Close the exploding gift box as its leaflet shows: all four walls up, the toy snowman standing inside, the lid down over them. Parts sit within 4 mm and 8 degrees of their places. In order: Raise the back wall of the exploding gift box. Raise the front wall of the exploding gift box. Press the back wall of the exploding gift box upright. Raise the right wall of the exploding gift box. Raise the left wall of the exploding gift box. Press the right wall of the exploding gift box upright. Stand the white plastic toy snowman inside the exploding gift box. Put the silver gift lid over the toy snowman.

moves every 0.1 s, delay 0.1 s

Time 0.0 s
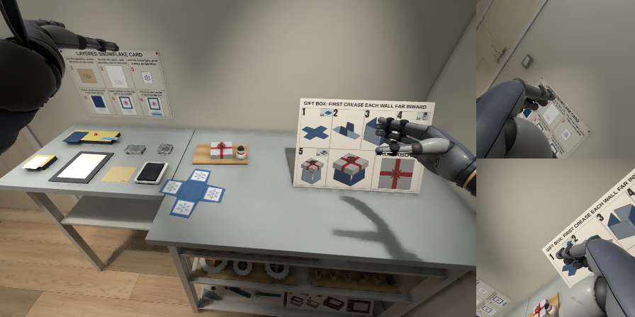C539 R577559343412512546546498589096t515488623i521606624m504606625r487607622l472604602e621607239 L429518363526517595594520471096t515512623i521394624m504394625r487393622l472396602e382567290

hold
Lt507496501i500497499m500499500
Lt537474501i501491496m500491499r500496499
Lt558443487i503475486m500478495r499487495l497496497
Lt552417467i505469479m500461482r497472485l494491493
Lt513410453i505469475m500464479r495469480l490484486
Lt487436462m500480487l491484485
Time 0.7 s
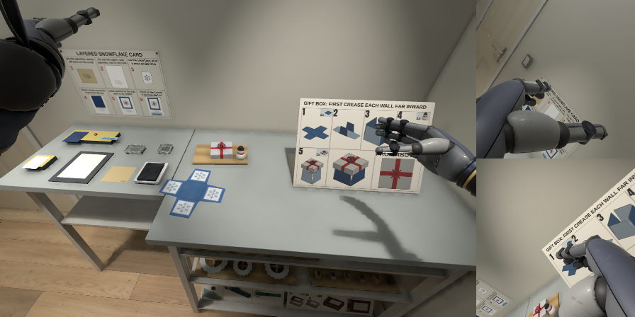C539 R577559343412512546546498589096t515488623i521606624m504606625r487607622l472604602e621607239 L429518363526517595594520471067t579447605i525368609m504363616r486373613l469392600e382567290

Li501497496m501492493r498491492l494492492
Lt488490495i498505505m500501500l497497497
Lt495506506i492529523m500522513r501512509l499501500
Lt491521512i490560529m499575515r502551520l502523512
Lt482535511i493581521m501600481r506591497l510563506
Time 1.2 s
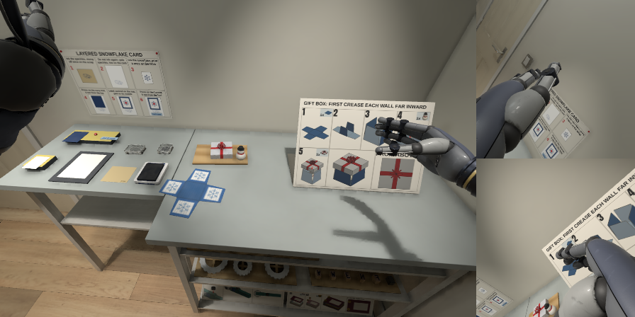C539 R577559343412512546546498589096t515488623i521606624m504606625r487607622l472604602e621607239 L429518363526517595594520471025t559400578i524365606m504355609r483360603l461382592e382567290

Lt470544501i497564507m502578459r507587459l515576477
Lt472537495m502536459r505551450l512553456
Lt480522495m501507482r502514467
Lt491509496i500504499l503501483
Lt496505497i500504499m500501498r500500494l501500495
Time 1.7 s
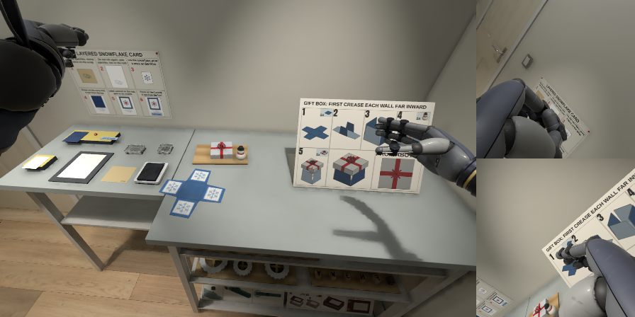C539 R577559343412512546546498589096t515488623i521606624m504606625r487607622l472604602e621607239 L429518363526517595594520471000t525451584i516446626m506456580r490460572l477461564e382567290

Rt507504501i500503499m500501500 Lm500501498
Rt537527501i501509496m500509499r500504499 Li501504499m500500495
Rt558557487i503525486m500522495r499513495l497504497
Rt552583467i505531479m500539482r497528485l494509493
Rt513589453i505531475m500536479r495531480l490516486
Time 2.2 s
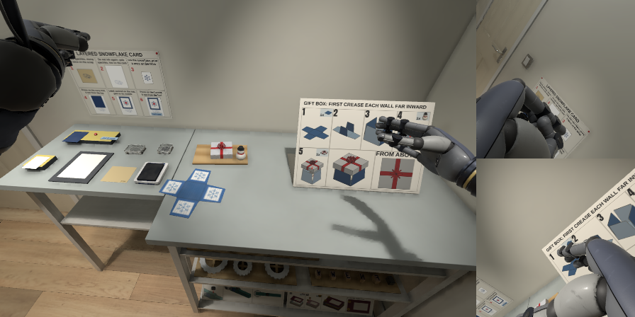C539 R577559343412512546546499589083t562523620i523620617m504621623r487615619l471605602e621607239 L429518363526517595594520471000t521456581i517452625m506456575r490460566l478461560e382567290

Rt487564462l491516485
Ri501503496m501507493r498509492l494508492
Rt490510494i498495505m501499501r500503497l497503497
Rt495495505i492471523m500477515r500490508l499499500
Rt492480512i490440529m499424516r502451520l502477512
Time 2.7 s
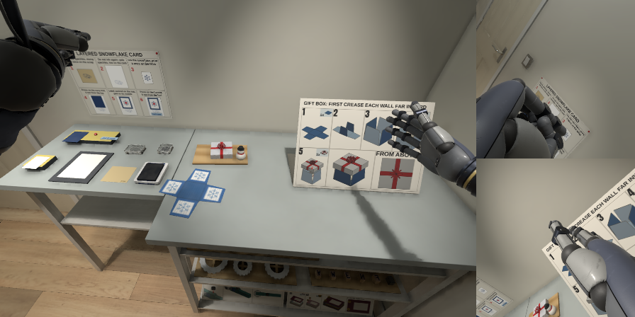C539 R577559343412512546546498589029t561600576i526639602m505649605r483642601l462618592e621607239 L429518363526517595594520471000t521456581i517452625m506456574r490460566l478461560e382567290

Rt481465511i493419521m501403485r505410500l510437506
Rt470456501i497436507m502420458r507412462l515424477
Rt472463494r506447447l512447456
Ri500489498
Rt490488497i500495499m500498493l503499483
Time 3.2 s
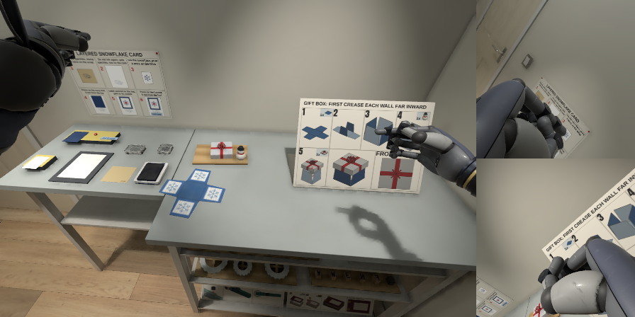C539 R577559343412512546546498589000t529552584i516554626m506544581r490541573l476539569e621607239 L429518363526517595594520471000t521456581i517452625m506456574r490460566l478461560e382567290

Rt496495498m500500495r500500496l501500495
R500497500t497497498i501495499 L500497500
R500490500e500491500 L500490500e500491500
R500482500e500482500 L500482500e500482499
R500476499e500477500 L500476499e500478501
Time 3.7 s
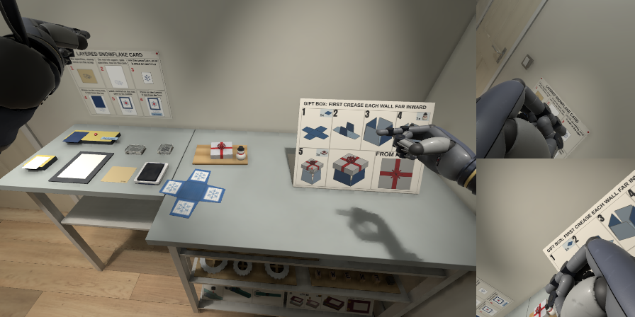C539 R577558343412512546546499589000t521544580i517549625m506544575r490541566l477539560e621607239 L429517363526517595594520471000t521456581i517452625m506456574r490460566l478461560e382567291

R500474499e501476502 L500474499e502477502
R500475500e501477501 L500476500e501477502
R500480500e500479500 L500480500e500479500
R500485500e499482497 L500485500e498481497
Re498489497 L500492500e497488496
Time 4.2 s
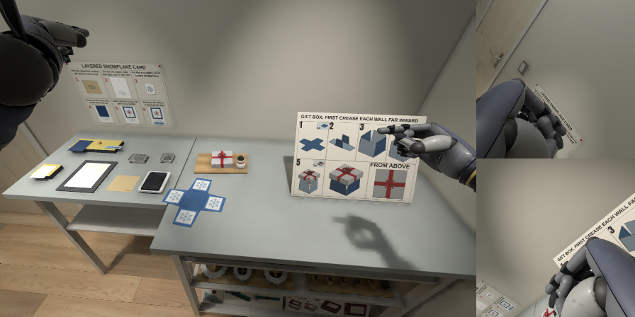C539 R577557343412512546546499589000t521544580i517549625m506544575r490541566l478539560e621605240 L429517363526517595594520471000t521456581i517452625m506456574r490460566l478461560e382566291

hold
L500500500
hold
hold
L512500500497504505500
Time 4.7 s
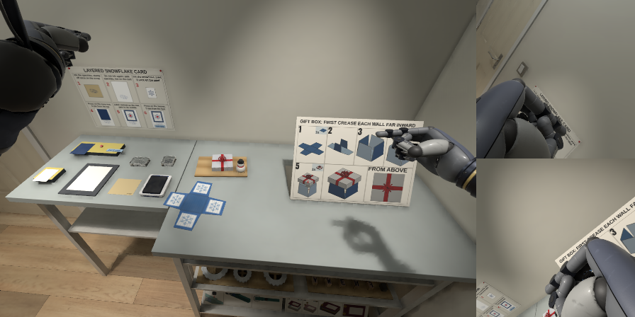C539 R577559343412512546546499589000t521544580i517549625m506544575r490541566l478539560e621607239 L429518363526517595594520471000t521456581i517452625m506456574r490460566l478461560e382567290

L524501500494508511500
L530501501493510513500
L530501502493510513500
L530501502493510512500
L529501501493510512500
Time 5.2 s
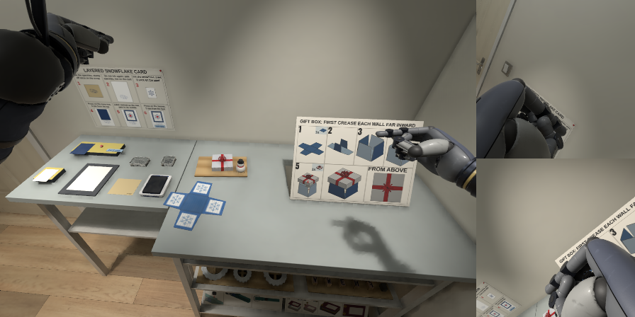C539 R577559343412512546546499589000t521544580i517549625m506544575r490541566l478539560e621607239 L442519364535533588583533455000t521456581i517452625m506456574r490460566l478461560e388565298

L529501501493510513500e512489514
R500499500 L529501502493510513500
L530501502493510512500
L530501502493510512500
L530501502493510512500
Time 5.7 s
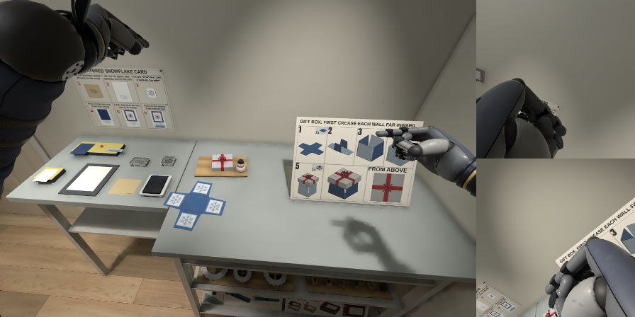C539 R577559343412512546546499589000t521544580i517549625m506544575r490541566l478539560e621607239 L459521364540553575563543435000t521456581i517452625m506456574r490460566l478461560e397560307

L530501501494510512500
L530502501494510513500
L530502502493510513500
L530501502493510512500
L531501502493510512500e521483511
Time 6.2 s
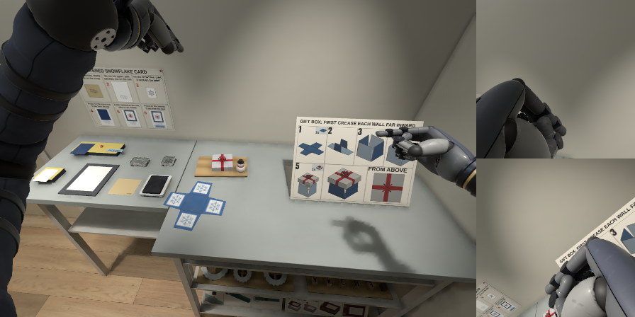C539 R577559343412512546546498589000t521544580i517549625m506544575r490541566l478539560e621607239 L475523365537572559539546420000t521456581i517452625m506456574r490460566l478461560e408554315

L531502502493510513500
L530502501493510512500
L530502501493510512500
L531501502493510512500
L531501502493510512500
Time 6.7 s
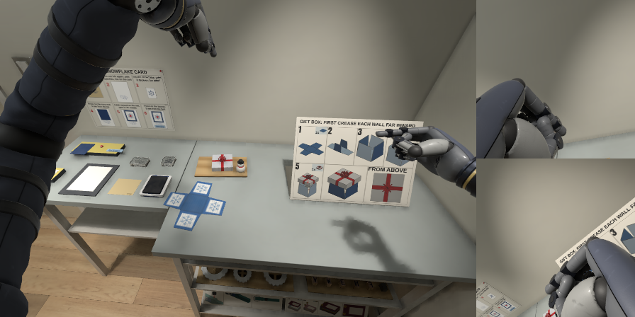C539 R577559343412512546546498589000t521544580i517549625m506544575r490541566l478539560e621607239 L491525365528587542512540409000t521456581i517452625m506456574r490460566l478461560e422545321

L531502502494510513500
L531503502494510513500
L531502502493510512500
L532502501493510512500
L530502501494509511500
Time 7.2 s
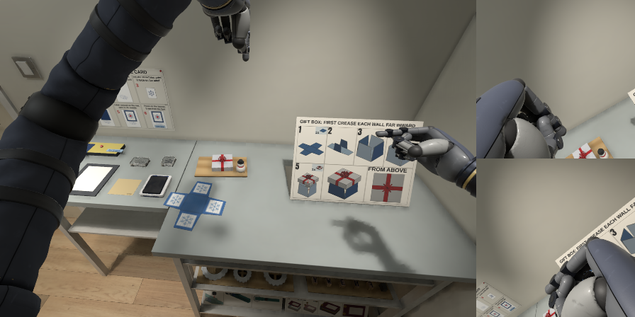C539 R577559343412512546547499589000t521544580i517549625m506544575r490541566l478539560e621607239 L508526366512596525486527405000t521456581i517452625m506456574r490460566l478461560e439537323

L518501501497505507500
L505500500
hold
hold
hold
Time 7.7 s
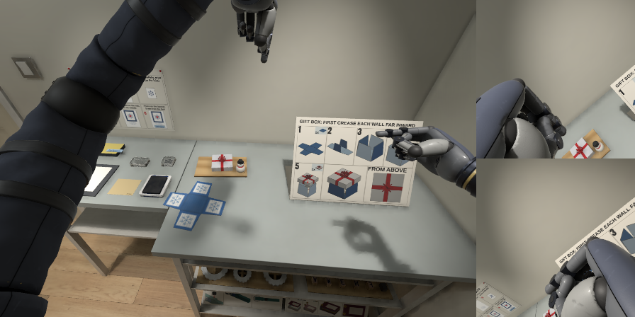C539 R577559343412512546546498589000t521544580i517549625m506544575r490541566l478539560e621607239 L514527366505598520478521405000t521456581i517452625m506456574r490460566l478461560e444535323

hold
L502500500
hold
hold
hold
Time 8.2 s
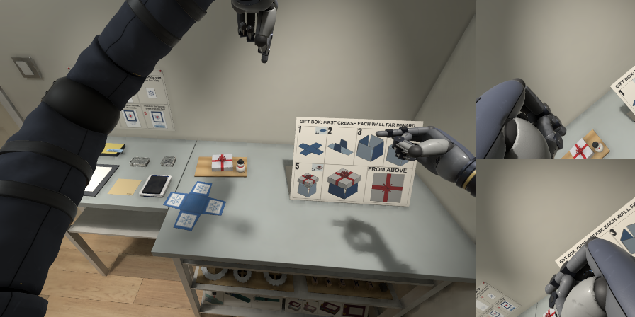C539 R577559343412512546546499589000t521544580i517549625m506544575r490541566l478539560e621607239 L514527366506598520478521405000t521456581i517452625m506456574r490460566l478461560e444535323

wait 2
R499499499500500501500
R496498499500499503500
R493495498500497506500e500501501
R490492497500495510500e500501501
R489490496500494514500e498502501
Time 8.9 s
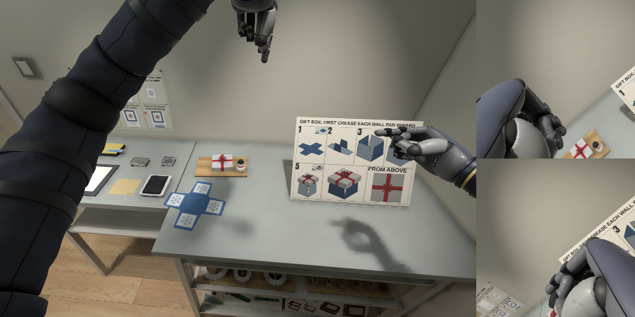C539 R575557342410506544544502590000t521544580i517549625m506544575r490541566l478539560e621607240 L514527366506598520478521405000t521456581i517452625m506456574r490460566l478461560e444535323

R487487495500492517500e497503502
R485484494500491520500e497503502
R486481493499490524500e496503503
R488478493498489528500e495504503
R490477493496488531500e495504503
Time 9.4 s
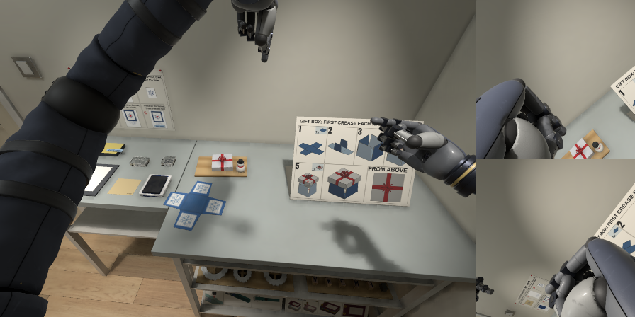C539 R567547339409471529525516595000t521544580i517548625m506544575r490541566l478539560e619609241 L514526366506598520478521405000t521456581i517452625m506456574r490460566l478461560e444535323

R494476493495486533500e495505504
R499476494494485536500e494506504
R504478497492485539500e493506504
R509481500489485541500e492506504
R513486504487484543500e491507504
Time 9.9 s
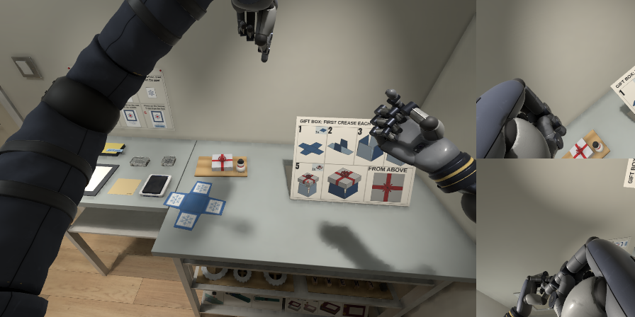C539 R568532336441421516482532593000t521544580i517548625m506544575r490541566l478539560e616611243 L514526366506598520478521405000t521456581i517452625m506456574r490460566l478461560e444535323

R516492509485483544500e491507505
R518501515483483545500e491506505
R518509520481483546500e491506505
R516519524478482546500
R511529526476482546500
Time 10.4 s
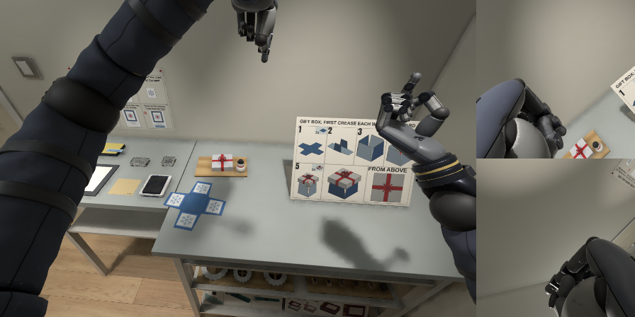C539 R580532344511408538430521569000t521544580i517548625m506544575r490541566l478539560e611615245 L514527366506598520478521405000t521456581i517452625m506456574r490460566l478461560e444535323

R504537527474483545500e490507505
R495545527472483544500e489507506
R485552525471482543500
R477556520469482541500
R470558515467483539500e493503506
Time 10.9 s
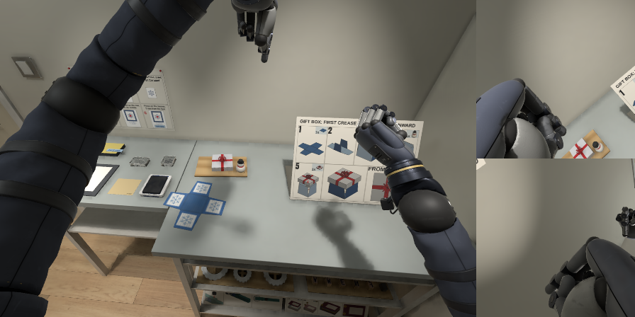C539 R579558360545469584411479540000t521544580i517548625m506544575r490541566l478539560e606617248 L514527366506598520478521405000t521456581i517452625m506456574r490460566l478461560e444535323

R469559513464486538500e493501511
R474557514461491535500e497493519
R482549513460496530500e502486524
R487542508461499526500e504483526
R489536501463501523500e504482524
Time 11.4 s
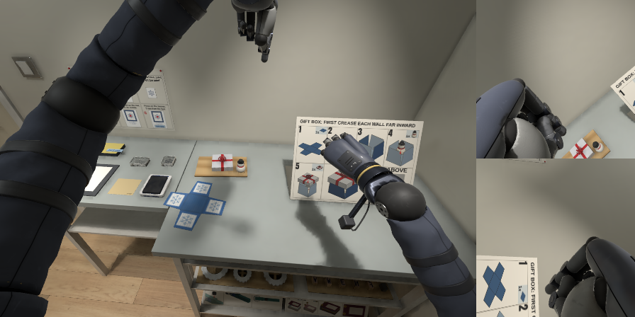C539 R565591367523555580427455551000t521544580i517548625m506544575r490541566l478539560e605614258 L514527366506598520478521405000t521456581i517452625m506456574r490460566l478461560e444535323

R489529494465503519500e503482522
R489522489467503516500e502483520
R491517486470504513500e502484518
R492512485472504511500e502485516
R494508485475504509500e502485514
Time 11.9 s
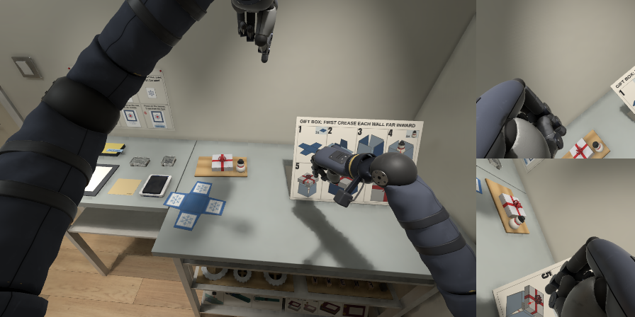C539 R559606362503593536441473576000t521544580i517548625m506544575r490541566l478539560e606607267 L514527366506598520478521405000t521456581i517452625m506456574r490460566l478461560e444535323

R496505485478504507500e501487512
R499502487482504505500e501489510
R500500489485504503500e501490509
R502499492488505502500e502490507
R503499495491504501500
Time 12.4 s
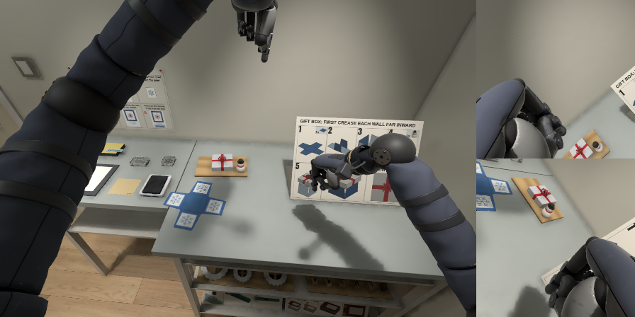C539 R557608352493600496451500587000t521544580i517548625m506544575r490541566l478539560e606599273 L514526366506598520478521405000t521456581i517452625m506456574r490460566l478461560e444535323

R502499497495502500500
R500499499498501500500
hold
hold
hold
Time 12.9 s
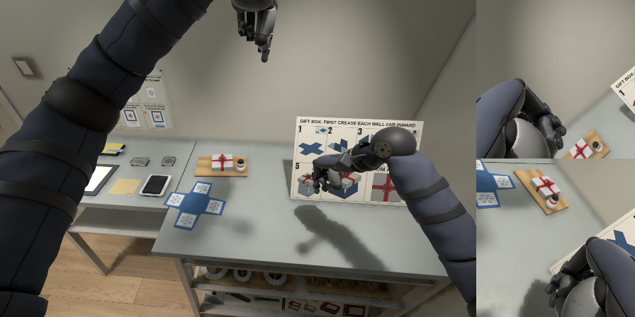C539 R557608351492599490454505588000t521544580i517548625m506544575r490541566l478539560e606598274 L514526366506598520478521405000t521456581i517452625m506456574r490460566l478461560e444535323

B501500502
B504500510
B508500524
L498501502 B513500538
R497501502 B518501550
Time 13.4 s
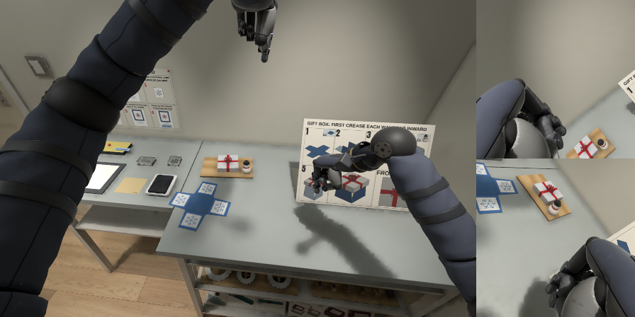C539 R557608351492599490453505588000t521544580i517548625m506544575r490541566l478539560e606598275 L514526366505598521478521405000t521456581i517452625m506456574r490460566l478461560e443535324

L497501502 B522501560
B524502567
B526502572
R499499500 L498499500 B527502574
B527502572
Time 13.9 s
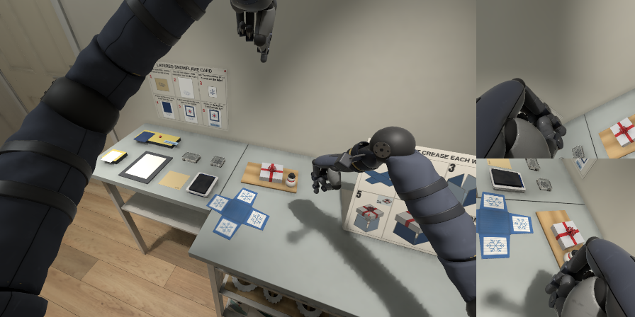C539 R557608351492599490453505588000t521544580i517548625m506544575r490541566l478539560e606598275 L514526366505598520478521405000t521456581i517452625m506456574r490460566l478461560e443535323

L499500500 B525502569
B523502563
B520501554
L501499498 B516501543
L502499498 B511501531
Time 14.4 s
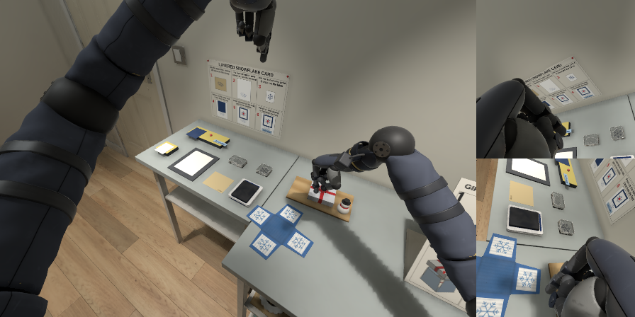C539 R557608351492599490453506588000t521544580i517548625m506544575r490541566l478539560e606598274 L514527366506598520478521405000t521456581i517452625m506456574r490460566l478461560e444535323

R502500498 L502499498 B506500518
hold
R502499498 L502499497
L502499498
hold
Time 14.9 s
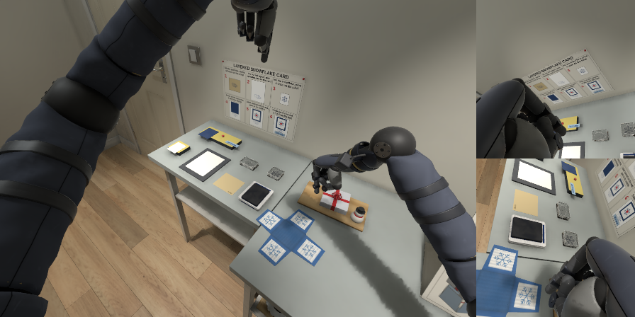C539 R557608351492599490453505588000t521544580i517548625m506544575r490541566l478539560e606598275 L514526366506598521478521405000t521456581i517452625m506456574r490460566l478461560e444535324

hold
hold
R500500499
hold
hold
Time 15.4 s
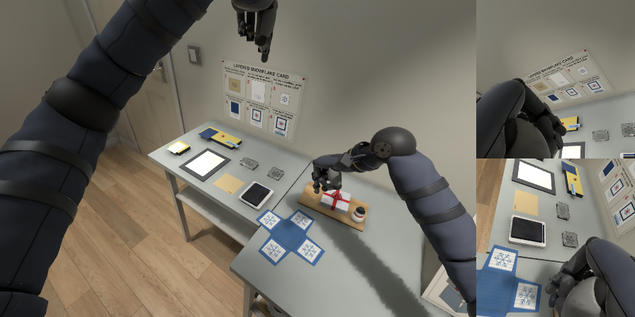C539 R557608351492599490453505588000t521544580i517548625m506544575r490541566l478539560e606598274 L514526366506598520478521405000t521456581i517452625m506456574r490460566l478461560e444535323

hold
R500507504499499500500 L503522495502503499500
R501513507499498500500 L506544490505505498500
R501515508499497500500 L506553489506506497500
R501515509499497499500 L507552488506507497500
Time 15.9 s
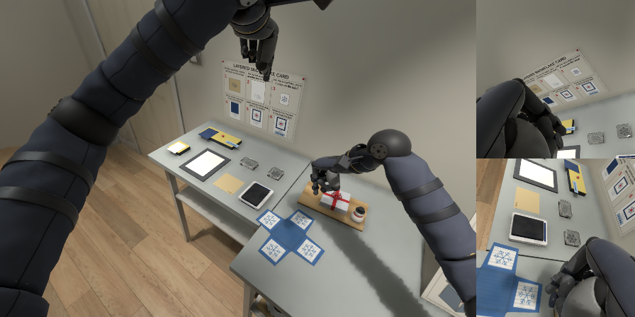C539 R558613353492599488451506587000t521544580i517548625m506544575r490541566l478539560e605598275 L517541363509596526473528408000t521456581i517452625m506456574r490460566l478461560e438547325

R502514509499497499500 L508552487506507497500
R502513508499497500500 L508551486506507497500e481536496
R502513508499497500500 L508551487505507497500
R502514508499497500500 L507552487505507497500
R501514509499497500500 L507552488506507497500
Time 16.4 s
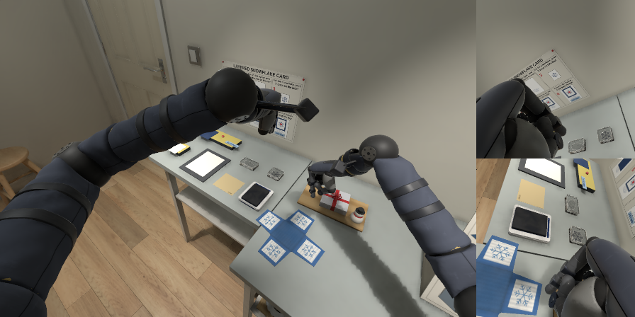C539 R559620358494599486447509584000t521544580i517548625m506544575r490541566l478539560e603599276 L521567357518592534464538415000t521456581i517452625m506456574r490460566l478461560e431564323

R501513509499497500500 L508551488506507497500
R502514508499497499500 L507552487506507498500e486533487
R502515508499497499500 L507552487506507497500e486532485
R502515508499497500500 L507551488506507497500e488533483
R502515508500497500500 L507552489506506497500e490532482
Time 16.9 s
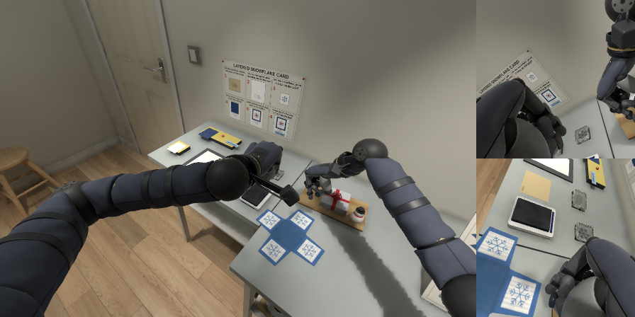C539 R560628363495598482441511580000t521544580i517548625m506544575r490541566l478539560e599598280 L526597350528586542455551426000t521456581i517452625m506456574r490460566l478461560e422587315

R502516508500497499500 L507552489505506497500e491531480
R501517508499498499500 L507552488505506497500e492530479
R501517508499498500500 L506552489506506497500
R501519507499497500500 L506553490506506498500
R502520507 L506552490505506498500
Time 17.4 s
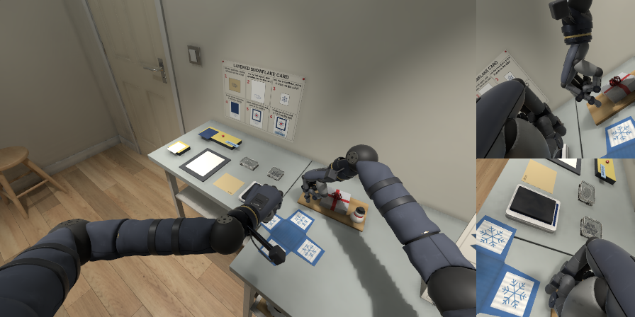C539 R560638367497598480437513577000t521544580i517548625m506544575r490541566l478539560e595598283 L530626345537580547450560438000t521456581i517452625m506456574r490460566l478461560e419603303

R502520507500498499500 L506551490505506497500e500526477
R501518506499497499500 L506545491504505497500e502522480
R501515505 L505537492504504498500e504519482
R501509503 L502521496
hold
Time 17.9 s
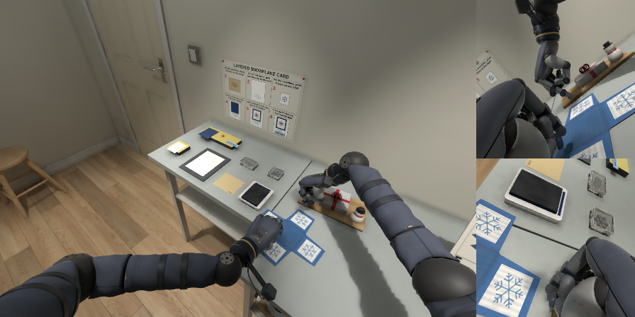C539 R561647370498598479435515574000t521544580i517548625m506544575r490541566l478539560e590597285 L533647340543575550447566446000t521456581i517452625m506456574r490460566l478461559e420614293

L500499500
hold
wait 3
L499500500
hold
hold
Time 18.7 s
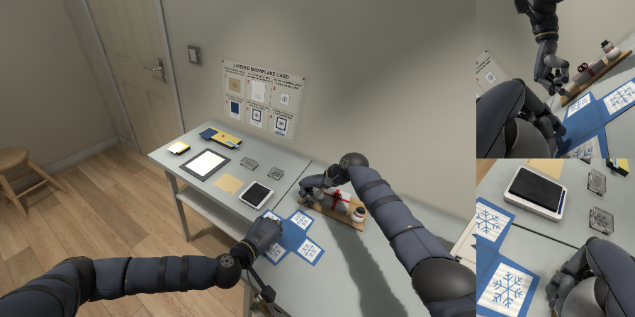C539 R561647370498598479435515575000t521544580i517548625m506544575r490541566l478539560e590598285 L533647341543575550448566446000t521456581i517452625m506456574r490460566l478461559e419614293

hold
R499503500 L500503500
R498506500 L500506501
R498508499 L500508501
R498507499 L500507501
R499504500 L500504500
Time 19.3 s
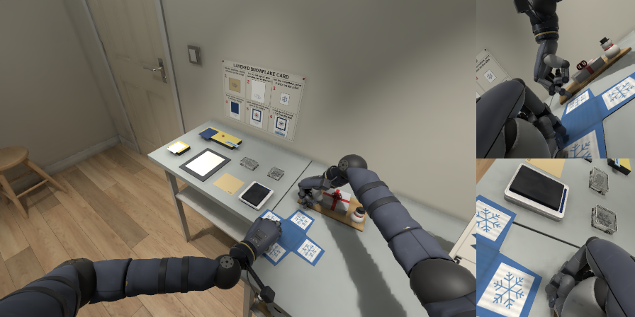C539 R561649369498598479435515575000t521544580i517548625m506544575r490541566l478539560e589598285 L533650341543575550448566446000t521456581i517452625m506456574r490460566l478461559e420615291

Ri500499500 Li500501500
Ri500499500
Li500501500
R500501499i500501500
R498501497 L499502500
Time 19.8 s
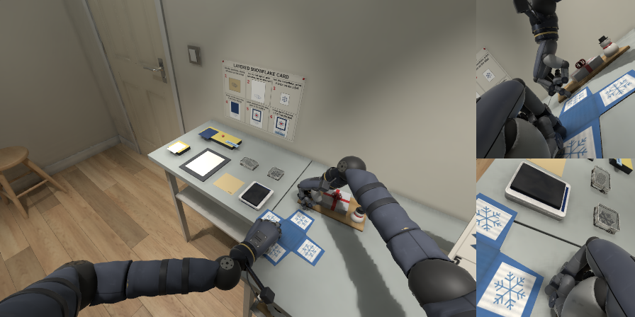C539 R561650370498598479435514575000t521544580i517547624m506544575r490541566l478539560e589598285 L533650341543575550448566446000t521456581i517452625m506456574r490460566l478461559e420616291

R495501496i500501500 L499503500
R495501496i499500500
R496501497i499501501 L500502501i500501500
R497501498
R498499498i499500500 Li500501500
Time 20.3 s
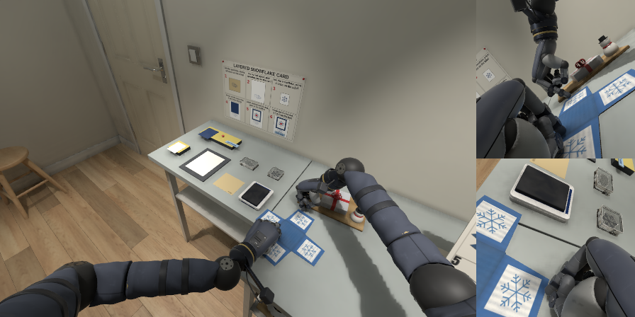C539 R559650368498598480435514575000t521544580i517547624m506544575r490541566l478539560e590600284 L532650341544575550448566446000t521456581i517452625m506456574r490460566l478461559e420616291

R498495498i499502501
R498490499 Li499500500
R497486498
R496484497
R494484496
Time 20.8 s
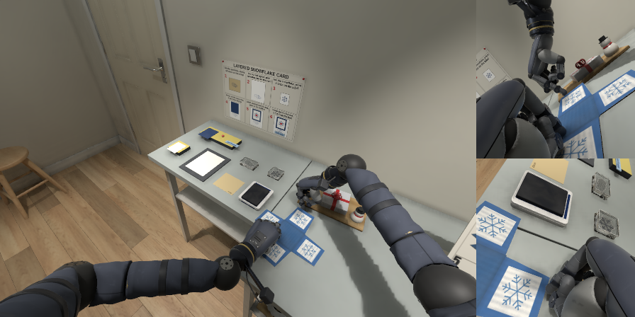C539 R558644367499598480435514575000t521544580i517550625m506544575r490541566l478539560e591599284 L532650341544575550448566446000t521456581i517453624m506456574r490460566l478461559e420616291

R493485495 Li499499500
R492487493
R491488492i500498499
R490490491 Li499498501
R491493491i500499500
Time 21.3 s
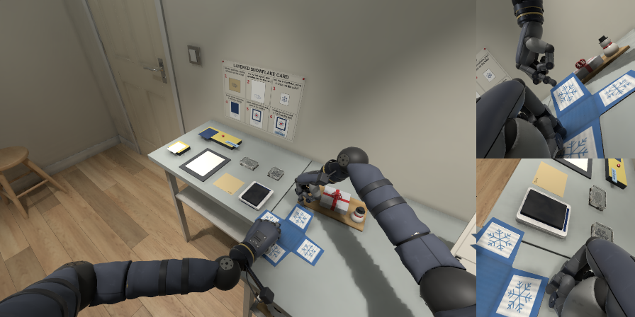C539 R554637364498598480435514575000t521544580i517548624m506544575r490541566l478539560e593600282 L532650341544575550448566446000t521456581i517454624m506456574r490460566l478461559e420616291

R494497494i499502501 Li499497501
Ri500502500
Ri500499500
R499503499
R500503500i499503501
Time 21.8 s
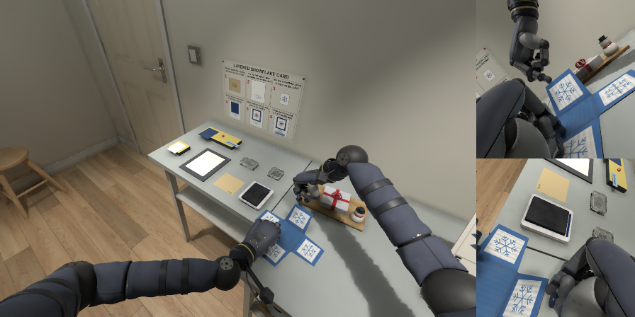C539 R553635363498598480435514575000t521544580i517548624m506544575r490541566l478539560e594600282 L532650341544575550448566446000t521456581i517452625m506456574r490460566l478461560e420616291

R504502505i500500499
R509502511500499501500i500499499 L501503501
R513510516500499502500i500499500
R514522517i500501501
R511531511500500501500
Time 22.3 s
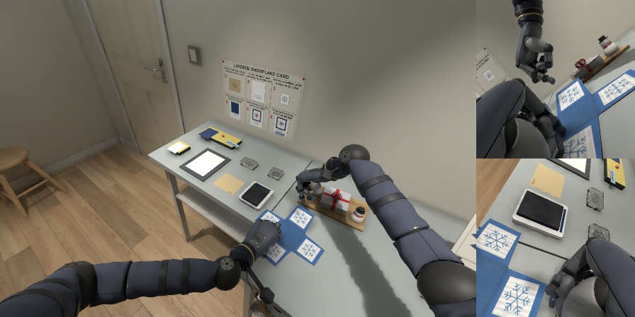C539 R558640369497598479434514574000t521544580i517548625m506544575r490541566l478539560e591597285 L533650341544575550448566446000t521456581i517451625m506456574r490460566l478461559e420616291

R505532505501500501500
R499521499
R495506496 Li500501500
R496496495500500500500
R497492495
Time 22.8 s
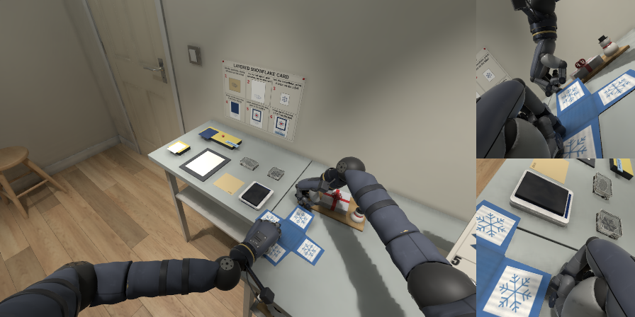C539 R558648368496598480434512574000t521544580i518546624m506544575r490541566l478539560e589600284 L533650341544575550448566446000t521456581i517451625m506456574r490460566l478461559e420616291

R496489496
R496490496
R495490495502500501500 Li500502499
R494490494504500502500
R493489491505500503500 Li500503499
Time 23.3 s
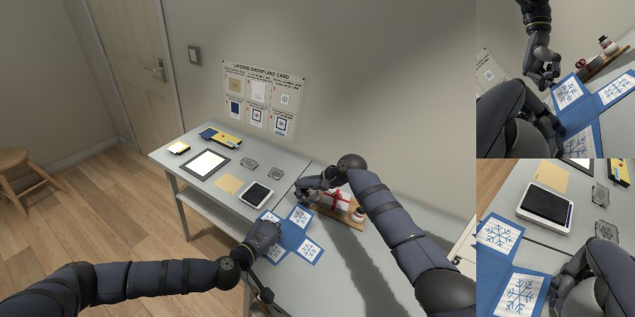C539 R555643365494598483434509574000t521544580i518546624m506544575r490541566l478539560e592602281 L533650341544575550448566446000t521456581i517451625m506456574r490460566l478461559e420616291

R491490488506499503500 Li499499500
R487492485507499503500e512511482 Li499500500
R485494483507500504500i499503501 Li500501499
R485499482507500504500 Li499500500
R487505484507500504500i499503501
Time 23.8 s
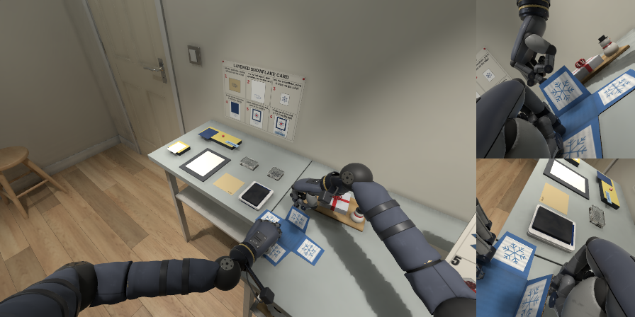C539 R548639358488599496433495574000t521544580i517548625m506544575r490541566l478539560e598609271 L533651341544575550448566446000t521456581i517451625m506456574r490460566l478461559e420616291

R490511488505500503500 Li500504499
R493515492504499503500 Li500501500
R495515495504499503500 Li500502499
R498514497504499503500 Li500504498
R500511498504499503500i500499500
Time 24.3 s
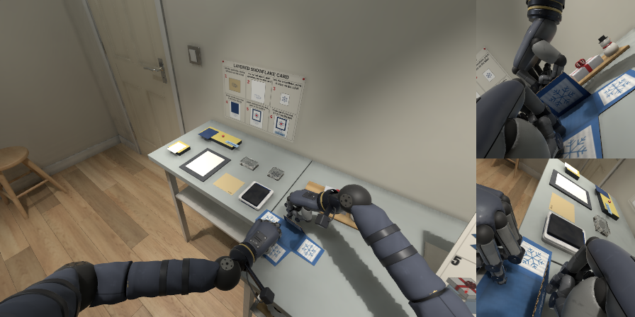C539 R544645354483598505433485573000t521544580i517549625m506544575r490541566l478539560e598615263 L533651341544575550448566446000t521456581i517451625m506456574r490460566l478461559e420616291

R500510499503499503500 Li501506498
R499509499502499502500 Li500504499
R499508499 L499501499i501505498
Ri500499500 L496496497i501506498
R500504500 L491492493499501501500i501504498
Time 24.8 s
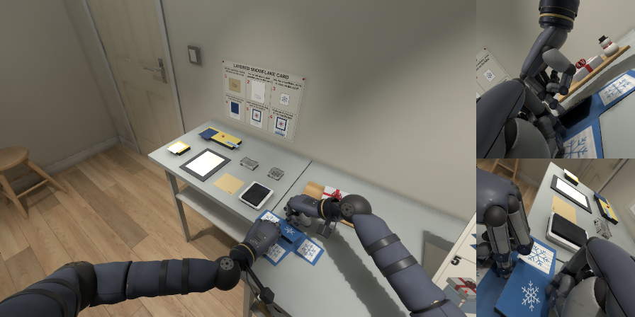C539 R544648353479598508433480571000t521544580i517548625m506544575r490541566l478539560e598617261 L532650341543575550448566446000t521456581i518455623m506456574r490460566l478461559e419616291

L481492482495504504500i501505498
L471495471491507507500i500499500e466474506
L466498466489509508500i499495502e463467506
L468500468489509508500e466468504
L480500480492506505500
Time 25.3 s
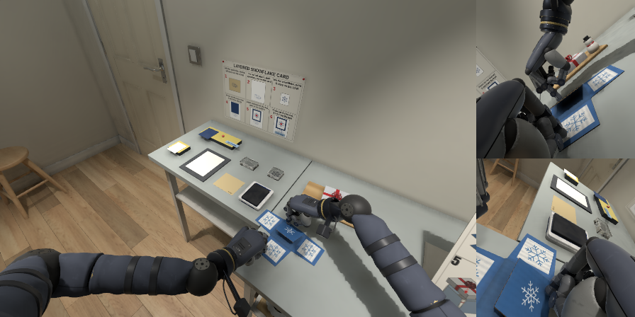C539 R544649354480598508433480571000t521544580i517547624m506544575r490541566l478539560e598617260 L517648326539586533434551445000t521456581i517453624m506456574r490460566l478461559e403603293

Ri500501500 Li500499500
hold
Ri499502501
L500500500
hold
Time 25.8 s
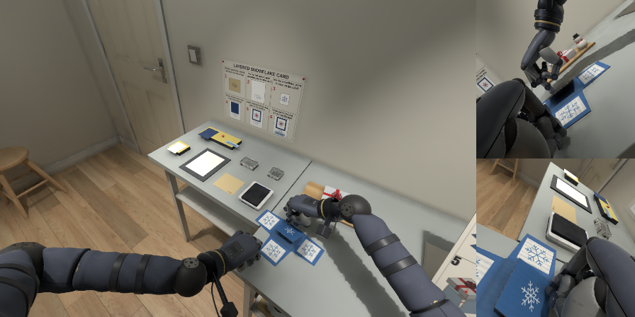C539 R544649354479598508433480571000t521544580i517547624m506544575r490541566l478539560e598617261 L516648324539587529433549444000t521456581i518455624m506456574r490460566l478461559e401601293

L501503501i500498501
R500503499i500501500 L502509503
Ri499500500 L504510505
Ri500501500 L505505506i499499500
Ri499502501 L505502506i499499500
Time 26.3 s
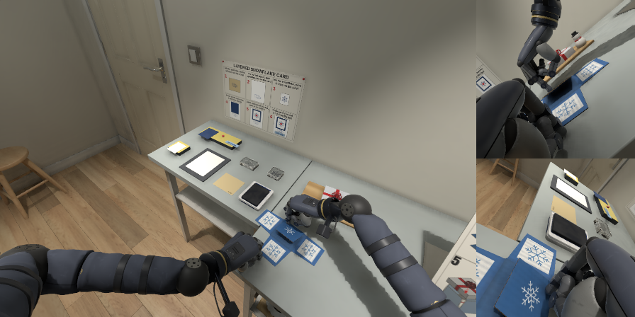C539 R544648353480598508433480571000t521544580i517548625m506544575r490541566l478539560e598617260 L517651325539587529433549444000t521456581i518453624m506456574r490460566l478461559e403602293

Ri500501500 L505502505
L503501504
L502500503
L501498502i499497501
L501493502
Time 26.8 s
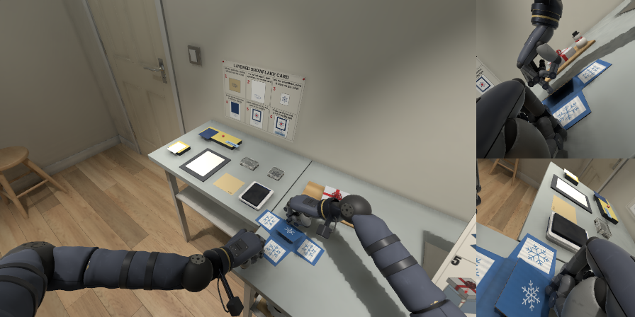C539 R544649353480598508433480571000t521544580i517547624m506544575r490541566l478539560e598617260 L518650327539587529432548444000t521457580i518456623m506456574r490460566l478461559e404602294

L502488502
L503485503i499495502
L504484505i499494502
L505484506i499493502
L506486507i498491503
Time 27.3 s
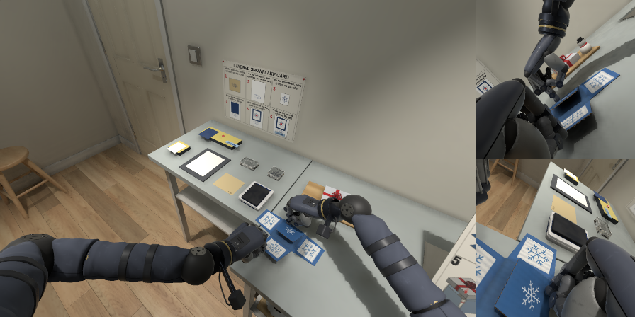C539 R544649353480598508433480571000t521544580i517547624m506544575r490541566l478539560e598617260 L520643328539588529432548444000t521456581i518457623m506456574r490460566l478461559e405599298

Ri499503501 L507487508i498490503e506491511
L508488509i498489504
Ri499504501 L509490510
L507493508i499494502
hold
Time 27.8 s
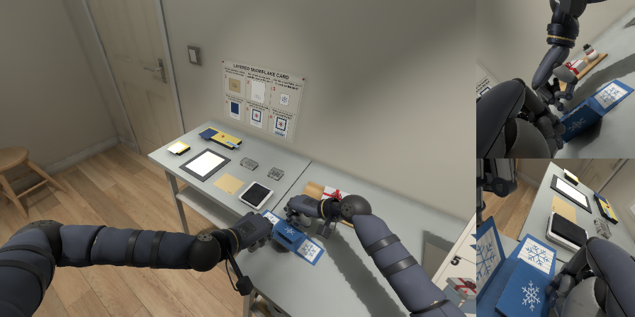C539 R544649353480598508433480571000t521544580i517547624m506544575r490541566l478539560e598617260 L523637332539588529432548444000t521456581i516447626m506456574r490460566l478461559e408596303

Ri499504501 Li499497501
Ri499505501
hold
Li500501500
Ri499506501 Li500502500
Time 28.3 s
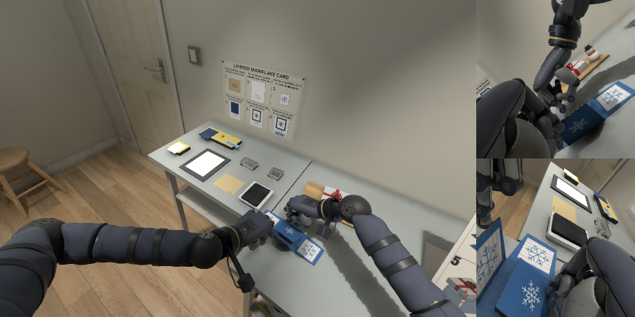C539 R544649353480598508433480571000t521544580i517547624m506544575r490541566l478539560e598617260 L524637332539587529433548444000t521456581i516446626m506456574r490460566l478461559e408595303

L497499497i500502499
L492497491500501499500i500503499
R500503500i499507501 L488502487501502497500i500503499
L484515486501503495500i500501500
Ri498507502 L486528489501504495500
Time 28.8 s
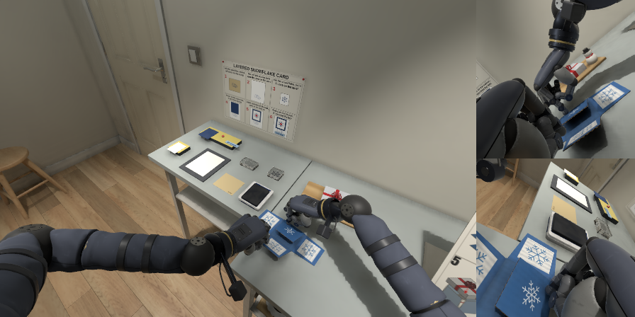C539 R544649353480598508432480571000t521544580i517548624m506544575r490541566l478539560e598617260 L519639328543585529433552447000t521456581i517453624m506456574r490460566l478461559e402597297

Ri498508502 L491535494501504495500e491520475
L497529499500503496500e498517483
Ri499505501 L502514504e503509494
Ri499505501 L505500506e505501503
L505493505e504496507
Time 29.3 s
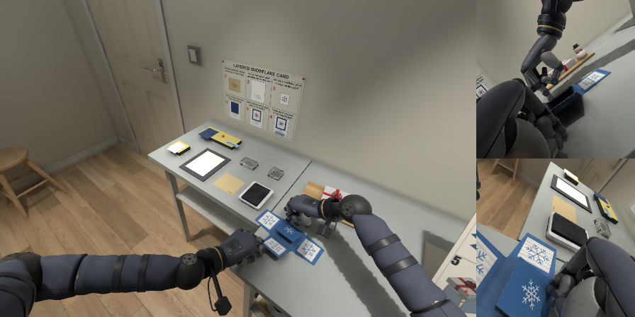C539 R544649353480598508433480571000t521544580i517550625m506544575r490541566l478539560e598617260 L518649327549583528434556450000t521456581i517452625m506456574r490460566l478461559e401604290

Ri499506501 L504491504e502495508
L504490504e502494508
L505490506e503493509
L506488507500501500500e504492511
L508489509500502500500e506492513
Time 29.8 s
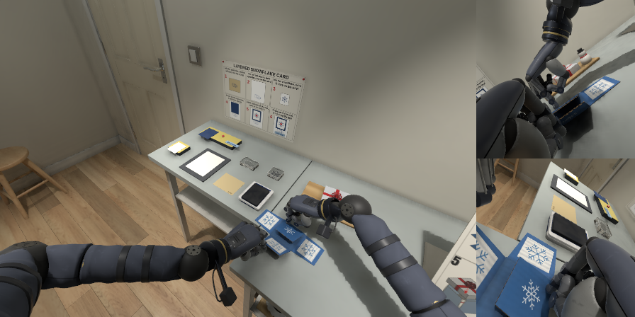C539 R544649353480598508433480571000t521544580i517550625m506544575r490541566l478539560e598617260 L521643330549583527433556450000t521456581i517452624m506456574r490460566l478461559e403600295

L511489511500502499500e508491514
Ri499506501 L512490514499502499500e510491515
L513491515499502500500
L514494515499502500500
Ri499507501 L515496516
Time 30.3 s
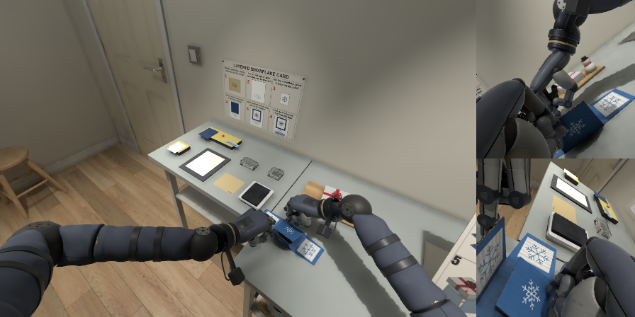C539 R544648353480598508433480571000t521544580i517550625m506544575r490541566l478539560e598617260 L527638337550583525432556452000t521456581i517453624m506456574r490460566l478461559e408595303

L513497515
L511498512501499500500
R500501500500500500500 L508499508501498500500i500499500
R501497501501499501500 L504500504
R503493503501498502500 L502500502
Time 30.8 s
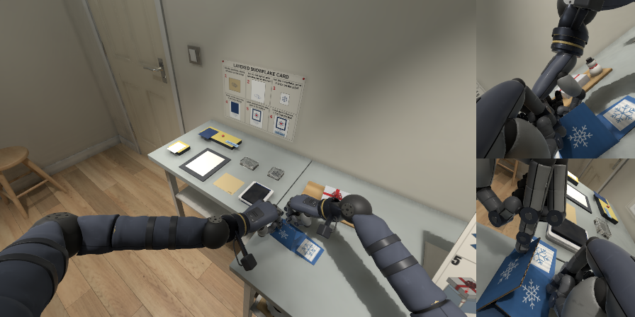C539 R544648353479597508432479570000t521544580i517551626m506544575r490541566l478539560e598617260 L532637342550583526433556451000t521456581i517453624m506456574r490460566l478461559e414595306

R505492505501498503500 L501501501i499497501
R505494505501498503500i500501500 L502502502501499500500i499496502
R504496504501498503500i500498500 L504505504501498500500
R503497503501499502500i500498499 L507508506501498501500i500499500
R502499502i500498499 L508511508501497501500i500502499
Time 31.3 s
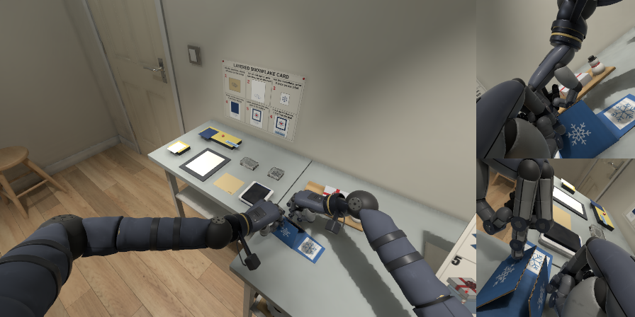C539 R546645356474596509431475568000t521544580i517550625m506544575r490541566l478539560e599616262 L534639344549583528434556451000t521456581i517451625m506456574r490460566l478461559e416598306

R502500501 L508512507501497500500
Ri500498500 L506512506501498500500
L505511505
Ri500498500 L505511505
R500500500 L504509504500499500500
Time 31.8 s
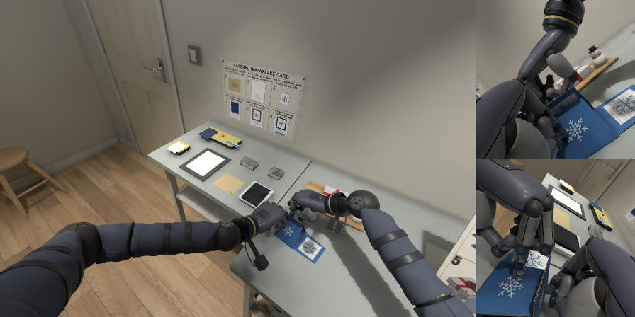C539 R547645356474596510431474568000t521544580i517548625m506544575r490541566l478539560e599616262 L538646348548582530435556449000t521456581i518454624m506456574r490460566l478461559e422603305

Ri500499500
Ri500501500
hold
Li499496501
Ri500502501
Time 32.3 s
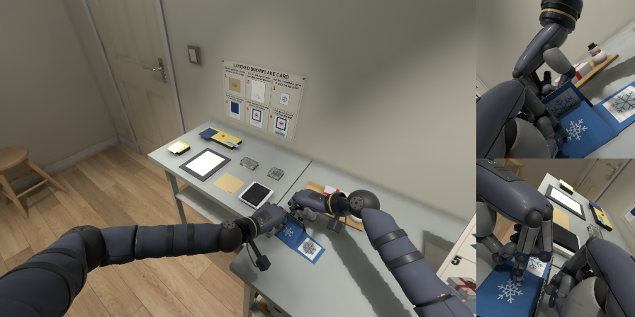C539 R547645356474596510431474568000t521544580i517548624m506544575r490541566l478539560e599615262 L538647348548582531435557449000t521456581i518455624m506457574r490460566l478461559e422604304

Ri499503501
Ri500502501 Li499495502
Ri500499500
Li499495502m501500500
Li499494502
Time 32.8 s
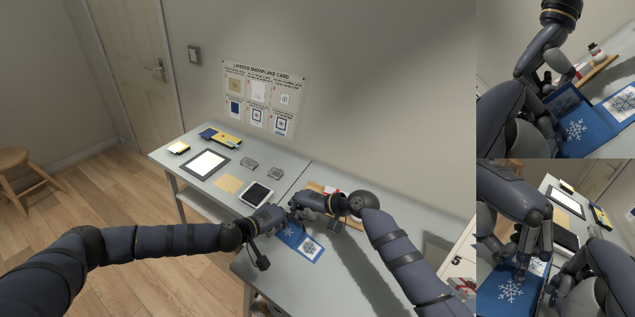C539 R547645356474596510431474568000t521544580i517549625m506544575r490541566l478539560e599615262 L538646348548582531435557449000t521456581i517453624m506457574r490460566l478461559e422604304

hold
Ri500499500
hold
Ri500499499 Li500498500
Li500499500m499500501
R500500500
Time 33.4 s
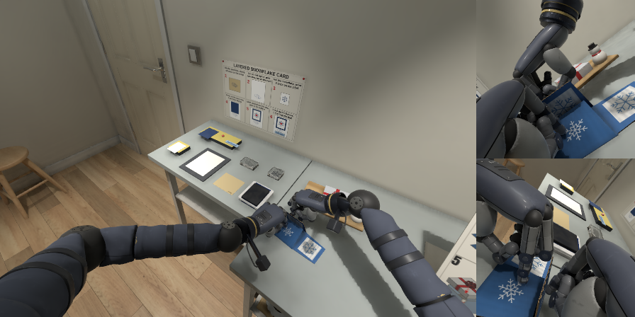C539 R547645356474596510431474568000t521544580i517547624m506544575r490541566l478539560e599615262 L538646348548582531435557449000t521456581i517449625m507457574r490460566l478461559e422604304

Li500502500
Ri500499500 Lm500499500
Ri500500501 Li500503499
Ri500502501 Li500501500
hold
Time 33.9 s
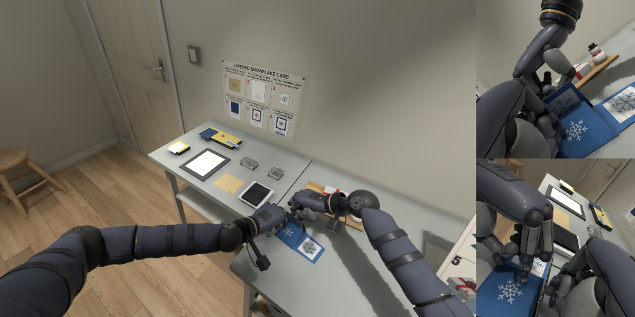C539 R547645356474596510431474568000t521544580i517547624m506544575r490541566l478539560e599615262 L538646348548582531435557449000t521456581i517450625m506456574r490460566l478461559e422604304

Li500499500
Li500501500
hold
hold
Ri499501500 Li500502499
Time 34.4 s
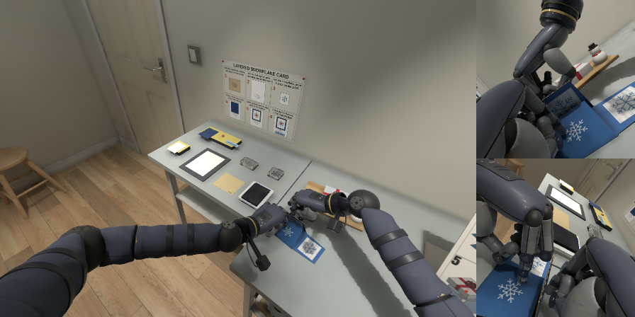C539 R547645356474596510431474568000t521544580i517548625m506544575r490541566l478539560e599615262 L538646348548582531435557449000t521456581i517450625m506456574r490460566l478461559e422604304

hold
Li500502499
Ri500499500 Li500503499
Ri499500500
Ri500499500 Lm500501500
Ri500501500 Li501504499
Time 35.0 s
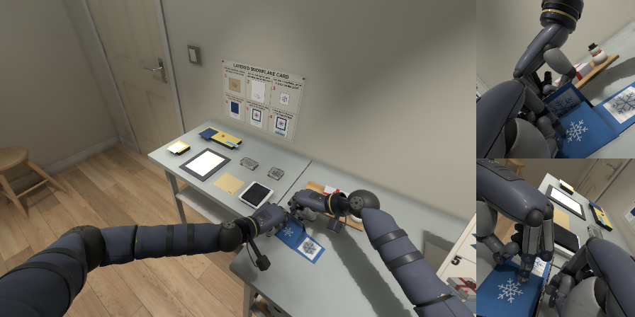C539 R547645356474596510431474568000t521544580i517548624m506544575r490541566l478539560e599615262 L538646348548582531435557449000t521456581i517451625m506456574r490460566l478461559e422604304

Li501507498
Li501505498
Ri499503501
hold
R502503502 L500499500m500499500
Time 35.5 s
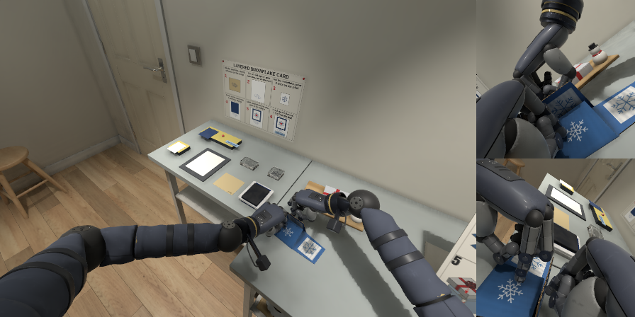C539 R547645356474596510431474568000t521544580i517547624m506544575r490541566l478539560e599615262 L538646348548582531435557449000t521456581i518454624m506457574r490460566l478461559e422604304

R506508505 L499494499
R507509507 L497488498500501500500i500502499e495488506
R504505505i500499500 L496486496500502500500i500499501
R501502502 L493487495499503500500i499497502
L491488492498503499500i499496502
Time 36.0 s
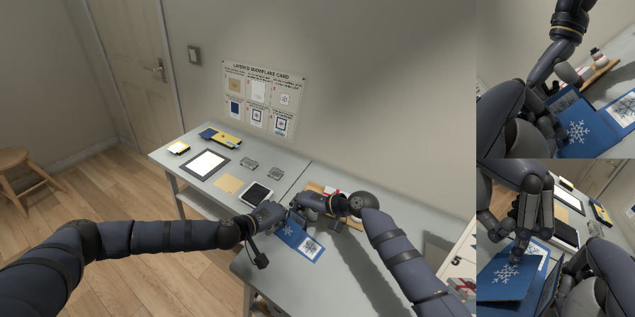C539 R549648358474596509431475568000t521544580i517549625m506544575r490541566l478539560e598615263 L536642347548582530434556450000t521456581i518455623m506456574r490460566l478461559e419599306

Ri500499500 L489490491498503499500
L489494489499504500500
R501499501 L488497489499503500500
R504497504 L489499489499502499500
R511495500501501501500 L487501494498505499500
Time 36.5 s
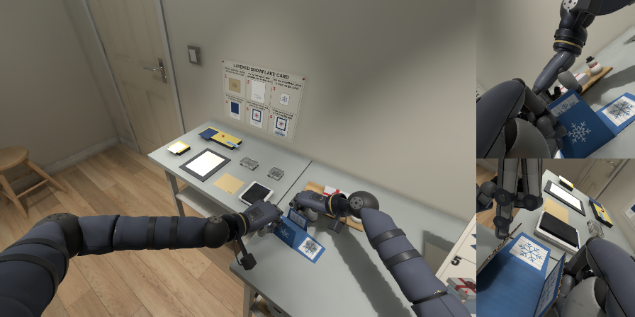C539 R549648359474596509431474568000t521544580i517547624m506544575r490541566l478539560e598615263 L531638341550583525432556452000t521456581i517452625m506456574r490460566l478461559e411596305

R521495491503503501500 L482503503496511499500
R528497484505504501500 L479503509494514498500
R530496481505505501500 L477503511494516498500
R530496480505506502500 L476504512494516498500
R530496480505506502500 L476504512493516498500
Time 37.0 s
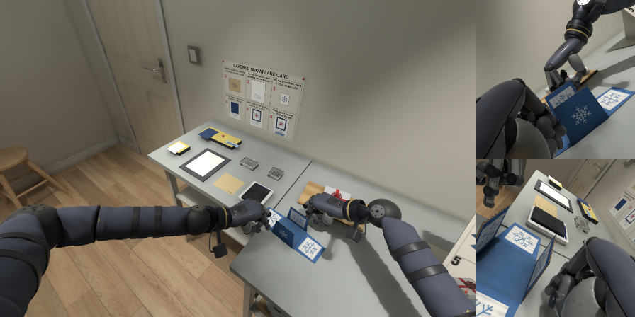C539 R562646353473594518437468570000t521544580i517547624m506544575r490541566l478539560e607616250 L520640343557582506424555464000t521456581i517452625m506456574r490460566l478461559e405585307

R523498475505505501500 L485504514493516498500
R511500467504506501500 L501505518494516498500
R499502460504506501500 L516506520494515499500
R492503455505506501500 L524507522494514500500
R489504456505505501500 L527507521495513500500
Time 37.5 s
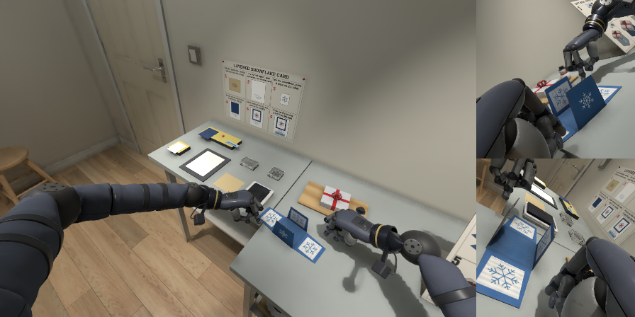C539 R569645338473592529445461574000t521544580i517547624m506544575r490541566l478539560e613617231 L518642350558580482419554479000t521456581i517452625m506456574r490460566l478461559e416581314

R488504461504505501500 L527508516496511500500
R491505473503503501500 L526509504497508500500
R495507489 L524511489
R498506499 L517509485
L508504492
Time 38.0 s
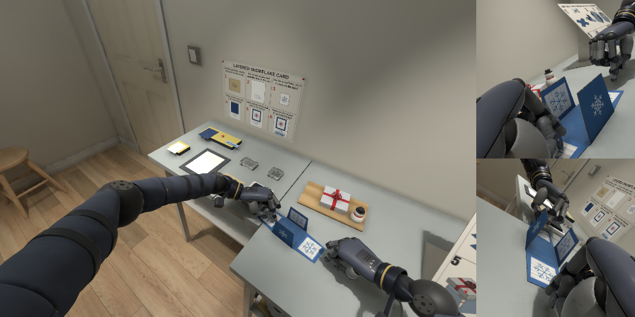C539 R565648322474589537451455574000t521544580i517547624m506544575r490541566l478539560e612617212 L533647353553578467416553490000t521456581i517452625m506456574r490460566l478461559e441587319

R499500500500500500500
hold
R500500500
L501502500
R500500501 L503506501
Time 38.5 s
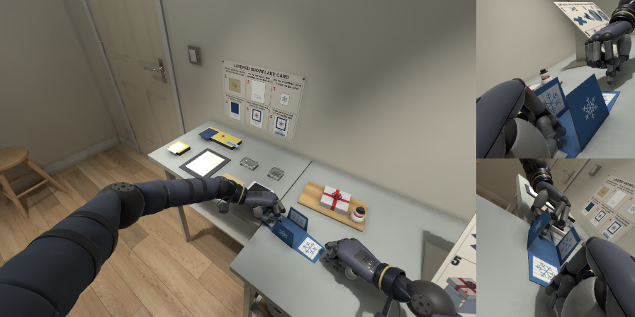C539 R565648322474589537451455574000t521544580i517547624m506544575r490541566l478539560e612617211 L534648352554578467416553490000t521456581i517452625m506456574r490460566l478461559e441587319

R501500501 L503508500
L502507500
L500504500
R500500499 L499502499
R498500498 L497502498
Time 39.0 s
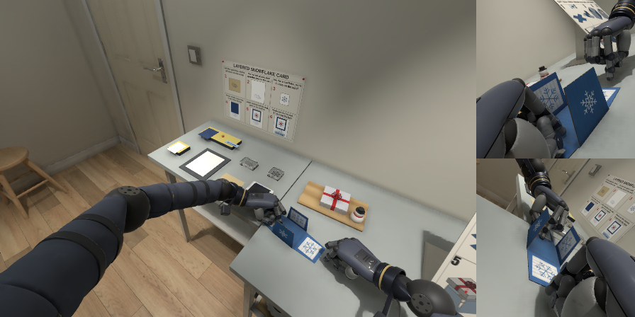C539 R565648322474589537451455574000t521544580i517547624m506544575r490541566l478539560e612617212 L535651352554578467416554489000t521456581i517452625m506456574r490460566l478461559e444589318

R497500496 L496502496
R496500495 L495502494
R496500494 L495501493
R496500496 L496501495i501503499
hold
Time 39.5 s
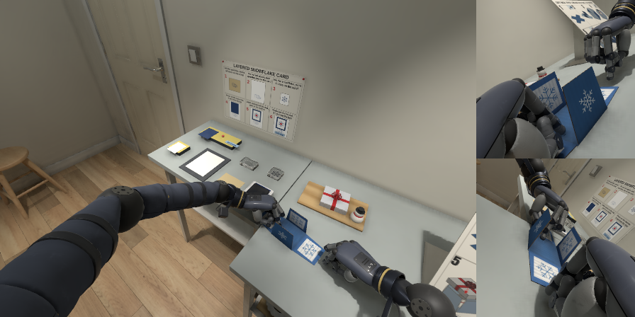C539 R563648320474589537451455574000t521544580i517547624m506544575r490541566l478539560e612617210 L534651350554578467416554489000t521456581i517450625m506456574r490460566l478461559e439588318

Li501504499
hold
hold
R500502501 L501502500i500504499
R501505502
R501507502 L501502500i500503499
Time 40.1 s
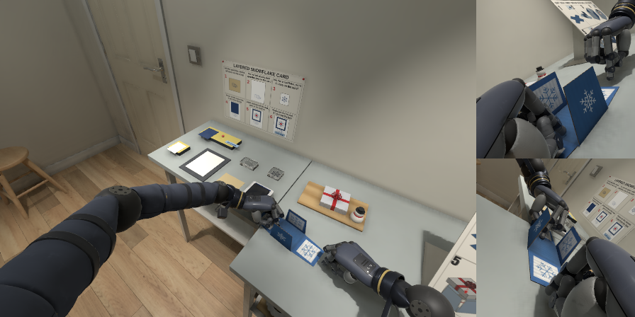C539 R563649320474589537450455574000t521544580i517547624m506544575r490541566l478539560e612618210 L534651350554578467416554489000t521456581i517452625m506456574r490460566l478461559e440589318

R500507503 L501503501
R498505505
R496502506
R495502505i500502501
R496502504i500503501
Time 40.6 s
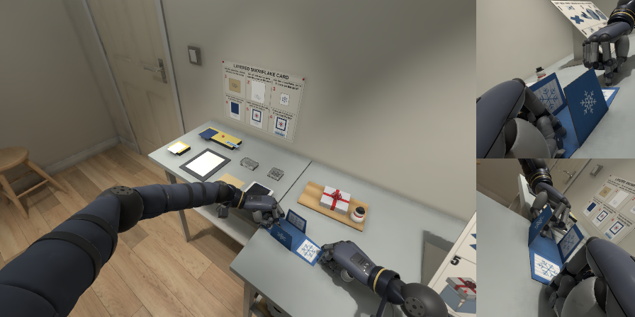C539 R562650322474589537451455574000t521544580i517546624m506544575r490541566l478539560e610619212 L534651350554577467416554490000t521456581i517453624m506456574r490460566l478461559e440589319

R497501503 Li500501500
R498500502
R498496501i499503501
R498491501e497503500 Li499500500
R498486503i499504501
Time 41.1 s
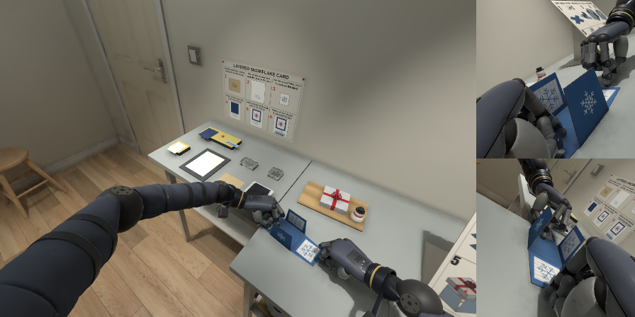C539 R561649323474589537450455574000t521544580i518545624m506544575r490541566l478539560e609620213 L534650350554577467416554490000t521456581i518454624m506456574r490460566l478461559e440589318

R497484504 Li499499500
R496485505
R495486506i499505502 Li499499500
R494487507i499506502 Li499498501
R492488508
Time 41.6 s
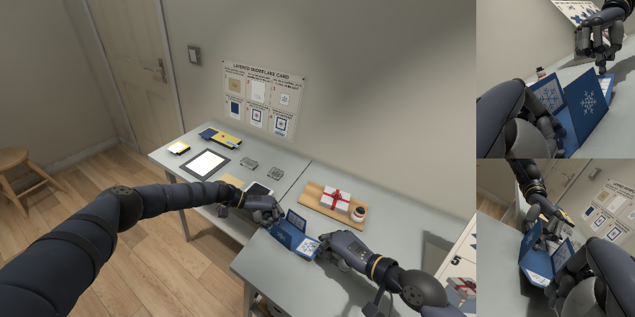C539 R559641325474589537450455574000t521544580i518545623m506544575r490541566l478539560e609621217 L534650350554578467416554489000t521456581i517454624m506456574r490460566l478461559e440589318

R491490509i499505502
R492492509i498507503 Li499498501
R495496506
R498499502i499503501
Ri499502500
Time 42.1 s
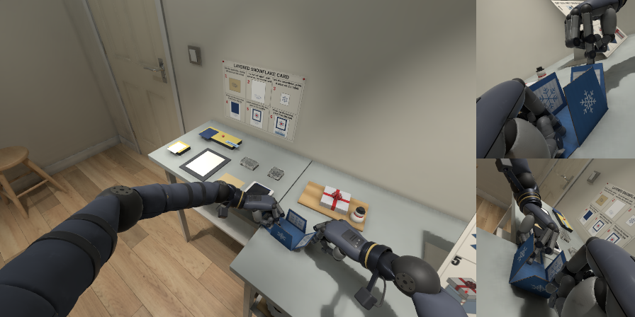C539 R556637328474589536451455575000t521544580i517551625m506544575r490541566l478539560e607622221 L534650350554577467416554490000t521456581i517452625m506456574r490460566l478461559e440588318

Ri499500500
Ri499500500
R501500500i500501500
R505498495500500501500i500499500
R510498489501499502500i501497499
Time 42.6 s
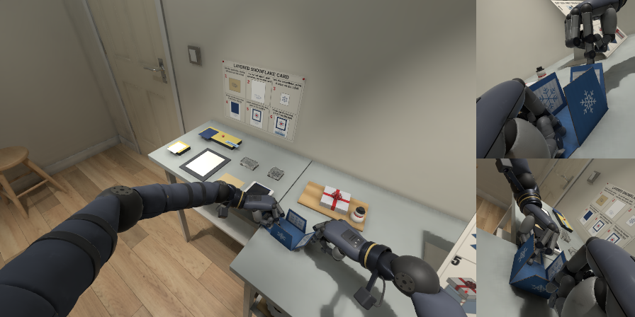C539 R556636328474589537451455574000t521544580i517550625m506544575r490541566l478539560e608622220 L534650350554577467416554489000t521456581i517452624m506456574r490460566l478461559e440589318

R513509485502497503500
R514522484502495505500e513488478
R511532488502495505500
R505534495502496505500
R499522501
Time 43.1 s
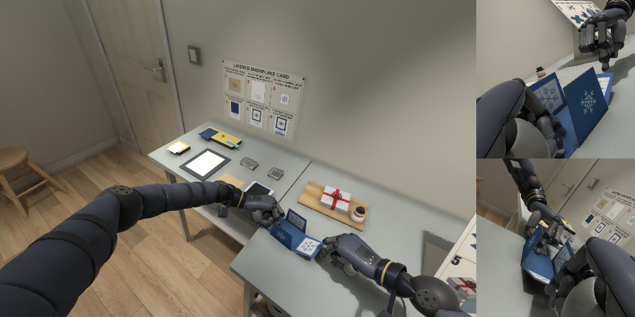C539 R562646321465586538449449569000t521544580i518548625m506544575r490541566l478539560e612618211 L534650350554578467416554489000t521456581i517452624m506456574r490460566l478461559e440588319

R495506505501499501500
R495495505
R496491504
R496490504 Li499498500
R496490505
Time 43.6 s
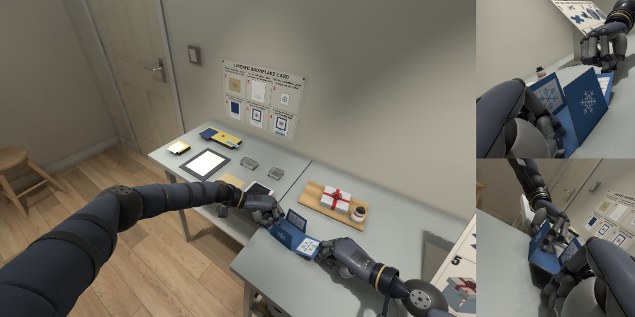C539 R559646323463585538449447568000t521544580i518548625m506544575r490541566l478539560e611619214 L534650350554578467416554489000t521456581i517452624m506456574r490460566l478461559e440588318

R495490506500501500500i500498500
R494489507i499500500 Li499496501
R491489508500502499500 L500503500
R489490511501502499500i500501500
R486492514501502499500 Li499495501
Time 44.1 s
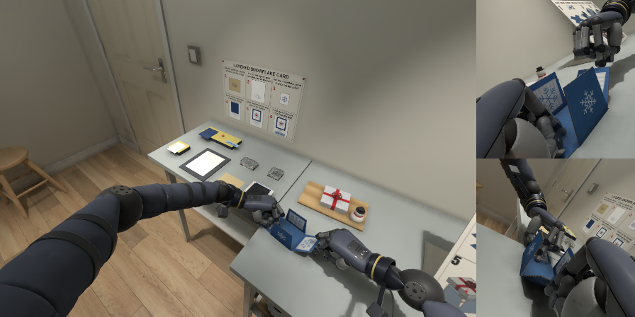C539 R556641327465585539450447569000t521544580i517546624m506544575r490541566l478539560e609620218 L534650350554578467416554489000t521456581i517453624m506456574r490460566l478461559e440588318

R485494516501502499500
R485498515501502500500
R486504514501502501500 Li499495501
R490510511502501501500
R494514507502500501500i499503501 Li499495501
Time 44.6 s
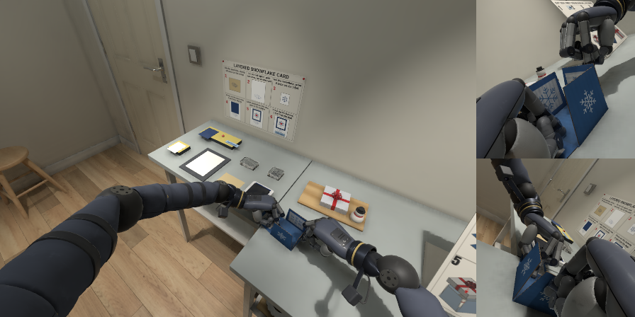C539 R548640335466584542453446570000t521544580i518545624m506544575r490541566l478539560e602625225 L534650350554578467416554490000t521456581i517452624m506456574r490460566l478461559e440588318

R496515504502499502500 Li499494501
R498513503i499504501
R499512502501499501500i499504501
R499511502501499502500i499504501
R499509502i499505501
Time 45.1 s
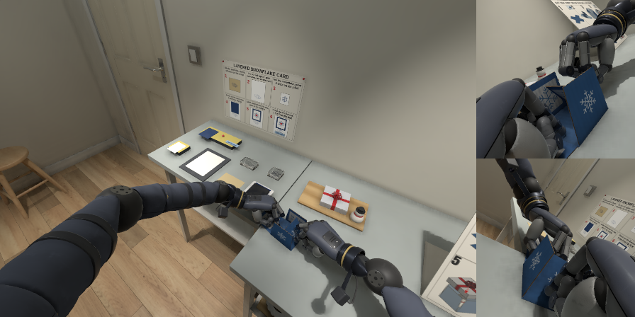C539 R546647336463582544453443567000t521544580i517546624m506544575r490541566l478539560e602626226 L534650350554578467416554490000t521456581i517452625m506456574r490460566l478461559e440588318

R499508502501500500500 L500502500i499494501
R500505501i499505502 L498496503i499493501
L493491508501500501500
Ri499505501 L481491518506499503500i499497501
R499502501 L468495526512498506500i500501500
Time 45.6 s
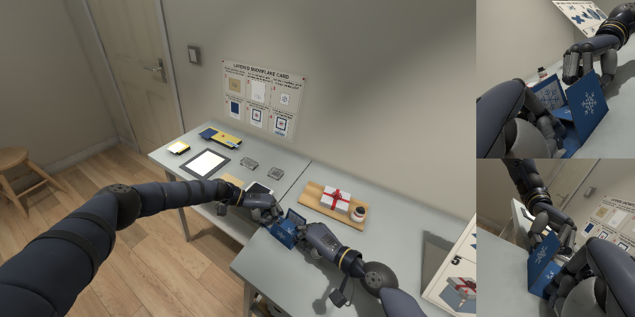C539 R546649337462581545453441566000t521544580i517551626m506544575r490541566l478539560e601626225 L531648352553579469416553490000t521456581i517450625m506456574r490460566l478461559e437585319

Ri499503501 L461498530515498507500i500502499
Ri499500500 L464499528514498507500
R500501500i500499500 L478499518509499505500
Li500502500
Ri500497499 Li500503499
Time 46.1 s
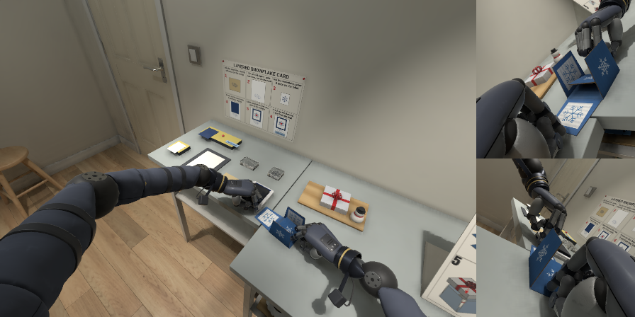C539 R546649337462581545453442566000t521544580i516554626m506544575r490541566l478539560e602626226 L515648365545589488411545498000t521456581i517452624m506456574r490460566l478461559e429579320

Li500502499
Ri500497499 L500500500i500499500
Ri500496499
Ri501495499 L499503501
L497509502
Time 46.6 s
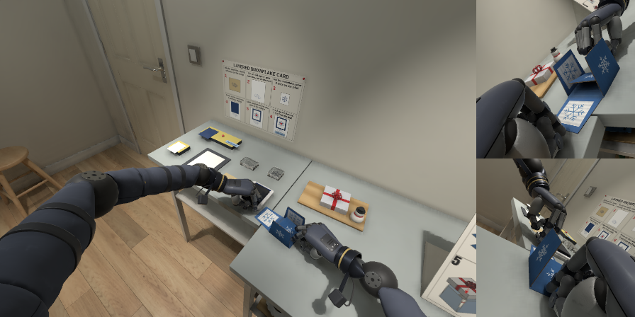C539 R546649337462581545453442566000t521544580i517550625m506544575r490541566l478539560e601626226 L515648365544589488410544498000t521456581i517452624m506456574r490460566l478461559e430580320

R500501500i501495498 L498510500
R500502500i501495498 L502505497
L504502495
R500503500i500498499 L504502495i499495502
R500503500 L503501496i500500501
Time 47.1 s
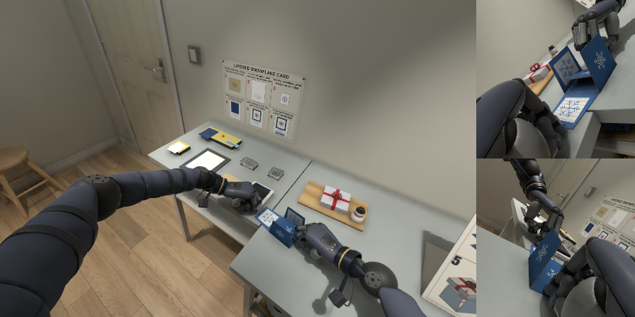C539 R546649337462581545453441566000t521544580i517547624m506544575r490541566l478539560e601626226 L516650365545589488411545498000t521456581i517452624m506456574r490460566l478461559e430581319

L502500498i499497501
Ri500499500 L503497498i500501500
Ri499500500 L503492498
Ri500499500 L503488497i500499500
Ri500498499 L503485497i500499500
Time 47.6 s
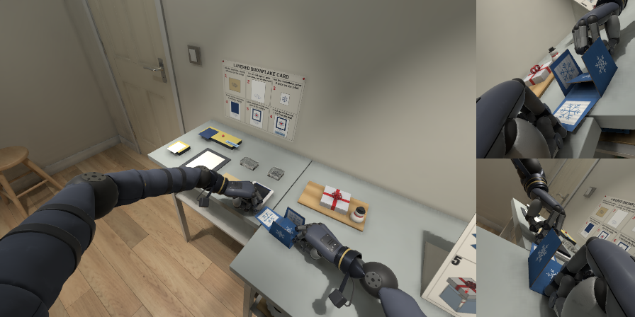C539 R546649337462581545453441566000t521544580i517546624m506544575r490541566l478539560e602626226 L516647364544589488410544498000t521456581i518455623m506456574r490460566l478461559e429579320

L504484496i499496501
L505485495
Ri501496499 L506486494i499495502
Ri500497499 L507488493i499494502
Ri500496499 L508489492
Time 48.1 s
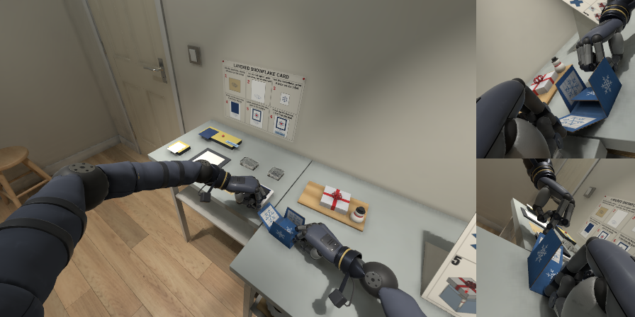C539 R546649337462581545453441566000t521544580i518546624m506544575r490541566l478539560e602626226 L519639361544589488410544498000t521456581i517453624m506456574r490460566l478461559e426574320

Ri500499499 L509490492
Ri500500499 L507492494i499496501
Ri500500499 Li500502499
Li501503499
Ri500501500
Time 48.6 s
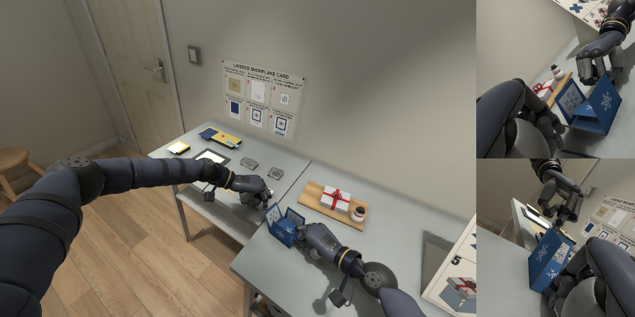C539 R546649337462581545453441566000t521544580i518545623m506544575r490541566l478539560e601626226 L522636358544589488410544498000t521456581i517451624m506456574r490460566l478461559e425571321

Li500501500
hold
Ri499502500 L500500501i499497502
L495498504
Ri499503501 L490498508501502499500i500499500
L486509513503504498500i500502499
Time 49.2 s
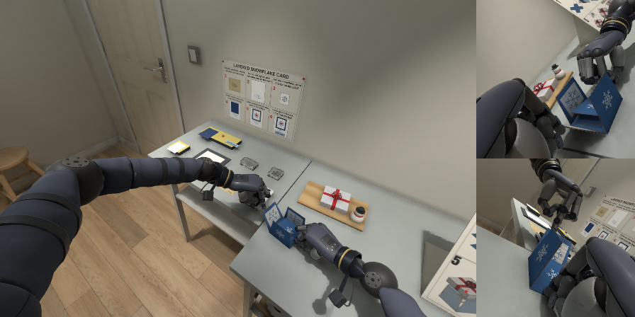C539 R546649337462581545453441566000t521544580i518545624m506544575r490541566l478539560e601626226 L519635360545589488411545500000t521456581i517451625m506456574r490460566l478461559e424572321

Ri499503501 L485523515504506497500i500501500
Ri499503501 L490532512505507497500
Ri499504501 L497533506504506497500
Ri499502501 L502521499
L504506496501501500500
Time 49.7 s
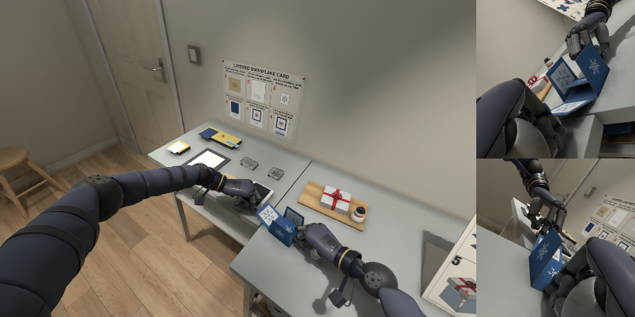C539 R546650337462581545453442566000t521544580i517549625m506544575r490541566l478539560e601626225 L516649364548587489414549511000t521456581i517452625m506456574r490460566l478461559e432583319

L504495496
L504491496
L504490497
L505490497
L507489496500503500500
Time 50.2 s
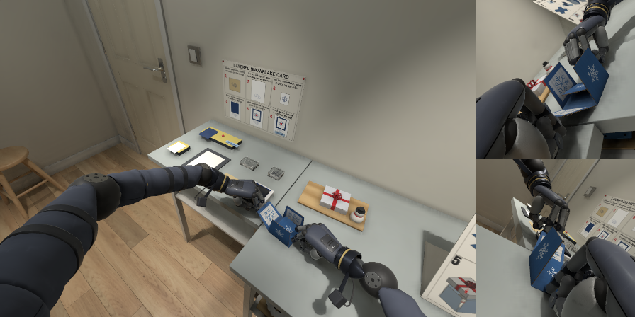C539 R546650337462581545453442566000t521544580i517550625m506544575r490541566l478539560e601626226 L518645362548587490413549512000t521456581i517452625m506456574r490460566l478461559e430580320

Ri500499500 L509488495501506500500
L512489493502508500500
Ri500498499 L513490490502509499500
Ri500497499 L515491488502509499500
Ri500497499 L516492488502509499500
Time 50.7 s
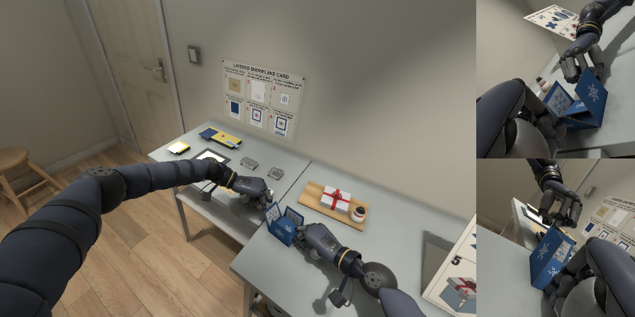C539 R546650337462581545453442566000t521544580i517549625m506544575r490541566l478539560e601626226 L524640358547587486416549524000t521456581i517452625m506456574r490460566l478461559e433578321

Ri500499500 L516495486502510499500
L516497486503509499500
L513498488503508499500
R500501500 L510498490503506499500
R501497501i500498499 L506499494502503499500
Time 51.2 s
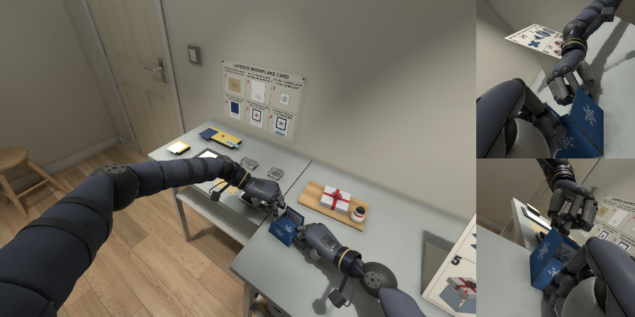C539 R546650337462581545453442566000t521544580i517548625m506544575r490541566l478539560e601626226 L532637351546587484422548541000t521456581i517452624m506456574r490460566l478461559e440577323

R503493502 L503500497
R504492500499501500500 L501501499500501499500
R504494498i500501501 L502501498500502499500
R503496497i500502501 L504503496501503499500
R502498497500500499500 L506506494502504499500
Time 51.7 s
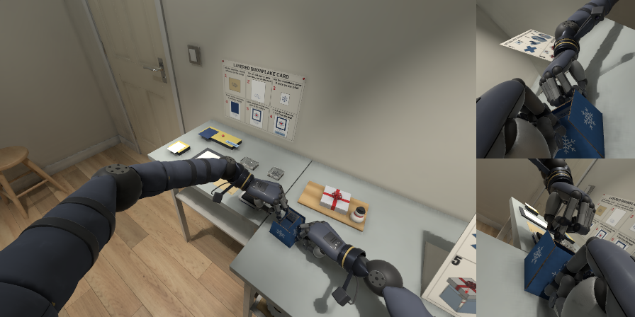C539 R548647336463582544454442567000t521544580i517547624m506544575r490541566l478539560e603625225 L534638349547587483425549544000t521456581i517452624m506456574r490460566l478461559e442578322

R501499498 L507509493503506498500
R501499499 L508511492503507498500
L507512493503505498500
L507511493
L505511494501501500500
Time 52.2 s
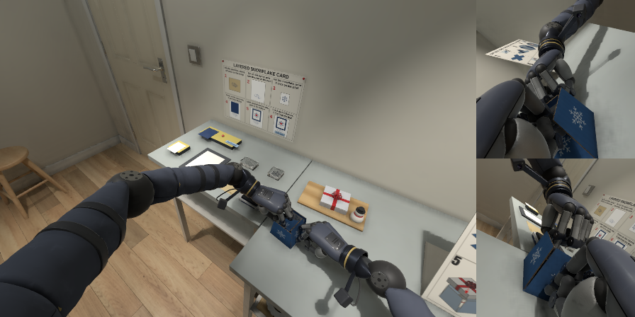C539 R548646336463582544453443567000t521544580i518547624m506544575r490541566l478539560e603625224 L537643345548586483431549553000t521456581i517452625m506456574r490460566l478461559e447582321

L505510495501501500500
L503506497
hold
hold
hold
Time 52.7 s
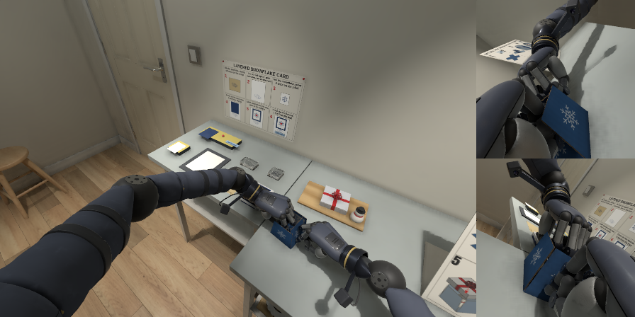C539 R548646336464582544453443567000t521544580i518547624m506544575r490541566l478539560e603625225 L539646344548586483431549554000t521456581i517453624m506456574r490460566l478461559e449583321

hold
hold
Ri499501500
hold
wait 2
Ri500502501
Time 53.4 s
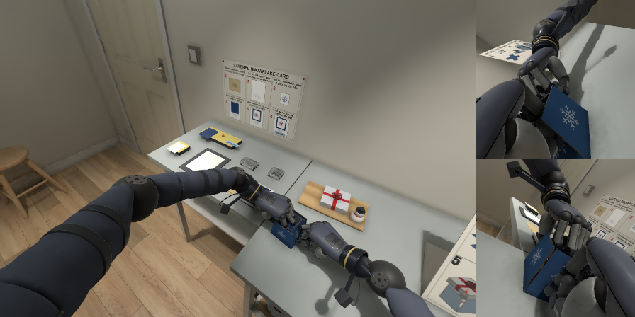C539 R548646336464582544453443567000t521544580i518546624m506544575r490541566l478539560e603625225 L539646344548586483431549554000t521456581i517452624m506456574r490460566l478461559e449583321

hold
hold
hold
hold
Ri499501500
Li500499500
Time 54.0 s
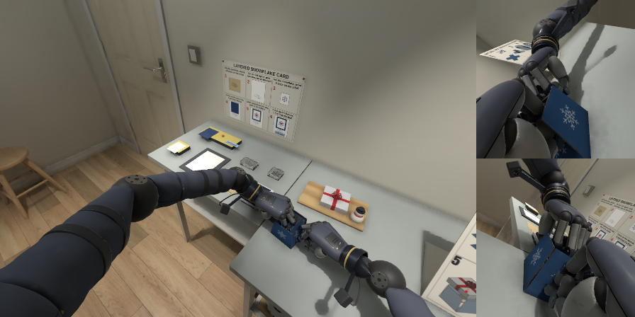C539 R548646336464582544453443567000t521544580i518547624m506544575r490541566l478539560e603625225 L539646344548586483431549554000t521456581i517452624m506456574r490460566l478461559e449583321

hold
Li500500499
Ri500502501 Li500497501
Li499496501
Li500501500
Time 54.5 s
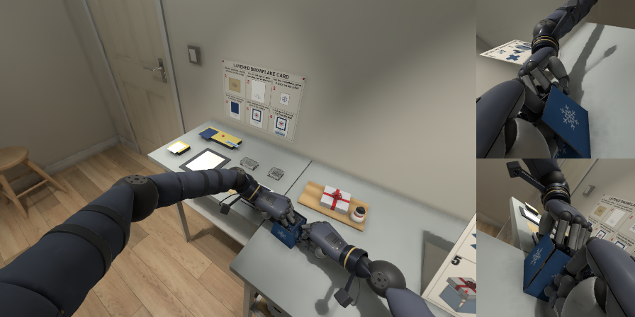C539 R548646336464582544453443567000t521544580i518546624m506544575r490541566l478539560e603625225 L539646344548586483431549554000t521456581i517451624m506456574r490460566l478461559e449583321

Li500503499
Ri499502501 Li501504498
L500502500i501505498
Ri499503501 Li501506498
R500501500i499502501 Li500501500
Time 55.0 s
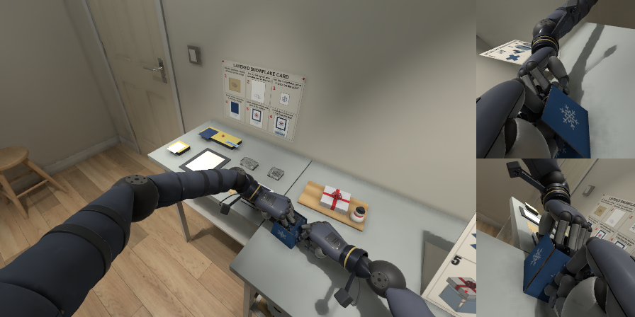C539 R548646336463582544453443567000t521544580i517547624m506544575r490541566l478539560e603625225 L539646344548586483431549554000t521456581i517453624m506456574r490460566l478461559e449583321

Li501506498
Ri499503501 Li501505498
Ri499502501
Li501505498
Li501505498
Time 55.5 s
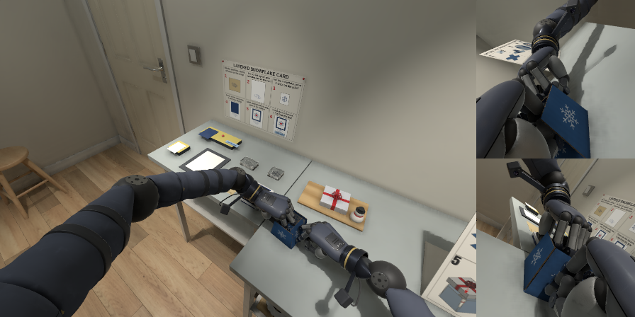C539 R548646336463582544453443567000t521544580i517547624m506544575r490541566l478539560e603625224 L539646344548586483431549554000t521456581i518457623m506456574r490460566l478461559e449583321

hold
Ri500501500
Li500501499m500501500
R501501500i499500500 L499499501
R503503498i499502501 L498494503
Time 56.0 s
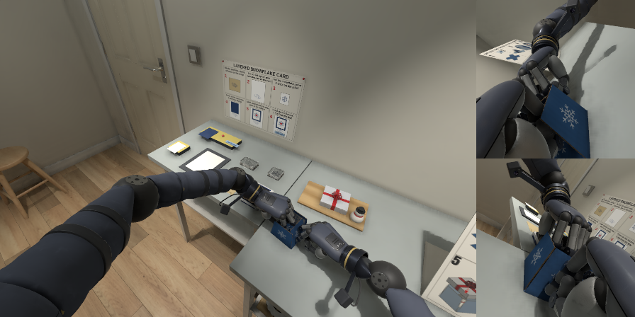C539 R548647336463582544453443567000t521544580i517548624m506544575r490541566l478539560e603625224 L539646344548586483431549554000t521456581i519460621m506457574r490460566l478461559e449583321

R504505497i500499500 L496488505499499500500i499496502
R502504498i500499500 L495486507498497501500i499493503m500499500
R501502499 L493487509497494502500i499493503
L491488510496493502500i499495502
L489491511496492503500
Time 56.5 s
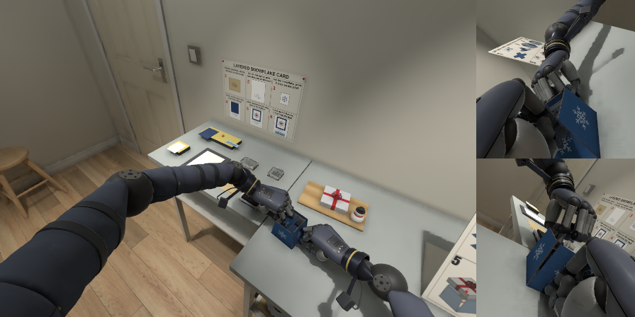C539 R549648335464582544453443567000t521544580i517547624m506544575r490541566l478539560e604624223 L536640348547587483427549548000t521456581i518454623m506456574r490460566l478461559e444579322

L488494512496492503500
R502498498 L488497512497493502500
R504496495 L489499511497495501500i500501500
R507486492 L491495510498497501500
R509470490 L492486508i500500501
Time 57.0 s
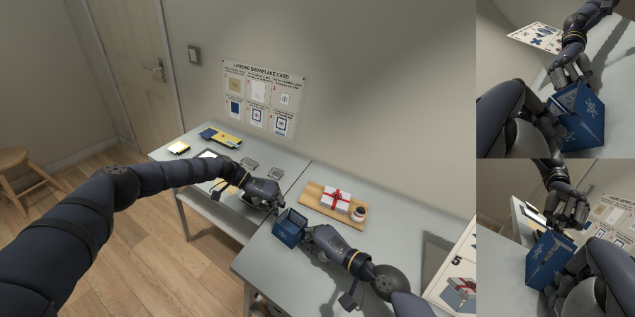C539 R551647333463582544453443568000t521544580i517547624m506544575r490541566l478539560e606623221 L530637354546587483420549535000t521456581i517452624m506456574r490460566l478461559e440577322

R510460489e511491492 L493479507e494484503
R510457489 L493477507
R508467492 L494483505
R504484496 L497492502
L500498501
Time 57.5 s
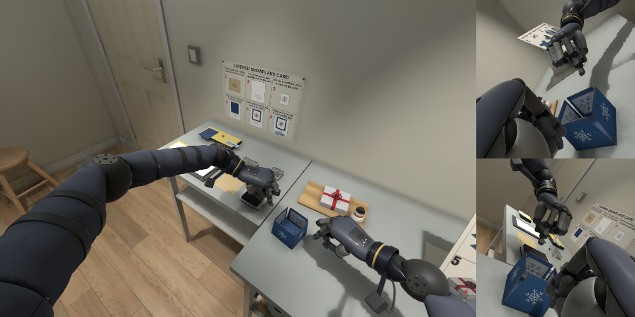C539 R556628329464582544453443567000t521544580i517547624m506544575r490541566l478539560e612619219 L526628357545587483420548535000t521456581i517453624m506456574r490460566l478461559e437571324

hold
hold
R499500500t500501502i499504501
Rt499499517i498518504m500500511
Rt497482538i500537505m499514535
Rt494454541i504547502m499537547l501500500
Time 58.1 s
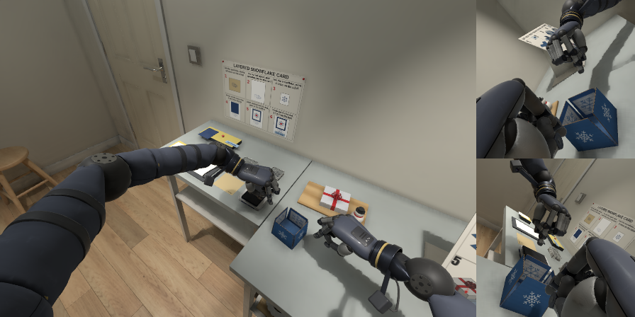C539 R556628328464582544453443567000t520544589i516554626m506543581r490541566l478539560e612619219 L527628358545587483420548535000t521456581i517453624m506456574r490460566l478461559e437571323

Rt496449527i505539498m500558538
Rt497460508i504523497m500543518
Rt499481498i504515496m502527502
Rt500492498i503511497m501512499
Rt500497499
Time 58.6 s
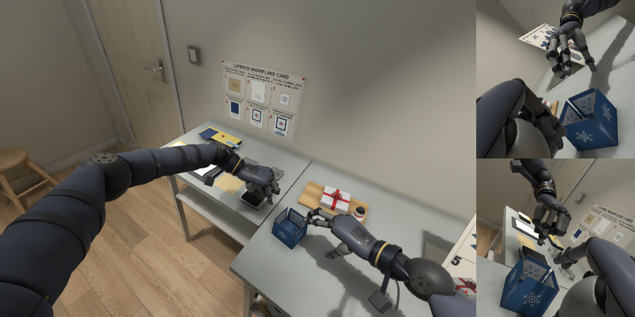C539 R556628328464582544453443567095t515490624i522600626m506600625r490540566l478539560e612619219 L527628358545587483420548535000t521456581i517453624m506456574r490460566l478461559e437571323

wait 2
Rm500501500
hold
R501500500t500504501i500498501m500498500
R510495507497503498500t500515501i500490501m500489500 L497495500
R524488517492506496500t500516501i500488501m500488500 L494488500
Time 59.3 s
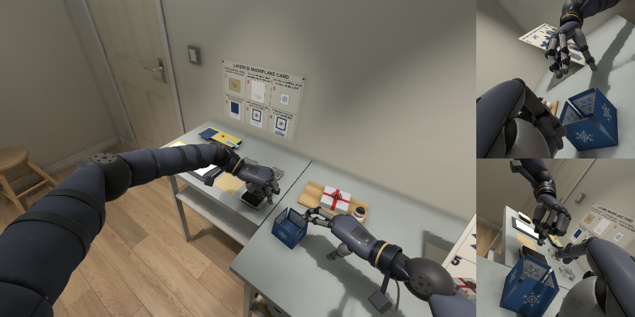C539 R556628329464582544453443568096t515490623i523605625m506605625r490540566l478539560e612618220 L526628357545587483420548535000t521456581i517453624m506456574r490460566l478461559e437571323

R532485523489507494500t500513500i500488500m500488500 L492486501
R535487525488508493500i500489500m500488500 L492488501
R535490525488508493500t500504500i500499500m500498500 L493491501
R535493524488508493500t500515500i500495501m500494500r500500499l501500499 L493494500
R535497524488508493500t500503500i500497500r500499500l501500500 L492498500
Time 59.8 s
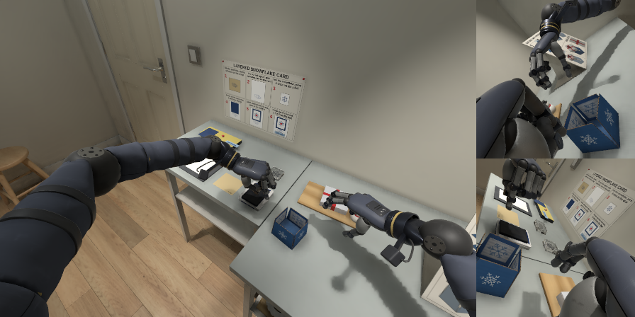C539 R574622341479593530459464584068t515506624i523590626m506589625r490540566l478539560e617611237 L522622358545587483420548535000t521456581i517453624m506456574r490460566l478461559e432567323

R535500524489508493500t500509500i500495500m500494500r500500499l500500499 L491500500
R534502525489508493500t500494500m500498500 L492502500
R534504525489508493500r500500501l500500501 L492504500
R531505523490508494500m500501500r500500501 L493506500
R526506519491506494500 L494506501
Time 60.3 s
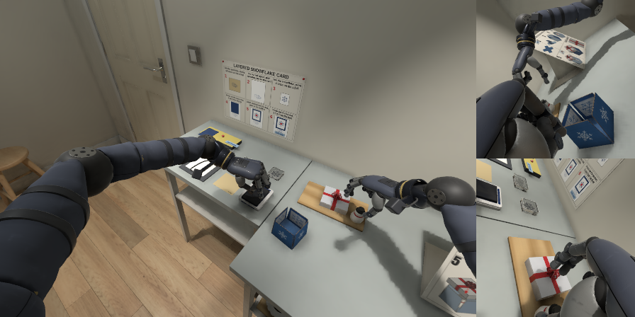C539 R594624354494599510469488594060t515510624i523585626m506585625r490540566l478539559e618604254 L518623358545587483420548535000t521456581i517453624m506456574r490460566l478461559e429568322

R517504512494504496500 L496504500
L498501500
hold
R500499499
Rt500502500m500498500
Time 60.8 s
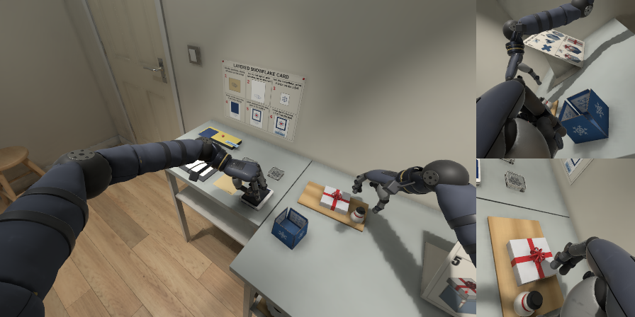C539 R600625358499600503474497596062t515508624i523585626m506585625r490540566l479539560e617601258 L517624358545587483420548535000t521456581i517453624m506456574r490460566l478461559e429568322

R501510500t500506500i500496500m500495500
R501523499
R501527499t500505500m500495500
R501522499t500504500i500496500m500495500
R500517500t500504500i500495500m500495500
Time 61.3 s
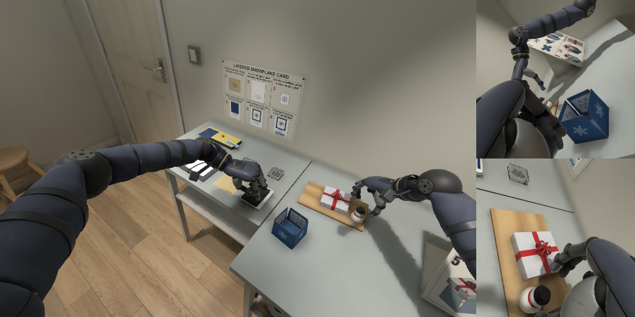C539 R600634358499600503474496596052t515514624i523581626m506580625r490540566l479539560e616604256 L517624358545587483420548535000t521456581i517453624m506456574r490460566l478461559e429568322

R500515500t500504500m500495500
R500510500t500504500i500495500m500495500
Rt500504500i500494500m500495500
Rt500504500i500494500m500495500
Rt500504500i500494500m500495500
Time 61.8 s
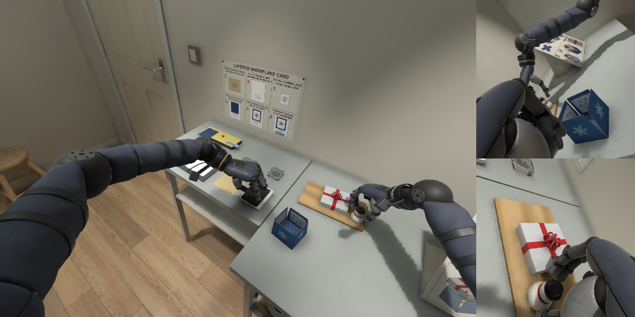C539 R600639357499600503474496596038t515520624i523573626m506572625r490540566l479539560e615606255 L517624358545587483420548535000t521456581i517453624m506456574r490460566l478461559e429568322

Rt500504500i500494500m500495500
Rt500504500i500494500m500495500
Rt500504500i500494500m500495500
Rt500504500i500494500m500495500
Rt500505500i500494500m500495500
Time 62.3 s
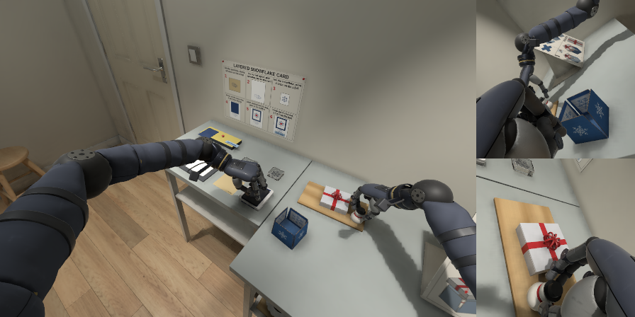C539 R600639357499600503474496596024t515525624i523564626m506565625r490540566l479539560e615606255 L517624358545587483420548535000t521456581i517453624m506456574r490460566l478461559e429568322

Rt499500500i500493500m500499500
Rt500504499i500497499m500499499l500500499
Rt500509498i500497498m500497498r500500498l500501498
Rt501511497r500500497l501500497
Rt501510498l501501497
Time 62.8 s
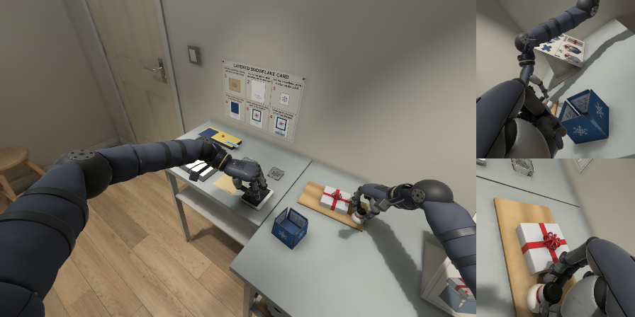C539 R600639357499600503474496596021t515526624i524561626m506563625r490540565l478539559e615606255 L517624358545587483420548535000t521456581i517453624m506456574r490460566l478461559e429568322

Ri499495499m500495499r500500497
Rr500500497l501500497
Rl500500498
Rt501510498m500495498r500500497l500500498
Ri499495498r500500497l500500498
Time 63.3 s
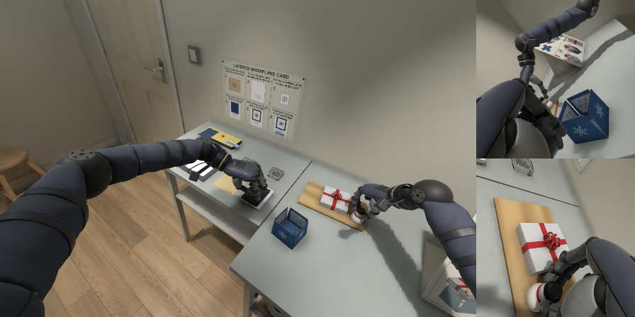C539 R600639357499600503474496596020t515527624i524561626m506562626r490540561l479540555e615606255 L517624358545587483420548535000t521456581i517453624m506456574r490460566l478461559e429568322

Rl500501498
R499496500r500501497l500501498
R499490500t501511497
R500480500m500495498l500501498
R500470500i499494499r500501499
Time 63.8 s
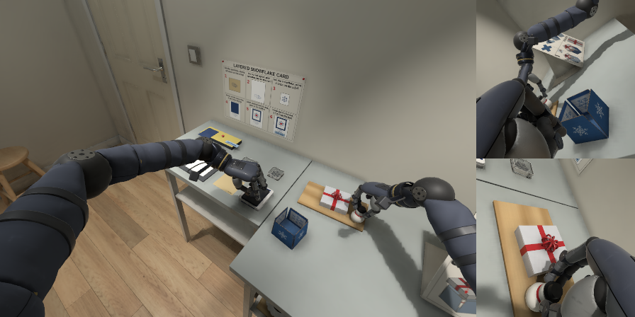C539 R600635357499600504474496596020t516527624i524561625m506562625r490541557l478541552e616605256 L517624358545587483420548535000t521456581i517453624m506456574r490460566l478461559e429568322

R488468497500501500500l500501499
R470471493499502500500t501512498r499502499
R458475491499503500500t501512497i499494498m500494498
R455477491500503500500
R454482491500503500500
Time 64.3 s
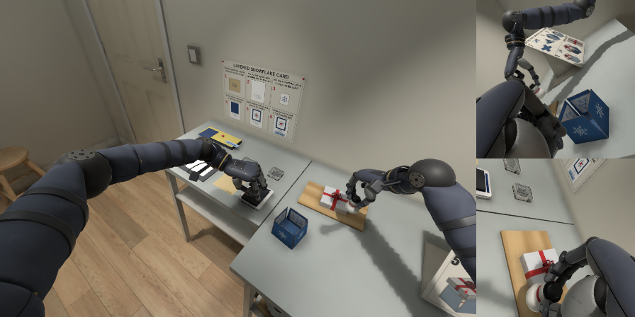C539 R585620354499600503478496597020t516527624i524561626m507562626r490543556l478542551e614603260 L517624358545587483420548535000t521456581i517453624m506456574r490460566l478461559e429568322

R453486490499504501500
R452491490499504501500
R451495490500503500500
R450501490500503500500
R451506491500504500500
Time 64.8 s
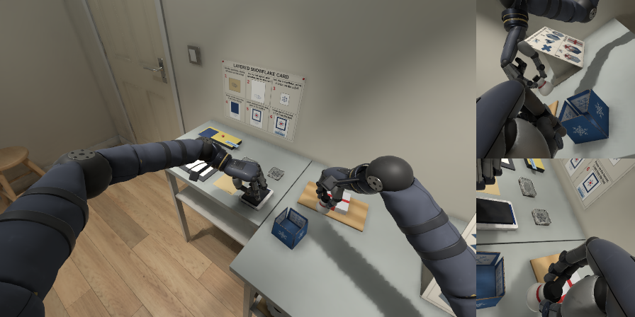C539 R558616348499600503484496599020t516527624i524561626m507562626r490543556l478542551e604608267 L517624358545587483420548535000t521456581i517453624m506456574r490460566l478461559e429568322

R456510492500503500500
R463512493500503499500
R477509496
R491503498
hold
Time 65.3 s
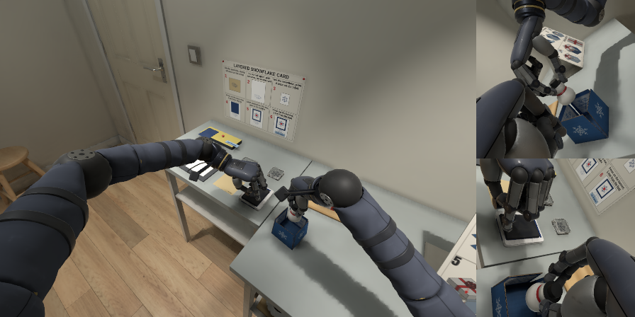C539 R543620345500600504489497599020t516527624i524561626m507562626r490543556l478542551e595612270 L517624358545587483420548535000t521456581i517453624m506456574r490460566l478461559e429568322

Rt502512497m499494497
R500501500
R500511501
R500524501
R501532501
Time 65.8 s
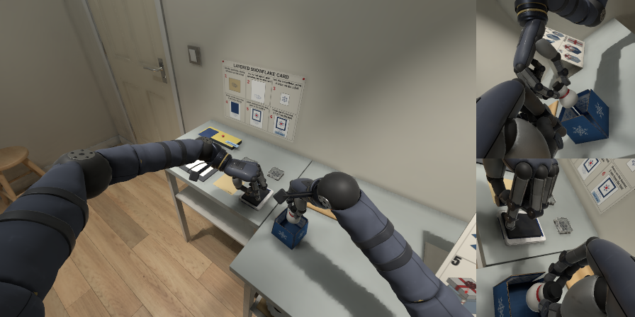C539 R543625346500600503489497599020t517527624i524561626m506562625r490543556l478542551e595614268 L517624358545587483420548535000t521456581i517453624m506456574r490460566l478461559e429568322

R501534501
R501529500
R500521500
R500514500
R500512500
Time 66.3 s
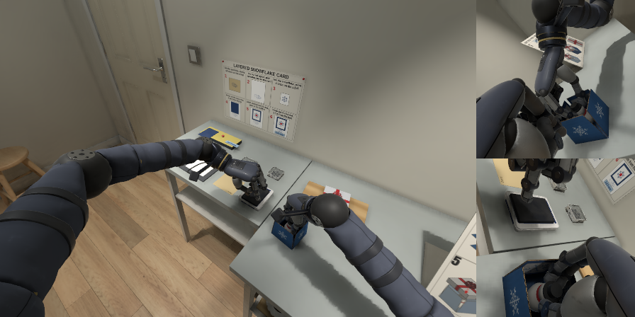C539 R543639346500600503489497599020t517527624i524561626m506562625r490543556l478542551e595618262 L517624358545587483420548535000t521456581i517453624m506456574r490460566l478461559e429568322

R500508500
hold
hold
Rt500508498i499496499m500497499
Rt500502500i500499500m500499500
Rt500499500i500501500m500501500
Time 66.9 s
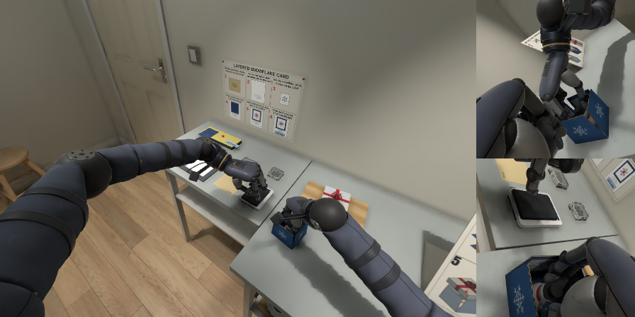C539 R543641346500600503489497599020t517526624i524561626m506562625r490543556l478542551e595618261 L517624358545587483420548535000t521456581i517453624m506456574r490460566l478461559e429568322

Rt500498500i500502500m500502500
Rt500497500i500504500m500504500
hold
Ri500503500m500503500
Rt500502500i500504500m500502500r500499502l500499501
Rt499502500i500503500r500498506l501498505
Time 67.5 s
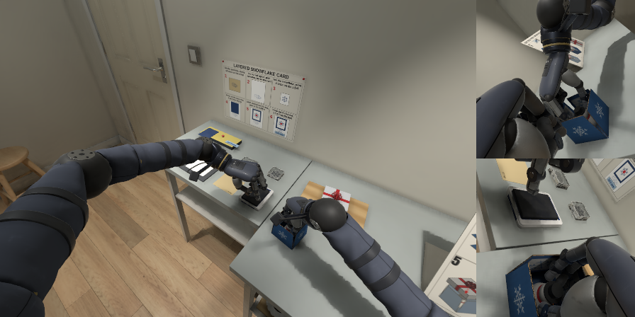C539 R543641346500600503489497599028t516523625i524566626m506567625r490543556l478542551e595618261 L517624358545587483420548535000t521456581i517453624m506456574r490460566l478461559e429568322

Rr500499505l500498504
R500498500t499501500r500499503l501499506
R500494500r500500502
R500488500r500500502l501500504
R500481500r500500502l500500502
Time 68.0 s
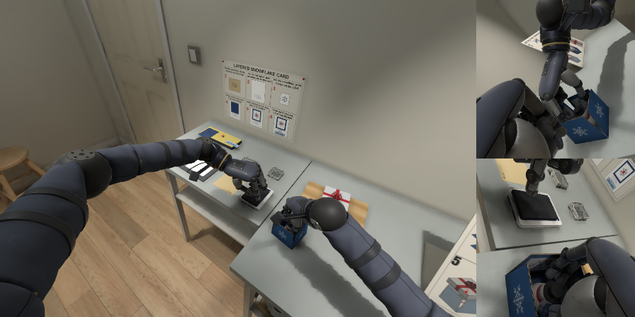C539 R543639346500600503489497599028t515525625i524568626m506568625r490541562l479540558e595618262 L517624358545587483420548535000t521456581i517453624m506456574r490460566l478461559e429568322

R500476500r500500502
R500473500r500500502
R500474500
R500485500r500500502
R500495500r500499501
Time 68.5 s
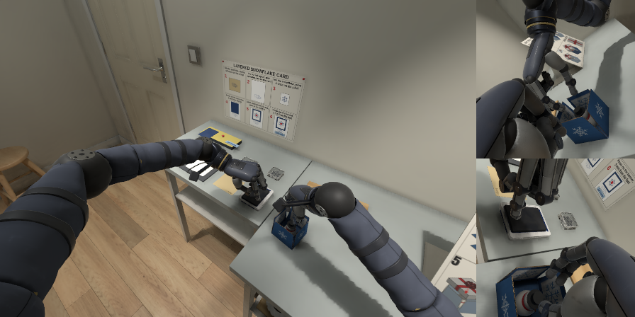C539 R543627346500600504489496599028t515525625i524569626m506568625r490541565l478540559e595614267 L517624358545587483420548535000t521456581i517453624m506456574r490460566l478461559e429568322

Rr500499501
hold
R503499502500498500500t500495500i499505500m500506500
R513494509502492498500t500487500i499513500m500514500
R523490515503487496500t500479500i500521500m500521500
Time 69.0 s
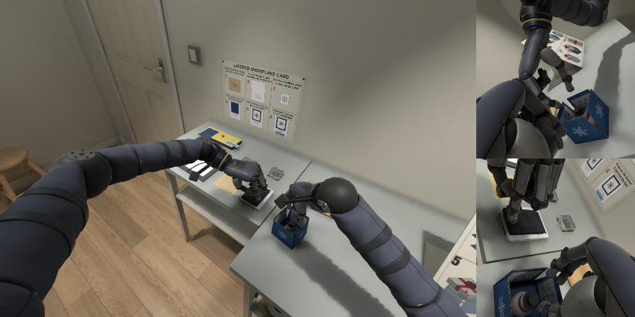C539 R545625348501600505484496599037t515521625i524573626m506573625r490540566l478540559e597613267 L517624358546587483420549535000t521456581i517453624m506456574r490460566l478461559e429568322

R527491517503484495500t500474500i500525499m500525500
R527494518503484495500t500476499i500523499m500526500
R527497518503484495500t500482498
R527500517503484495500
R527503517503484495500i500503499
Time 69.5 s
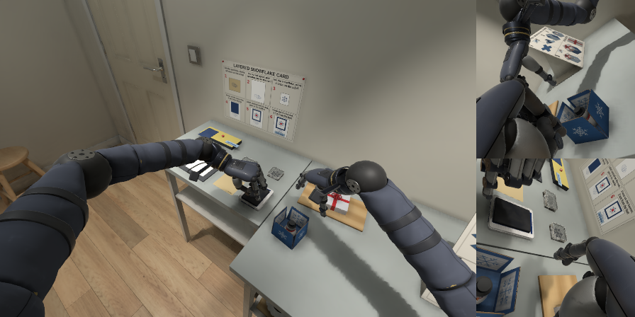C539 R560623358508599511454494589096t515489623i524603625m506605626r490540566l478540559e606605268 L517624358545587483420548535000t521456581i517453624m506456574r490460566l478461559e429568322

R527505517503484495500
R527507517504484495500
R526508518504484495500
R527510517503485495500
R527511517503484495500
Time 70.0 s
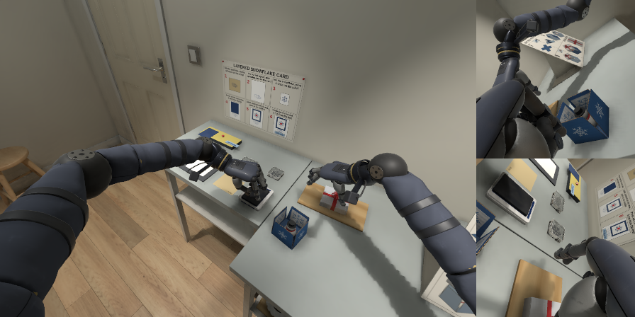C539 R575627368513597520430495571096t515488623i524604625m506606626r490540566l478540559e610599270 L517624358545587483420548535000t521456581i517453624m506456574r490460566l478461559e429568322

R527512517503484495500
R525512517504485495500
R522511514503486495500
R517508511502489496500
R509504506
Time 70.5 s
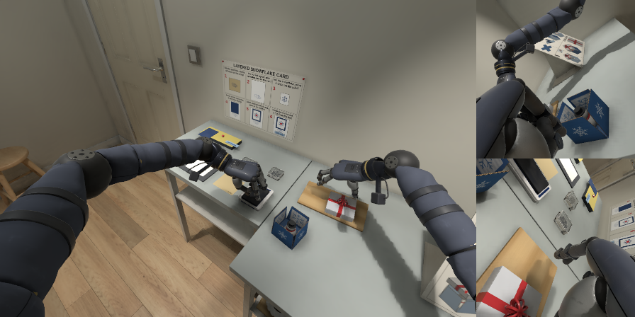C539 R587632377514595528413498550096t515488623i524604625m506606626r490540566l478540559e608595276 L517624358545587483420548535000t521456581i517453624m506456574r490460566l478461559e429568322

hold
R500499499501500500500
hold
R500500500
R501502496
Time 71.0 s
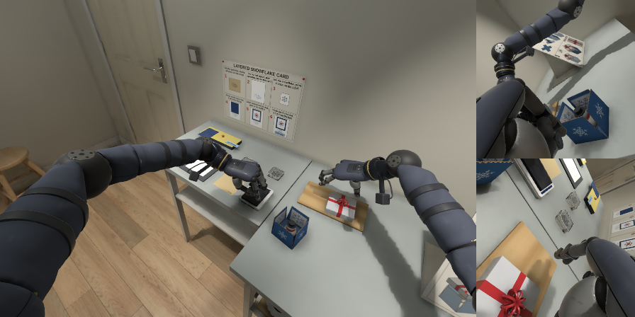C539 R588633377514594530413498549096t515488623i524604625m506606626r490540566l478540559e607595276 L517624358545587483420548535000t521456581i517453624m506456574r490460566l478461559e429568322

R505508483500499500500
R508514475
R506519482500499500500
R502521494
R499519500
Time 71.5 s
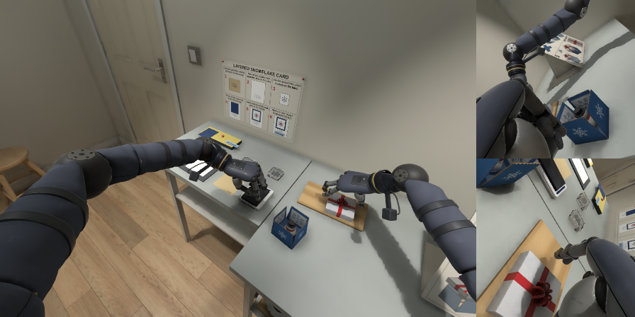C539 R590641370514594530412498548096t515488623i524604625m506606626r490540566l478540559e611600269 L517624358545587483420548535000t521456581i517453624m506456574r490460566l478461559e428568323

R499514501
R499511500
R500510499
hold
hold
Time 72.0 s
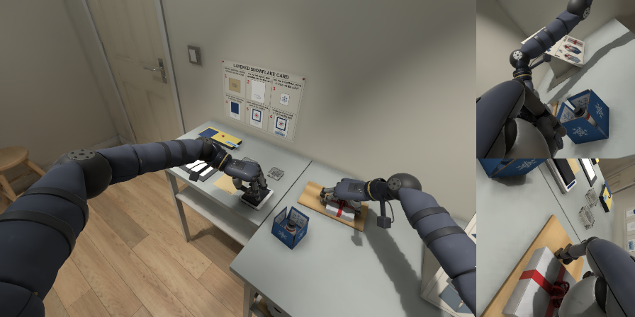C539 R590646370514594530412498548096t515488623i524604625m506606626r490540566l478540559e609601268 L517624358545587483420548535000t521456581i517453624m506456574r490460566l478461559e429568322

hold
hold
Rt500509502i500495501m500495500
Ri500495501
Rt500508501i500496500
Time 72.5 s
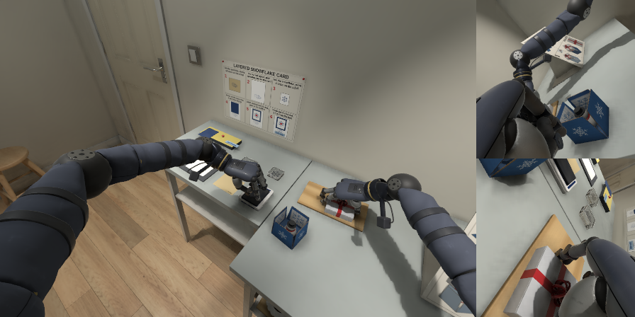C539 R590646370514594530412498548096t515491624i523601626m506604626r490540566l478540559e609601268 L517624358545587483420548535000t521456581i517453624m506456574r490460566l478461559e429568322

Rt500501500i500504499m500496500
Rm500495500
hold
Rm500495500
R500500500m500495500
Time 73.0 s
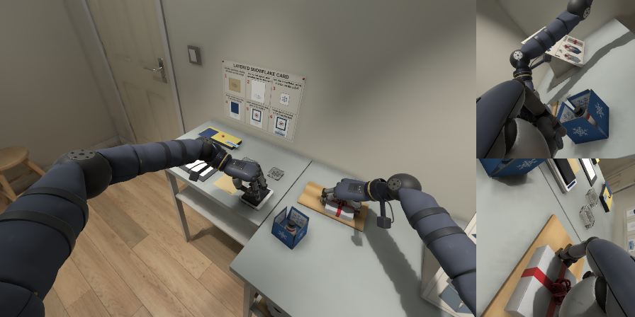C539 R590646369514594530412498548092t515493624i523604625m506596625r490540566l478540559e609601268 L517624358545587483420548535000t521456581i517453624m506456574r490460566l478461559e429568322

hold
Rt500506501i500499500m501500500
Rt500512502i500496501m500498500r500500498l501500499
Rt500516503i500494502m500495500r500500497l501500497
Rt500513502m500492500
Ri500495501m500490499r500500497
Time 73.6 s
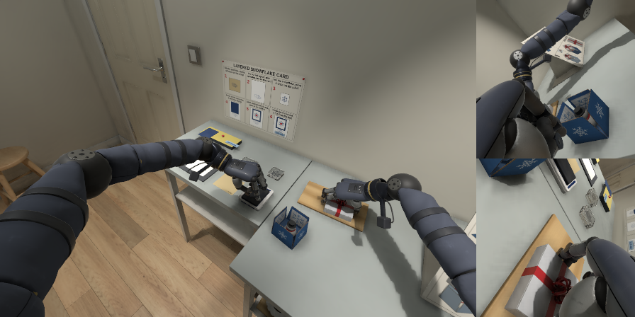C539 R590646370514594530412498548087t516497625i523601626m506597625r490540564l479540557e609601268 L517624358545587483420548535000t521456581i517453624m506456574r490460566l478461559e429568322

Ri500494502m500490500r500500497l501501498
Rl501501498
Rt499512501i500497501r500500497l500501498
R500499500
R500494500i500495501r500501497l500500498
R500485500
R500475500i500496501r500501498l500501498
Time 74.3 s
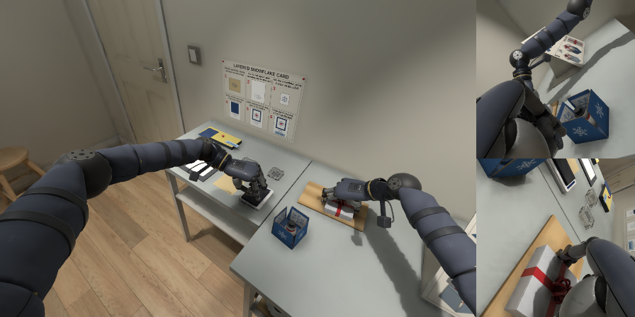C539 R590645370514594530412498548086t515497625i523600626m506596625r490540559l479541554e610601268 L517624358545587483420548535000t521456581i517453624m506456574r490460566l478461559e429568322

R496469498500501500500
R483468492500503501500
R470472486500505502500t501512502r500501499l500500499
R464477482500506502500
R462480482500506501500
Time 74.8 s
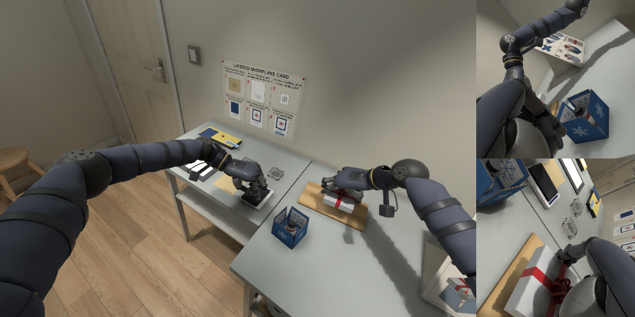C539 R581629365514595529415496552086t515497625i524600626m506596625r490541557l478542551e614599265 L517624358545587483420548535000t521456581i517453624m506456574r490460566l478461559e429568322

R460484481499507501500t500512501r500501499
R459488481499507501500
R458494481500507500500
R457499481500507500500
R457504480499507499500
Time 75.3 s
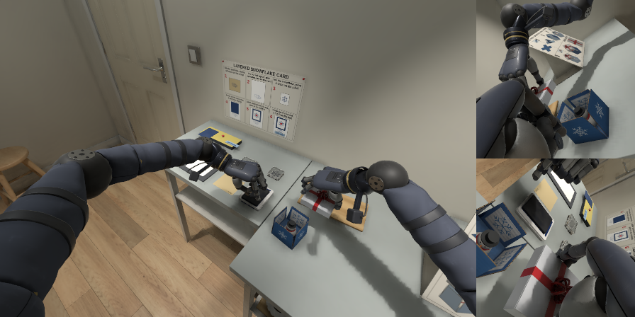C539 R559623355517595527423496563086t516497625i524600626m506596625r490542556l478541551e610604265 L517624358545587483420548535000t521456581i517453624m506456574r490460566l478461559e429568322

R460508481499507499500
R465510484499506499500
R474509488500505499500
R486505493500502499500
hold
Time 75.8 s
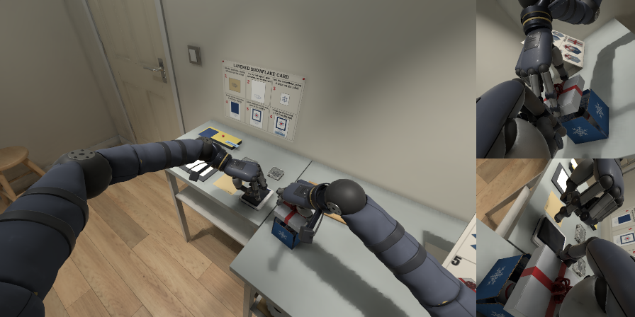C539 R542627346522595524430498571086t516497625i524600626m506596625r490542556l478541551e602610266 L517624358545587483420548535000t521456581i517453624m506456574r490460566l478461559e429568322

R500499500500500500500
hold
hold
R502501505495500501500
R504502509490499502500
R503502507489499502500
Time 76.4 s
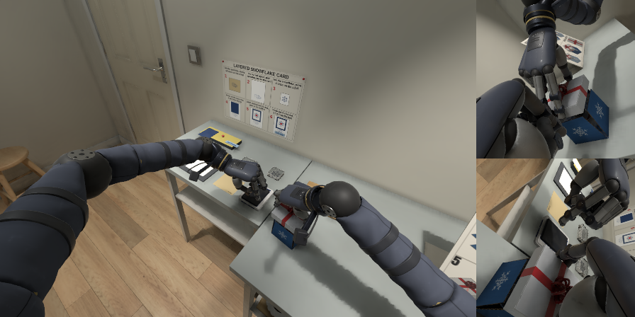C539 R542627347521596519430501571086t516497625i524600626m506596625r490542556l478541551e601608270 L517624358545587483420548535000t521456581i517453624m506456574r490460566l478461559e429568322

R501502503491500502500
R500505501494500501500
R500507500496500501500
R498506498497500500500
R497504497500500500500
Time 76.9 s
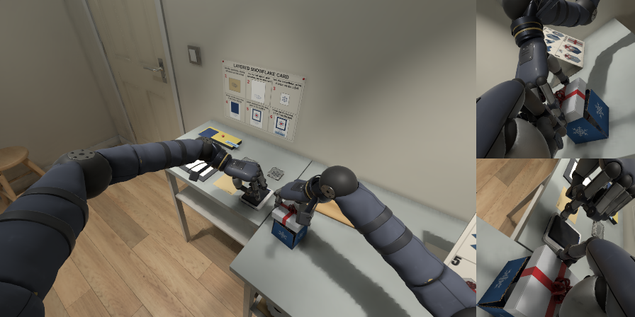C539 R542630348519598506429509570086t516497625i524600626m506596625r490542556l478541551e599607272 L517624358545587483420548535000t521456581i517453624m506456574r490460566l478461559e429568322

R497504496504500500500
R499506495508500500500
R500507496510500500500
R502509496510500500500
R501509496507500500500
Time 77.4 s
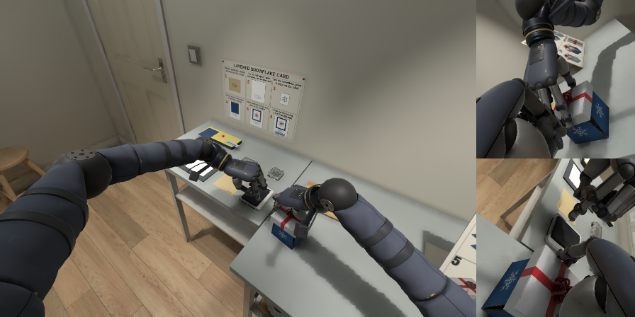C539 R541633346519597517429501571086t516497625i524600626m506596625r490542556l478541551e601611265 L517624358545587483420548535000t521456581i517453624m506456574r490460566l478461559e429568322

R501508497504500500500
R501504499
R501502500
hold
hold
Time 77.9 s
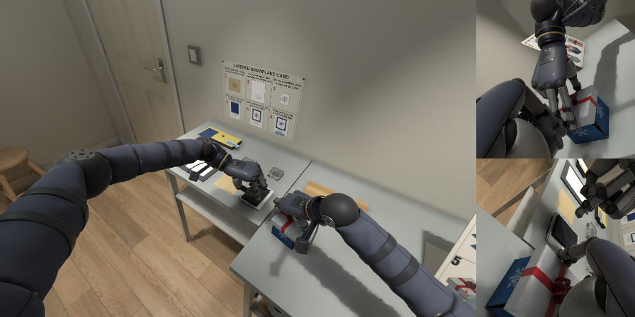C539 R542636346519596523429497571086t516497625i524600626m506596625r490542556l478541551e602612263 L517624358545587483420548535000t521456581i517453624m506456574r490460566l478461559e429568322

Rt499509501i500498500m500493500
Rt500503500i500499500m500498500
Rt500499500i500501500m500501500
Rt500498500i500503499m500502500
Rt500497500m500503500
Rt500496500m500504500
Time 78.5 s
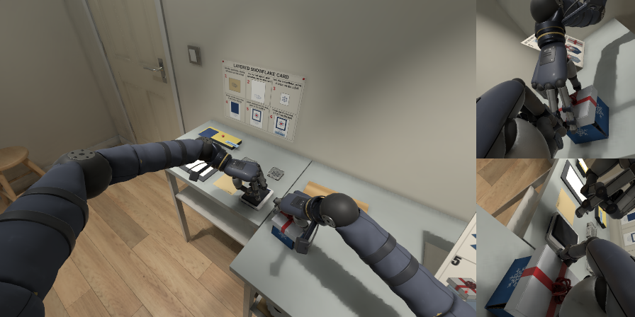C539 R542636346519596523429497571092t515493624i523601626m506598625r490542556l478541551e602612263 L517624358545587483420548535000t521456581i517453624m506456574r490460566l478461559e429568322

Rt500496499i500503499m500507500r500500503l500500503
Rt500497499i500506498r500499504l500499503
Ri501507498r500498507l501498506
Rr500499504l501499504
Rt500500501i500502499r500500504l500500503
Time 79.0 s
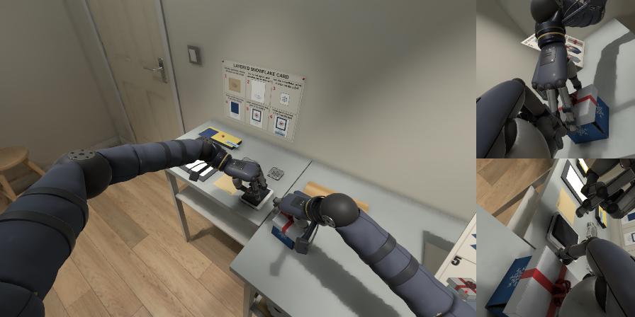C539 R542636346519596522429497571096t515488623i524606624m506605625r490541562l479540556e602612262 L517624358545587483420548535000t521456581i517453624m506456574r490460566l478461559e429568322

Ri500498501r500500502l500500502
Rr500500502
Rr500500502
R500499500l500500501
R500495500r500499501
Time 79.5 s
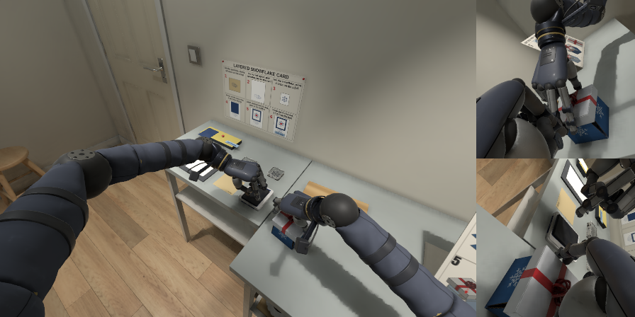C539 R542636346519596523429497571096t515489623i524604625m506605625r490541565l478540558e602612262 L517624358545587483420548535000t521456581i517453624m506456574r490460566l478461559e429568322

R500489500r500499501
R500482500l501499501
R500477500
R499473500
R499471500
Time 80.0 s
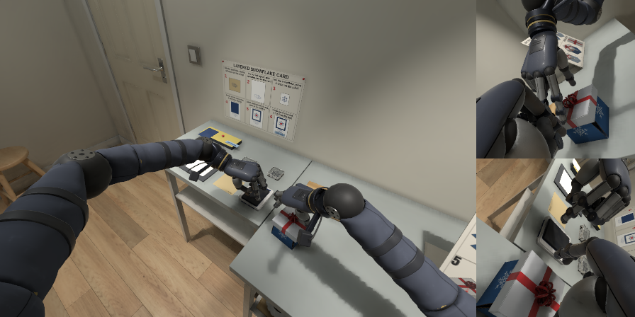C539 R542626346519596523429497571096t515489623i524604625m506605625r490540566l479539560e603609266 L517624358545587483420548535000t521456581i517453624m506456574r490460566l478461559e429568322

R500465500
R500463499
R500476499
R500491500
hold
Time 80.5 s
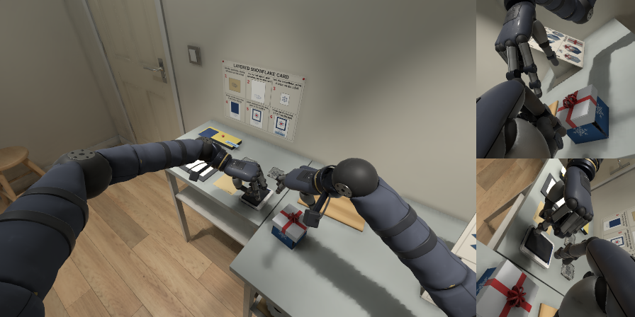C539 R542612346519596523429497571096t515489623i524604625m506605625r490540566l479539560e603604272 L517624358545587483420548535000t521456581i517453624m506456574r490460566l478461559e429568322

hold
hold
hold
hold
hold
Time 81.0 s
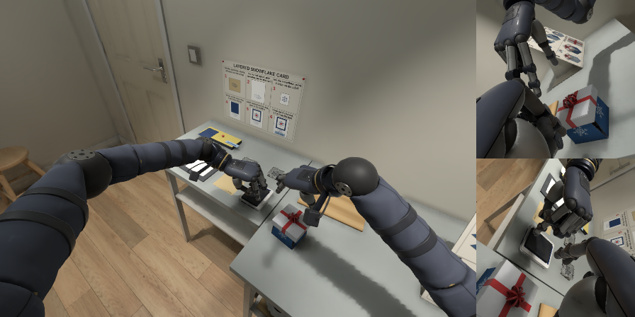C539 R542612346519596523429497571096t515489623i524604625m506605625r490540566l479539560e603604272 L517624358545587483420548535000t521456581i517453624m506456574r490460566l478461559e429568322

hold
hold
hold
hold
hold
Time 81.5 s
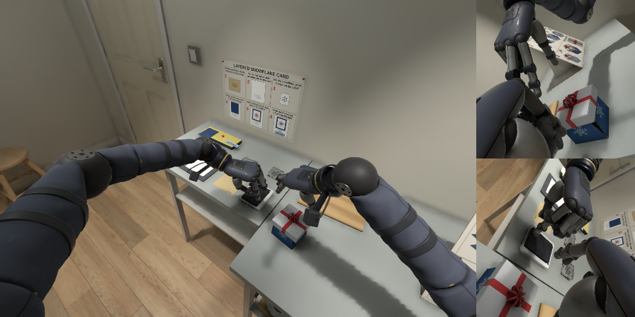C539 R542612346519596523429497571096t515489623i524604625m506605625r490540566l479539560e603604272 L517624358545587483420548535000t521456581i517453624m506456574r490460566l478461559e429568322

done
